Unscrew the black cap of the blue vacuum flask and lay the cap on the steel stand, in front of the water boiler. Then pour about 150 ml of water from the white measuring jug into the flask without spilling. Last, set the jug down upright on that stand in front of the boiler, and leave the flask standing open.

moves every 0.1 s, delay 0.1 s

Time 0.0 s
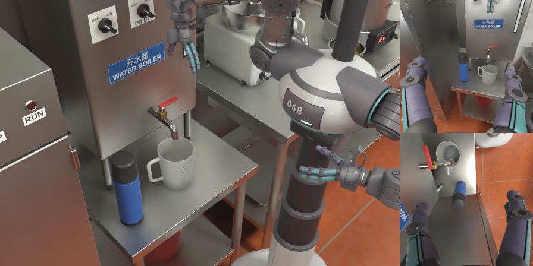C541 R489653494500600500568500426083t500450596i508549597m492549597e544602486 L558665417415507552553513584083t500550596i508451597m492451597e650664399

hold
Rt500498499i500502499m500502499
Rt500491495i500509495m500509495
Rt500483489i500517489m500517489
Rt500481485i500521485m500521485
Rt500485487i500516487m500516487
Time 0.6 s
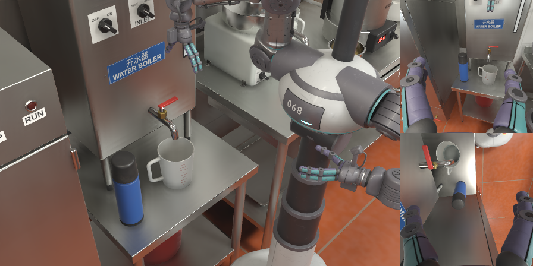C541 R489653494500600500568500426083t500435587i508564588m492564588e544602486 L558665417415507552553513584083t500550596i508451597m492451597e650664399

hold
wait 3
Lt500502499i500498499m500498499
Lt500509496i500491496m500491496
Lt500516489i500483489m500483489
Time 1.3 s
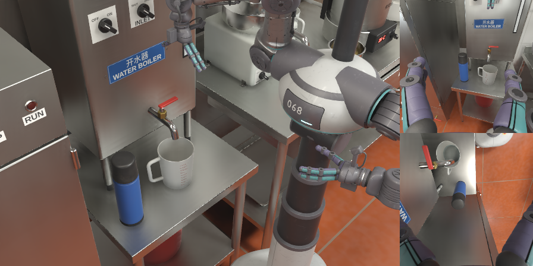C541 R489653494500600500568500426083t500427579i508570582m492570582e544602486 L558665417415507552553513584083t500551595i508450596m492450596e650664399

Lt500519485i500480485m500480485
Lt500515487i500485487m500485487
hold
Lt500504496i500496496m500496496
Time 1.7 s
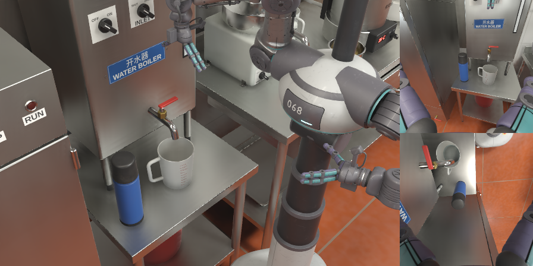C541 R489653494500600500568500426083t500427579i508570582m492570582e544602486 L558665417415507552553513584083t500571581i508430582m492430582e650664399

hold
Li500499500m500499500
R501503496499500498500t500503503i500499501m500499501 L500500500499502502500t500496504i500505505m500505505
R502508490497500495500t500507506i500495504m500495504 L499500500497505505500t500493507i500508507m500508507
R503514483494500492500t500509508i500492506m500492506 L498501500495509508500t500490509i500510508m500510508
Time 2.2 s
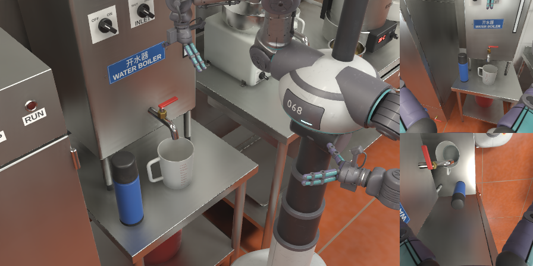C541 R490654493502600499568498426083t500429581i508570583m492570583e542603486 L558665417416506554554515583083t500571581i508430583m492430583e649664398

R504520475492500489500t500510508i500493505m500493505 L497502500493513511500t500492506i500509506m500509506
R506526468490501485500i500496502m500496502 L497503499490516515500i500503502m500503502
R508531462488501481500t500501501i500499499m500499499 L496502498488519519500i500502501m500502501
R512533458486502478500t500502501i500513488m500513488 L495501498488521521500t500497502
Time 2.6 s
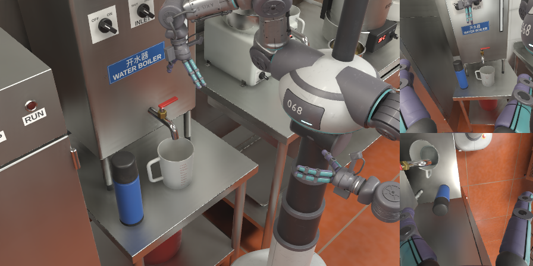C541 R492664480521597485564475428083t500439589i508559592m492559592e534605484 L557666417429498571565536566083t500561589i508439589m492439589e639651391

R516533455485504475500t500504502i500510491m500510491 L494501499487522522500t500491505i500505503m500505503
R518531456484506473500t500517508i500499500m500499500 L495502499486522522500t500499501i500501501m500501501
R519528458484508473500t500500501i500505495m500505495 L496502500487522522500
R519524461485510473500t500496498i500502498m500502498e466522500 L496502500487523522500
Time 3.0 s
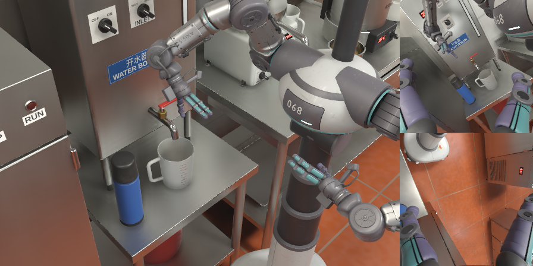C541 R499678460553576461542437435083t500447593i508563590m492563590e519613481 L555667417458495590565568534083t500557591i508441591m492441591e621645385

R518519464485512473500i500500498m500500498 L495501500486523522500
R514515467486513473500i500497501m500497501 L495501500486522521500
R511513470487514473500 L495501500487522521500
R508511473488516473500i500500499m500500499 L495501500487523521500
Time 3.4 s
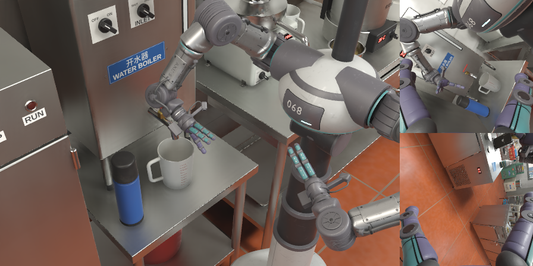C541 R506685444567539436500414448083t500441590i508561589m492561589e505625482 L554668417492505600544590499083t500560590i508440591m492440591e606643385

R504509476489517474500i500498501m500498501 L496501500487523521500
R499507480489518475500 L496501501486522521500
R496507482490519475500 L496501501486522522500
R492508485491520475500 L496501501487523522500
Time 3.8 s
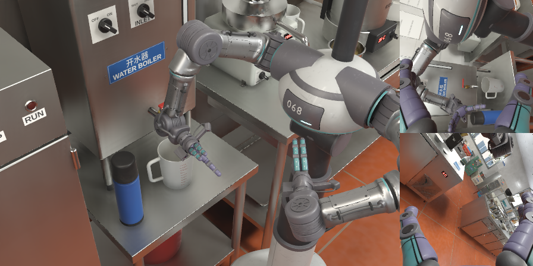C541 R506689433555500416455416470083t500440590i508560590m492560590e497638483 L552669417521527594507596471083t500560590i508440591m492440591e595641387

R487509489492521476500 L496501501487522521500
R483511494492522477500 L496500501487522521500
R481512497493522478500 L496500501486522521500
R478514501494523478500 L497501501486522521500
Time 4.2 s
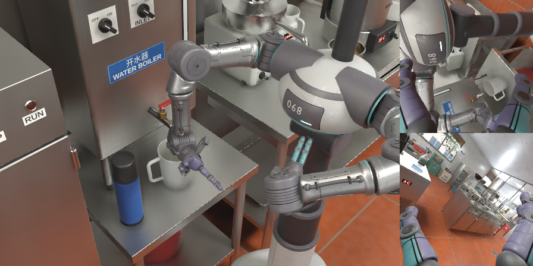C541 R499693429520474406423437501083t500440590i508559590m492559590e492652486 L550670417537553576464584459083t500560590i508440591m492440591e589637390

R476517506494524478500 L497501501487523521500
R475520511495525480500 L497501502487523521500
R474522515496526481500 L497501502487522522500
R474524520497527481500 L497501501487522522500
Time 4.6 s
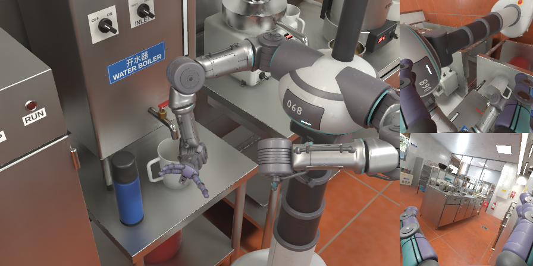C541 R488701432475466409414465537083t500440590i508559590m492559590e491665491 L549671417537579549426557464083t500560590i508440591m492440591e589632392

R474527525497528481500 L498501501486522521500
R475529531498528483500 L498501502486522521500
R477530535499528484500 L498501501487522521500
R480530539500529484500 L498501501487522521500
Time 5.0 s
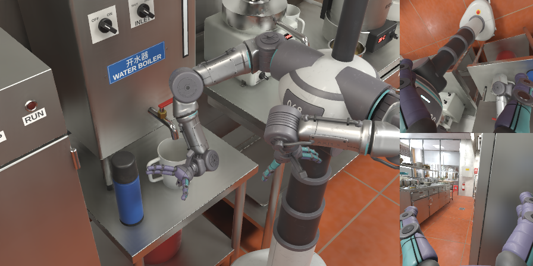C541 R476713445432475431431489572083t500440590i508559590m492559590e491676497 L547671417520596522404523486083t500560590i508440591m492440591e593628393

R483530542501529486500 L498502501487522521500
R487528542501526488500 L498502501488521520500e515501496
R491524539502523490500 L499501501489519518500
R494520533502519492500 L499501501491516515500
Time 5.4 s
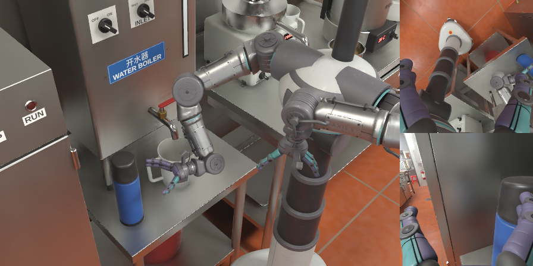C541 R469726464407492465465500594083t500440590i508559590m492559590e493683504 L546672417492600502402492517083t500560590i508440591m492440591e600627392

R495516528501516493500 L499501500493513512500
R496513522501512495500 L500501500494510509500
R496509516501509496500 L500501500495507507500
R498505510501506497500 L500501500498504505500
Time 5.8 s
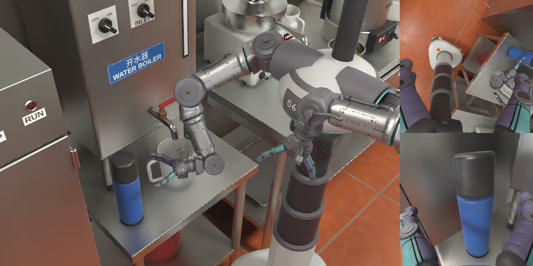C541 R467733476401502487487500599083t500440590i508559590m492559590e494686507 L545673417474597494409478537083t500560590i508440591m492440591e604628391

hold
R500500500 L500500500500500500500
hold
hold
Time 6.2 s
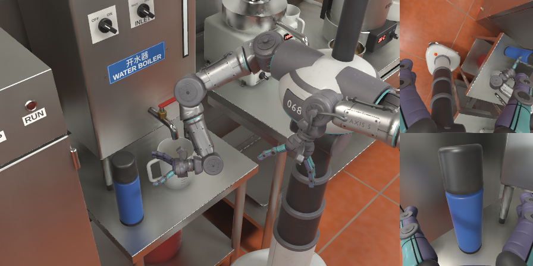C541 R467734478401504490490500600083t500440590i508559590m492559590e494686507 L545673417472596494411476539083t500560590i508440591m492440591e605628390

R500502500 L500502501
R500509500e500510500 L500509501e499510499
R501517500e500518501 L500517500e500519499
R501523500e501523500 L500523500e500523499
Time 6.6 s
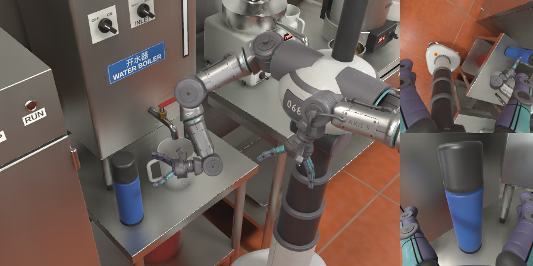C541 R467737478401504490490500600083t500440590i508559590m492559590e494690507 L545676417472596494411476539083t500560590i508440591m492440591e604632390

R500525500e502524498 L500525500e500522499
R500522500e501522499 L501522500e500521500
R500519500e500520500 L500519500e500520500
R500519500e500520500 L500518500e500519500
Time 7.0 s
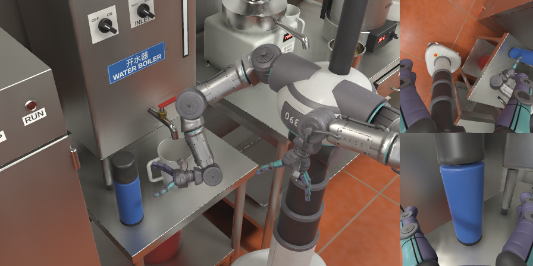C541 R467748478401504490490500600083t500440590i508559590m492559590e495700507 L545686417472596494411476539083t500560590i508440591m492440591e604642390

R500515500e498517501 L500515500e501518501
R500507500e497510502 L500508500e501512501
hold
hold
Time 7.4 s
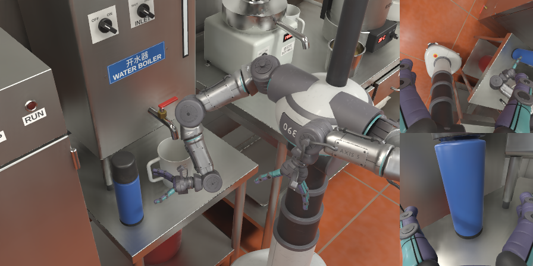C541 R467753478401504490490500600083t500440590i508559590m492559590e494704508 L545692417472596494411476539083t500560590i508440591m492440591e604647390

hold
hold
R493501499
R484501498
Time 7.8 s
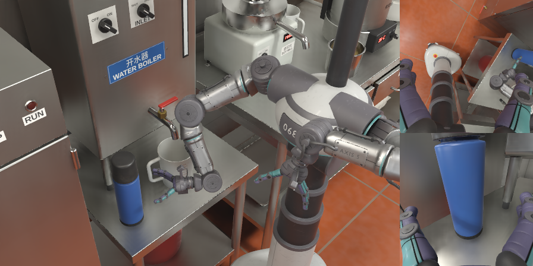C541 R466753477401504490490500600083t500440590i508559590m492559590e494704507 L545692417472596494411476539083t500560590i508440591m492440591e604647390

R477501496
R472501495
R471500495
R473500496
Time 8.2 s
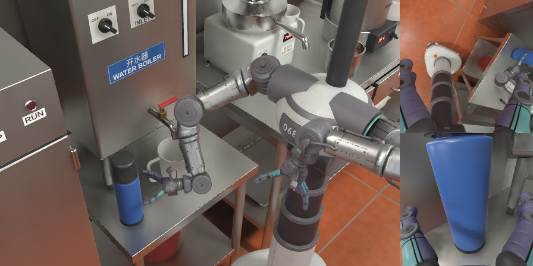C541 R455753476401504490490500600083t500440590i508559590m492559590e493703507 L545692417472596494411476539083t500560590i508440591m492440591e604647390

R477501496
R481501497
R486500498499500501500
R490500498t500501501i500499501m500499501
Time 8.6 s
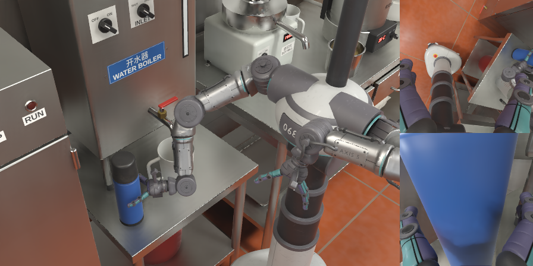C541 R446754475401503490490500600083t500440590i508559590m492559590e494703505 L545692417472596494411476539083t500560590i508440591m492440591e604647390

R495500499500500500500t500505503i500496503m500496503
Ri500496503m500496503
Rt500505503i500495503m500495503
Rt500498499i500494503m500494503
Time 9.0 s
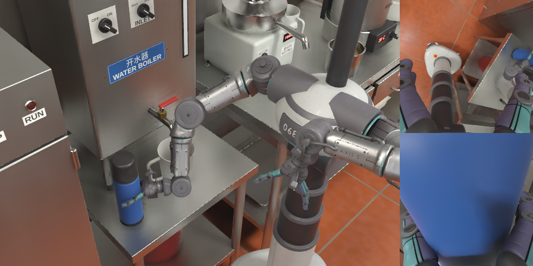C541 R444754474401503490490500600083t500444592i508556593m492556593e494704504 L545692417472596494411476539083t500560590i508440591m492440591e604647390

Ri500494503m500494503
hold
Ri500496502m500496502
Ri500497501m500497501
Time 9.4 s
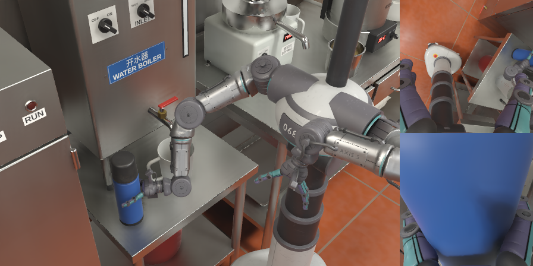C541 R444754474401503490490500600083t500442591i508550596m492550596e494704504 L545692417472596494411476539083t500560590i508440591m492440591e604647390

Ri500495501m500495501
Ri500494500m500494500
Ri500495500m500495500
Ri500496500m500496500
Ri500495500m500495500
Ri500495500m500495500
Ri500495500m500495500
Ri500495500m500501500
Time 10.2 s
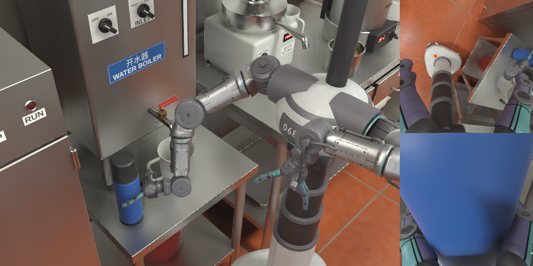C541 R444754474401503490490500600083t500442591i508538597m492538597e494704504 L545692417472596494411476539083t500560590i508440591m492440591e604647390

Ri500495500m500501500
Rt500507504i500499500m500499500
Rt500521509i500491501m500489501
Rt500536508i500479499m500477499
Rt500548500i500465493m500466494
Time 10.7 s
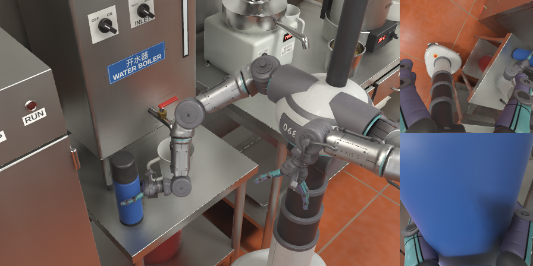C541 R444754474401503490490500600069t500455597i508536597m492536597e494704504 L545692417472596494411476539083t500560590i508440591m492440591e604647390

Rt500543496i500461490m500462491
Rt500539495
hold
Rt500536496i500461490
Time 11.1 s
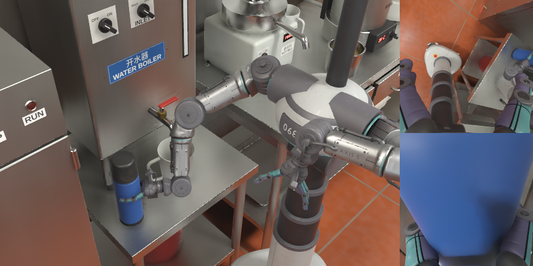C541 R444754474401503490490500600062t500462597i508535596m492535597e494704504 L545692417472596494411476539083t500560590i508440591m492440591e604647390

hold
R500499500
R501493500
R504487498500499500500
R516487494500497500500
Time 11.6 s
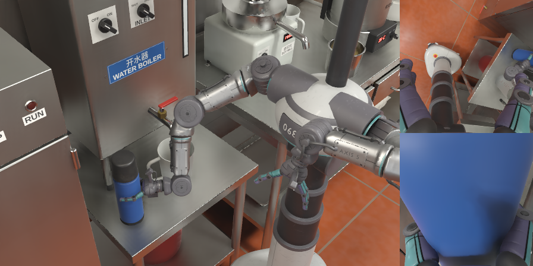C541 R445751474401503490490500599061t500462597i508534596m492534597e493701505 L545692417472596494411476539083t500560590i508440591m492440591e604647390

R529489489500495500500
R536492484500489500500
R538494479500482500500t500535496
R536497477500477500500
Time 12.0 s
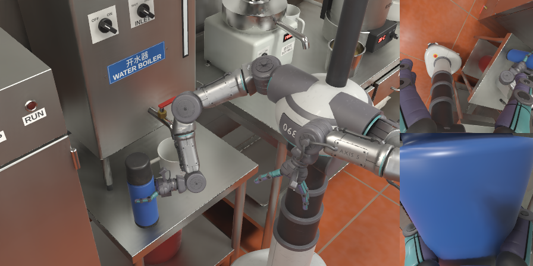C541 R459748467404503473473500596061t500462597i508534596m492534596e492699505 L545692417472596494411476539083t500560590i508440591m492440591e604647390

R533498476500474500500
R531499476500473500500
R530499476500473501500
R531498476500473501500
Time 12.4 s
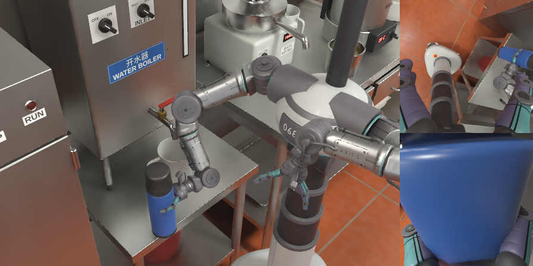C541 R473748455421503438438500579061t500462597i508533596m492534596e491697503 L545692417472596494411476539083t500560590i508440591m492440591e604647390

R531496477501473502500
R531494479502473504500e499494493
R532492480502473505500
R533491481502474506500
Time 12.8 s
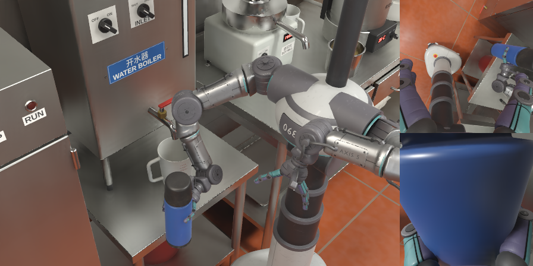C541 R487745445452501412412494548061t500462597i508533596m492534596e491694499 L545692417472596494411476539083t500560590i508440591m492440591e604647390

R533490482502474506500
R533490482503474507500 L497500504
R533490481503474507500 L493501508
R532490481502475507500i500462491m500463493 L490502511
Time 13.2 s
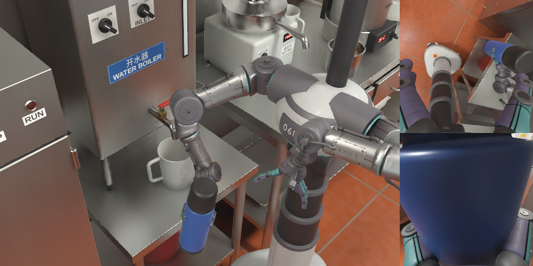C541 R502741436490502401402484510061t500462597i508533596m492534596e491689492 L544692419472596494411476539083t500560590i508440591m492440591e602646391

R531490482502476506500 L487502513
R528491484502477506500 L485502515
R525492485502480505500 L484502516
R521493487502484504500 L486501515
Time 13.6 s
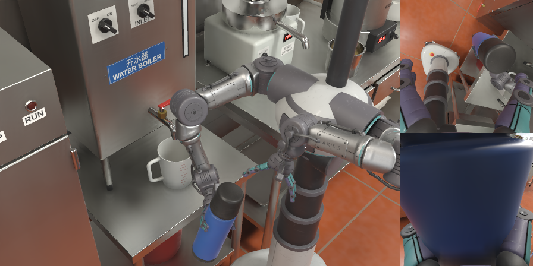C541 R515738428524506403406475476061t500461596i508533597m492533597e494683484 L537693425472596494411476539083t500560590i508440591m492440591e593644395

R517494490502486504500 L489501512
R513495493501489503500 L491501510
R509496495501493502500 L493501507
R505498498 L497501504
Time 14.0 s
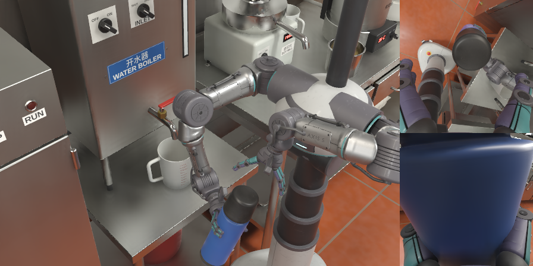C541 R521736425539509408413472460061t500461596i508533597m492533597e496679479 L533694430472596494411476539083t500560590i508440591m492440591e587643398

R502499499500499500500
hold
L500499500
L500500500
L498508499500501501500e497507496
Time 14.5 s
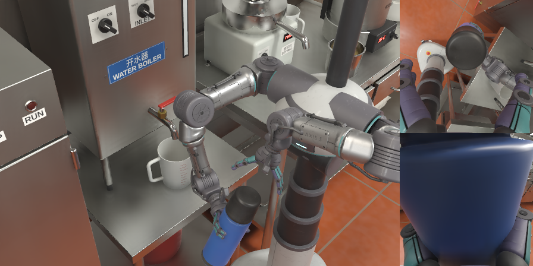C541 R522736424540509409413472459061t500461596i508533597m492533597e496679479 L533694430472596494411476539083t500560590i508440591m492440591e587643398

L496516498501501501500
L494522498502501501500
L493526498
L494525498501500500500
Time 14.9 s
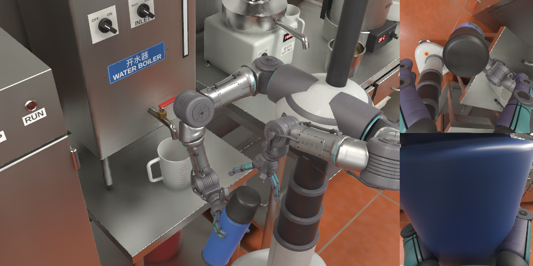C541 R522736424540509409413472459061t500461596i508533597m492533597e496679479 L531702429470595496412474540083t500560590i508440591m492440591e584648396

Ri500463492m500465493 L495521499501500500500
L496515500
L497511500t500498502i500503502m500503502
L498506500t500495504i500506504m500506504
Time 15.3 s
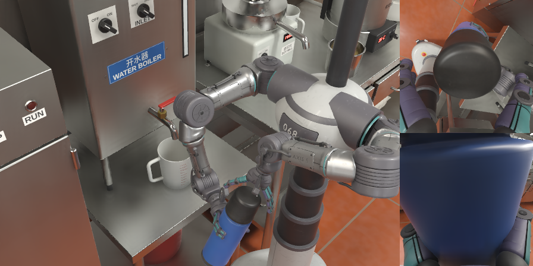C541 R522736424540509409413472459061t500461596i508533597m492533597e496679479 L528710429470595497412474540083t500560590i508440591m492440591e581651396

Lt500493504i500507504m500507504
Lt500491505i500507504m500507504
Lt500490503i500507503m500507503
Lt500494501i500506502m500506502
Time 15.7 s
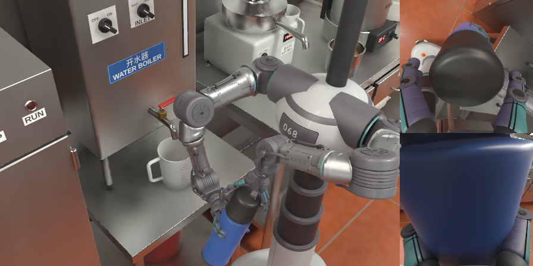C541 R522736424540509409413472459061t500461596i508533597m492533597e496679479 L528711429470595497412474539083t500552595i508448595m492448595e580652396

Li500505501m500505501
Lt500501500i500504501m500504501
Lt500501500i500505500m500505500
Lt500497500i500505500m500505500
Lt500495500i500504500m500504500
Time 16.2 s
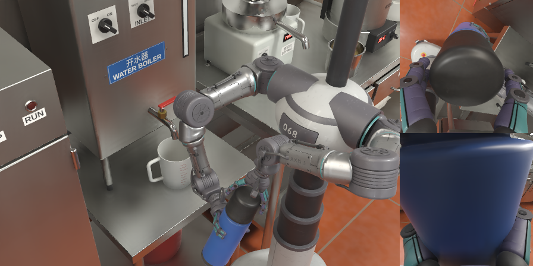C541 R522736424540509409413472459061t500461596i508533597m492533597e496679479 L528711429470595497412474539075t500545596i508458597m492458597e580652396

Lt500495500i500504500m500504500
Lt500496500i500504500m500504500
Lt500497500i500504500m500504500
Lt500497500i500504500m500501500
Lt500485502i500512501m500512501
Lt500468498i500525499m500526499
Lt500456489i500536494m500537494
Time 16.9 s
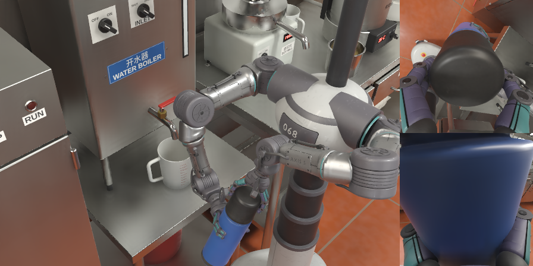C541 R522736424540509409413472459061t500461596i508533597m492533597e496679479 L528711429470595497412474539066t500539597i508462597m492462597e580652396

Lt500457489i500536494
Lt500457487i500538492m500538492
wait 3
L500499500501496501500
L500499500502493501500e501503498
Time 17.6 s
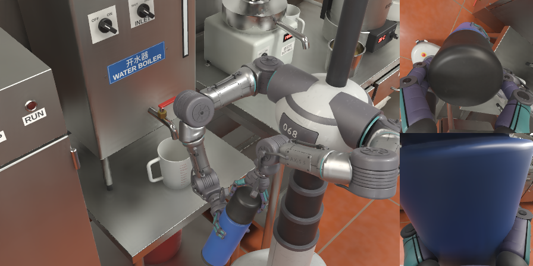C541 R522736424540509409413472459061t500460596i508532597m492533597e496679479 L528711429470595497411474537065t500538596i508461597m492462597e580652396

L500499500503491501500
L500499500504489501500
L500499500504487501500
Ri500465491m500468493 L500499500504486501500
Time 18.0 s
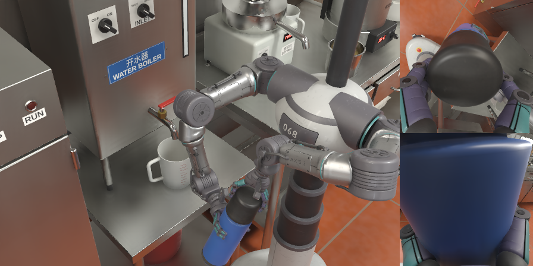C541 R522736424542510410414472456061t500458596i508531598m492531598e496679478 L528711429470595496407472525065t500537596i508461597m492461597e580652396

L500499500505485501500
L500499500506485501500
L500499500506484501500
L500499500505483501500
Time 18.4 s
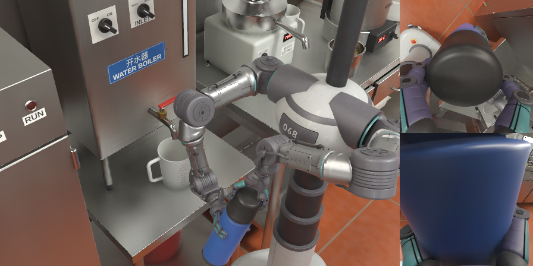C541 R522736424543511410415472456061t500458595i508530598m492531598e496679478 L528711429471596497405471506065t500537596i508461597m492461597e580652396

L500499500505483501500
L500499500505484501500e501503498
L500499500505484501500
L500500500505484501500
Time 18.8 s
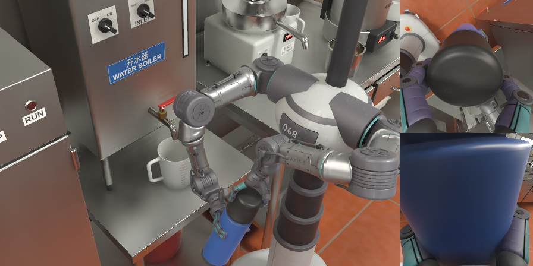C541 R522736424541510409414472458061t500458596i508531598m492531598e496679478 L528711429471596497406471484065t500538596i508461597m492461597e580652396

R500499501 L500500500505485501500
L501499500504486501500
L501499500504486501500
L500500500504487501500
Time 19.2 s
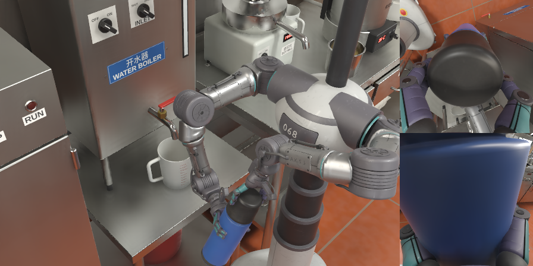C541 R522736424540509409413472459061t500458596i508531598m492531598e496679479 L528711429471596497412472462065t500538596i508461597m492461597e581652396

L500500500503492501500
hold
hold
L500499500502492501500
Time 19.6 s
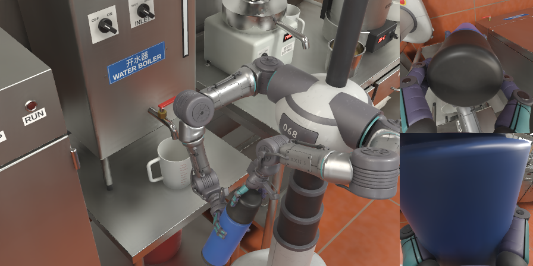C541 R522736424540509409413472459061t500458596i508531598m492531598e496679479 L528711429471596497415473455065t500538596i508461597m492461597e581652396

L500499500504484501500e500502499
L501499500506478501500
L501499500508473501500
L500499500510466502500
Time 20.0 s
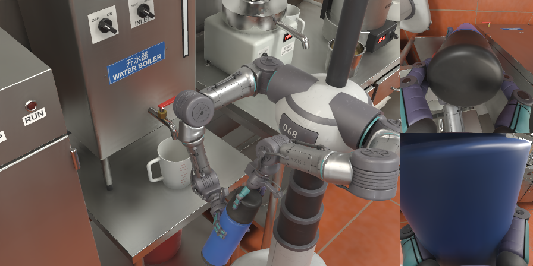C541 R522736424540509409413471459061t500458596i508531598m492531598e496679479 L528711429471596497434478428065t500538596i508461597m492461597e581652396

R500499500500501500500 L500499501512460502500e500500500
R500499500499503500500 L500499501514456502500
R499499500499505499500 L501500500514454502500
R500499500498507499500 L501499500514452502500e500500500
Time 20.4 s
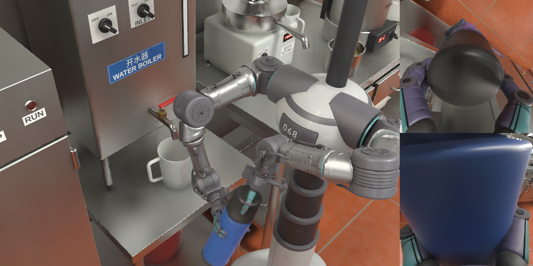C541 R521736424537508407412471463061t500458596i508531598m492531598e496680479 L528711429471596497491494401065t500538596i508461597m492462597e581651396

R500499500498508499500 L501499501515452502500
R499499500499508500500 L501500500515452502500
R499499500498507500500 L500499500515452502500e500500500
R500499500498507499500 L500499501515452502500
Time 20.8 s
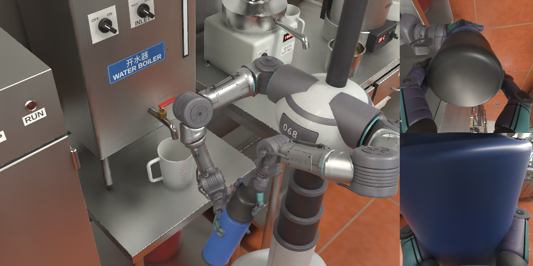C541 R521736424526504404408470474061t500458596i508531598m492531598e495682480 L528711429470595497559516421065t500538596i508461597m492462597e581651396

R500499500498508499500 L501499500515452502500
R500499500498508500500 L501499500515452502500e500499501
R500499500498507500500 L500499501515452502500
R500499500498507500500 L500499501515452502500
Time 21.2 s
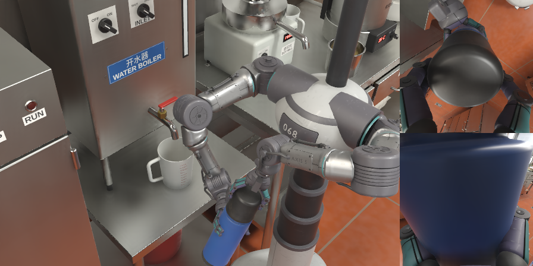C541 R520736424515501401406470485061t500459596i508531598m492531598e495685481 L528710429470595498594529485065t500538596i508461597m492462597e581650396

R500499500498508500500 L500499500515452502500e500500500
R500499500498508500500 L500499500515452502500
R500499500498507500500 L500499500515452502500
R500499500498507501500 L501499501515452501500e500499501
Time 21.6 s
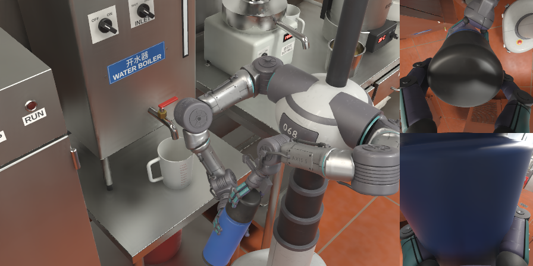C541 R520736424504497400404471497061t500459596i508531598m492531598e496688482 L528710429470595497578526557065t500538596i508461597m492462597e581649397

R500499500498508501500 L501499501515452501500
R500500500498508501500 L500499500515452502500e500499500
R500499500498508501500 L500499501515452502500
R500499500498507500500 L501498501515452502500
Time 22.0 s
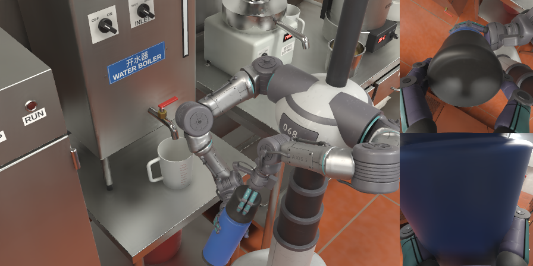C541 R520735424492495400405471509061t500459596i508531598m492531598e497691482 L528710429470595497518509598065t500538596i508461597m492462597e581649397

R500499500498507500500 L501497501515454502500e501499501
R500500500498506501500 L501498500512465501500
R500500500499504501500 L501498500508476501500
R500499500499503500500 L500497502506482501500e500490506
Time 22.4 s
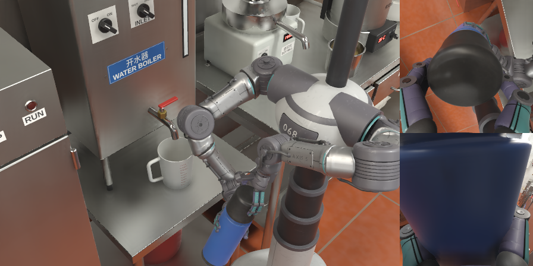C541 R519735424484492402406471517061t500459596i508531598m492531598e497693481 L528710428470595497465492593065t500538596i508461597m492462597e581648397

R500500501499503500500 L501499504506484500500e497465528
R500500500499503500500 L501498502506483500500e496449549
R500499500498504500500 L501497500508475501500
R500499499498505500500 L501496499511463502500
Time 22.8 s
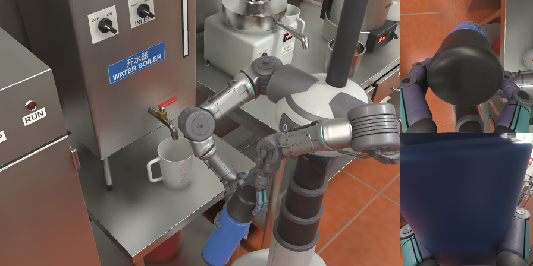C541 R519735424479491403407471523061t500459596i508531598m492531598e498695481 L529710429471596497439484578065t500537596i508461597m492461597e580632415

R500499499498507500500 L501497498514455503500
R499499500498507499500 L500497499514452503500
R499499500498506500500 L500498500513457502500
R500499501498505500500 L500498500511466501500
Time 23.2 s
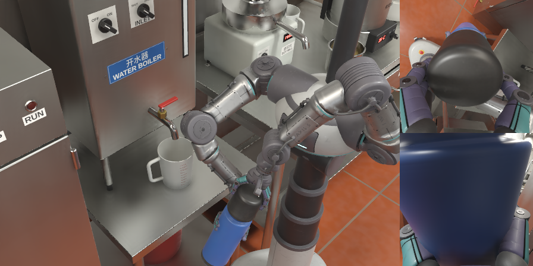C541 R519735424470487405409473532061t500459596i508531598m492531598e500698481 L529709429470595496406471518065t500537596i508461597m492461597e578626432

R501499500499504500500 L501499500508478501500
L501499501503490500500
R500499500
L500500500500500500500
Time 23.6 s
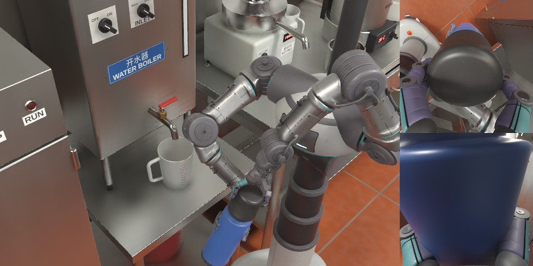C541 R519735424466486407411473536061t500459596i508531598m492531598e500699481 L529708429470595496405470497065t500537596i508461597m492461597e578625436

hold
hold
L500502501498509500500
L499505501495516499500t500467495i500531497m500530497e495502501
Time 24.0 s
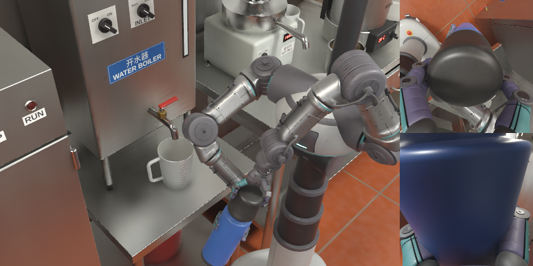C541 R519735424467486407411473536061t500459596i508531598m492531598e500699481 L529709429470595497405470502065t500537596i508461597m492461597e577625435

L499504500496511499500t500488501i500511501m500510501e496502504
Lt500501500i500499500m500499500e499501502
hold
Li500499500m500499500
Lt500499500i500499500
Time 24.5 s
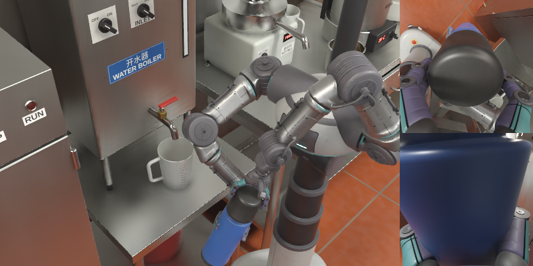C541 R519735424467486407411473536061t500459596i508531598m492531598e500699481 L528710429471595496405471512070t500540596i508459596m492459597e576626436

Lt500502500i500497500m500497500
Lt500508500i500494500m500494500
Lt500511500i500492500m500491500
Lt500510499i500490498m500490498
Lt500509496i500490495m500490495
Lt500508495i500490494m500490494
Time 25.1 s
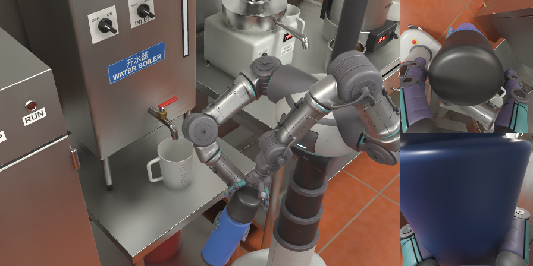C541 R519735424467486407411473536061t500459596i508531598m492531598e500699481 L528710429471595496405471512083t500552595i508448595m492448596e576626436

Lt500509494i500490493m500490493
Li500494496
Li500498498m500498498
hold
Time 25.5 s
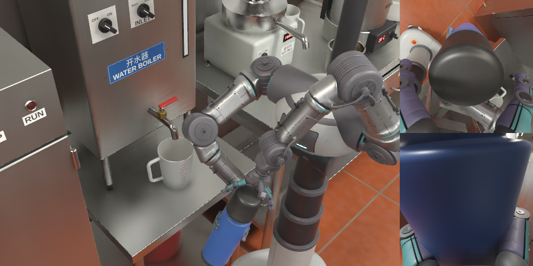C541 R519735424467486407411473536061t500459596i508531598m492531598e500699481 L528710429471595496405471512083t500561589i508439589m492438589e576626436

hold
hold
L503493501500502500500
L505485501499503500500
L507477500499505501500
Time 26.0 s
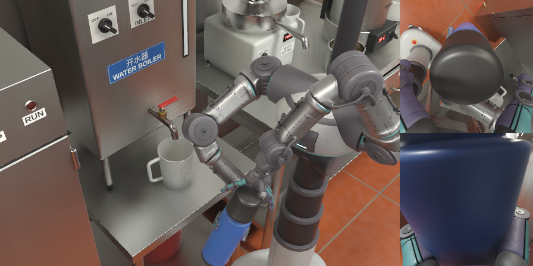C541 R518735424467486407411473536061t500459596i508531598m492531598e500699481 L529708429470595497405471514083t500562589i508439589m492439589e579624436

R499499501 L509472498499506502500
R494501504500503498500 L511471487502505509500
R487502508499506496500 L512474476506503517500
R479503512499509495500 L512480468508502523500
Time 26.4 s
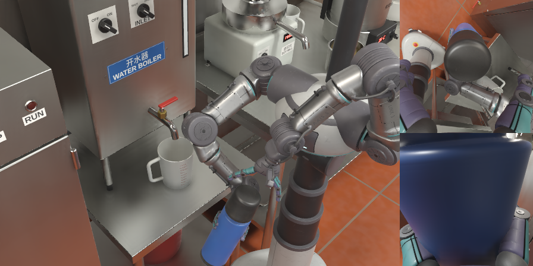C541 R517736426464487408411475539061t500459596i508531598m492531598e499700482 L533696425461592501410462520083t500562589i508439589m492439589e594620427

R471504517499513494500 L511485466509501524500
R463506522499516492500 L510488469509500522500
R457507525498519490500 L508490472508500520500
R454507527498521489500 L506492477506500517500
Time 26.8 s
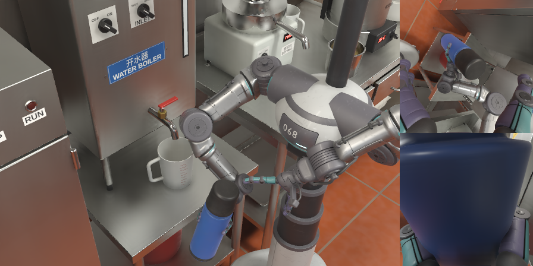C541 R502738434444490418419485557061t500459596i508531598m492531598e496700491 L537689411433573514429431514083t500562589i508439589m492439589e614629405

R452507528498521489500 L505493481505500513500
R453506529498521490500 L504494486504500510500
R455506530499521493500 L503496490503500507500
R459505531500520496500 L502497495502500504500
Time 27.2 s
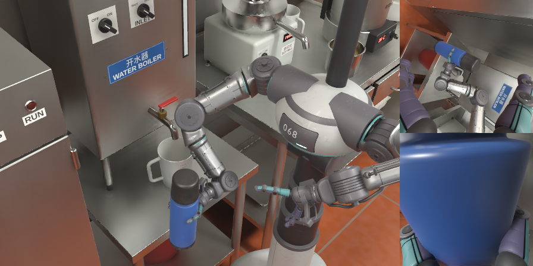C541 R481742448420498440440499580061t500459596i508531598m492531598e492699501 L538686403420558519443418508083t500562589i508439589m492439589e623639397

R462504531500519499500e498502519
R465503527500516500500
R468503523500514500500 L500500500
R469502517500510500500
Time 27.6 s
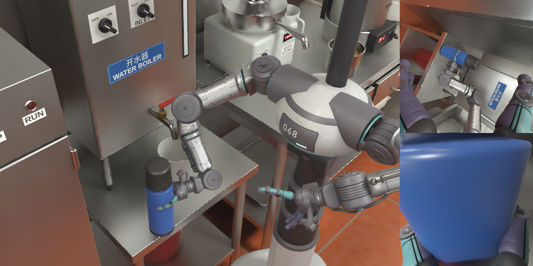C541 R465744461407499463463500593061t500459596i508531598m492531598e492700508 L538686403419556519445417507083t500562589i508439589m492439589e624640397

R470502513500507500500 L501500500
R474503509500505500500
R479505506500504500500
R487510503
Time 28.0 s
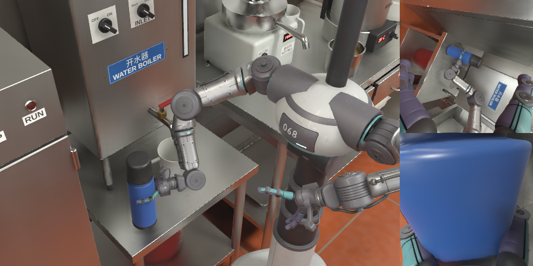C541 R452746467404499473473500596061t500459596i508531598m492531598e492700509 L538686402419556519444417507083t500562589i508439589m492439589e624640397

R495513501
R500511501
R501509500t500529501i500473496m500475497
Rt500510502i500491500m500491500
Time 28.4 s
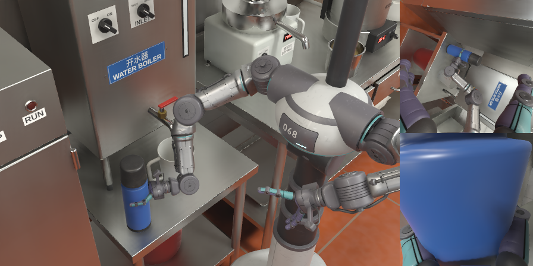C541 R450751468403499474474500597061t500459596i508531598m492531598e494704506 L538686402419556519444417507083t500562589i508439589m492439589e624640397

Rt500499500i500500501m500500501
Rm500500501
Ri500499500m500499500
Rt500501501i500499500m500499500
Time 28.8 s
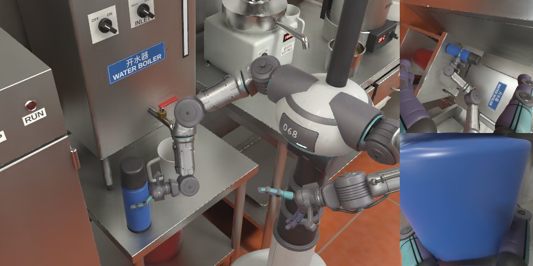C541 R450751467403499474474500597069t500455595i508534598m492535598e494704506 L538686402419556519444417507083t500562589i508439589m492439589e624640397

Rt500500501i500501500m500501500
Rt500497501i500508500m500508500
Rt500495500i500513499m500513499
Rt500492498i500517497m500517497
Rt500492496i500518493m500518493
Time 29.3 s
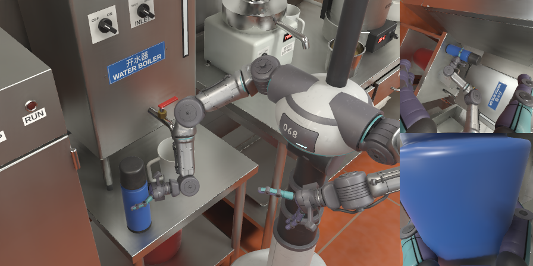C541 R450751467403499474474500597083t500449595i508545597m492545597e494704506 L538686402419556519444417507083t500562589i508439589m492439589e624640397

Rt500492494i500512494m500517490
R500500500t500490493i500508494m500513491
Rt500491494i500506495m500506495
Rt500495497m500501498
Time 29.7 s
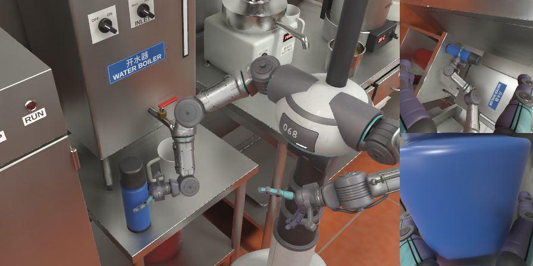C541 R450752467403499474474500597083t500439588i508560591m492564588e494704506 L538686402419556519444417507083t500562589i508439589m492439589e624640397

Rt500499500m500499501
Rm500499500
hold
Rm500499500
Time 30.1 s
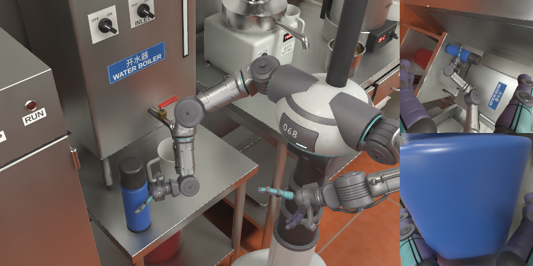C541 R450752467403499474474500597083t500436587i508563588m492563588e494704506 L538686402419556519444417507083t500562589i508439589m492439589e624640397

hold
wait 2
R506499502t500501500i500497502m500497502
R514498504t500502501i500496503m500496503
R522497507t500503502
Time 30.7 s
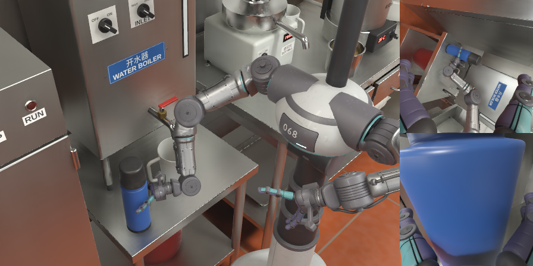C541 R453751468403499474474500597083t500437588i508561589m492561589e494703507 L538686402419556519444417507083t500562589i508439589m492439589e624640397

R527495508500501498500t500503502
R526487506501504492500t500512507i500490505m500490505
R521479504502507486500t500501501i500499500m500500501
R512474500502509481500i500502499m500502499
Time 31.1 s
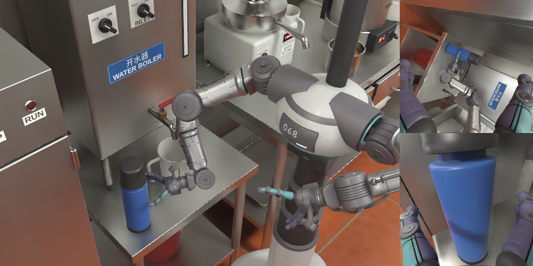C541 R464746471403511480480502598083t500444592i508555593m492555593e491699512 L538686402419556519444417507083t500562589i508439589m492439589e624640397

R503472496502510479500
R499471494502510478500
R499471494502509478500
R499472495502509479500
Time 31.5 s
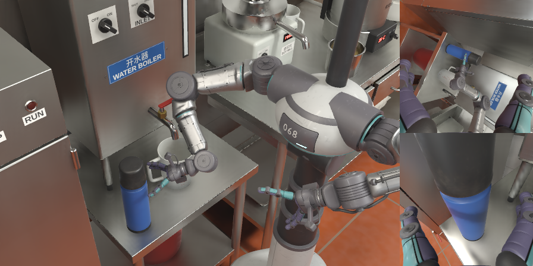C541 R464734469410542495496504600083t500440590i508559591m492559591e488687516 L538686402419556519444417507083t500562589i508439589m492439589e624640397

R498475496503509480500
R493480497502508482500
R488485497501507486500
R483493499501504492500
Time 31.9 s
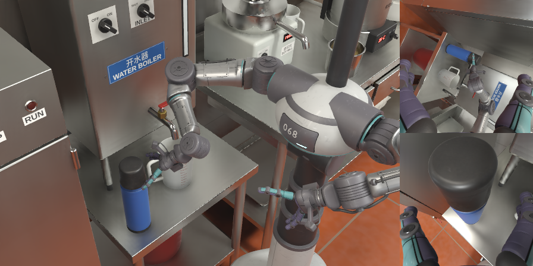C541 R462725467424565506508501600083t500440590i508559591m492559591e487680517 L538686402419556519444417507083t500562589i508439589m492439589e624640397

R480500501
R482503502
R487503502500500500500
R494501501
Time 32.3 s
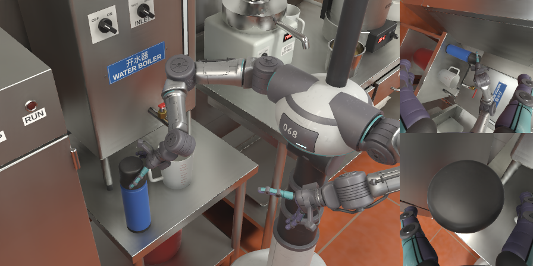C541 R454726468426567507509500600083t500440590i508559591m492559591e487679518 L538686402419556519444417507083t500562589i508439589m492439589e624640397

hold
R500500500
hold
Rt500502501i500498501m500498501
Rt500506503i500494503m500495503
Rt500505503
Rt500504503i500496503m500496503
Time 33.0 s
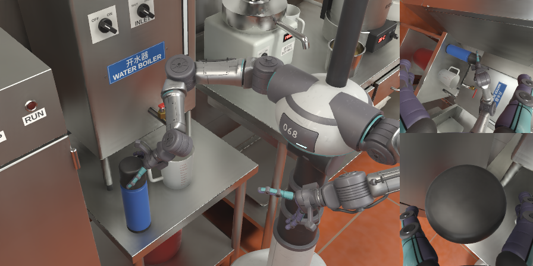C541 R454726468426566507509500600083t500443592i508556592m492557592e487679518 L538686402419556519444417507083t500562589i508439589m492439589e624640397

Rt500503502i500497502m500496502
Rt500504503i500497503m500495503
Rt500504503i500495503m500495503
Rt500505502i500494502m500496502
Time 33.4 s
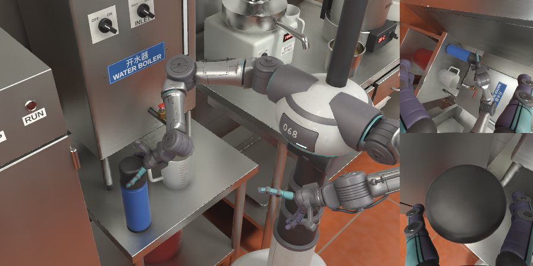C541 R454726468426566507509500600083t500447595i508553595m492552595e487679518 L538686402419556519444417507083t500562589i508439589m492439589e624640397

Rt500507501i500492501m500495501
Rt500501500m500495500
Ri500496500m500495500
Ri500496500m500495500
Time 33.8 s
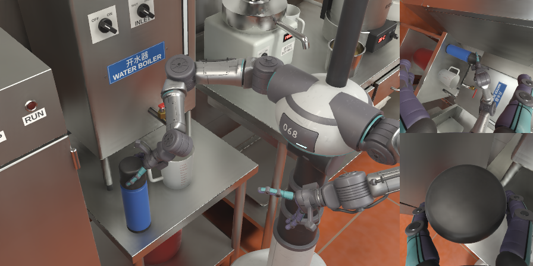C541 R454726468426566507509500600081t500450596i508543597m492543597e487679518 L538686402419556519444417507083t500562589i508439589m492439589e624640397

Ri500496500m500495500
Ri500496500m500495500
Ri500496500m500495500
Ri500496500m500495500
Ri500496500m500501500
Ri500495500m500501500
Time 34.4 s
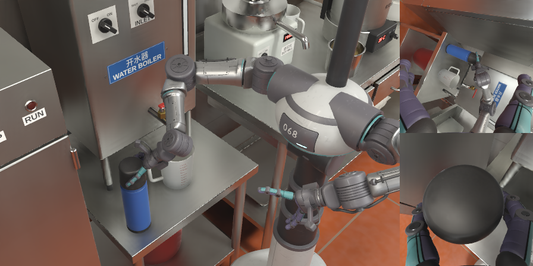C541 R454726468426566507509500600077t500450596i508538597m492539597e487679518 L538686402419556519444417507083t500562589i508439589m492439589e624640397

Rt500508503i500495501m500493501
Rt500527505i500481500m500479500
Rt500544500i500468496m500467496
Rt500546496i500463492m500463492
Rt500542495i500461491m500461491
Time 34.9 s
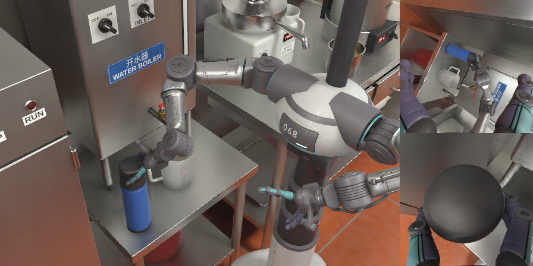C541 R454726468426566507509500600067t500459599i508537597m492538597e487679518 L538686402419556519444417507083t500562589i508439589m492439589e624640397

Rt500540494i500460490m500460490
Rt500540495
Rm500460491
hold
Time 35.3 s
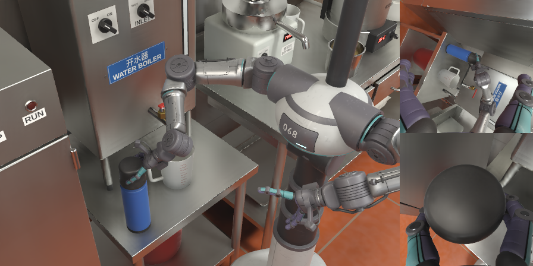C541 R454726468426566507509500600066t500460598i508537597m492537597e487679518 L538686402419556519444417507083t500562589i508439589m492439589e624640397

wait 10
Rt500539495i500460490
hold
hold
hold
hold
hold
hold
R500495500
R500491500e500499503
R501484500500497500500e501498509
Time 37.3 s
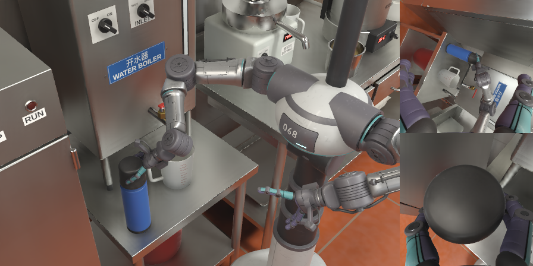C541 R453725468426567507509500600066t500459598i508537597m492537597e487679518 L538686402419556519444417507083t500562589i508439589m492439589e624640397

R501477500500494500500e501493511
R501472501500493500500
R501470501500494500500
R503472502
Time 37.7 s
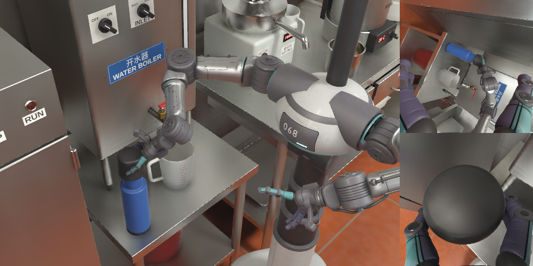C541 R454713468425567500500500600066t500459598i508536597m492537597e488675523 L538686402419556519444417507083t500562589i508439589m492439589e624640397

R507478504500500500500
R521489511500505500500
R535499518500509500500
R542508522500510500500
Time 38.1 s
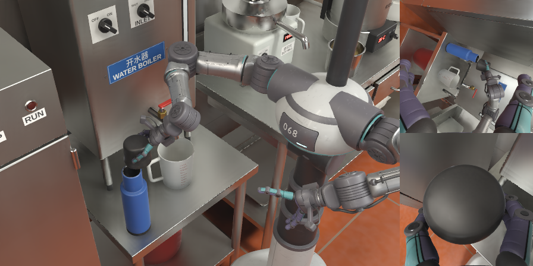C541 R463708472426567505506500600066t500459598i508536597m492537597e489673525 L538686402419556519444417507083t500562589i508439589m492439589e624640397

R541516522500511500500t500538497i500460491m500460491
R527532516500510500500
R511547509500508500500
R502555505500506500500e499525490
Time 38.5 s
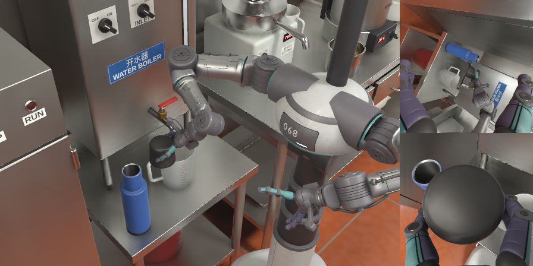C541 R475721479427566515521500598066t500459598i508536597m492536597e488678523 L538686402419556519444417507083t500562589i508439589m492439589e624640397

R499556503500505500500e500526489
R499554502500504500500e502526487
R500552502e504526487
R500549501500501500500
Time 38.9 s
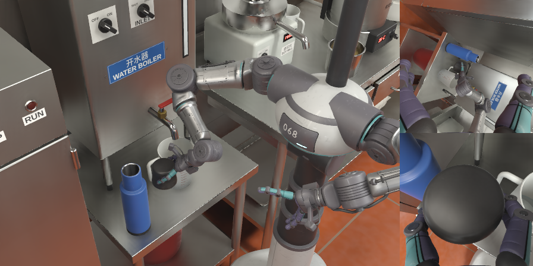C541 R475746481428566519526500597066t500458598i508536597m492536597e489690518 L538686402419556519444417507083t500562589i508439589m492439589e624640397

R500545500
R500540500
R501536501
R500531500
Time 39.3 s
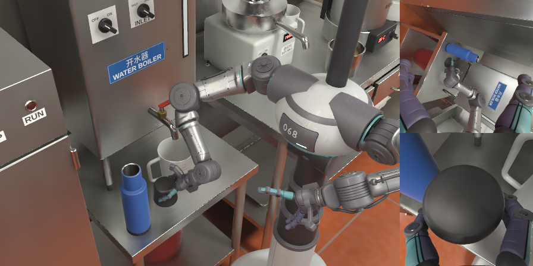C541 R475764481428566520527500596066t500458598i508536597m492536597e491699512 L538686402419556519444417507083t500562589i508439589m492439589e624640397

R500527500
R500522500
R500518500
R501514500
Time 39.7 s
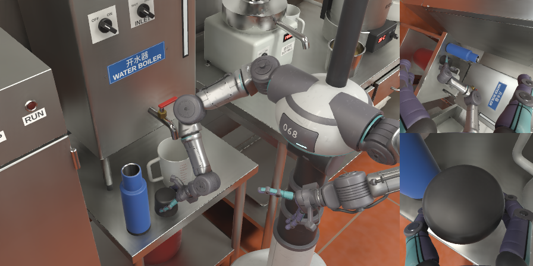C541 R475774481428566520527500596066t500458598i508536597m492536597e494705508 L538686402419556519444417507083t500562589i508439589m492439589e624640397

R501509500t500529500i500469496m500469496
R500504500t500510502i500489501m500489501
R500501500t500499500i500501500m500501500
hold
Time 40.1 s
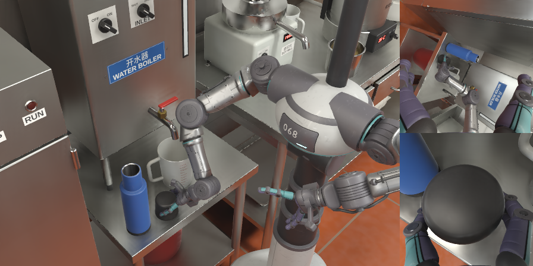C541 R475777481428566520527500596070t500457597i508537597m492538597e495706507 L539686402419556519444417507083t500562589i508439589m492439589e624640397

hold
Rt500501500i500500501m500500501
Rt500499500i500502500m500502500
Rt500494500i500509500m500508500
Rt500490496i500512498m500511498
Rt500491495i500511497m500511497
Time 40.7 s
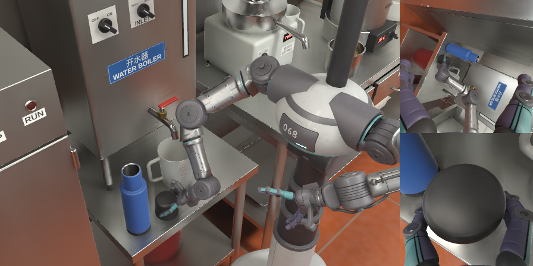C541 R475777481428566520527500596082t500451597i508544597m492544597e495706507 L538686402419556519444417507083t500562589i508439589m492439589e624640397

Rt500495497
Rt500498499
Rt500501500i500502499
Rt500501501
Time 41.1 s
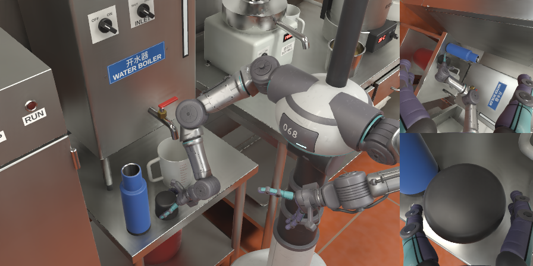C541 R475777481428566520527500596083t500446593i508553595m492553595e495706507 L538686402419556519444417507083t500562589i508439589m492439589e624640397

hold
hold
Rt500501500
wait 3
L500499500
R500495500e500496502 L500495500e500495500
R500487500e500487502 L500487500e500487500
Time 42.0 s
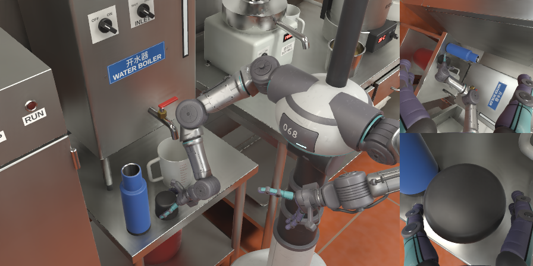C541 R475777481428566520527500596083t500446594i508553594m492553595e495706507 L538686402419556519444417507083t500562589i508439589m492439589e624639397

R500479500e499480501 L500479500e501481500
R500475500e498477502 L500475500e501478501
R500476500e499477502 L500476500e501478501
R500479500e500479500 L500479501e500479500
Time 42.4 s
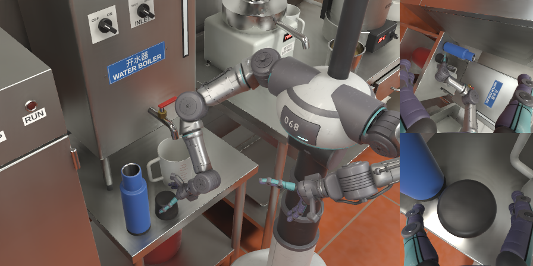C541 R475767481428566520527500596083t500446594i508553594m492553595e495696508 L538676402419556519444417507083t500562589i508439589m492439589e624630397

R500485500e502482498 L500484500e499482498
R500493500e502490498 Le499489498
hold
L500500501
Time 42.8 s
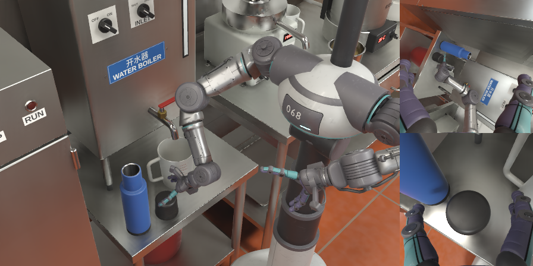C541 R475762481428566520527500596083t500446594i508553594m492553595e495692507 L538671402419556519444417507083t500562589i508439589m492439589e624625397

hold
hold
hold
Re498494493
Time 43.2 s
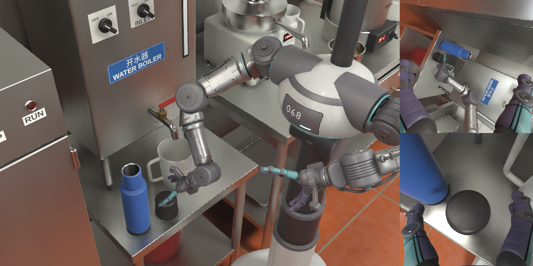C541 R475762481428566520527500596083t500446594i508553594m492553595e495692507 L538671402419556519444417507083t500562589i508439589m492439589e624625397

Re496488484
Re496486479
Re497485478
R501499500500500499500e499486476
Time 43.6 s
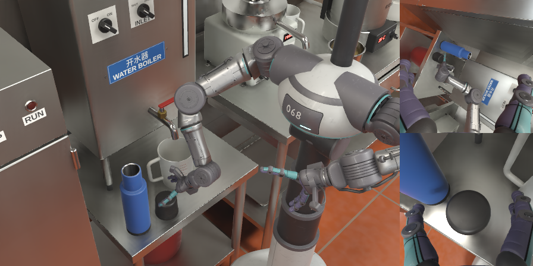C541 R475762481428566520526500596083t500446594i508553594m492553595e494686499 L538671402419556519444417507083t500562589i508439589m492439589e624625397

Re502487475
R500500501e505488474
Re507490473
Re510491472
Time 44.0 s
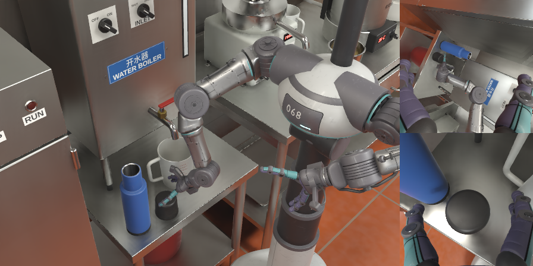C541 R475762481428567519526500596083t500446594i508553594m492553595e495681488 L538671402419556519444417507083t500562589i508439589m492439589e624625397

R500499500e509493479
Re504496491
hold
hold
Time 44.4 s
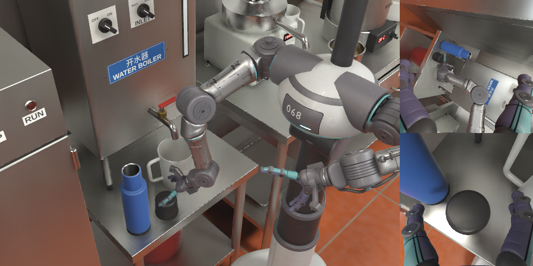C541 R475762481428567519526500596083t500446594i508553594m492553595e497679482 L538671402419556519444417507083t500562589i508439589m492439589e624625397

hold
R505495502500504500500t500502501
R511490505499508499500t500505502i500497502m500497502
R517484508498512498500t500508502i500494502m500493502
R522479510497515498500t500510502i500490502m500490502
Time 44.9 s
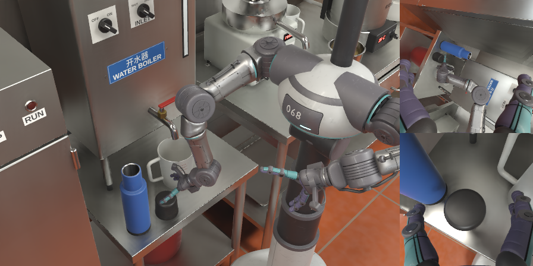C541 R478759482431568525534501594083t500449595i508552595m492552595e496676482 L538671402419556519444417507083t500562589i508439589m492439589e624625397

R528474514497520497500t500509501i500489501m500490501
R531472518497524497500t500509500i500489500m500490500
R528474523496527496500t500509500i500490500m500490500
R521478530495529496500i500490500m500489500
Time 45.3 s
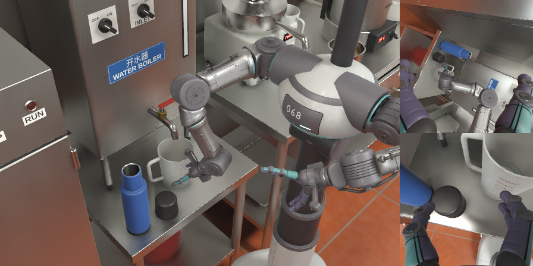C541 R491748489444572541562503578066t500461596i508538597m492539597e492667487 L538671402419556519444417507083t500562589i508439589m492439589e624625397

R512486535496529496500t500505500i500489500m500489500
R504494538496527496500t500504500i500488500m500488500
R500498537496525496500t500505500i500495500m500495500
R498499533497522496500t500507500i500495500m500495500
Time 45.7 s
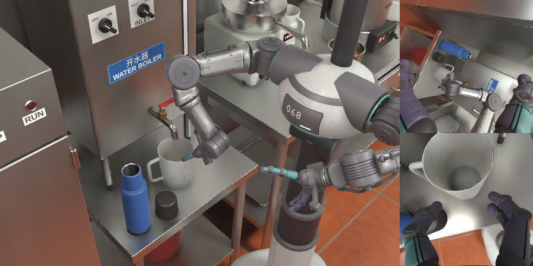C541 R496743504470578554589503545047t500468596i508526597m492526597e487662504 L538671402419556519444417507083t500562589i508439589m492439589e624625397

R498500528497518497500t500508500
R498500523498514498500t500502499i500495499m500495499
R498500518499511499500t500516496i500484496m500485496
R499500513499508499500t500502500i500500501m500500501
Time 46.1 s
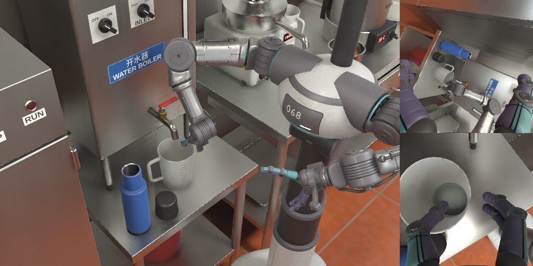C541 R496743516488582557598501520035t500474596i508521596m492521596e487660516 L538671402419556519444417507083t500562589i508439589m492439589e624625397

R499500507499504499500t500500501i500504501m500504501
hold
Rt500498500
hold
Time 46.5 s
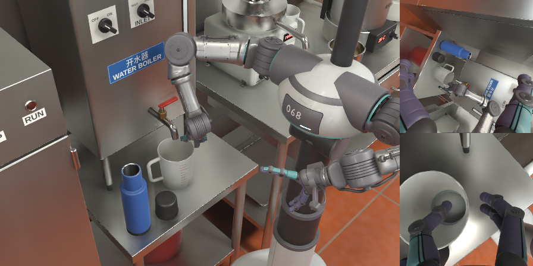C541 R495743519492582556599500515033t500477596i508522597m492522597e487659519 L538671402419556519444417507083t500562589i508439589m492439589e624625397

R500501500
R500507500
R501514500
R501519500
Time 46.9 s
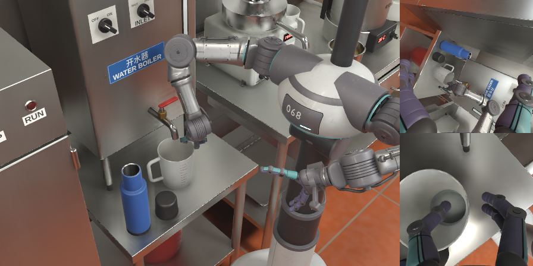C541 R496746519491582556599500515034t500477596i508522597m492522597e487662517 L538671402419556519444417507083t500562589i508439589m492439589e624625397

R500520500
R500517500
R500513499t500501500i500498500m500498500
Rt500505500i500495500m500495500
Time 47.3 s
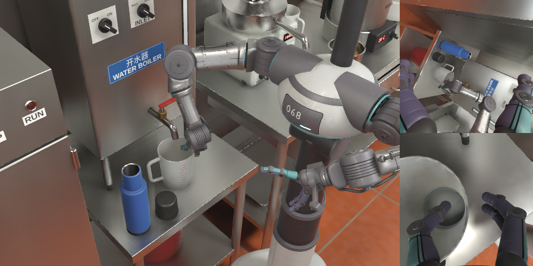C541 R495754518491582556599500515034t500477596i508522597m492522597e487668513 L538671402419556519444417507083t500562589i508439589m492439589e624625397

R500502500
Rt500505500i500495500m500495500
Rt500505500i500495500m500495500
R500499500t500505500i500495500m500495500
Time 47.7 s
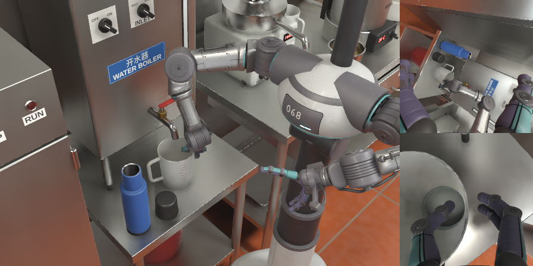C541 R495755518491582556599500515022t500483596i508516597m492516597e487668513 L538671402419556519444417507083t500562589i508439589m492439589e624625397

Rt500505500i500495500m500495500
Rt500505500i500495500m500495500
Rt500505500i500495500m500495500
Rt500505500i500495500m500495500
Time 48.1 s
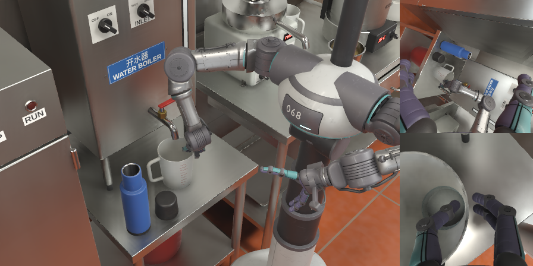C541 R495754518491582556599500515011t500489596i508511597m492511597e487668513 L538671402419556519444417507083t500562589i508439589m492439589e624625397

Rt500505500i500495500m500495500
Rt500505500i500495500m500495500
Rt500499500i500495500m500495500
Rt500499500i500495500m500495500
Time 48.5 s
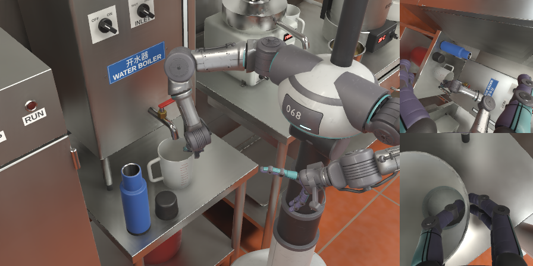C541 R495754518491582556599500515002t500492596i508505597m492505597e487668513 L538671402419556519444417507083t500562589i508439589m492439589e624625397

Rt500511494i500493496m500492496
Rt500525483i500483488m500483488
Rt500531471i500476480m500475480
Ri500475481m500475480
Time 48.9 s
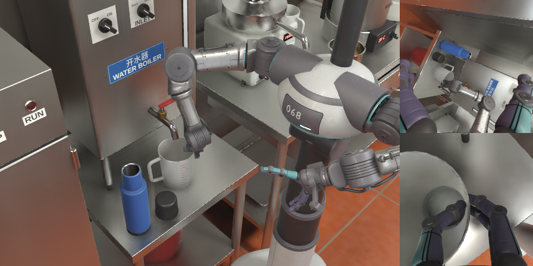C541 R495755518492582556599500515000t500495595i508503596m492503596e487668513 L538671402419556519444417507083t500562589i508439589m492439589e624625397

Rt500529473i500475481
Rm500475480
Rt500528474
hold
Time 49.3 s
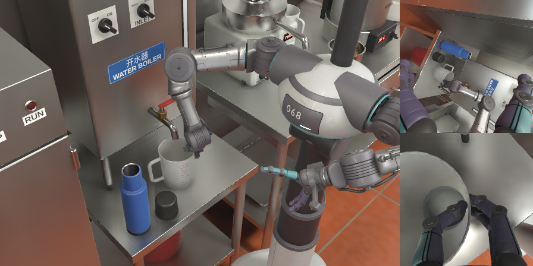C541 R495755519492582556599500515000t500496594i508503596m492503596e487668513 L538671402419556519444417507083t500562589i508439589m492439589e624625397

R500499500
hold
hold
R501499502500497500500
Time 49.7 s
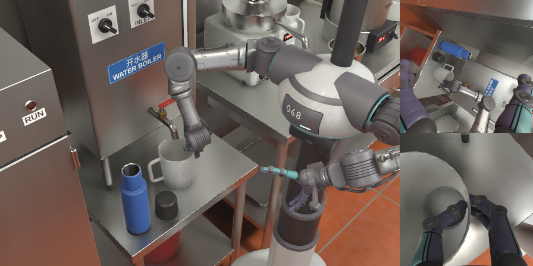C541 R495754519492582556599500515000t500495594i508503596m492503596e487668513 L538671402419556519444417507083t500562589i508439589m492439589e624625397

R502499504500494500500
R504499506500491500500
R505499508500488500500
R505499509500484500500
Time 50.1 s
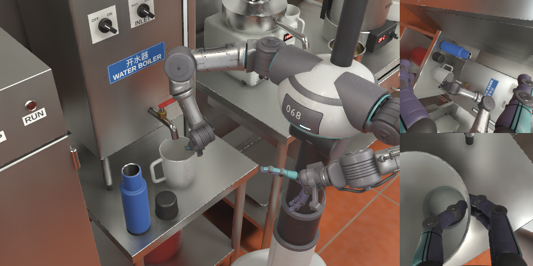C541 R497754521484582555596500528000t500495594i508503596m492503596e487668514 L538671402419556519444417507083t500562589i508439589m492439589e624625397

R503500511500480501500
R501500511500478501500
R500499511500476500500
R498499511500476500500
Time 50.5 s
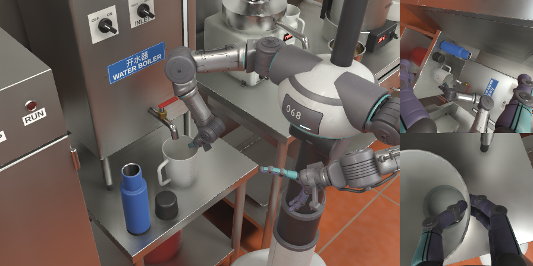C541 R497754526467582547582500558000t500495594i508503596m492503596e487670514 L538671402419556519444417507083t500562589i508439589m492439589e624625397

R497499511500476500500
R496499510500476500500
R495499508500477500500
R494499507500479500500
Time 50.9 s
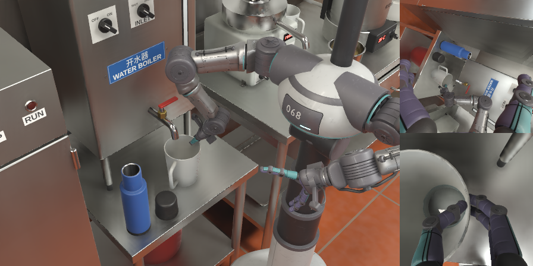C541 R495754530453582532556500583000t500495594i508503596m492503596e488671516 L538671402419556519444417507083t500562589i508439589m492439589e624625397

R494499506500480500500
R494499505500481500500
R494499504500482500500
R495499504500483500500
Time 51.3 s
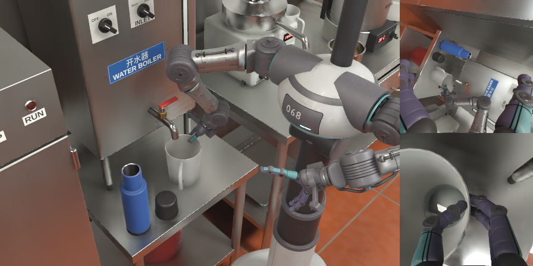C541 R492754532446582517530500595000t500495594i508503596m492503596e488671518 L538671402419556519444417507083t500562589i508439589m492439589e624625397

R495499503500484500500e500501498
R494499502500485500500e500501497
R495500501500486500500e500501499
R495500501500488500500e500501499
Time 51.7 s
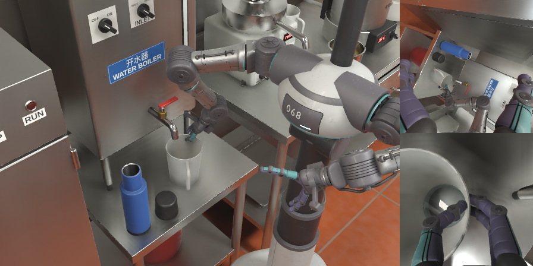C541 R490754533443582504507500600000t500495594i508503596m492503596e488672517 L538671402419556519444417507083t500562589i508439589m492439589e624625397

R496499501500489500500
R496499501500490500500
R497499501500491500500
R498499500500492500500i500474480
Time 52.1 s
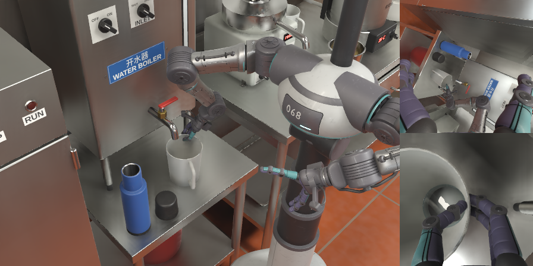C541 R488754533443582496492500600000t500495594i508503596m492503596e488672517 L538671402419556519444417507083t500562589i508439589m492439589e624625397

R498499500500492500500
R498500500500494500500
R498500500499496500500t500523482i500479486m500480486
R499499500499497500500t500509495i500492496m500492496
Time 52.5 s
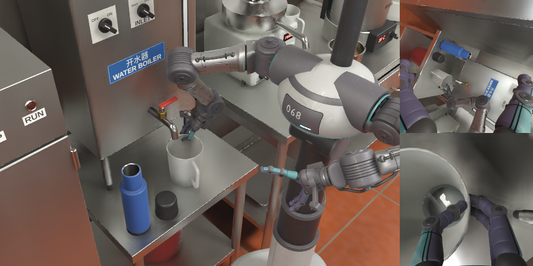C541 R487754533444582490483500598000t500495594i508503596m492503596e488672517 L538671402419556519444417507083t500562589i508439589m492439589e624625397

Rt500499500i500500501m500501500
Ri500501500
hold
Rt500500499i500500499m500500499
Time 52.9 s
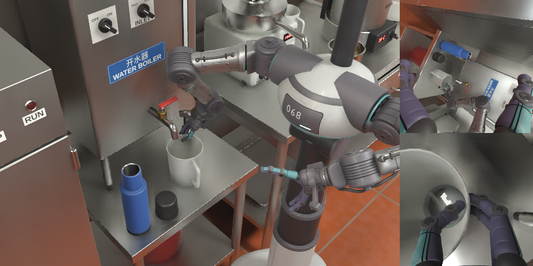C541 R487754533444582489482500598001t500493595i508506597m492505596e488672517 L538671402419556519444417507083t500562589i508439589m492439589e624625397

Rt500498499i500502499m500502499
Rt500492501i500508500m500509500
Rt500488501i500513500m500514500
Rt500487501i500515500m500516500
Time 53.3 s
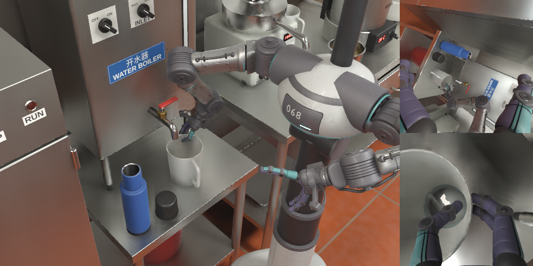C541 R487754533444582489482501598014t500486595i508512596m492512596e488672517 L538671402419556519444417507083t500562589i508439589m492439589e624625397

Rt500490500i500510500m500511500
Rt500495500m500505500
hold
Rm500500501
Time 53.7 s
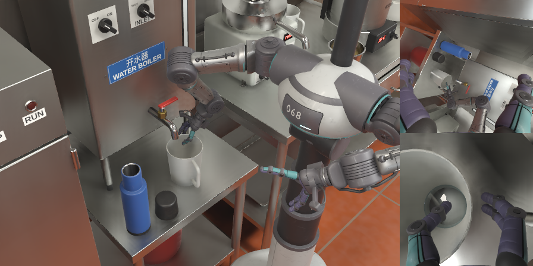C541 R487754533444582489482501598034t500477596i508522596m492522597e488672517 L538671402419556519444417507083t500562589i508439589m492439589e624625397

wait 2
R500492501
R500483500
R502475498500502500500
R505471494501506501500
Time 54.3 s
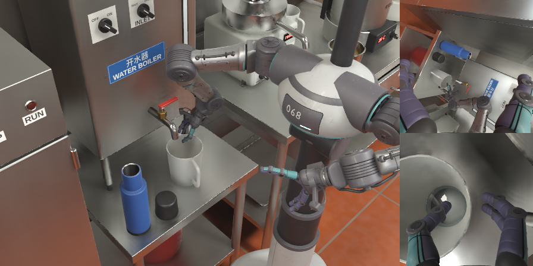C541 R487749533444582489482500598033t500477596i508522596m492522597e487666517 L538671402419556519444417507083t500562589i508439589m492439589e624625397

R511479485501515501500e499483487
R518490477500524501500t500498501i500502501m500502500e500492487
R522496473500529501500t500494501i500506501m500506500e501500488
R522499471501530501500t500491500i500509500m500509500
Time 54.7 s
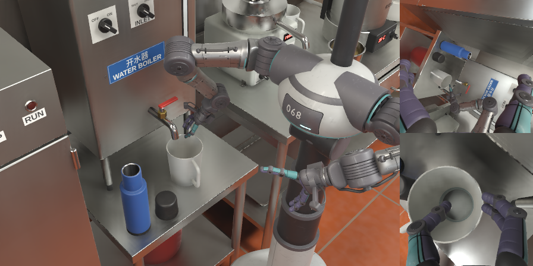C541 R492742525442581505509500600036t500476596i508523597m492523597e487662511 L538671402419556519444417507083t500562589i508439589m492439589e624625397

R519501469501530501500t500489500i500510500m500511500
R515503469501531501500t500489500i500511500m500511500
R511505468501530501500t500491500i500509500m500509500
R507507467500529501500
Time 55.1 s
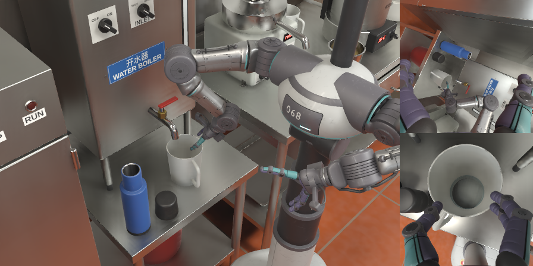C541 R500743512450580532552499585060t500464596i508535597m492535597e487665504 L538671402419556519444417507083t500562589i508439589m492439589e624625397

R505508470500526501500
R503508473501523501500
R502507478501519501500
R501505482500515500500
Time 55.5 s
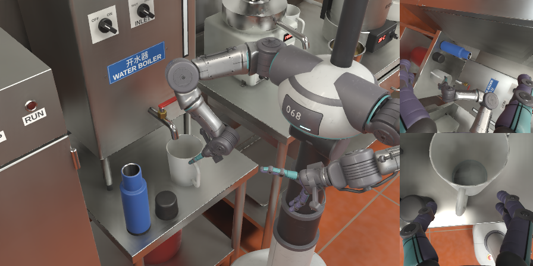C541 R501746499464579549580500560067t500460596i508539597m492539597e489669497 L538671402419556519444417507083t500562589i508439589m492439589e624625397

R501504486500512500500
R500503490500509501500
R500501495
R500500499500501500500
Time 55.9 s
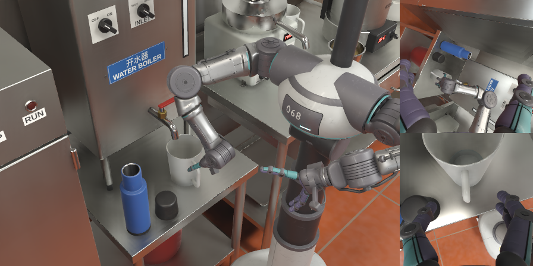C541 R502748493472579554589500546067t500460596i508539597m492539597e490670494 L538671402419556519444417507083t500562589i508439589m492439589e624625397

hold
hold
hold
R498507506
R495515511
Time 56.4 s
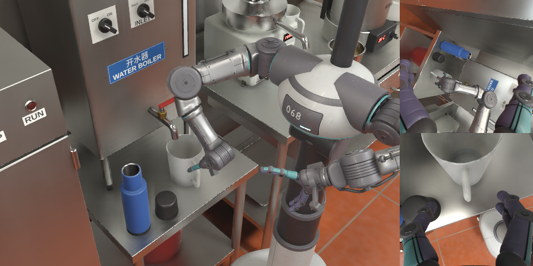C541 R502748494472579554589500546067t500460596i508539597m492539597e490671495 L538671402419556519444417507083t500562589i508439589m492439589e624625397

R492520514
R491522515
R492521515
R493518513
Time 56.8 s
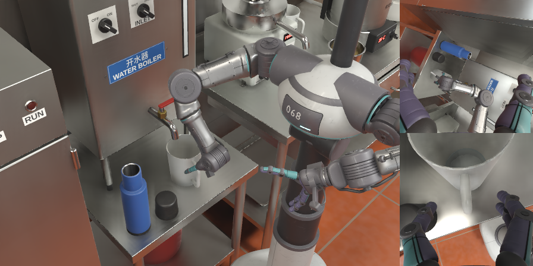C541 R498757500472579555589500546067t500460596i508539597m492539597e490676498 L538671402419556519444417507083t500562589i508439589m492439589e624625397

R495513509
R497509506
R498505504
R499501501
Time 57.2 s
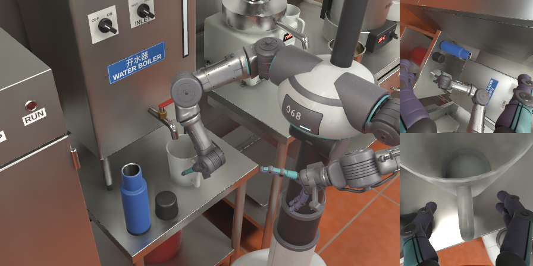C541 R496762504472579555589500546067t500460596i508539597m492539597e491679499 L538671402419556519444417507083t500562589i508439589m492439589e624625397

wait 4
R501500500
hold
hold
hold
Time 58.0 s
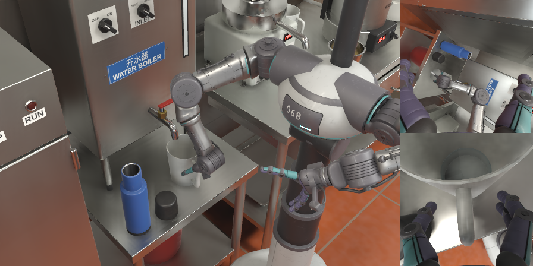C541 R496763504472579554589500546067t500460596i508539597m492539597e491679499 L538671402419556519444417507083t500562589i508439589m492439589e624625397

Rt500503501i500499500m500499500
Rt500519505i500492503m500492503
Rt500536504i500479506m500479506
Rt500549496i500474505m500474505
Rt500549486i500476503m500476503
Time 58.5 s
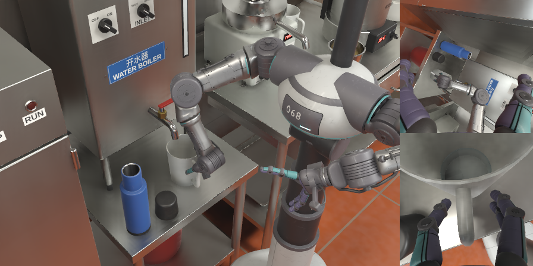C541 R497763504472579554589500546021t500492601i508524603m492524603e491679499 L538671402419556519444417507083t500562589i508439589m492439589e624625397

Ri500481499m500481499
Rt500519488i500491499m500491499
Rt500508495i500489498m500490498
Rt500506495i500459476m500460477
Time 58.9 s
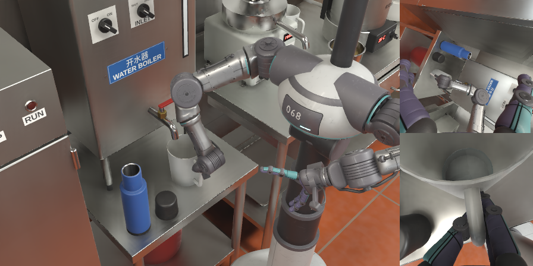C541 R497763504472579554589500546000t500515594i508515604m492514604e491679499 L538671402419556519444417507083t500562589i508439589m492439589e624625397

Rt500499497i500452436m500452436
Rt500495496i500479413m500480413
Rt500493495i500510425m500508424
Rm500525455
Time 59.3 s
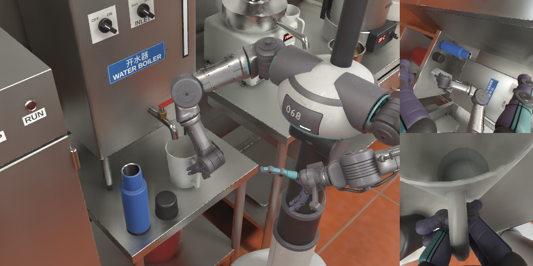C541 R496763504472579554589500546000t500510591i508475536m492474534e491679499 L538671402419556519444417507083t500562589i508439589m492439589e624625397

Rt500494499i500521479
Rt500496499i500521481m500520482
Rt500496500i500524480m500520483
Rt500495500i500527481
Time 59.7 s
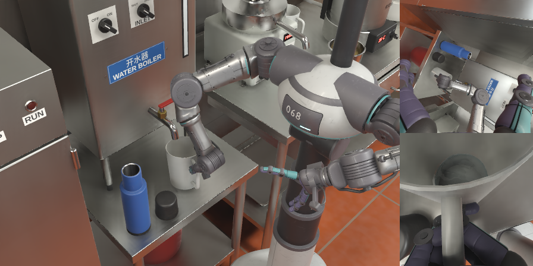C541 R497763504472579554589500546000t500508587i508477534m492476532e491679499 L538671402419556519444417507083t500562589i508439589m492439589e624625397

Rt500494501i500529481
Rt500493501i500531482m500523483
Rt500493502i500533482m500526483
Rt500493502i500535483m500529483
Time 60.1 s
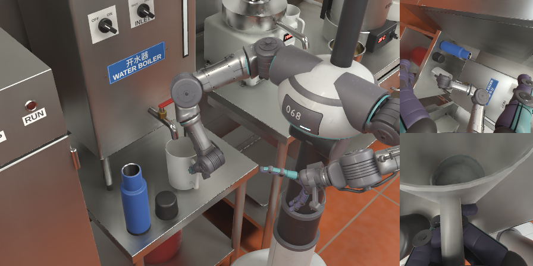C541 R496763504472579554589500546000t500505586i508477533m492476532e491679499 L538671402419556519444417507083t500562589i508439589m492439589e624625397

Rt500493503m500531483
Rt500492504i500536483m500533484
Rt500491505i500536484m500536485
Rt500491505m500537484
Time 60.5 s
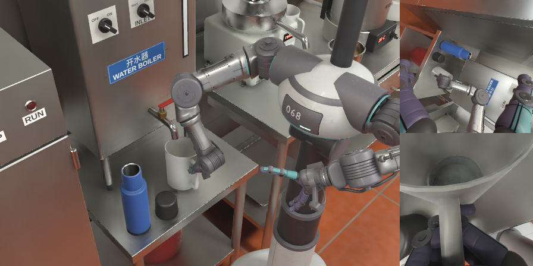C541 R496763504472579554589500546000t500503587i508477533m492476531e491679499 L538671402419556519444417507083t500562589i508439589m492439589e624625397

Rt500491504i500537484m500538484
Rt500490505
Rt500491504
Rt500494503
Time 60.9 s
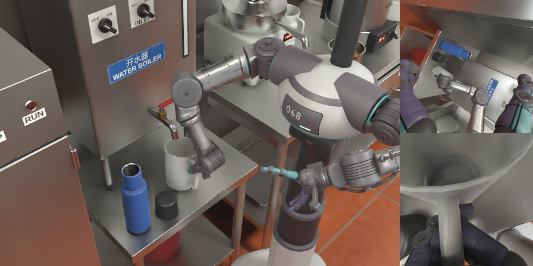C541 R496763504472579554589500546000t500502588i508477533m492476531e491679499 L538671402419556519444417507083t500562589i508439589m492439589e624625397

hold
R500495500
R501490499t500491504
R503487497t500494504
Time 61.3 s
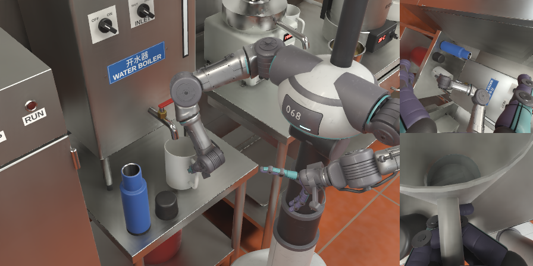C541 R497761504472579554589500546000t500502587i508477533m492476531e490678499 L538671402419556519444417507083t500562589i508439589m492439589e624625397

R506485495501500500500t500491505
R512488488502499500500t500496503
R519493482503498500500t500496503m500538484
R525495477504499500500t500497503
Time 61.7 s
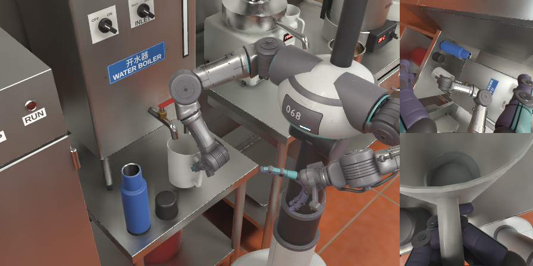C541 R502756499472578555588498547000t500502588i508477533m492476531e491676495 L538671402419556519444417507083t500562589i508439589m492439589e624625397

R528495473504499500500t500497503
R529493470504498500500t500496503
R528491468503498499500
R522487466502498498500t500497502
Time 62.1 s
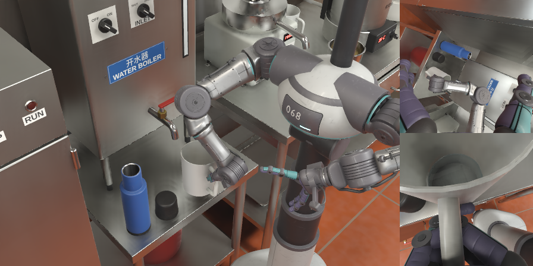C541 R513754485471576559587495549000t500503589i508477533m492476531e497679482 L538671402419556519444417507083t500562589i508439589m492439589e624625397

R514483464500498498500
R503478464498499497500t500498501
R493475465496499497500t500498501i500537484
R487473467495499497500t500499501
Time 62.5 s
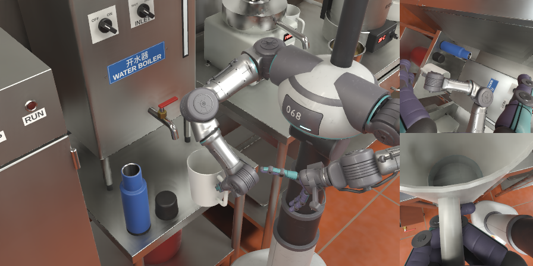C541 R515745469473579556586493551000t500504588i508477533m492476531e499673476 L538671402419556519444417507083t500562589i508439589m492439589e624625397

R485472468494499497500
R484473468494499496500
R484473468494499496500
R484472469494499497500i500537484
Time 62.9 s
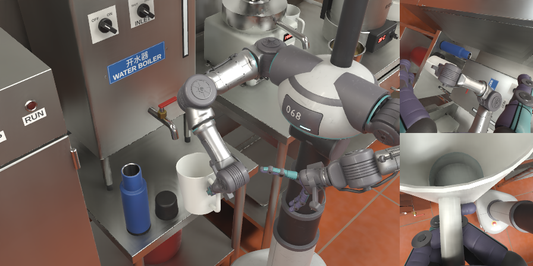C541 R508733455478585547584492553000t500504589i508477533m492476531e498665476 L538671402419556519444417507083t500562589i508439589m492439589e624625397

R484472469494499497500t500499501
R484473470494499496500
R483474472494499496500
R480474477492499495500
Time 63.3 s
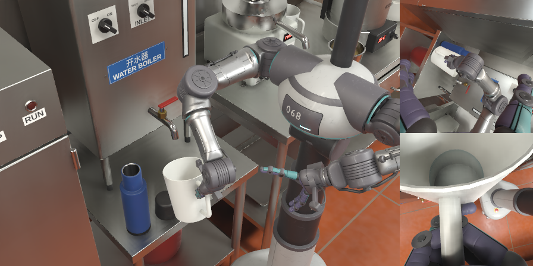C541 R500722442482591538583493555000t500505589i508477532m492476531e499659475 L538671402419556519444417507083t500562589i508439589m492439589e624625397

R478475483491500494500m500538483
R477476489490500494500
R476478492489500494500
R477480494490500493500
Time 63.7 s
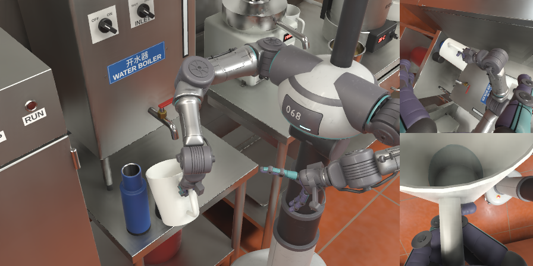C541 R490712436491597524582494557000t500505589i508477532m492476531e496655480 L538671402419556519444417507083t500562589i508439589m492439589e624625397

R480482496491500493500
R482484498491500495500
R484487499492500495500
R486489500493500495500i500537484
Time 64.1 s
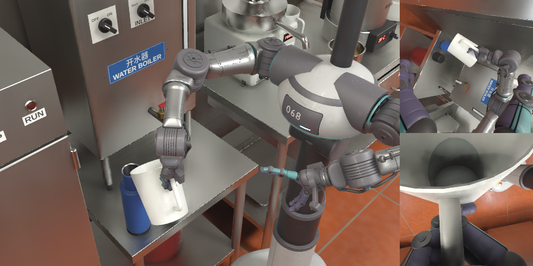C541 R482705435501600510582494557000t500505589i508477532m492476531e493654484 L538671402419556519444417507083t500562589i508439589m492439589e624625397

R488490500493500496500
R489491501494500496500
R491492501495500496500
R492493501496500497500
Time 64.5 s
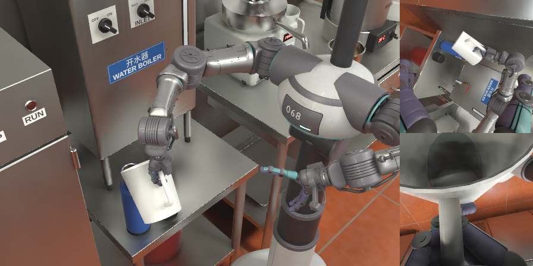C541 R477701435507600500581494558000t500505589i508477532m492476531e492654487 L538671402419556519444417507083t500562589i508439589m492439589e624625397

R493494501496500498500
R495495501497500498500
R496496500498500499500
R498497500
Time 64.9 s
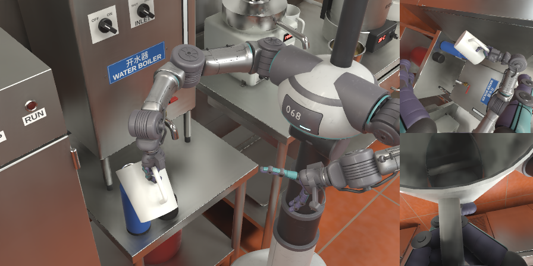C541 R474700435510599495581494558000t500505589i508477532m492476531e492654488 L538671402419556519444417507083t500562589i508439589m492439589e624625397

hold
R500498501500500500500
hold
hold
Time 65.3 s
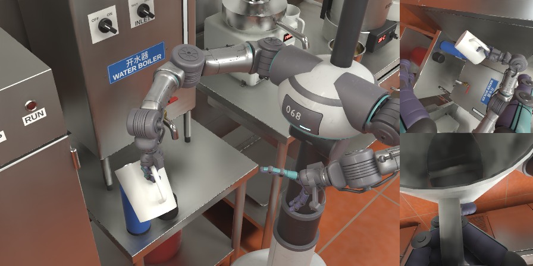C541 R474699435510599495581494558000t500505589i508477532m492476531e491654489 L538671402419556519444417507083t500562589i508439589m492439589e624625397

hold
R500499500499500500500t500499501
R500498501498500499500
R500497502497500498500
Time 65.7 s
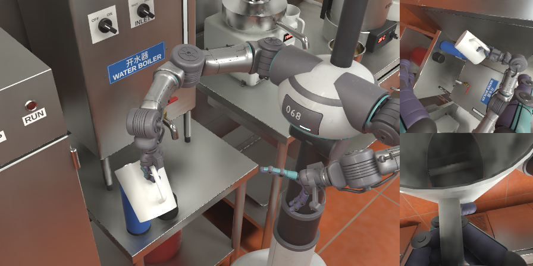C541 R474699435511599494581495558000t500505589i508477532m492476531e491654489 L538671402419556519444417507083t500562589i508439589m492439589e624625397

R499496503496500497500
R498495505495499496500
R497495506494499495500
R496495507493500494500
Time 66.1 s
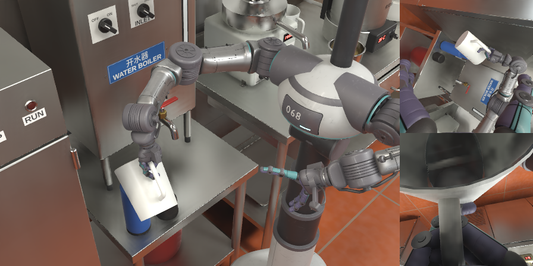C541 R473698437517598486580494560000t500505589i508477532m492476531e490654493 L538671402419556519444417507083t500562589i508439589m492439589e624625397

R497494507492500494500t500497500
R498495505492499494500t500495499
R499496503493499494500t500494498
R499497502494500495500
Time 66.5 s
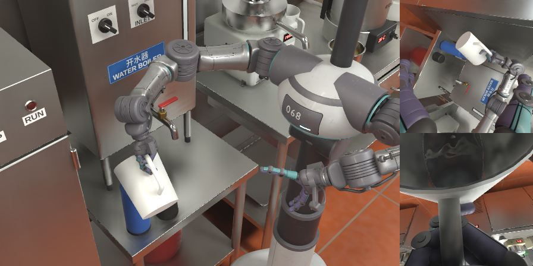C541 R472696439526593475579494561000t500502588i508477532m492476531e488656498 L538671402419556519444417507083t500562589i508439589m492439589e624625397

R500498502495500496500t500493500
R500498502t500494500
R500498501499500499500t500496499
R500498501499500499500t500497500
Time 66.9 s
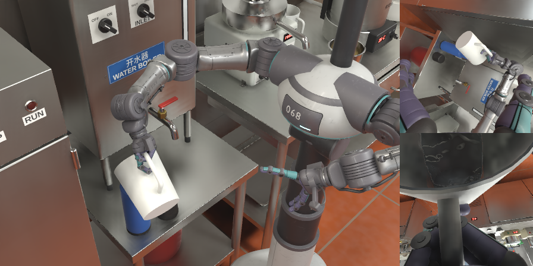C541 R472696440530591471579494561000t500498586i508477532m492475530e488657500 L538671402419556519444417507083t500562589i508439589m492439589e624625397

hold
Rt500498500i500536484
R500499500t500498500i500538484
Ri500536484
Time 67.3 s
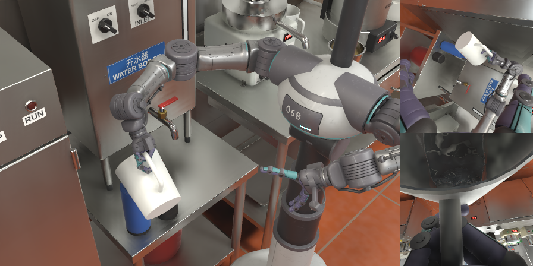C541 R472696440530590470579494561000t500497586i508477532m492475530e488657500 L538671402419556519444417507083t500562589i508439589m492439589e624625397

Ri500532483
hold
Ri500529484
Ri500526484
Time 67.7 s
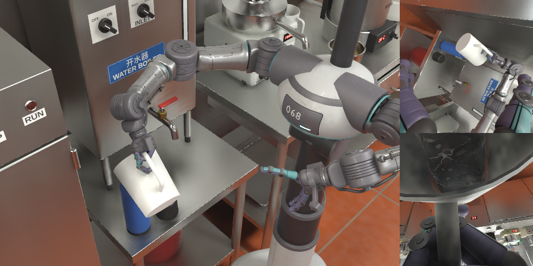C541 R472696440530590470579494561000t500497586i508477531m492474529e488657500 L538671402419556519444417507083t500562589i508439589m492439589e624625397

hold
Rm500540485
Rt500499501i500525485
hold
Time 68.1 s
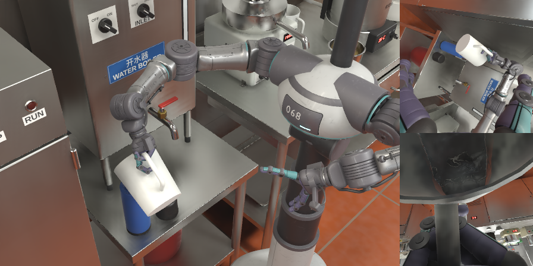C541 R472696440530590470579494561000t500496586i508477532m492474526e488657500 L538671402419556519444417507083t500562589i508439589m492439589e624625397

hold
Rt500499501i500524484
Rm500540487
hold
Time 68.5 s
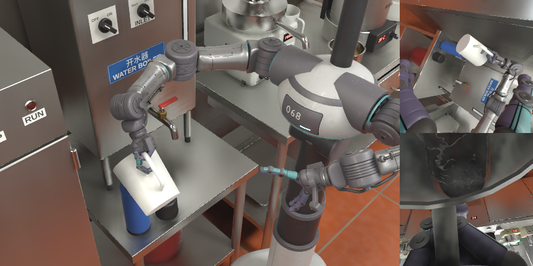C541 R472696440530591470579494561000t500496587i508477532m492474525e488657500 L538671402419556519444417507083t500562589i508439589m492439589e624625397

hold
hold
Rt500498501m500540487
hold
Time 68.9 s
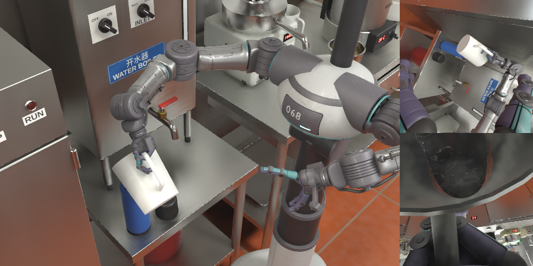C541 R472696440530590470579494561000t500496587i508477532m492474524e488657500 L538671402419556519444417507083t500562589i508439589m492439589e624625397

hold
hold
hold
hold
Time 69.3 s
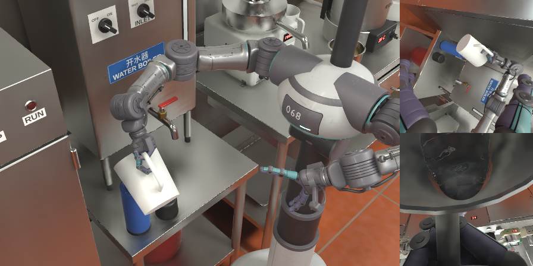C541 R472696440530590470579494561000t500495587i508477532m492474524e488657500 L538671402419556519444417507083t500562589i508439589m492439589e624625397

Rm500541488
hold
hold
hold
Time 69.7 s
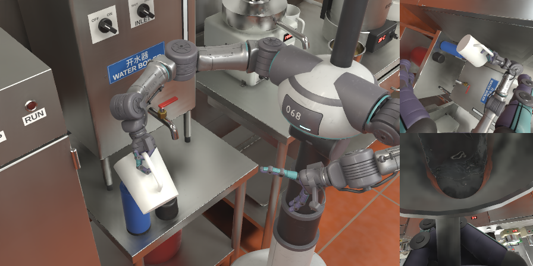C541 R472696440530590470579494561000t500495587i508477532m492474523e488657500 L538671402419556519444417507083t500562589i508439589m492439589e624625397

hold
Rt500499501
hold
Rm500536488
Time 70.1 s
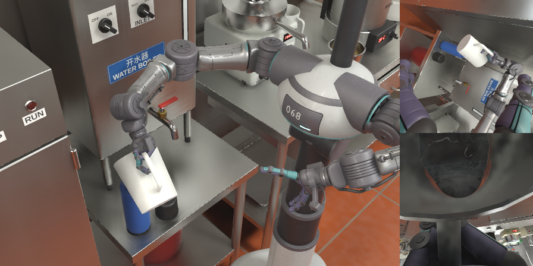C541 R472696440531590470579494561000t500495588i508477532m492474523e488657500 L538671402419556519444417507083t500562589i508439589m492439589e624625397

Rm500538489
Rm500539489
hold
Rm500540489
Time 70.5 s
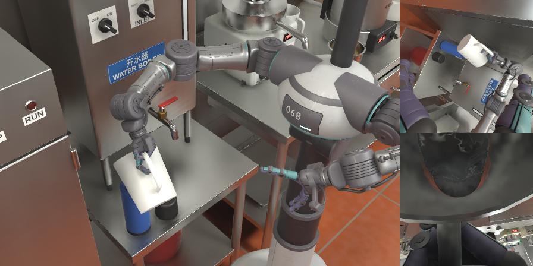C541 R472696440531590470579494561000t500495588i508477532m492474523e488657500 L538671402419556519444417507083t500562589i508439589m492439589e624625397

Rm500541488
hold
hold
hold
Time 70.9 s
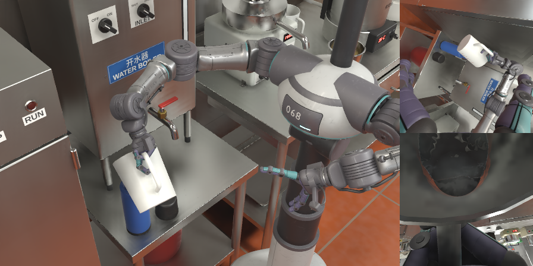C541 R472696440531590470579494561000t500495588i508477532m492474523e488657500 L538671402419556519444417507083t500562589i508439589m492439589e624625397

hold
hold
hold
Rt500499501
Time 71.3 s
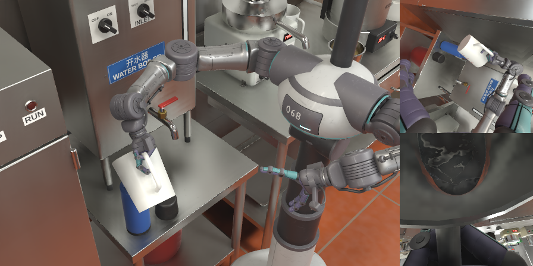C541 R472696440531590470579494561000t500495588i508477532m492474523e488657500 L538671402419556519444417507083t500562589i508439589m492439589e624625397

hold
hold
hold
Rt500500501
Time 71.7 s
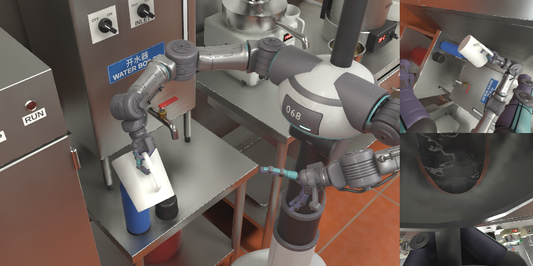C541 R472696440531590470579494561000t500494589i508477532m492474523e488657500 L538671402419556519444417507083t500562589i508439589m492439589e624625397

Rm500540488
Rt500499500
Rt500499500
hold
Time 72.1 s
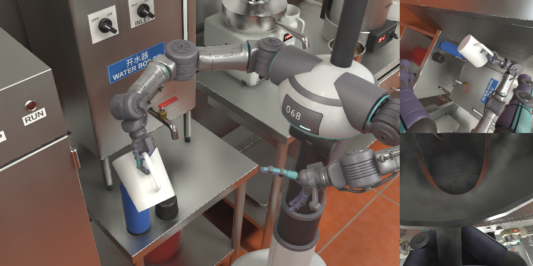C541 R472696440531590470579494561000t500494589i508477532m492474523e488657500 L538671402419556519444417507083t500562589i508439589m492439589e624625397

Rt500499501
Rm500540487
Rt500500501
hold
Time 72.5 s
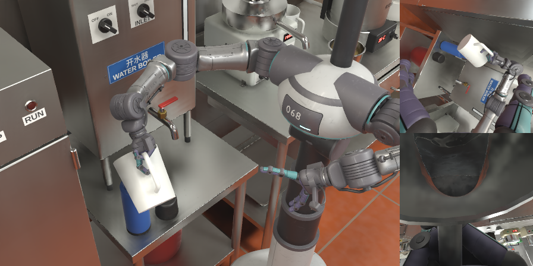C541 R472696440531590470579494561000t500494590i508477532m492474523e488657500 L538671402419556519444417507083t500562589i508439589m492439589e624625397

hold
hold
Rt500499500
hold
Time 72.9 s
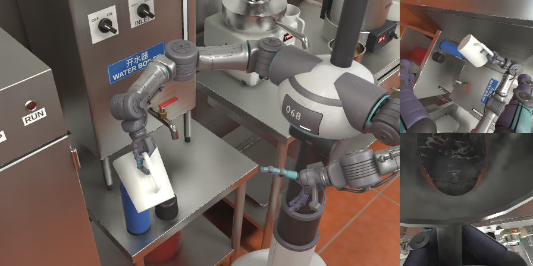C541 R472696440531590470579494561000t500495590i508477532m492474523e488657500 L538671402419556519444417507083t500562589i508439589m492439589e624625397

hold
hold
hold
hold
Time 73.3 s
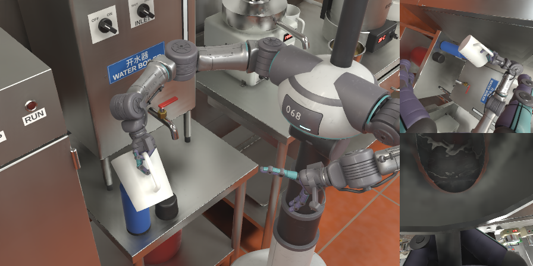C541 R472696440531590470579494561000t500494590i508477532m492474523e488657500 L538671402419556519444417507083t500562589i508439589m492439589e624625397

hold
hold
hold
hold
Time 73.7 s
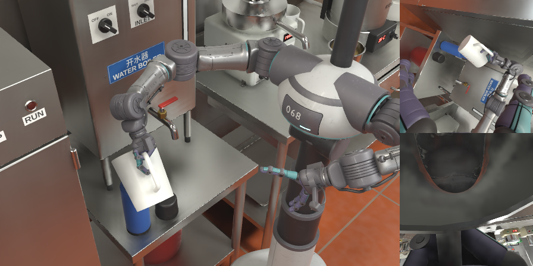C541 R472696440531590470579494561000t500494590i508477532m492474523e488657500 L538671402419556519444417507083t500562589i508439589m492439589e624625397

hold
hold
hold
hold
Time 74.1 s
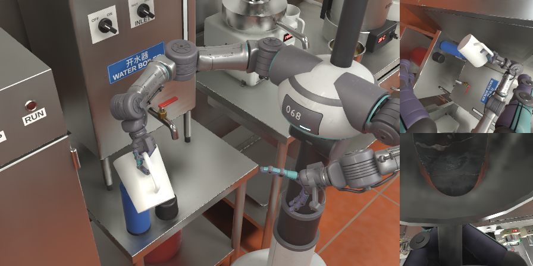C541 R472696440531590470579494561000t500494590i508477532m492474523e488657500 L538671402419556519444417507083t500562589i508439589m492439589e624625397

hold
hold
hold
hold
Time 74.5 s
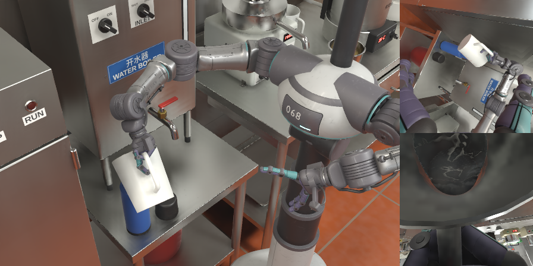C541 R472696440531590470579494561000t500494590i508477532m492474523e488657500 L538671402419556519444417507083t500562589i508439589m492439589e624625397

hold
hold
hold
hold
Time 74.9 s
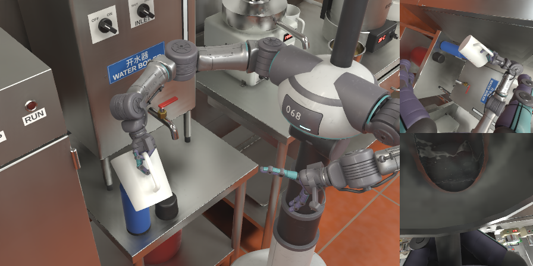C541 R472696440531590470579494561000t500494590i508477532m492474522e488657500 L538671402419556519444417507083t500562589i508439589m492439589e624625397

hold
hold
hold
hold
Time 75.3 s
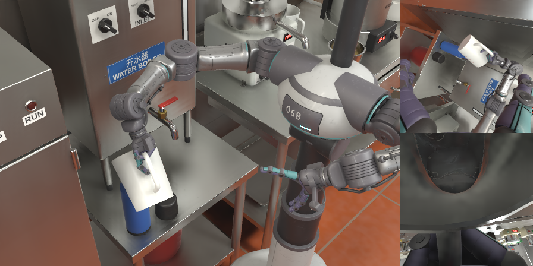C541 R472696440531590470579494561000t500494590i508477532m492474522e488657500 L538671402419556519444417507083t500562589i508439589m492439589e624625397

hold
hold
hold
Rm500540487
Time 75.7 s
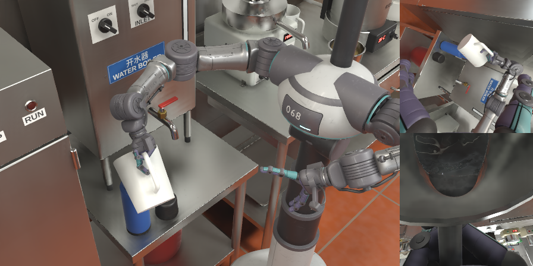C541 R472696440531590470579494561000t500494590i508477532m492474522e488657500 L538671402419556519444417507083t500562589i508439589m492439589e624625397

hold
hold
hold
hold
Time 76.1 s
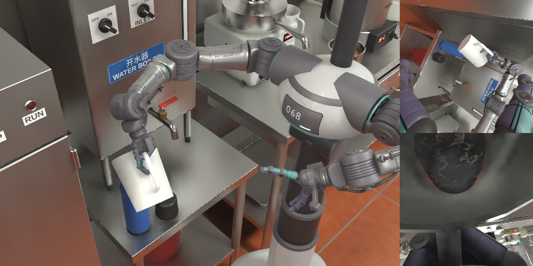C541 R472696440531590470579494561000t500494590i508477532m492474522e488657500 L538671402419556519444417507083t500562589i508439589m492439589e624625397

hold
hold
hold
hold
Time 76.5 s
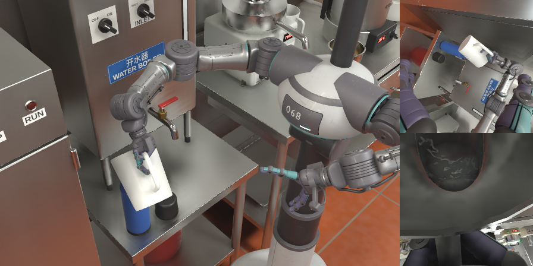C541 R472696440531590470579494561000t500494590i508477532m492474522e488657500 L538671402419556519444417507083t500562589i508439589m492439589e624625397

hold
hold
hold
hold
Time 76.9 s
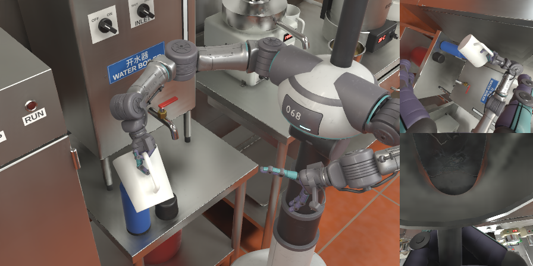C541 R472696440531590470579494561000t500494590i508477532m492474522e488657500 L538671402419556519444417507083t500562589i508439589m492439589e624625397

hold
Rt500500501
hold
hold
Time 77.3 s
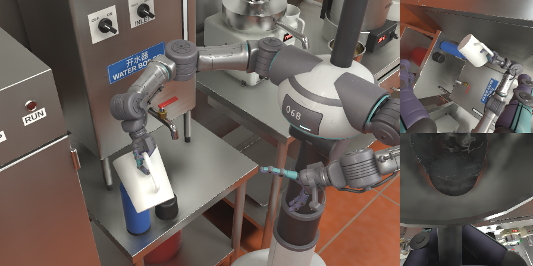C541 R472696440531590470579494561000t500494591i508477532m492474522e488657500 L538671402419556519444417507083t500562589i508439589m492439589e624625397

hold
hold
Rt500499500
Rt500499501
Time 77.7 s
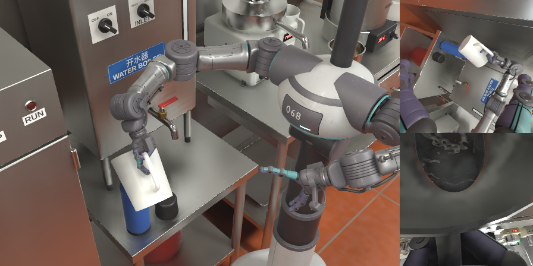C541 R472696440531590470579494561000t500495591i508477532m492474522e488657500 L538671402419556519444417507083t500562589i508439589m492439589e624625397

hold
Rt500499500
Rt500499500
hold
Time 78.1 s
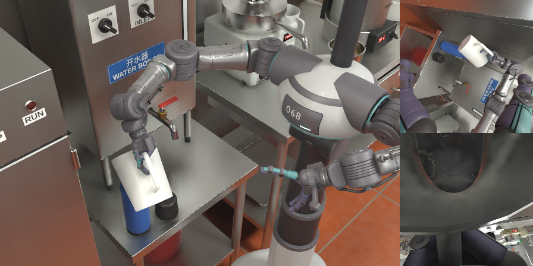C541 R472696440531590470579494561000t500494592i508477532m492474522e488657500 L538671402419556519444417507083t500562589i508439589m492439589e624625397

hold
Rt500500501
hold
hold
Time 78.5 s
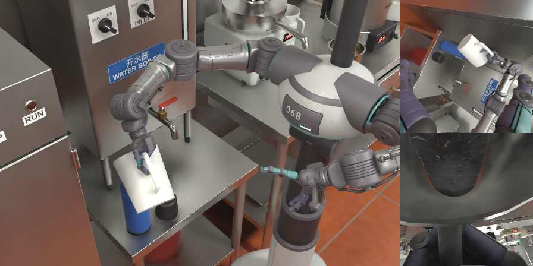C541 R472696440531590470579494561000t500494592i508477532m492474522e488657500 L538671402419556519444417507083t500562589i508439589m492439589e624625397

hold
hold
hold
Rt500499500
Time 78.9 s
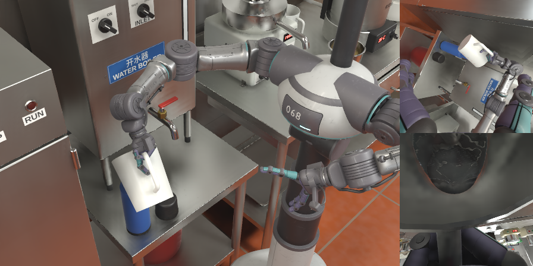C541 R472696440531590470579494561000t500494592i508477532m492474522e488657500 L538671402419556519444417507083t500562589i508439589m492439589e624625397

hold
Rt500499501
Rt500500501
hold
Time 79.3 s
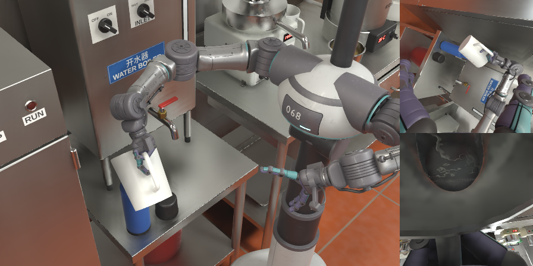C541 R472696440531590470579494561000t500494593i508477532m492474522e488657500 L538671402419556519444417507083t500562589i508439589m492439589e624625397

hold
hold
hold
hold
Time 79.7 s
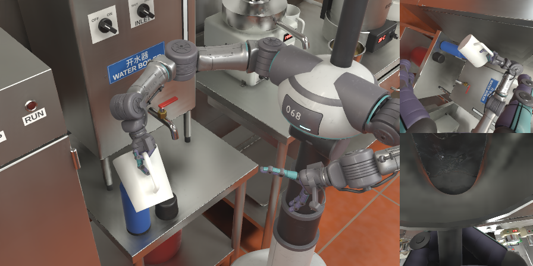C541 R472696440531590470579494561000t500494593i508477532m492474522e488657500 L538671402419556519444417507083t500562589i508439589m492439589e624625397

hold
Rt500499500
hold
hold
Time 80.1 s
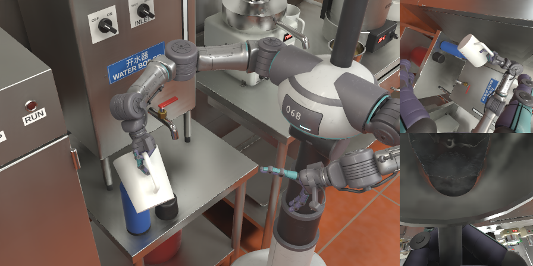C541 R472696440531590470579494561000t500494593i508477532m492474522e488657500 L538671402419556519444417507083t500562589i508439589m492439589e624625397

hold
Rt500499499
Rt500500499
hold
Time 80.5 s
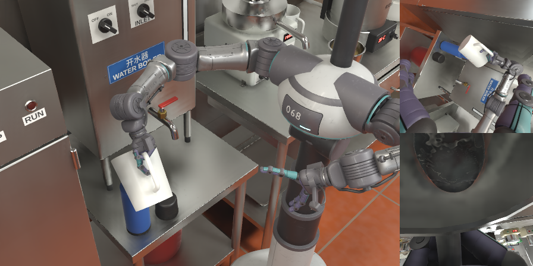C541 R472696440531590470579494561000t500494592i508477532m492474522e488657500 L538671402419556519444417507083t500562589i508439589m492439589e624625397

Rm500538487
R500499501499500499500m500538485
R500499501498500498500t500499500
R500499501497500498500
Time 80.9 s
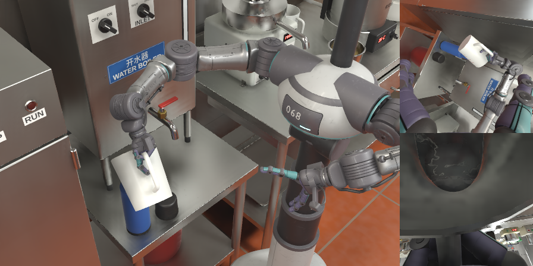C541 R472696440532589469579493561000t500494592i508477532m492474522e488657501 L538671402419556519444417507083t500562589i508439589m492439589e624625397

R500499501496500498500
R500498502495500497500
R500498502494501495500
R500499502493501494500
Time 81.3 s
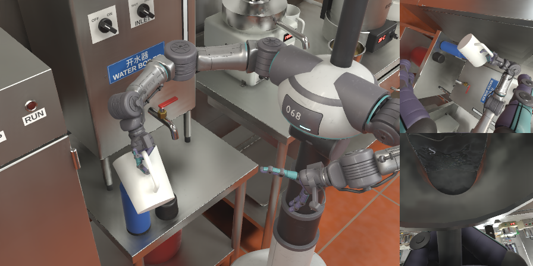C541 R472696440536585462579494561000t500493592i508477532m492474522e487659503 L538671402419556519444417507083t500562589i508439589m492439589e624625397

R500499502492500494500
R500499503491500494500
R499499503491500493500
R499498503491500493500
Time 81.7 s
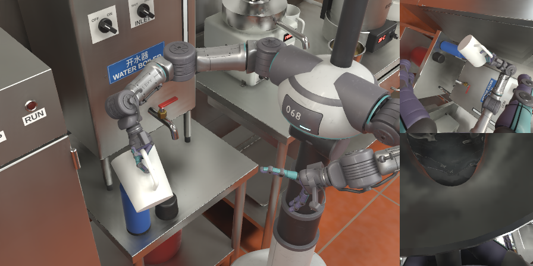C541 R472696441544575451578494562000t500493592i508477532m492474522e487662506 L538671402419556519444417507083t500562589i508439589m492439589e624625397

R500498503492501494500
R500498502492501494500
R500498502493500495500
R499498502494500496500
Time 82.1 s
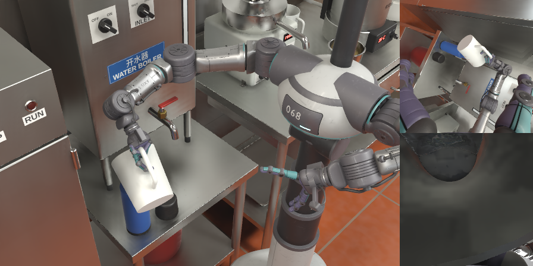C541 R472695442550564442578495562000t500493592i508477532m492474522e487665509 L538671402419556519444417507083t500562589i508439589m492439589e624625397

R500499502496500496500
R500499502497500497500
R500498501497500498500
hold
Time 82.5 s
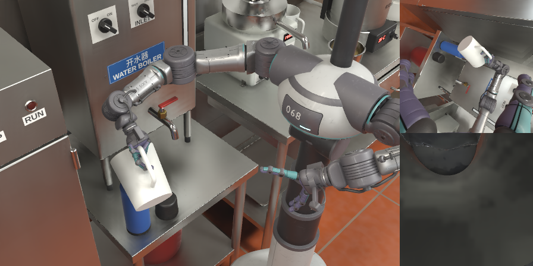C541 R472695442553558439578495562000t500493592i508477532m492474522e487666509 L538671402419556519444417507083t500562589i508439589m492439589e624625397

hold
hold
hold
hold
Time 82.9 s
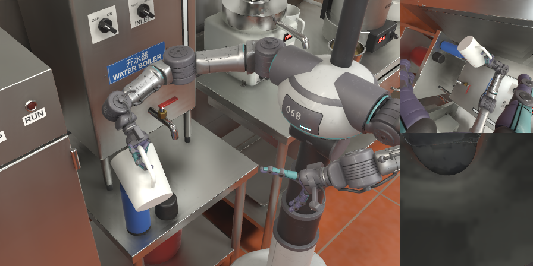C541 R472695442553558438578495562000t500493592i508477532m492474522e487667509 L538671402419556519444417507083t500562589i508439589m492439589e624625397

hold
hold
hold
hold
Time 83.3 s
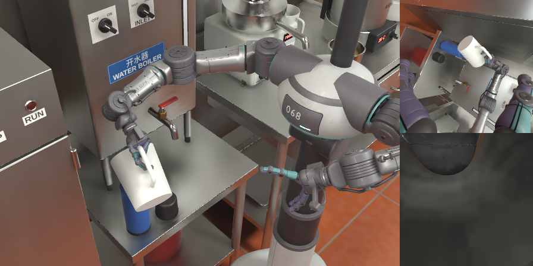C541 R472695442553558438578495562000t500493592i508477532m492474522e487667509 L538671402419556519444417507083t500562589i508439589m492439589e624625397

hold
hold
hold
hold
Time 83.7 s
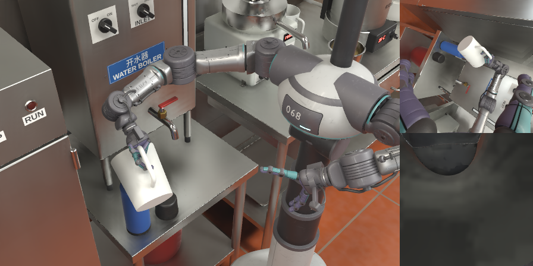C541 R472695442553558438578495562000t500493592i508477532m492474522e487667509 L538671402419556519444417507083t500562589i508439589m492439589e624625397

hold
hold
hold
hold
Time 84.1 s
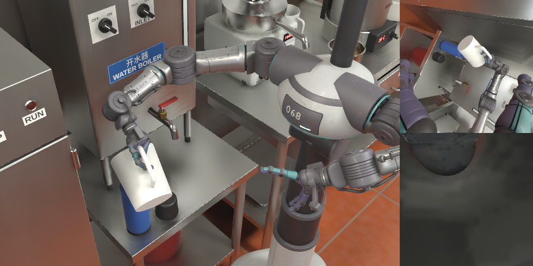C541 R472695442553558438578495562000t500493592i508477532m492474522e487667509 L538671402419556519444417507083t500562589i508439589m492439589e624625397

hold
hold
hold
hold
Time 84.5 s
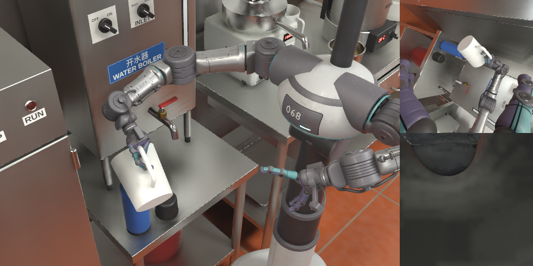C541 R472695442553558438578495562000t500493592i508477532m492474522e487667509 L538671402419556519444417507083t500562589i508439589m492439589e624625397

hold
hold
hold
Rt500500501
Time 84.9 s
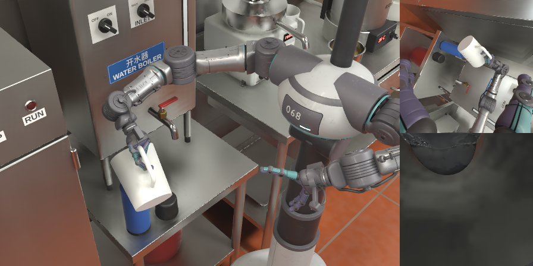C541 R472695442553558438578495562000t500493592i508477532m492474522e487667509 L538671402419556519444417507083t500562589i508439589m492439589e624625397

hold
hold
hold
hold
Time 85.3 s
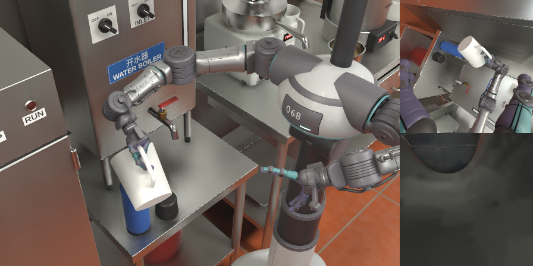C541 R472695442553558438578495562000t500494593i508477532m492474522e487667509 L538671402419556519444417507083t500562589i508439589m492439589e624625397

hold
hold
hold
hold
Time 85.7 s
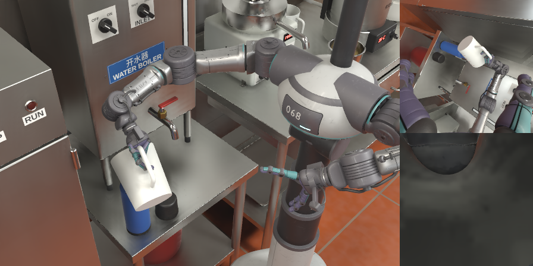C541 R472695442553558438578495562000t500494593i508477532m492474522e487667509 L538671402419556519444417507083t500562589i508439589m492439589e624625397

Rt500499499
hold
Rt500499500
hold
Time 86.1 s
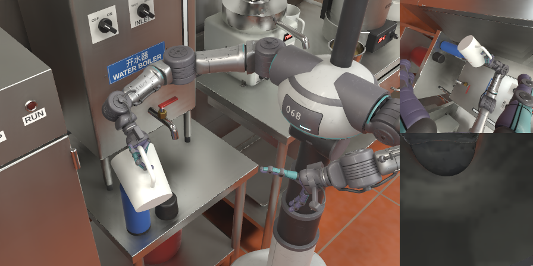C541 R472695442553558438578495562000t500493592i508477532m492474522e487667509 L538671402419556519444417507083t500562589i508439589m492439589e624625397

hold
hold
hold
hold
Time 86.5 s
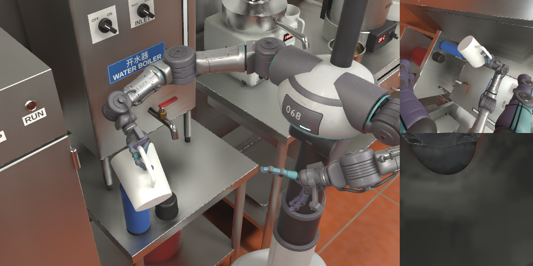C541 R472695442553558438578495562000t500493593i508477532m492474522e487667509 L538671402419556519444417507083t500562589i508439589m492439589e624625397

Rt500500499
hold
hold
hold
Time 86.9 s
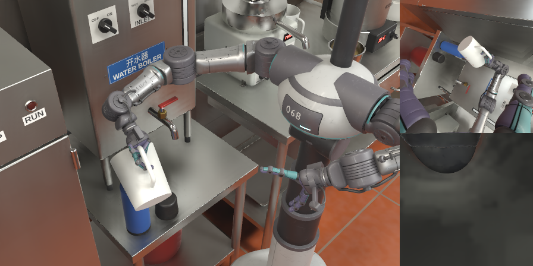C541 R472695442553558438578495562000t500494592i508477532m492474522e487667509 L538671402419556519444417507083t500562589i508439589m492439589e624625397

hold
hold
R500499501499500500500
hold
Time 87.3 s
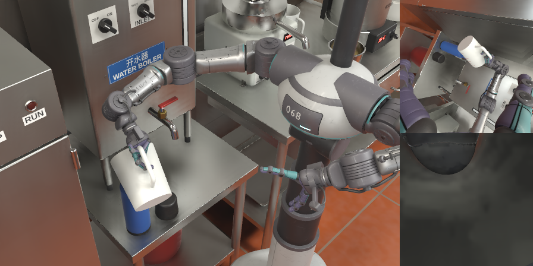C541 R472695442553558438578495562000t500494592i508477532m492474522e487667510 L538671402419556519444417507083t500562589i508439589m492439589e624625397

R500499500499500499500
R501499499499500499500
R501500499498500499500
R500500499498500499500
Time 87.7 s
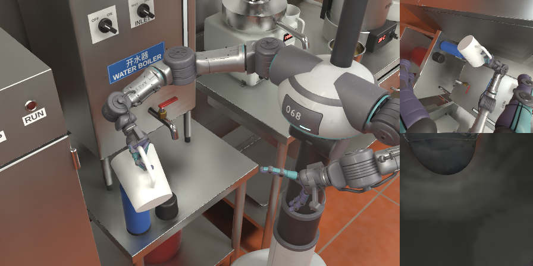C541 R472695442554555437578495562000t500494592i508477532m492474522e487667509 L538671402419556519444417507083t500562589i508439589m492439589e624625397

R500499500498500499500
R501499500497501499500
R501499500497501499500
R500499500498500499500
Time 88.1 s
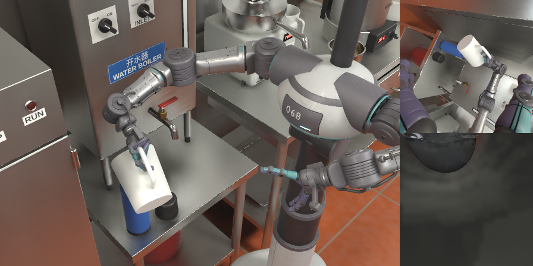C541 R472695442555552434578496562000t500494592i508477532m492474522e487668510 L538671402419556519444417507083t500562589i508439589m492439589e624625397

hold
R500499500499500499500t500500501
R500499501498500499500
hold
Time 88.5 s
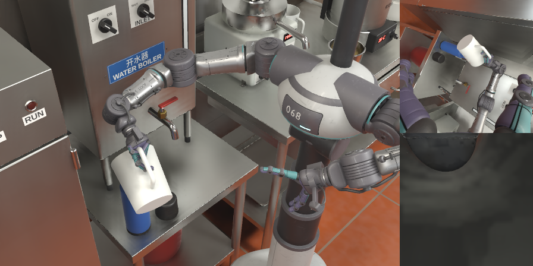C541 R472695442556549433578496562000t500494592i508477532m492474522e487669510 L538671402419556519444417507083t500562589i508439589m492439589e624625397

R500498501499500500500
R500498501499500500500t500499500
R500499501499500500500
R500499501499500499500t500499501
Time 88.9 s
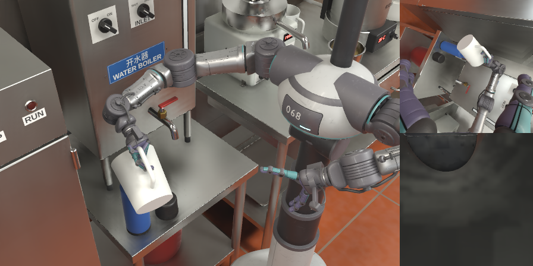C541 R472695442556548432578497562000t500494592i508477532m492474522e487669510 L538671402419556519444417507083t500562589i508439589m492439589e624625397

Rt500499500
R500498500499500500500
hold
R500499501499500500500
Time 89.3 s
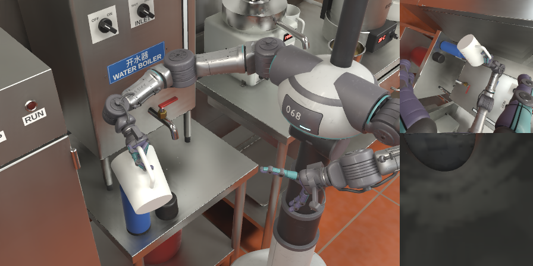C541 R472695442556546432578497562000t500493592i508477532m492474522e487670510 L538671402419556519444417507083t500562589i508439589m492439589e624625397

hold
R500498501499500499500
R500498501t500500499
R500499501499500500500
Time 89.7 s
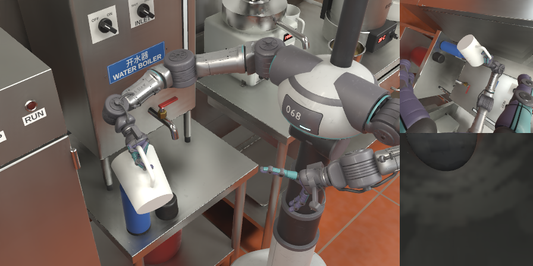C541 R472694442557545431578497562000t500494592i508477532m492474522e487670510 L538671402419556519444417507083t500562589i508439589m492439589e624625397

R500499501499500500500
R500498501499500500500
R500498501499500500500
R500498501499500500500m500538486
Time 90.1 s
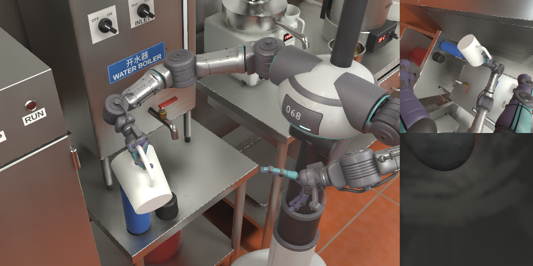C541 R472694442557543430578498562000t500494591i508477532m492474522e487670511 L538671402419556519444417507083t500562589i508439589m492439589e624625397

R500498501499500500500
R500498501499500499500
hold
R500499501499500500500
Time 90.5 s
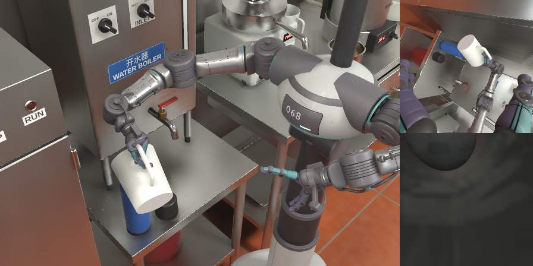C541 R472694443558541430578497562000t500494591i508477532m492474522e487670511 L538671402419556519444417507083t500562589i508439589m492439589e624625397

hold
R500498501499500500500
hold
R500499501499500499500
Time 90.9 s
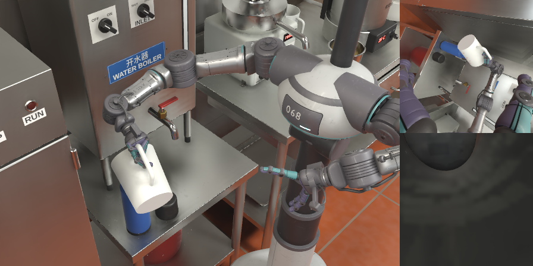C541 R471693443558540429578498562000t500494591i508477532m492474522e487671511 L538671402419556519444417507083t500562589i508439589m492439589e624625397

R500499501
R500498501499500500500
hold
R500499501499500500500
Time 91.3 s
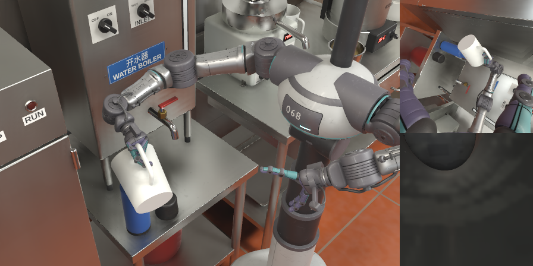C541 R471693443558539428578498562000t500494591i508477532m492474522e487671511 L538671402419556519444417507083t500562589i508439589m492439589e624625397

R500499501
R500499501499500499500
R500498501
R500498501
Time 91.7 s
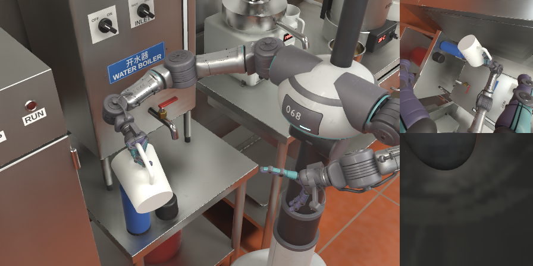C541 R471693444559537428578498562000t500494591i508477532m492474522e488671511 L538671402419556519444417507083t500562589i508439589m492439589e624625397

R500498501499500500500
hold
R500499501
Rt500500499
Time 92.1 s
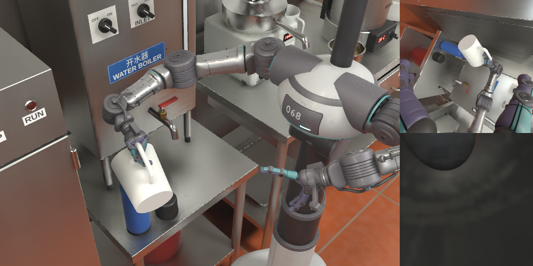C541 R471693444559536428578499562000t500494591i508477532m492474522e488671512 L538671402419556519444417507083t500562589i508439589m492439589e624625397

hold
R500499500
hold
hold
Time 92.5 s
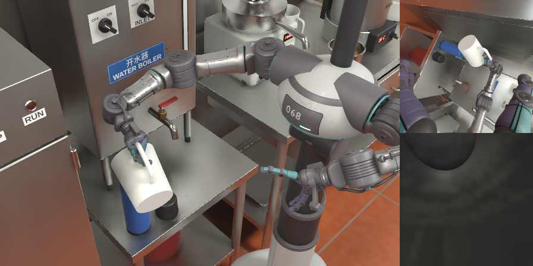C541 R471693444559536428578499562000t500495590i508477532m492474522e488671511 L538671402419556519444417507083t500562589i508439589m492439589e624625397

hold
hold
hold
hold
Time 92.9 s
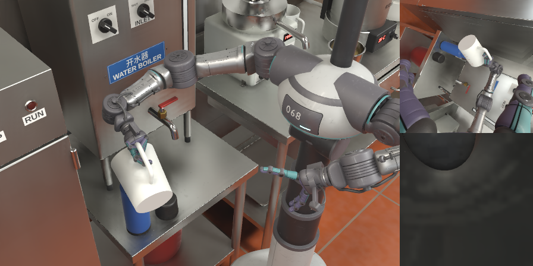C541 R471693444559536428578499563000t500495590i508477532m492474522e488671511 L538671402419556519444417507083t500562589i508439589m492439589e624625397

hold
hold
R499499501
R499499502499500500500
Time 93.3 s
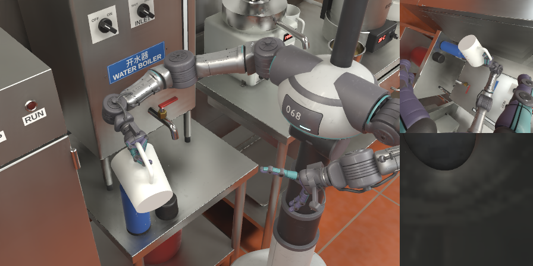C541 R471693444559536428578499562000t500495590i508477532m492474522e488671511 L538671402419556519444417507083t500562589i508439589m492439589e624625397

R498498503m500538486
R497498504499500499500
R497498504498500499500e502505500
R497498505e502506501
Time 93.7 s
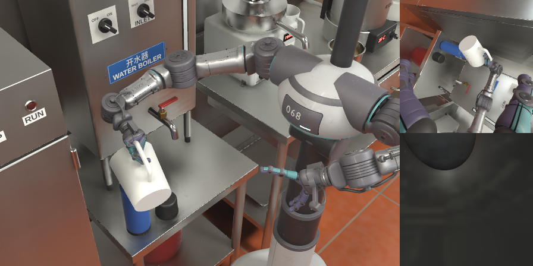C541 R470692445559534427578499562000t500495590i508477532m492474522e488672511 L538671402419556519444417507083t500562589i508439589m492439589e624625397

R497499505499500499500
R498499503498501499500
R499498502498500499500
R499498502498500499500 L501499500
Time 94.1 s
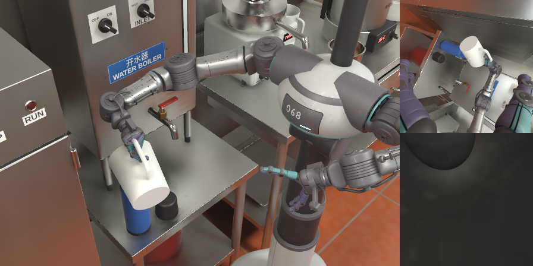C541 R469692447559531426578499562000t500495590i508477532m492474522e488673512 L538671402419556519444417507083t500562589i508439589m492439589e624625397

R500498502
R500498502498500500500
R499498502498500499500
R499498502498500499500
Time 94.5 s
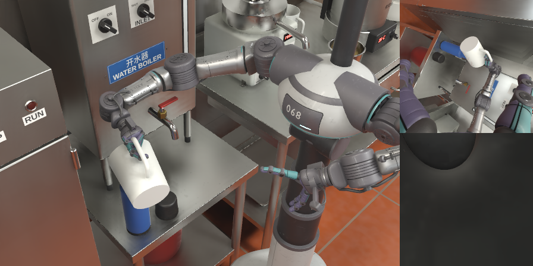C541 R468691448560528425578500562000t500495590i508477532m492474522e488674512 L538671402419556519444417507083t500562589i508439589m492439589e624625397

R500498502498500499500
R500498502498500499500
hold
R499498501498500499500
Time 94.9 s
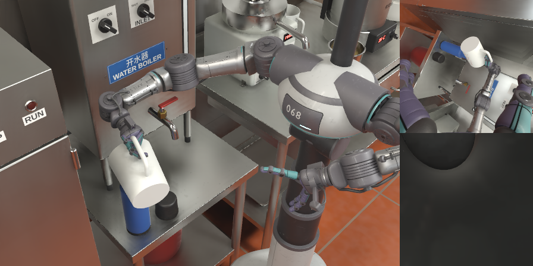C541 R468691448560525424578501562000t500495590i508477532m492474522e488674512 L538671402419556519444417507083t500562589i508439589m492439589e624625397

R499498502498500499500
R499499502498500499500
R499499502
R500498502498500499500
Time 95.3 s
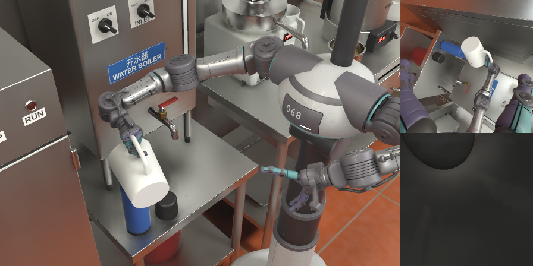C541 R468690449560522423578501562000t500495590i508477532m492474522e488674512 L538671402419556519444417507083t500562589i508439589m492439589e624625397

R500498502
R500499502499500500500
R500499501499500500500
R500499501
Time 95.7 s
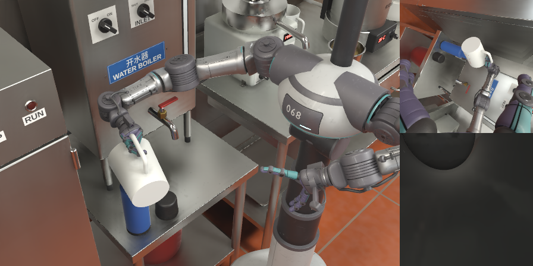C541 R468690450560520423579502562000t500495590i508477532m492474522e488675512 L538671402419556519444417507083t500562589i508439589m492439589e624625397

hold
hold
Rm500538486
hold
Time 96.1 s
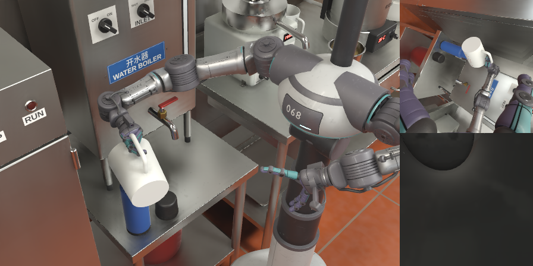C541 R467690450560520423579502562000t500495590i508477532m492474522e488675512 L538671402419556519444417507083t500562589i508439589m492439589e624625397

hold
hold
R500500499
R501500499501500501500t500499501
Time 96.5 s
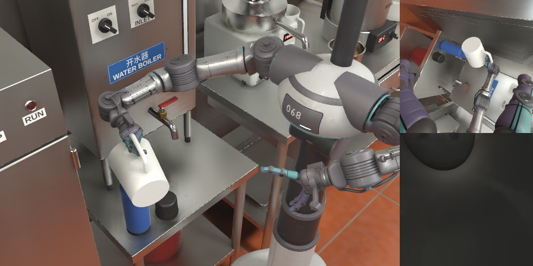C541 R467690450560520423579502562000t500495590i508477532m492474522e488675512 L538671402419556519444417507083t500562589i508439589m492439589e624625397

R502500498502500501500t500499500
R502500497503500502500t500499501
R502500496504500502500
R502500496505500503500
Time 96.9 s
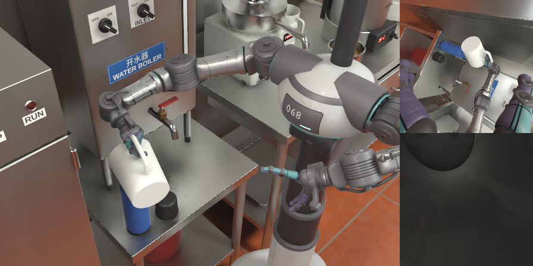C541 R468690448560525424579501562000t500494591i508477532m492474522e488674512 L538671402419556519444417507083t500562589i508439589m492439589e624625397

R503500496505500503500
R503500495504500503500
R503501495504500503500
R503501495504500503500
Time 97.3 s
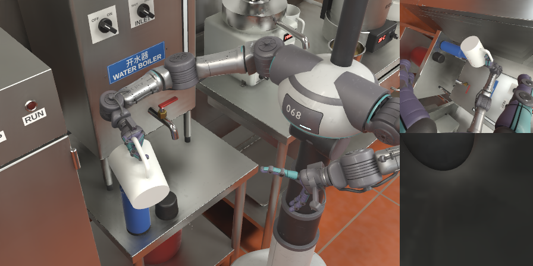C541 R469691446559533426578500562000t500494591i508477532m492474522e488673512 L538671402419556519444417507083t500562589i508439589m492439589e624625397

R502500496504500502500
R502500496503500502500e500501497
R502499497502500501500
R502499498
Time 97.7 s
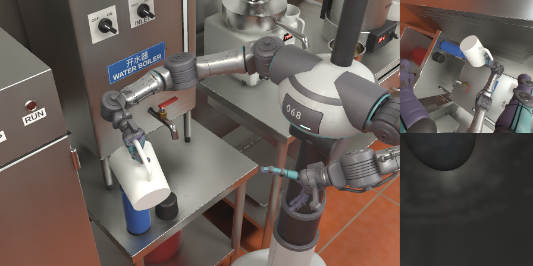C541 R470691444558537428578499562000t500494591i508477532m492474522e488673511 L538671402419556519444417507083t500562589i508439589m492439589e624625397

R501499499501500501500
hold
R500499500500500500500
hold
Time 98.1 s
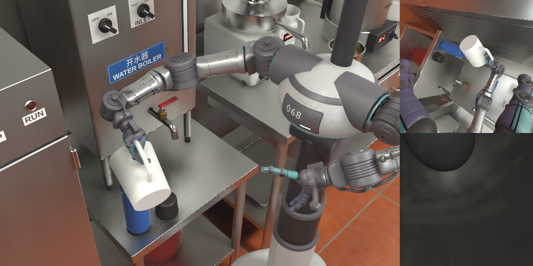C541 R470691444558538428578498562000t500494591i508477532m492474522e488672511 L538671402419556519444417507083t500562589i508439589m492439589e624625397

Rt500500499m500538486
hold
Rt500499500
Rt500499500
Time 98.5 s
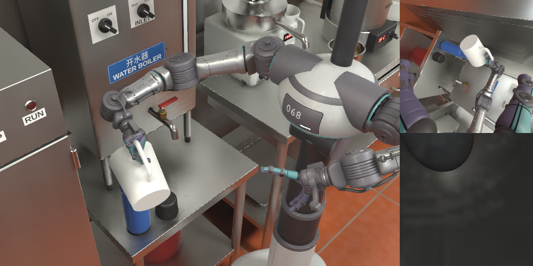C541 R470691444558538428578498562000t500494590i508477532m492474522e488672511 L538671402419556519444417507083t500562589i508439589m492439589e624625397

hold
hold
Rm500539487
hold
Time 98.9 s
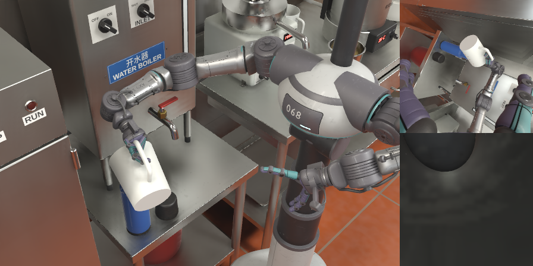C541 R470691444558538428578498562000t500494590i508477532m492474522e488672511 L538671402419556519444417507083t500562589i508439589m492439589e624625397

Rt500500501m500540487
hold
hold
Rt500499500
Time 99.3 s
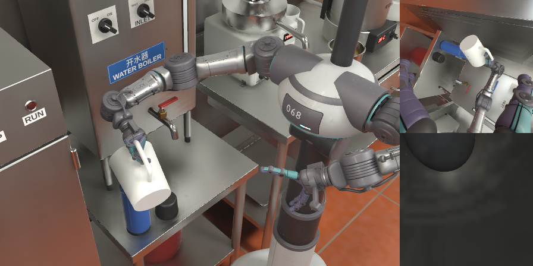C541 R470691444558538428578498562000t500495591i508477532m492474522e488672511 L538671402419556519444417507083t500562589i508439589m492439589e624625397

hold
hold
Rt500499501
hold
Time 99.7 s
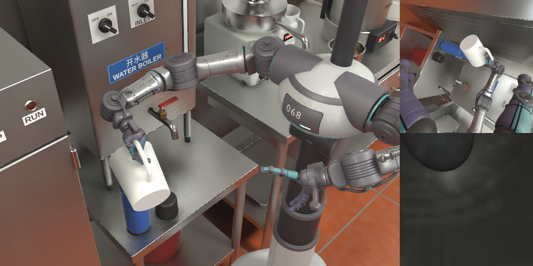C541 R470691444558538428578498562000t500494591i508477532m492474522e488672511 L538671402419556519444417507083t500562589i508439589m492439589e624625397

Rt500500501
hold
Rt500499500
hold
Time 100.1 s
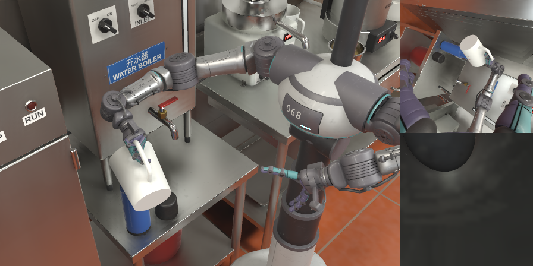C541 R470691444558538428578498562000t500494592i508477532m492474522e488672511 L538671402419556519444417507083t500562589i508439589m492439589e624625397

Rt500499501
hold
hold
hold
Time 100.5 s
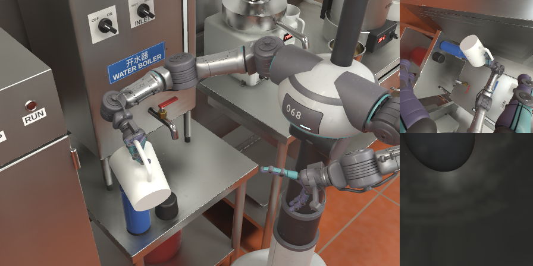C541 R470691444558538428578498562000t500494592i508477532m492474522e488672511 L538671402419556519444417507083t500562589i508439589m492439589e624625397

hold
hold
hold
hold
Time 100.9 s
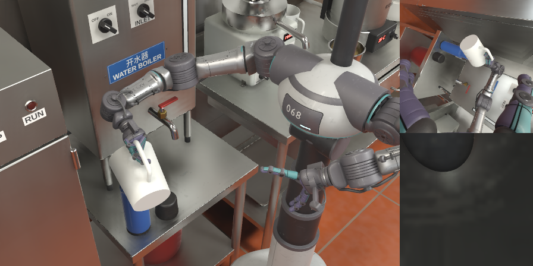C541 R470691444558538428578498562000t500494593i508477532m492474522e488672511 L538671402419556519444417507083t500562589i508439589m492439589e624625397

hold
hold
hold
hold
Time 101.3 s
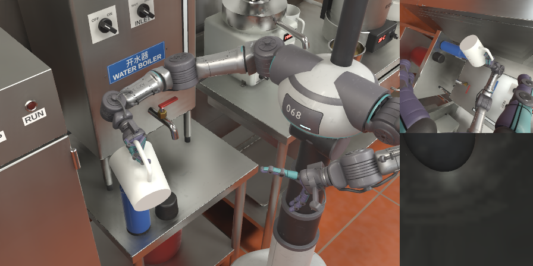C541 R470691444558538428578498562000t500494593i508477532m492474522e488672511 L538671402419556519444417507083t500562589i508439589m492439589e624625397

hold
hold
hold
hold
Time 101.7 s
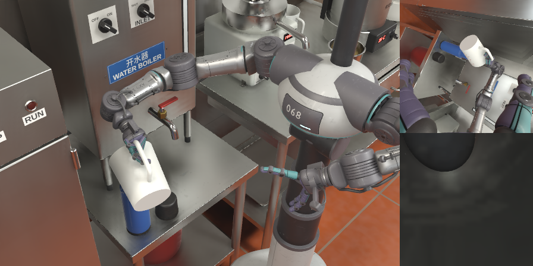C541 R470691444558538428578498562000t500494593i508477532m492474522e488672511 L538671402419556519444417507083t500562589i508439589m492439589e624625397

hold
hold
hold
hold
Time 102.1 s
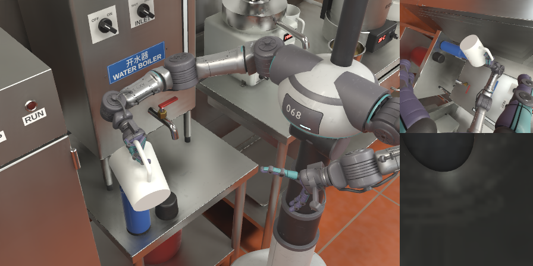C541 R470691444558538428578498562000t500494593i508477532m492474522e488672511 L538671402419556519444417507083t500562589i508439589m492439589e624625397

hold
hold
hold
hold
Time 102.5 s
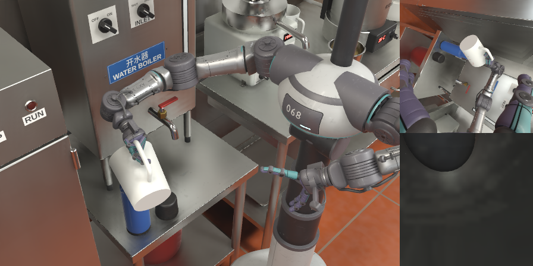C541 R470691444558538428578498562000t500494593i508477532m492474522e488672511 L538671402419556519444417507083t500562589i508439589m492439589e624625397

hold
hold
hold
hold
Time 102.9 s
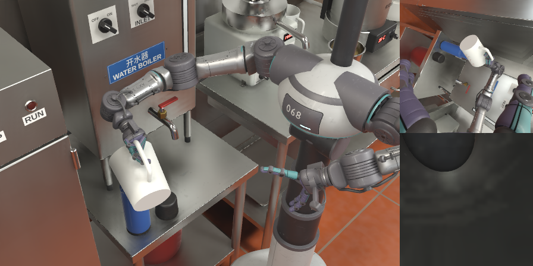C541 R470691444558538428578498562000t500494593i508477532m492474522e488672511 L538671402419556519444417507083t500562589i508439589m492439589e624625397

Rt500500501
hold
hold
hold
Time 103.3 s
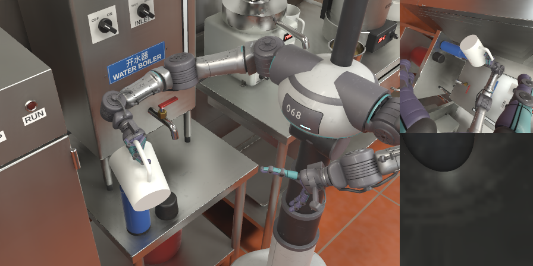C541 R470691444558538428578498562000t500494593i508477532m492474522e488672511 L538671402419556519444417507083t500562589i508439589m492439589e624625397

hold
hold
hold
hold
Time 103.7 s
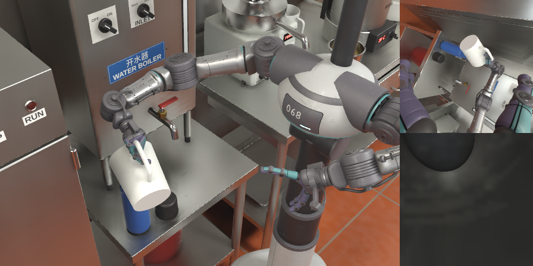C541 R470691444558538428578498562000t500494593i508477532m492474522e488672511 L538671402419556519444417507083t500562589i508439589m492439589e624625397

Rm500539487
hold
hold
hold
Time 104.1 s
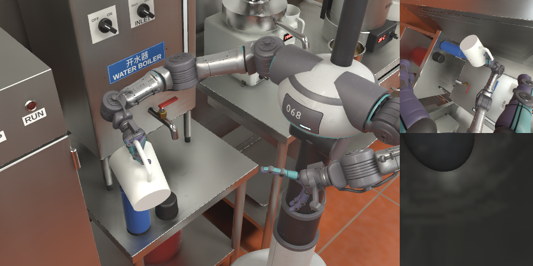C541 R470691444558538428578498562000t500494593i508477532m492474522e488672511 L538671402419556519444417507083t500562589i508439589m492439589e624625397

hold
hold
hold
hold
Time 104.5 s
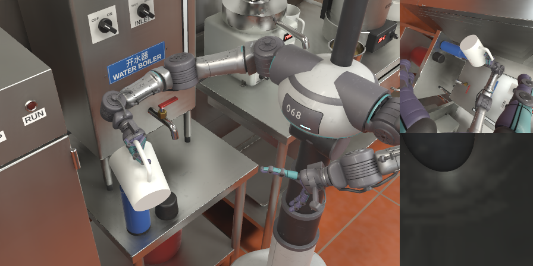C541 R470691444558538428578498562000t500494593i508477532m492474522e488672511 L538671402419556519444417507083t500562589i508439589m492439589e624625397

hold
hold
Rt500499499
hold
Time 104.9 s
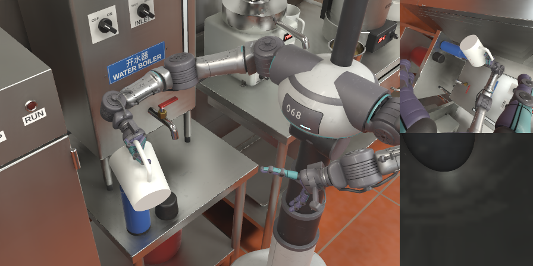C541 R470691444558538428578498562000t500494593i508477532m492474522e488672511 L538671402419556519444417507083t500562589i508439589m492439589e624625397

hold
hold
hold
hold
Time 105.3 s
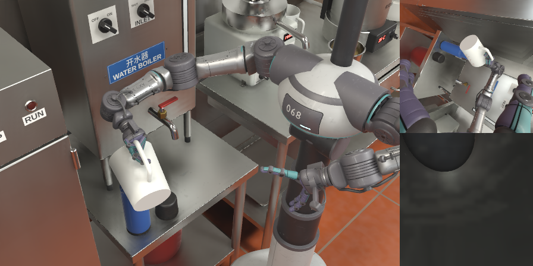C541 R470691444558538428578498562000t500493592i508477532m492474522e488672511 L538671402419556519444417507083t500562589i508439589m492439589e624625397

hold
hold
hold
hold
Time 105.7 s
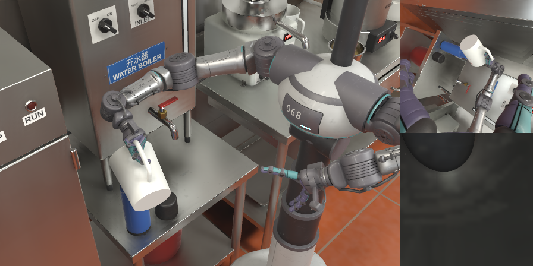C541 R470691444558538428578498562000t500493592i508477532m492474522e488672511 L538671402419556519444417507083t500562589i508439589m492439589e624625397

hold
Rm500539487
hold
hold
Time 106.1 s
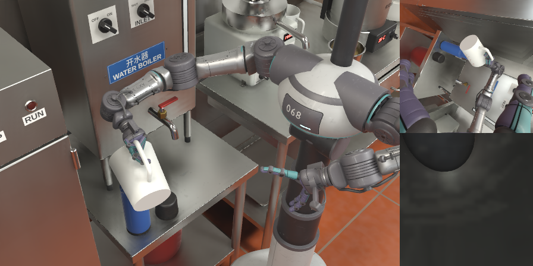C541 R470691444558538428578498562000t500493592i508477532m492474522e488672511 L538671402419556519444417507083t500562589i508439589m492439589e624625397

R502498498502500502500
R505498495505500503500
R507497491509500505500
R508496489512500507500
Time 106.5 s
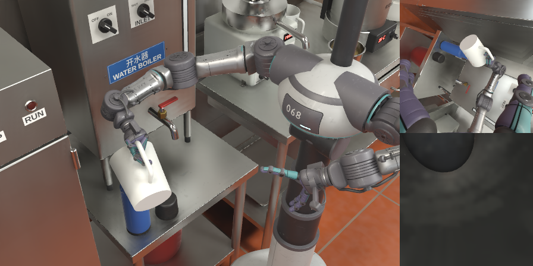C541 R472691442556546431578497562000t500493592i508477532m492474522e488670510 L538671402419556519444417507083t500562589i508439589m492439589e624625397

R508498490514500509500
R508500493515500511500t500500499
R506501496516500512500m500538486
R505503498516499512500m500539487
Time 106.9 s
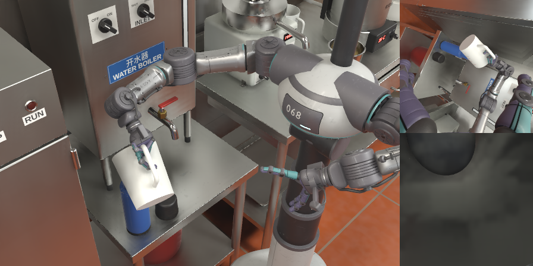C541 R475691438548568445579494561000t500494592i508477532m492474522e487665507 L538671402419556519444417507083t500562589i508439589m492439589e624625397

R504504499516499512500m500537487
R504504499516499512500m500538486
R505503499516499512500m500539487
R506504499516499512500m500538486
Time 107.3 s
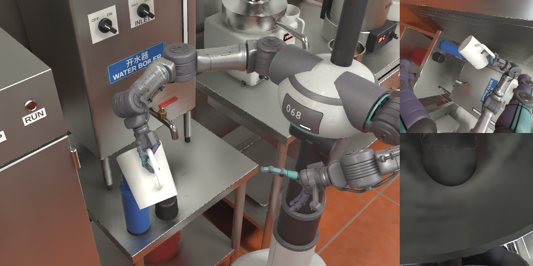C541 R477693438535587465579493561000t500494591i508477532m492474522e487660503 L538671402419556519444417507083t500562589i508439589m492439589e624625397

R508509497516499512500m500539487
R512515496516499512500m500538486
R517521495516499512500m500539487
R521525495516500512500m500538486
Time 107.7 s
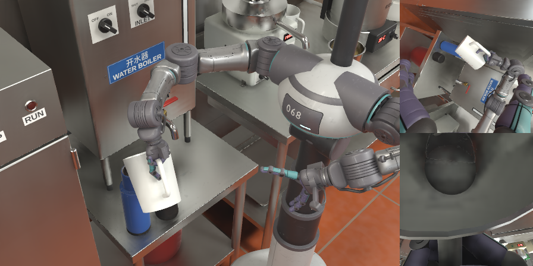C541 R481700437519598488580492560000t500494591i508477532m492474522e489657495 L538671402419556519444417507083t500562589i508439589m492439589e624625397

R525527497516500511500m500539487
R529527501516500511500m500538486
R532527506516500511500t500500501m500539487e508508481
R533527512516500511500t500501500m500538487e508510482
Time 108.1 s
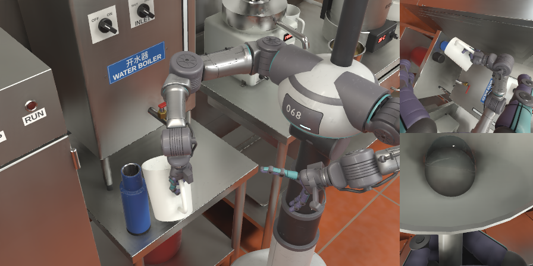C541 R493713437502599513581490558000t500494591i508477532m492474522e492660486 L538671402419556519444417507083t500562589i508439589m492439589e624625397

R530527522514500509500t500502500m500539487e504509493
R526528530510501507500t500502500m500537487e499511503
R522527536508501505500t500503500m500538486
R519526538507501504500t500503499m500539487
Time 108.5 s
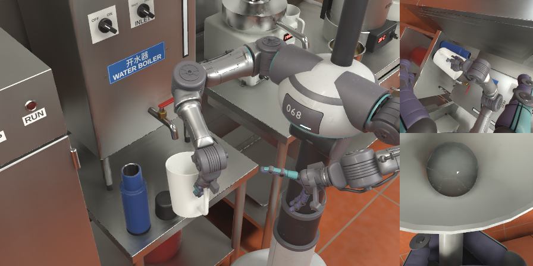C541 R505725449492595530583490555000t500496592i508477532m492474522e492664486 L538671402419556519444417507083t500562589i508439589m492439589e624625397

R518525539506501504500t500503499i500527484m500538486
R518525539506501504500t500503499i500529484m500539487
R518526539506501504500t500503499i500531484m500538486
R518526539506501503500t500503499i500533484m500539487
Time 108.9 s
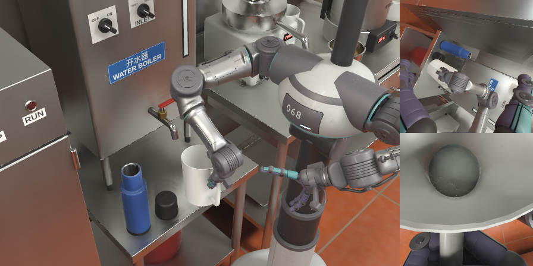C541 R513737466487591539584490553000t500500591i508477531m492474522e491670490 L538671402419556519444417507083t500562589i508439589m492439589e624625397

R518526539506501503500t500503499i500535484m500538486
R515525539506501504500t500503499i500537485m500539487
R507524540506501504500t500504499i500538485m500537486
R497523541505501503500t500504499i500538484m500539487
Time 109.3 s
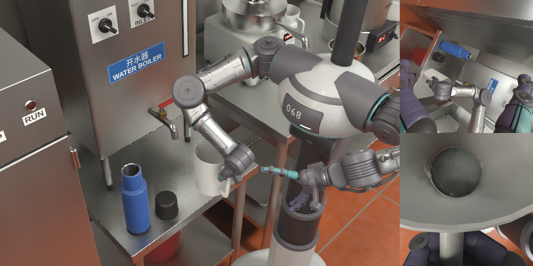C541 R520748484483587547585489551000t500503590i508477531m492474522e492678493 L538671402419556519444417507083t500562589i508439589m492439589e624625397

R485518537503501502500t500504498m500537487e495508526
R477513531502501501500t500504499m500537485
R475509525501501500500t500503499m500539487
R475507521500501500500m500537485
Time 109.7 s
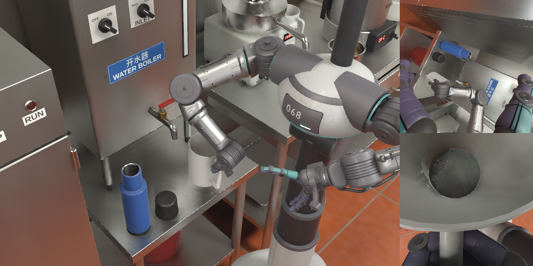C541 R512755498483585550586489549000t500506589i508476531m492474522e490679504 L538671402419556519444417507083t500562589i508439589m492439589e624625397

R479505517t500501500m500538487
R483504514500501501500m500537486
R487503511m500538487
R491502508t500500501m500536486
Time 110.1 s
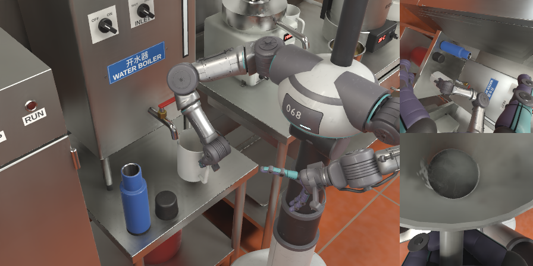C541 R504757505483585550587489548000t500507589i508476531m492474522e489677511 L538671402419556519444417507083t500562589i508439589m492439589e624625397

Rm500537485
R499499501t500499500m500538487
R500499500m500537485
Rm500538487
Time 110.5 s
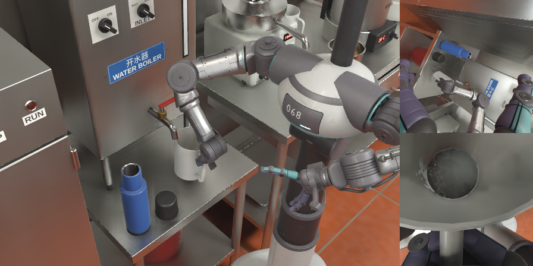C541 R503757506483585550587489548000t500506589i508476531m492474522e489677512 L538671402419556519444417507083t500562589i508439589m492439589e624625397

Rt500499500m500536485
Rm500538487
Rm500536485
Rm500538487
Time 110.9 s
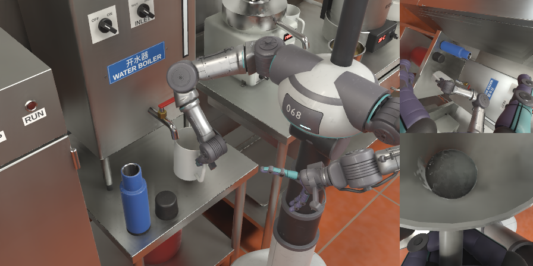C541 R503757506483585550587489548000t500505589i508476530m492474522e489677512 L538671402419556519444417507083t500562589i508439589m492439589e624625397

Rt500499501m500536485
Rm500538487
Rm500528485
Ri500539486m500525486
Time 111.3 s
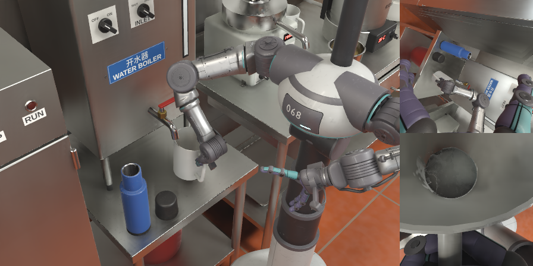C541 R503757506483585550587489548000t500504590i508475529m492474522e489677512 L538671402419556519444417507083t500562589i508439589m492439589e624625397

Rm500522486
Ri500539486m500524486
Rt500497501
Rt500494502m500524485
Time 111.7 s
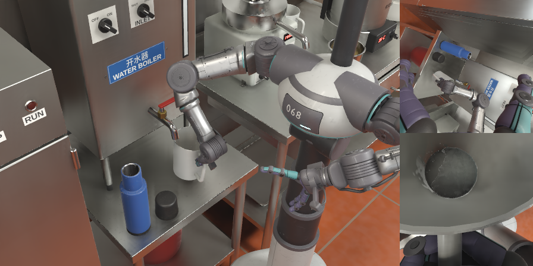C541 R503757506483585550587489548000t500504590i508475529m492473524e489677512 L538671402419556519444417507083t500562589i508439589m492439589e624625397

hold
Rt500496501
Rt500499500i500540486
Rt500500499
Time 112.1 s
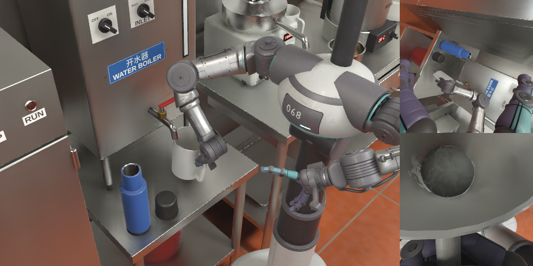C541 R503757506483585550587489548000t500499592i508474528m492473524e489677512 L538671402419556519444417507083t500562589i508439589m492439589e624625397

Rt500499500
Rt500498501
hold
hold
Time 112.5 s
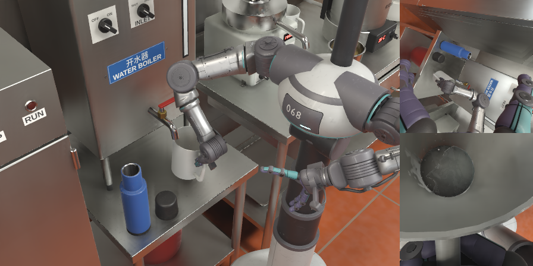C541 R503757506483585550587489548000t500498592i508474527m492473524e489677512 L538671402419556519444417507083t500562589i508439589m492439589e624625397

hold
hold
Rm500525486
Ri500540487
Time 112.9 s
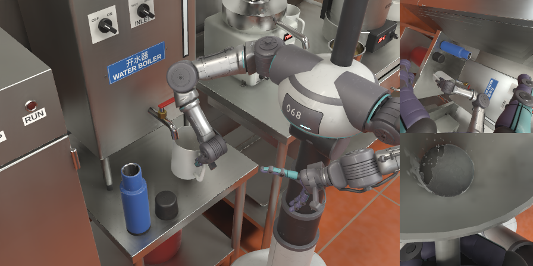C541 R503757506483585550587489548000t500497592i508474527m492474524e489677512 L538671402419556519444417507083t500562589i508439589m492439589e624625397

hold
Rt500500501i500540487
hold
Ri500540487
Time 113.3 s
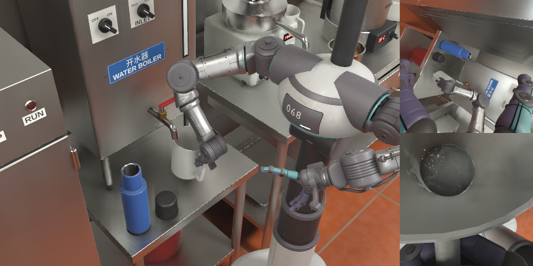C541 R503757506483585550587489548000t500497593i508474526m492474524e489677512 L538671402419556519444417507083t500562589i508439589m492439589e624625397

Ri500540487
hold
Ri500540487
hold
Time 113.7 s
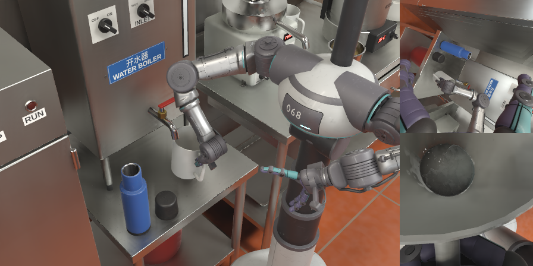C541 R503757506483585550587489548000t500497593i508474526m492474524e489677512 L538671402419556519444417507083t500562589i508439589m492439589e624625397

hold
hold
hold
Ri500540486
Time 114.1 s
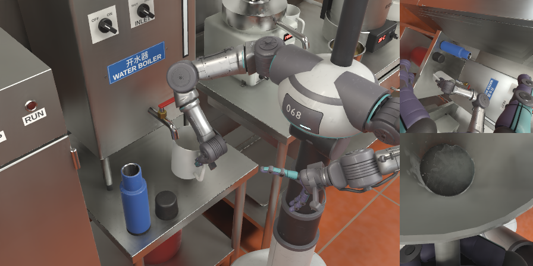C541 R503757506483585550587489548000t500497593i508474526m492474524e489677512 L538671402419556519444417507083t500562589i508439589m492439589e624625397

hold
Rt500500501
hold
hold
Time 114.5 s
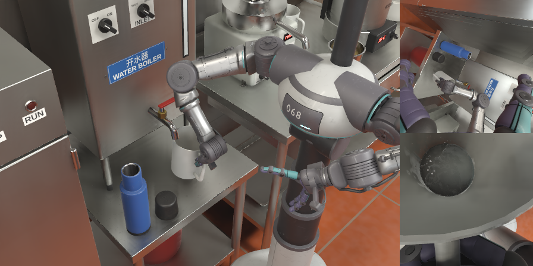C541 R503757506483585550587489548000t500497594i508474526m492474524e489677512 L538671402419556519444417507083t500562589i508439589m492439589e624625397

Rt500500501
hold
Rt500499501
hold
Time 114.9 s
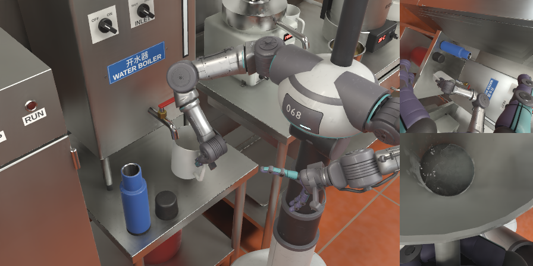C541 R503757506483585550587489548000t500496595i508474526m492474524e489677512 L538671402419556519444417507083t500562589i508439589m492439589e624625397

hold
Rt500499501
hold
hold
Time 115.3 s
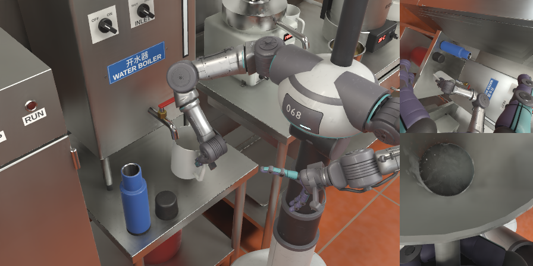C541 R503757506483585550587489548000t500495596i508474526m492474524e489677512 L538671402419556519444417507083t500562589i508439589m492439589e624625397

hold
hold
hold
hold
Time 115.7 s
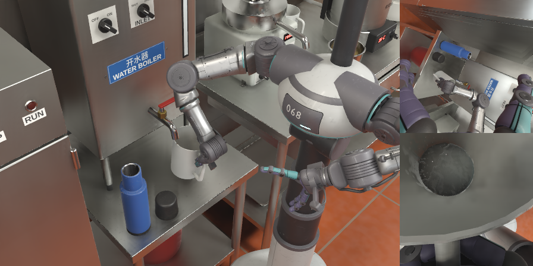C541 R503757506483585550587489548000t500494596i508474526m492474524e489677512 L538671402419556519444417507083t500562589i508439589m492439589e624625397

hold
hold
hold
hold
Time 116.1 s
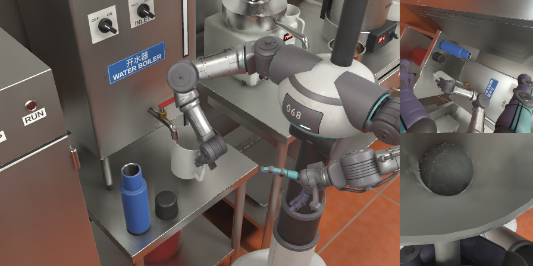C541 R503757506483585550587489548000t500494596i508474526m492474524e489677512 L538671402419556519444417507083t500562589i508439589m492439589e624625397

hold
hold
Rt500501499
hold
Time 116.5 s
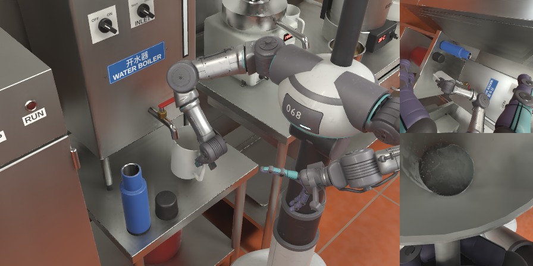C541 R503757506483585550587489548000t500495596i508474526m492474524e489677512 L538671402419556519444417507083t500562589i508439589m492439589e624625397

hold
hold
hold
hold
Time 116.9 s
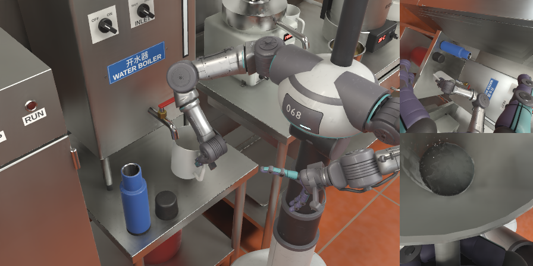C541 R503757506483585550587489548000t500495595i508474526m492474524e489677512 L538671402419556519444417507083t500562589i508439589m492439589e624625397

hold
hold
hold
hold
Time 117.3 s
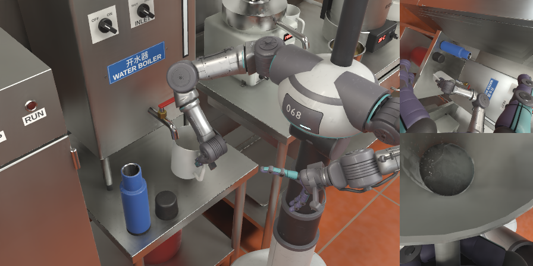C541 R503757506483585550587489548000t500495595i508474526m492474524e489677512 L538671402419556519444417507083t500562589i508439589m492439589e624625397

Rt500500501
Ri500540486
hold
hold
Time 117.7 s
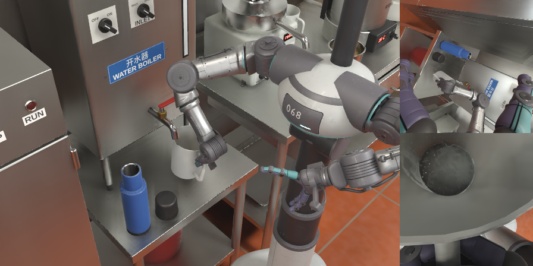C541 R503757506483585550587489548000t500495596i508474526m492474524e489677512 L538671402419556519444417507083t500562589i508439589m492439589e624625397

hold
hold
hold
Rt500499500
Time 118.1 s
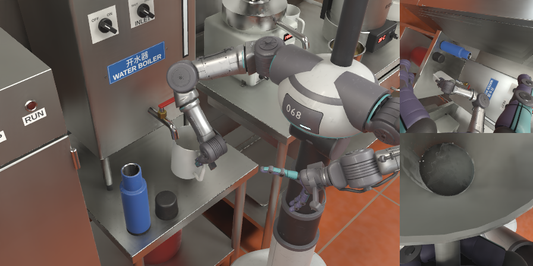C541 R503757506483585550587489548000t500495597i508474526m492474524e489677512 L538671402419556519444417507083t500562589i508439589m492439589e624625397

Rt500501500
hold
Rt500501500
hold
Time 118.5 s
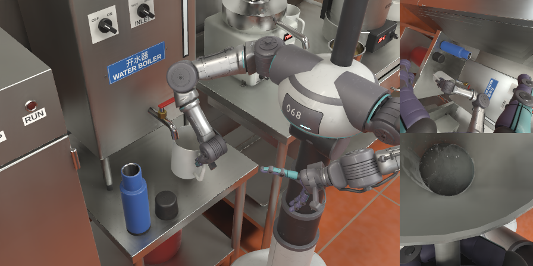C541 R503757506483585550587489548000t500495597i508474526m492474524e489677512 L538671402419556519444417507083t500562589i508439589m492439589e624625397

hold
hold
hold
hold
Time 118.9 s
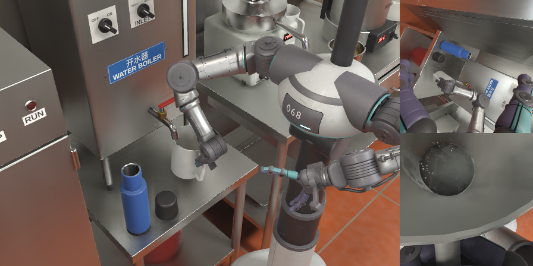C541 R503757506483585550587489548000t500495597i508474526m492474524e489677512 L538671402419556519444417507083t500562589i508439589m492439589e624625397

hold
hold
hold
hold
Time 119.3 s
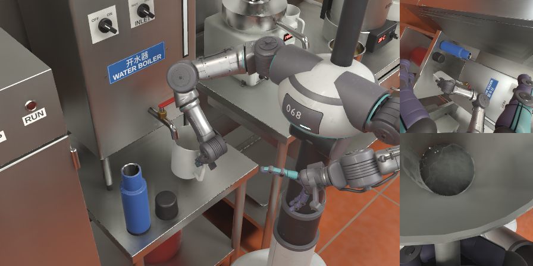C541 R503757506483585550587489548000t500495597i508474526m492474524e489677512 L538671402419556519444417507083t500562589i508439589m492439589e624625397

hold
hold
hold
hold
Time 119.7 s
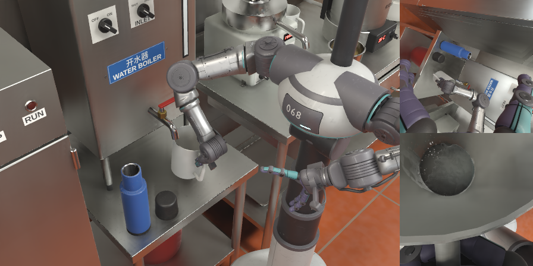C541 R503757506483585550587489548000t500495597i508474526m492474524e489677512 L538671402419556519444417507083t500562589i508439589m492439589e624625397

hold
hold
hold
hold
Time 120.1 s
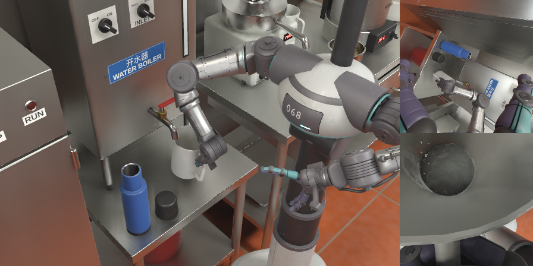C541 R503757506483585550587489548000t500495597i508474526m492474524e489677512 L538671402419556519444417507083t500562589i508439589m492439589e624625397

hold
hold
hold
hold
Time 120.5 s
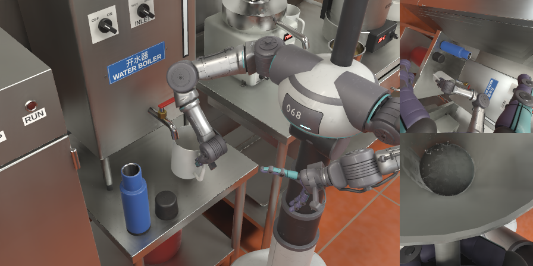C541 R503757506483585550587489548000t500495597i508474526m492474524e489677512 L538671402419556519444417507083t500562589i508439589m492439589e624625397

hold
hold
hold
hold
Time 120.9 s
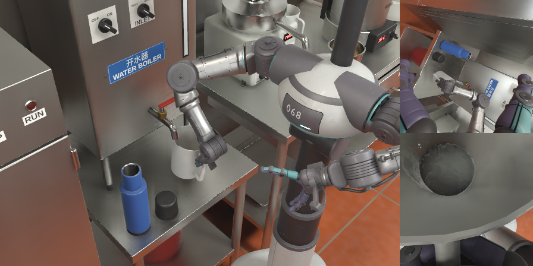C541 R503757506483585550587489548000t500495597i508474526m492474524e489677512 L538671402419556519444417507083t500562589i508439589m492439589e624625397

hold
hold
hold
hold
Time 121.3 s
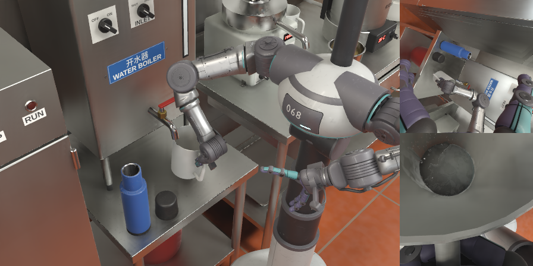C541 R503757506483585550587489548000t500495597i508474526m492474524e489677512 L538671402419556519444417507083t500562589i508439589m492439589e624625397

hold
hold
hold
R500503500500500498500i500539485
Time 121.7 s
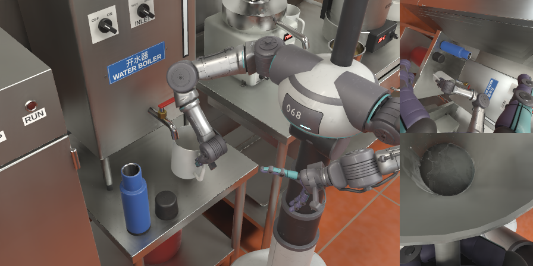C541 R503757506483585550587489548000t500495597i508474526m492474524e489677512 L538671402419556519444417507083t500562589i508439589m492439589e624625397

R500507500500500495500
R500510500501500494500
R500511500501500493500
R500511499500500494500
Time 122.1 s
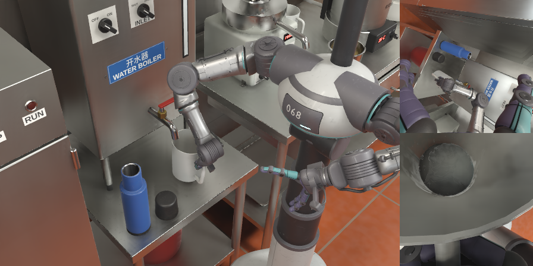C541 R503761506491586550586481548000t500495597i508474526m492474524e490679511 L538671402419556519444417507083t500562589i508439589m492439589e624625397

R500510500500500495500
R500509500500500496500
R500509500
R500508500
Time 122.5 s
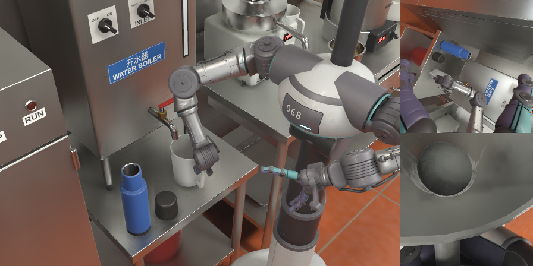C541 R503766506496587550585476548000t500495597i508474526m492474524e491682510 L538671402419556519444417507083t500562589i508439589m492439589e624625397

R500505500
R500502500
hold
Ri500539486
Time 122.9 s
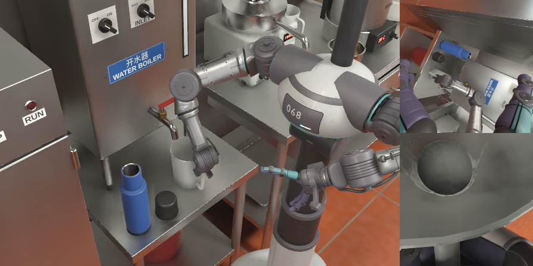C541 R503767506496587550585477548000t500495597i508474526m492474524e491683510 L538671402419556519444417507083t500562589i508439589m492439589e624625397

hold
hold
hold
R500500501
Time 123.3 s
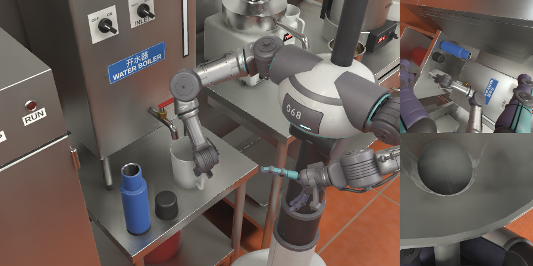C541 R503767506496587550585477548000t500495597i508474526m492474524e491683510 L538671402419556519444417507083t500562589i508439589m492439589e624625397

hold
R500500501
hold
Rt500501499
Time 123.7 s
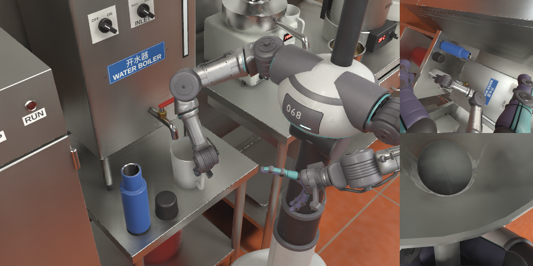C541 R503767506496587550585477548000t500495597i508474526m492474524e491682510 L538671402419556519444417507083t500562589i508439589m492439589e624625397

hold
Rt500501500
Rt500501500
hold
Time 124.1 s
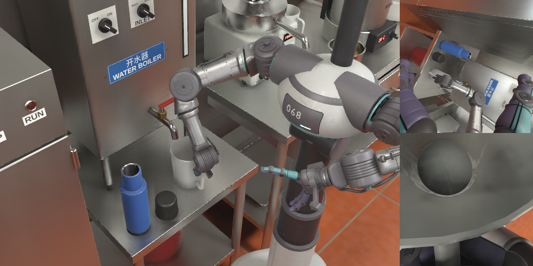C541 R503767506496587550585477548000t500495596i508474526m492474524e491682510 L538671402419556519444417507083t500562589i508439589m492439589e624625397

hold
hold
Rt500500501i500522487m500522486
Rt500505500i500510493m500510491
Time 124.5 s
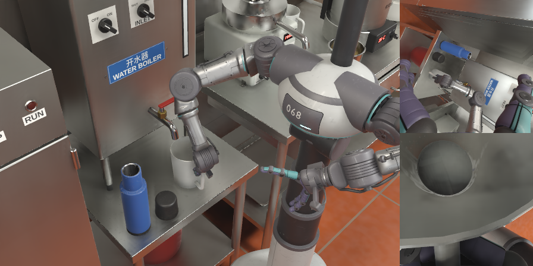C541 R503767506496587550585477548000t500495596i508474526m492473524e491682510 L538671402419556519444417507083t500562589i508439589m492439589e624625397

Rt500514499i500495522m500494522
R500501501t500522495i500512559m500511561
Rt500522492i500531567m500530568
Rt500515493i500537558m500536558
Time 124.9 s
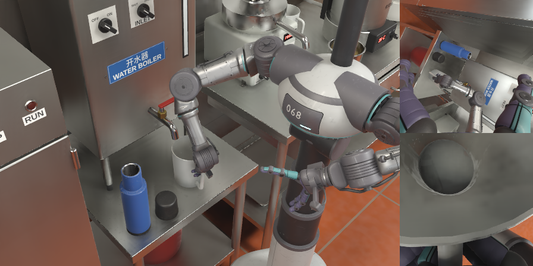C541 R503768506496587550585477548000t500512595i508468565m492467562e491683510 L538671402419556519444417507083t500562589i508439589m492439589e624625397

Rt500507495m500536536
Rt500500499i500522514m500522514
Rt500493504i500515506m500513505
Rt500485508i500517498m500516498
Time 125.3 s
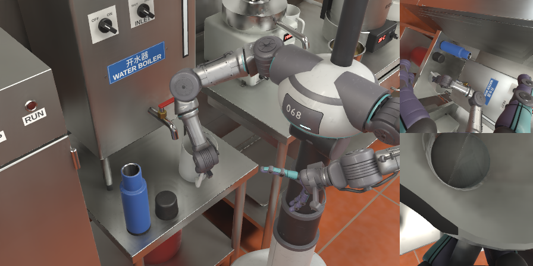C541 R503768506496587550585477548000t500522588i508488592m492487590e491683510 L538671402419556519444417507083t500562589i508439589m492439589e624625397

Rt500477511i500520487m500520487
Rt500475510i500522483m500521484
Rt500473512m500519490
Rt500479508i500514495m500514495
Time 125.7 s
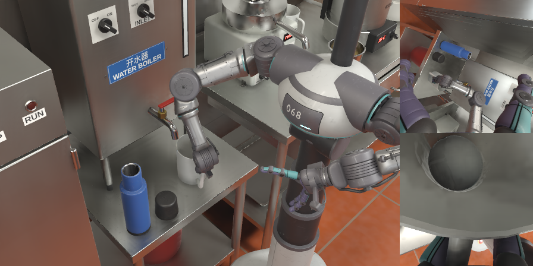C541 R503768506496587550585477548000t500520585i508500575m492499574e491683510 L538671402419556519444417507083t500562589i508439589m492439589e624625397

Ri500511497
Rt500471515
Rt500468516m500510498
R500499500t500463518
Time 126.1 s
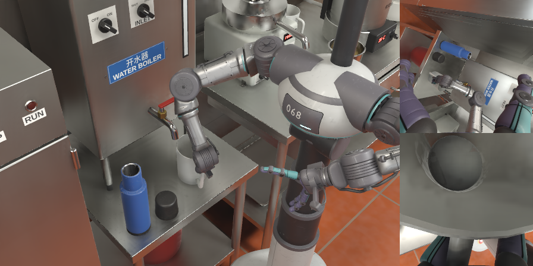C541 R503768506496587550585477548000t500522582i508502574m492501573e491683510 L538671402419556519444417507083t500562589i508439589m492439589e624625397

R500497499t500460519
R500496498t500455519
R501496497t500456518
R501497498t500456518i500509499
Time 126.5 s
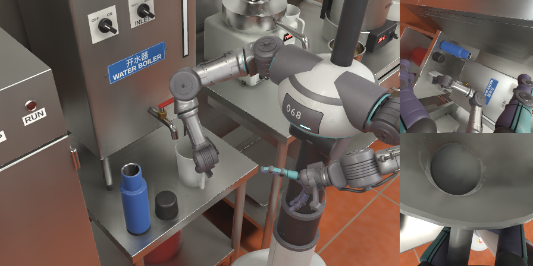C541 R503766505496587550585477548000t500522582i508502574m492501573e491682510 L538671402419556519444417507083t500562589i508439589m492439589e624625397

R500498499t500453519
Rt500469515
Rt500471514
Rt500474513
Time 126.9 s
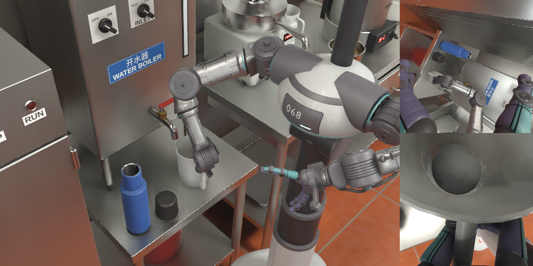C541 R503766505496587550585477548000t500522581i508502574m492501573e491682510 L538671402419556519444417507083t500562589i508439589m492439589e624625397

Rt500475514i500508500m500509499
Rt500467519i500511507m500512506
Rt500444523i500529520m500529520
Rt500421512i500555519m500555521
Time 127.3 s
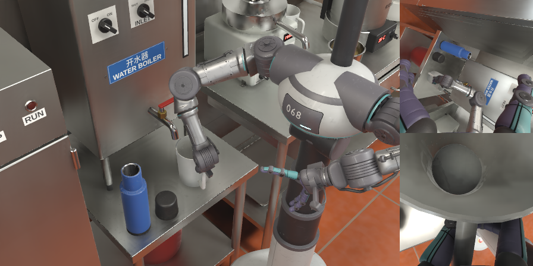C541 R503766505496587550585477548000t500519586i508502579m492501577e491682510 L538671402419556519444417507083t500562589i508439589m492439589e624625397

Rt500413498i500567505m500570504
Rt500436478i500551488m500556487
Rt500469478i500525483m500527482
hold
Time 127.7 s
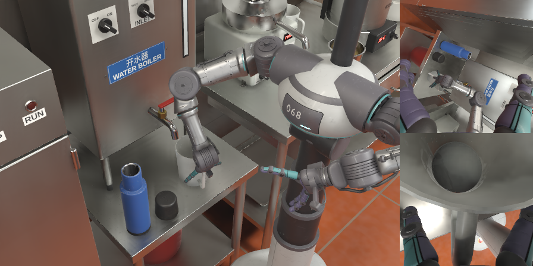C541 R503766505496587550585477548083t500431583i508569584m492570583e491682510 L538671402419556519444417507083t500562589i508439589m492439589e624625397

Ri500504495
hold
hold
hold
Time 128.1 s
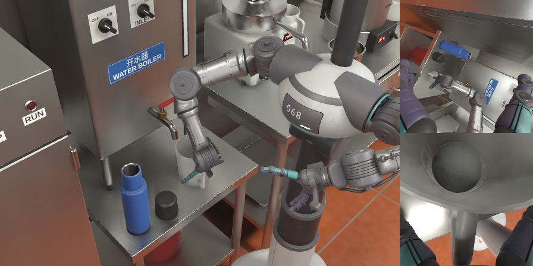C541 R503766505496587550585477548083t500428579i508570583m492571582e491682510 L538671402419556519444417507083t500562589i508439589m492439589e624625397

Rt500499499
hold
hold
hold
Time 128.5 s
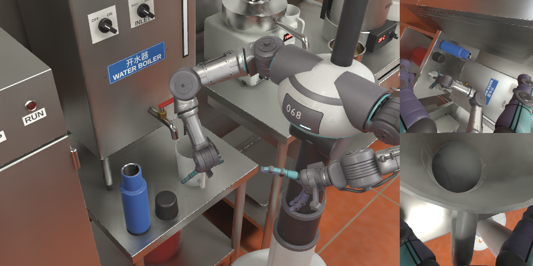C541 R503766505496587550585477548083t500427578i508571582m492571582e491682510 L538671402419556519444417507083t500562589i508439589m492439589e624625397

hold
hold
hold
hold
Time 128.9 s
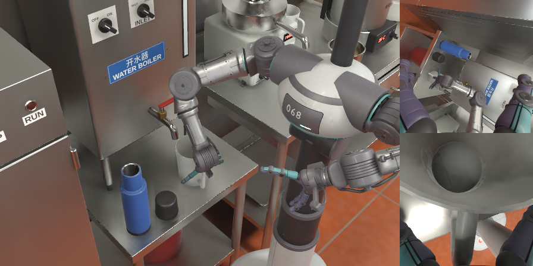C541 R503766505496587550585477548083t500427578i508571582m492571582e491682510 L538671402419556519444417507083t500562589i508439589m492439589e624625397

hold
hold
hold
Rm500502498
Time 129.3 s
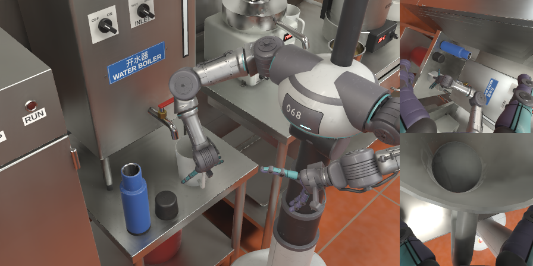C541 R503766505496587550585477548083t500427578i508571582m492571582e491682510 L538671402419556519444417507083t500562589i508439589m492439589e624625397

hold
hold
hold
hold
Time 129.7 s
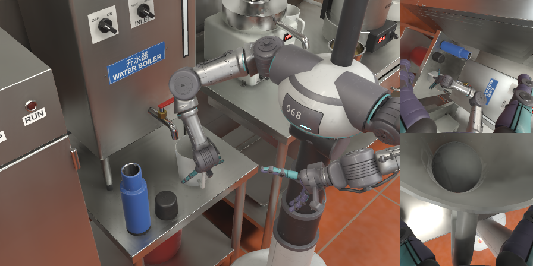C541 R503766505496587550585477548083t500427578i508571582m492573580e491682510 L538671402419556519444417507083t500562589i508439589m492439589e624625397

hold
hold
hold
hold
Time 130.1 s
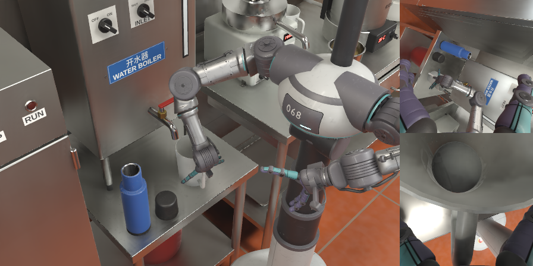C541 R503766505496587550585477548083t500427578i508571582m492573580e491682510 L538671402419556519444417507083t500562589i508439589m492439589e624625397

hold
hold
hold
hold
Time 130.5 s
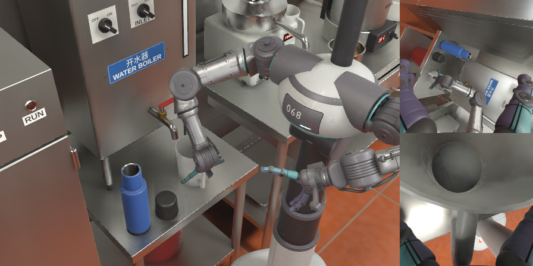C541 R503766505496587550585477548083t500427578i508572581m492573580e491682510 L538671402419556519444417507083t500562589i508439589m492439589e624625397

hold
hold
hold
hold
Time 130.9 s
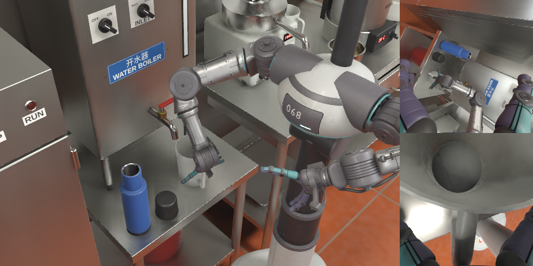C541 R503766505496587550585477548083t500427578i508572581m492573580e491682510 L538671402419556519444417507083t500562589i508439589m492439589e624625397

hold
hold
hold
hold
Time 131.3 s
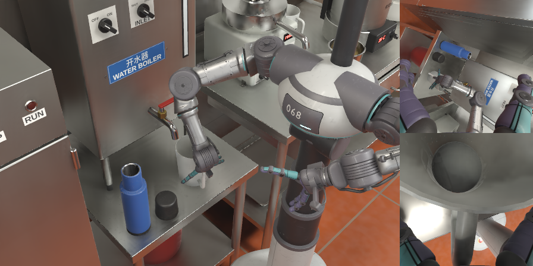C541 R503766505496587550585477548083t500427578i508572581m492573580e491682510 L538671402419556519444417507083t500562589i508439589m492439589e624625397

hold
hold
hold
hold
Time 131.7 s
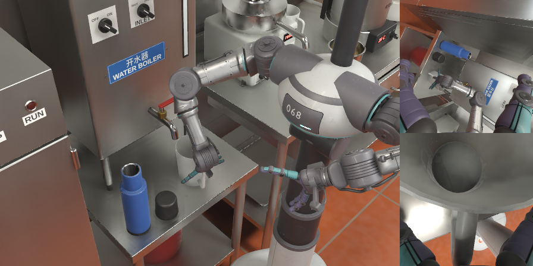C541 R503766505496587550585477548083t500427578i508572581m492573580e491682510 L538671402419556519444417507083t500562589i508439589m492439589e624625397

hold
hold
hold
hold
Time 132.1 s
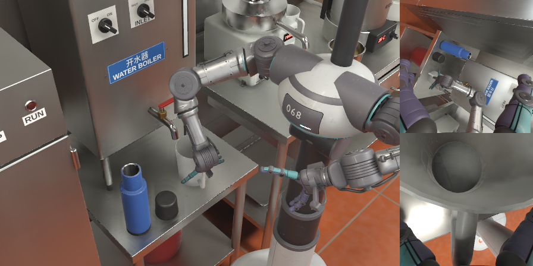C541 R503766505496587550585477548083t500427578i508572581m492573580e491682510 L538671402419556519444417507083t500562589i508439589m492439589e624625397

hold
hold
hold
hold
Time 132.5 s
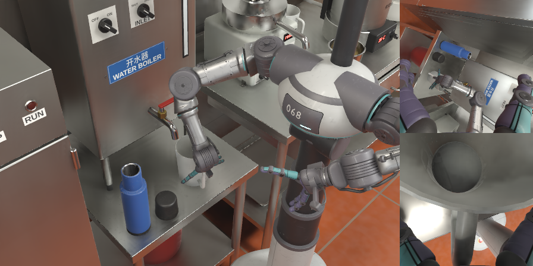C541 R503766505496587550585477548083t500427578i508572581m492573580e491682510 L538671402419556519444417507083t500562589i508439589m492439589e624625397

hold
hold
hold
hold
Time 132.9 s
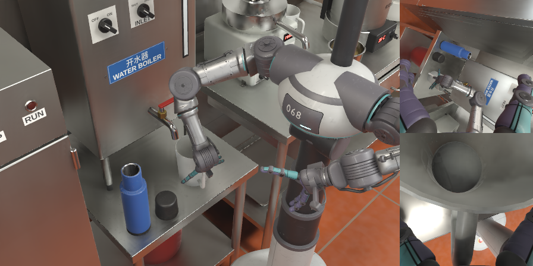C541 R503766505496587550585477548083t500427578i508572581m492573580e491682510 L538671402419556519444417507083t500562589i508439589m492439589e624625397

hold
hold
hold
hold
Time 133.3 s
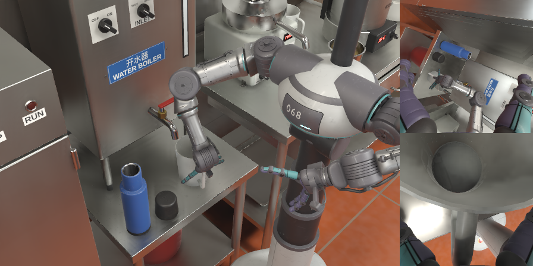C541 R503766505496587550585477548083t500427578i508572581m492573580e491682510 L538671402419556519444417507083t500562589i508439589m492439589e624625397

hold
hold
hold
hold
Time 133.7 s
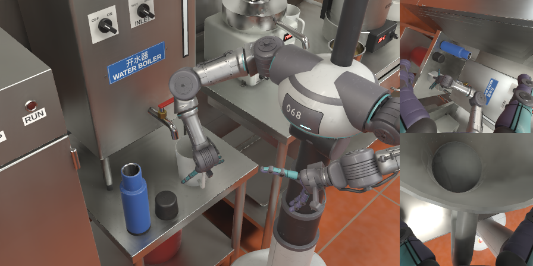C541 R503766505496587550585477548083t500427578i508572581m492573580e491682510 L538671402419556519444417507083t500562589i508439589m492439589e624625397

hold
hold
hold
hold
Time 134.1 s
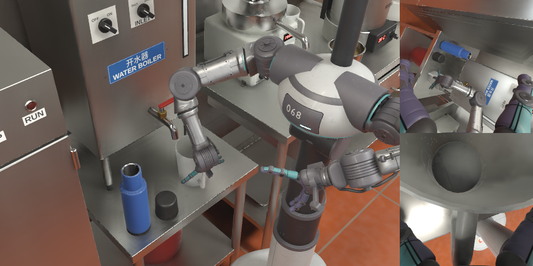C541 R503766505496587550585477548083t500427578i508572581m492573580e491682510 L538671402419556519444417507083t500562589i508439589m492439589e624625397

hold
hold
hold
hold
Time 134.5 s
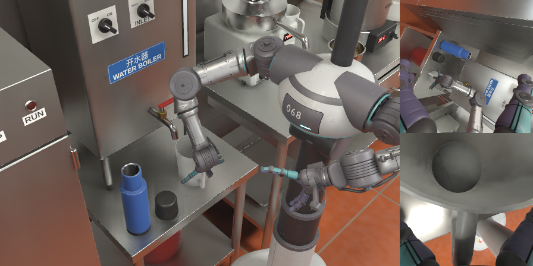C541 R503766505496587550585477548083t500427578i508572581m492573580e491682510 L538671402419556519444417507083t500562589i508439589m492439589e624625397

hold
hold
hold
hold
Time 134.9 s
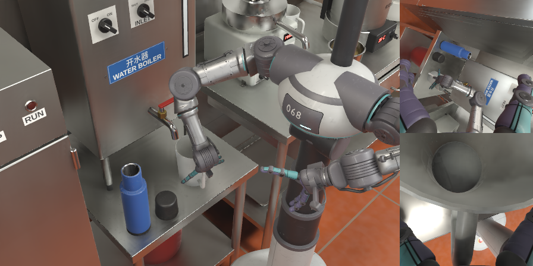C541 R503766505496587550585477548083t500427578i508572581m492573580e491682510 L538671402419556519444417507083t500562589i508439589m492439589e624625397

hold
hold
hold
hold
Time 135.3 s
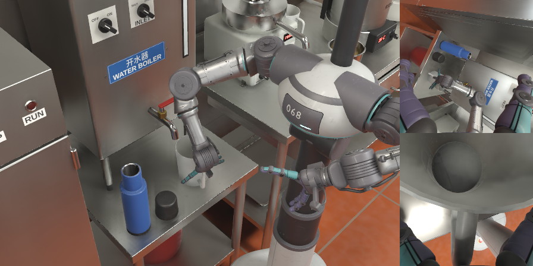C541 R503766505496587550585477548083t500427578i508572581m492573580e491682510 L538671402419556519444417507083t500562589i508439589m492439589e624625397

hold
hold
hold
hold
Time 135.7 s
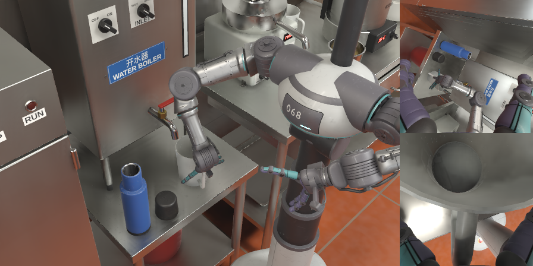C541 R503766505496587550585477548083t500427578i508572581m492573580e491682510 L538671402419556519444417507083t500562589i508439589m492439589e624625397

hold
hold
R501494497
R501487493
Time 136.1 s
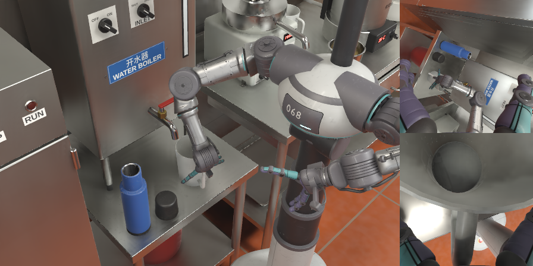C541 R503765505496587550585477548083t500427578i508572581m492573580e490681510 L538671402419556519444417507083t500562589i508439589m492439589e624625397

R501481489
R502475485
R504470480
R506468476
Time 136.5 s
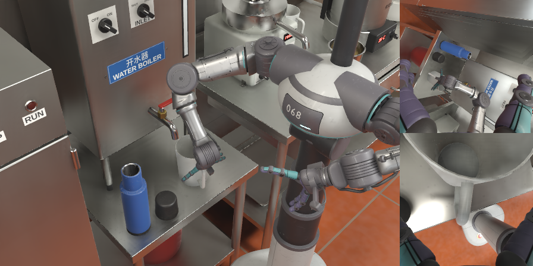C541 R504754498496587550585477548083t500427578i508572581m492573580e488675508 L538671402419556519444417507083t500562589i508439589m492439589e624625397

R507469476
R508473476e499490490
R508478479
R506482483
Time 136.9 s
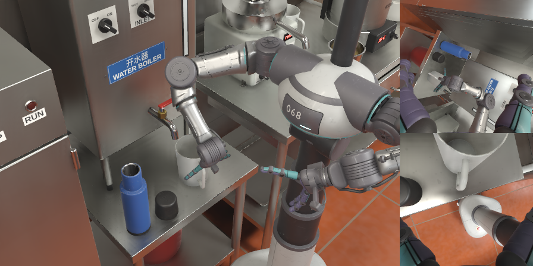C541 R507743488496587550585477548083t500427578i508572581m492573580e488670504 L538671402419556519444417507083t500562589i508439589m492439589e624625397

R505486487
R504490491
R502494495
hold
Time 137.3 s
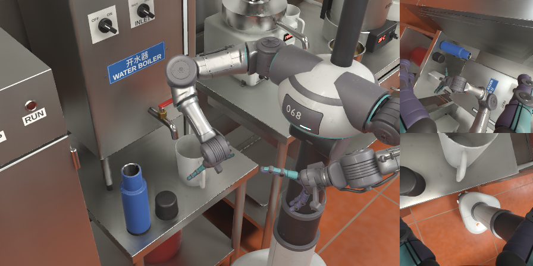C541 R508738483496587550585477548083t500427578i508572581m492573580e488667501 L538671402419556519444417507083t500562589i508439589m492439589e624625397

hold
hold
hold
hold
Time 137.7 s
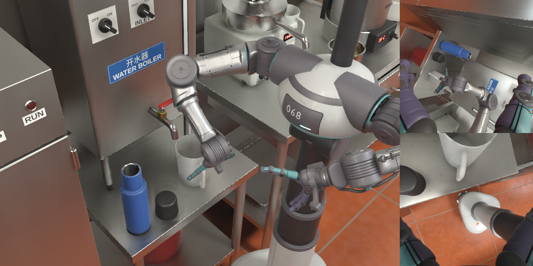C541 R508738483496587550585477548083t500427578i508572581m492573580e488667501 L538671402419556519444417507083t500562589i508439589m492439589e624625397

hold
hold
hold
hold
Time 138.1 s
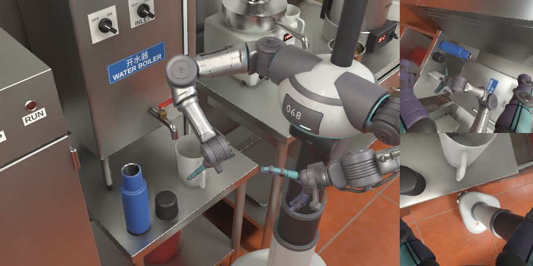C541 R508738483496587550585477548083t500427578i508572581m492573580e488667501 L538671402419556519444417507083t500562589i508439589m492439589e624625397

hold
hold
hold
hold
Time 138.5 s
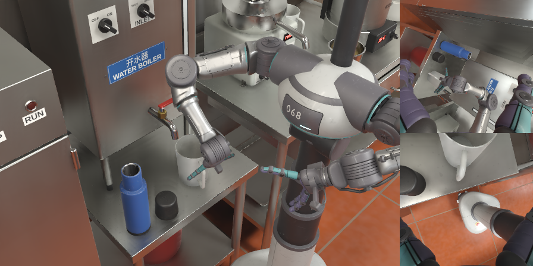C541 R508738483496587550585477548083t500427578i508572581m492573580e488667501 L538671402419556519444417507083t500562589i508439589m492439589e624625397

hold
hold
hold
hold
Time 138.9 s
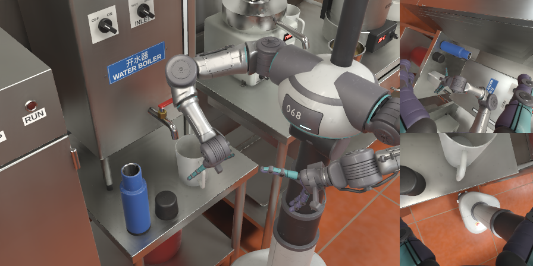C541 R508738483496587550585477548083t500427578i508572581m492573580e488667501 L538671402419556519444417507083t500562589i508439589m492439589e624625397

hold
hold
hold
hold
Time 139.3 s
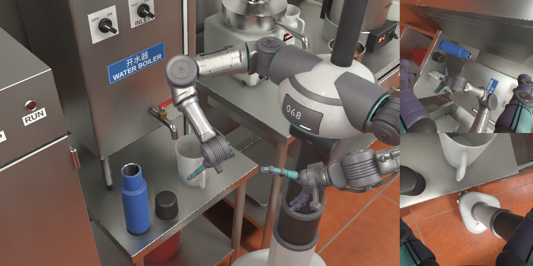C541 R508738483496587550585477548083t500427578i508572581m492573580e488667501 L538671402419556519444417507083t500562589i508439589m492439589e624625397

hold
hold
hold
hold
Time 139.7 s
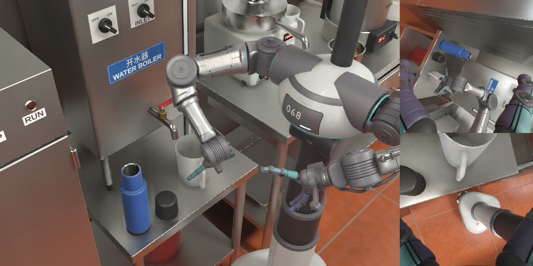C541 R508738483496587550585477548083t500427578i508572581m492573580e488667501 L538671402419556519444417507083t500562589i508439589m492439589e624625397

hold
hold
hold
hold
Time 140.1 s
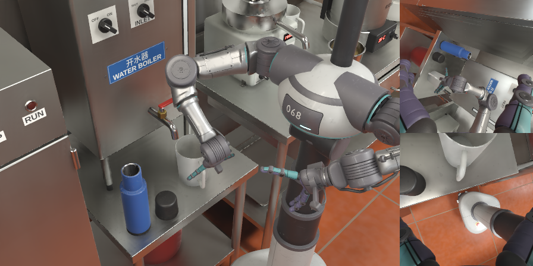C541 R508738483496587550585477548083t500427578i508572581m492573580e488667501 L538671402419556519444417507083t500562589i508439589m492439589e624625397

hold
hold
hold
hold
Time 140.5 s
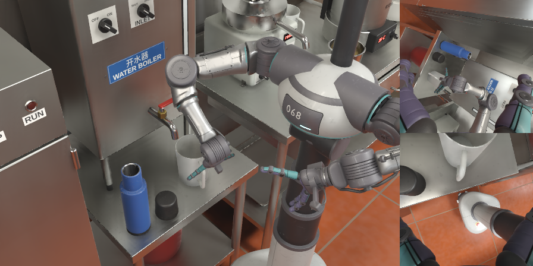C541 R508738483496587550585477548083t500427578i508572581m492573580e488667501 L538671402419556519444417507083t500562589i508439589m492439589e624625397

hold
hold
hold
hold
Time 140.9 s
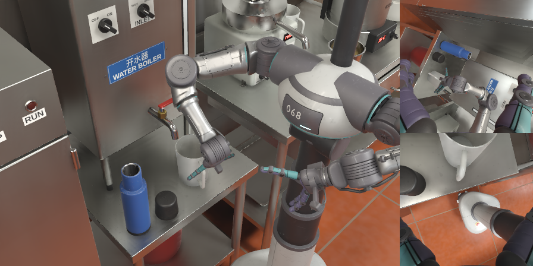C541 R508738483496587550585477548083t500427578i508572581m492573580e488667501 L538671402419556519444417507083t500562589i508439589m492439589e624625397

hold
hold
hold
hold
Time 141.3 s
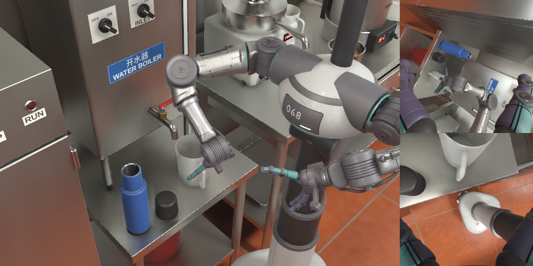C541 R508738483496587550585477548083t500427578i508572581m492573580e488667501 L538671402419556519444417507083t500562589i508439589m492439589e624625397

hold
hold
hold
hold
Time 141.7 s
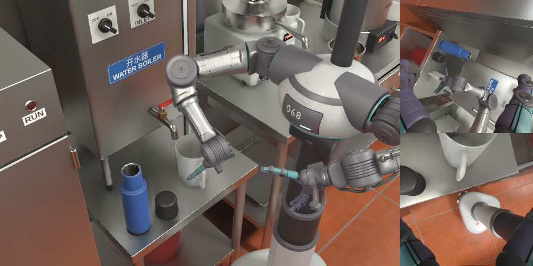C541 R508738483496587550585477548083t500427578i508572581m492573580e488667501 L538671402419556519444417507083t500562589i508439589m492439589e624625397

hold
hold
hold
hold
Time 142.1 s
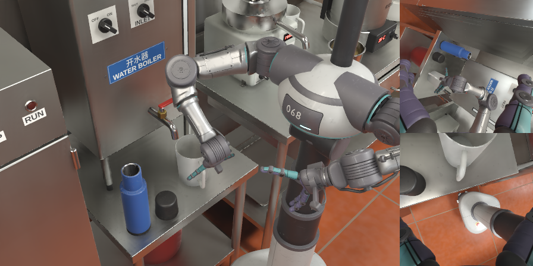C541 R508738483496587550585477548083t500427578i508572581m492573580e488667501 L538671402419556519444417507083t500562589i508439589m492439589e624625397

hold
hold
hold
hold
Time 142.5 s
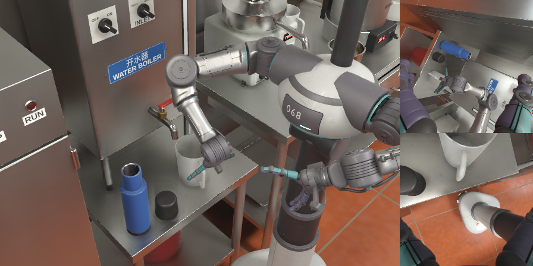C541 R508738483496587550585477548083t500427578i508572581m492573580e488667501 L538671402419556519444417507083t500562589i508439589m492439589e624625397

hold
hold
hold
hold
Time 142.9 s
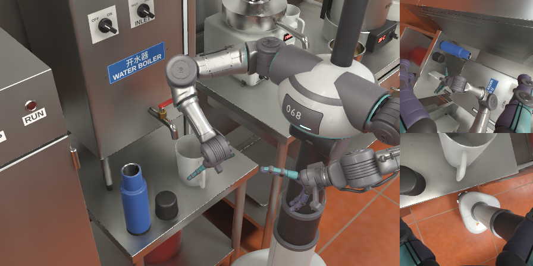C541 R508738483496587550585477548083t500427578i508572581m492573580e488667501 L538671402419556519444417507083t500562589i508439589m492439589e624625397

hold
hold
hold
hold
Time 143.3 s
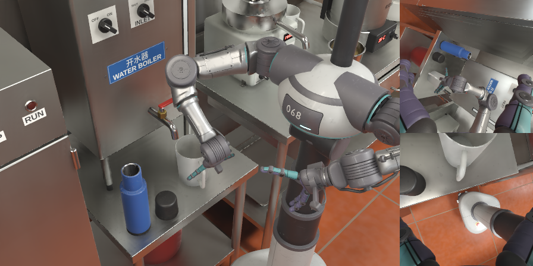C541 R508738483496587550585477548083t500427578i508572581m492573580e488667501 L538671402419556519444417507083t500562589i508439589m492439589e624625397

hold
hold
hold
hold
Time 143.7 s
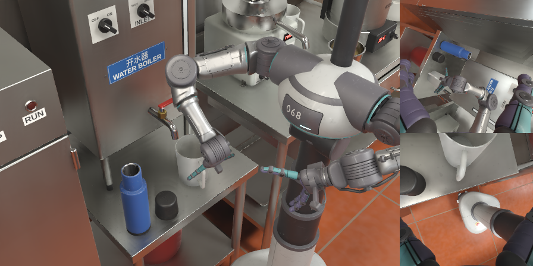C541 R508738483496587550585477548083t500427578i508572581m492573580e488667501 L538671402419556519444417507083t500562589i508439589m492439589e624625397

hold
hold
hold
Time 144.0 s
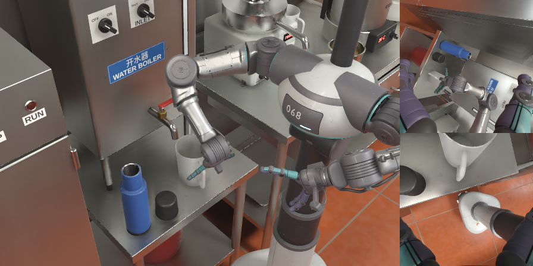C541 R508738483496587550585477548083t500427578i508572581m492573580e488667501 L538671402419556519444417507083t500562589i508439589m492439589e624625397

hold
hold
hold
hold
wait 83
done
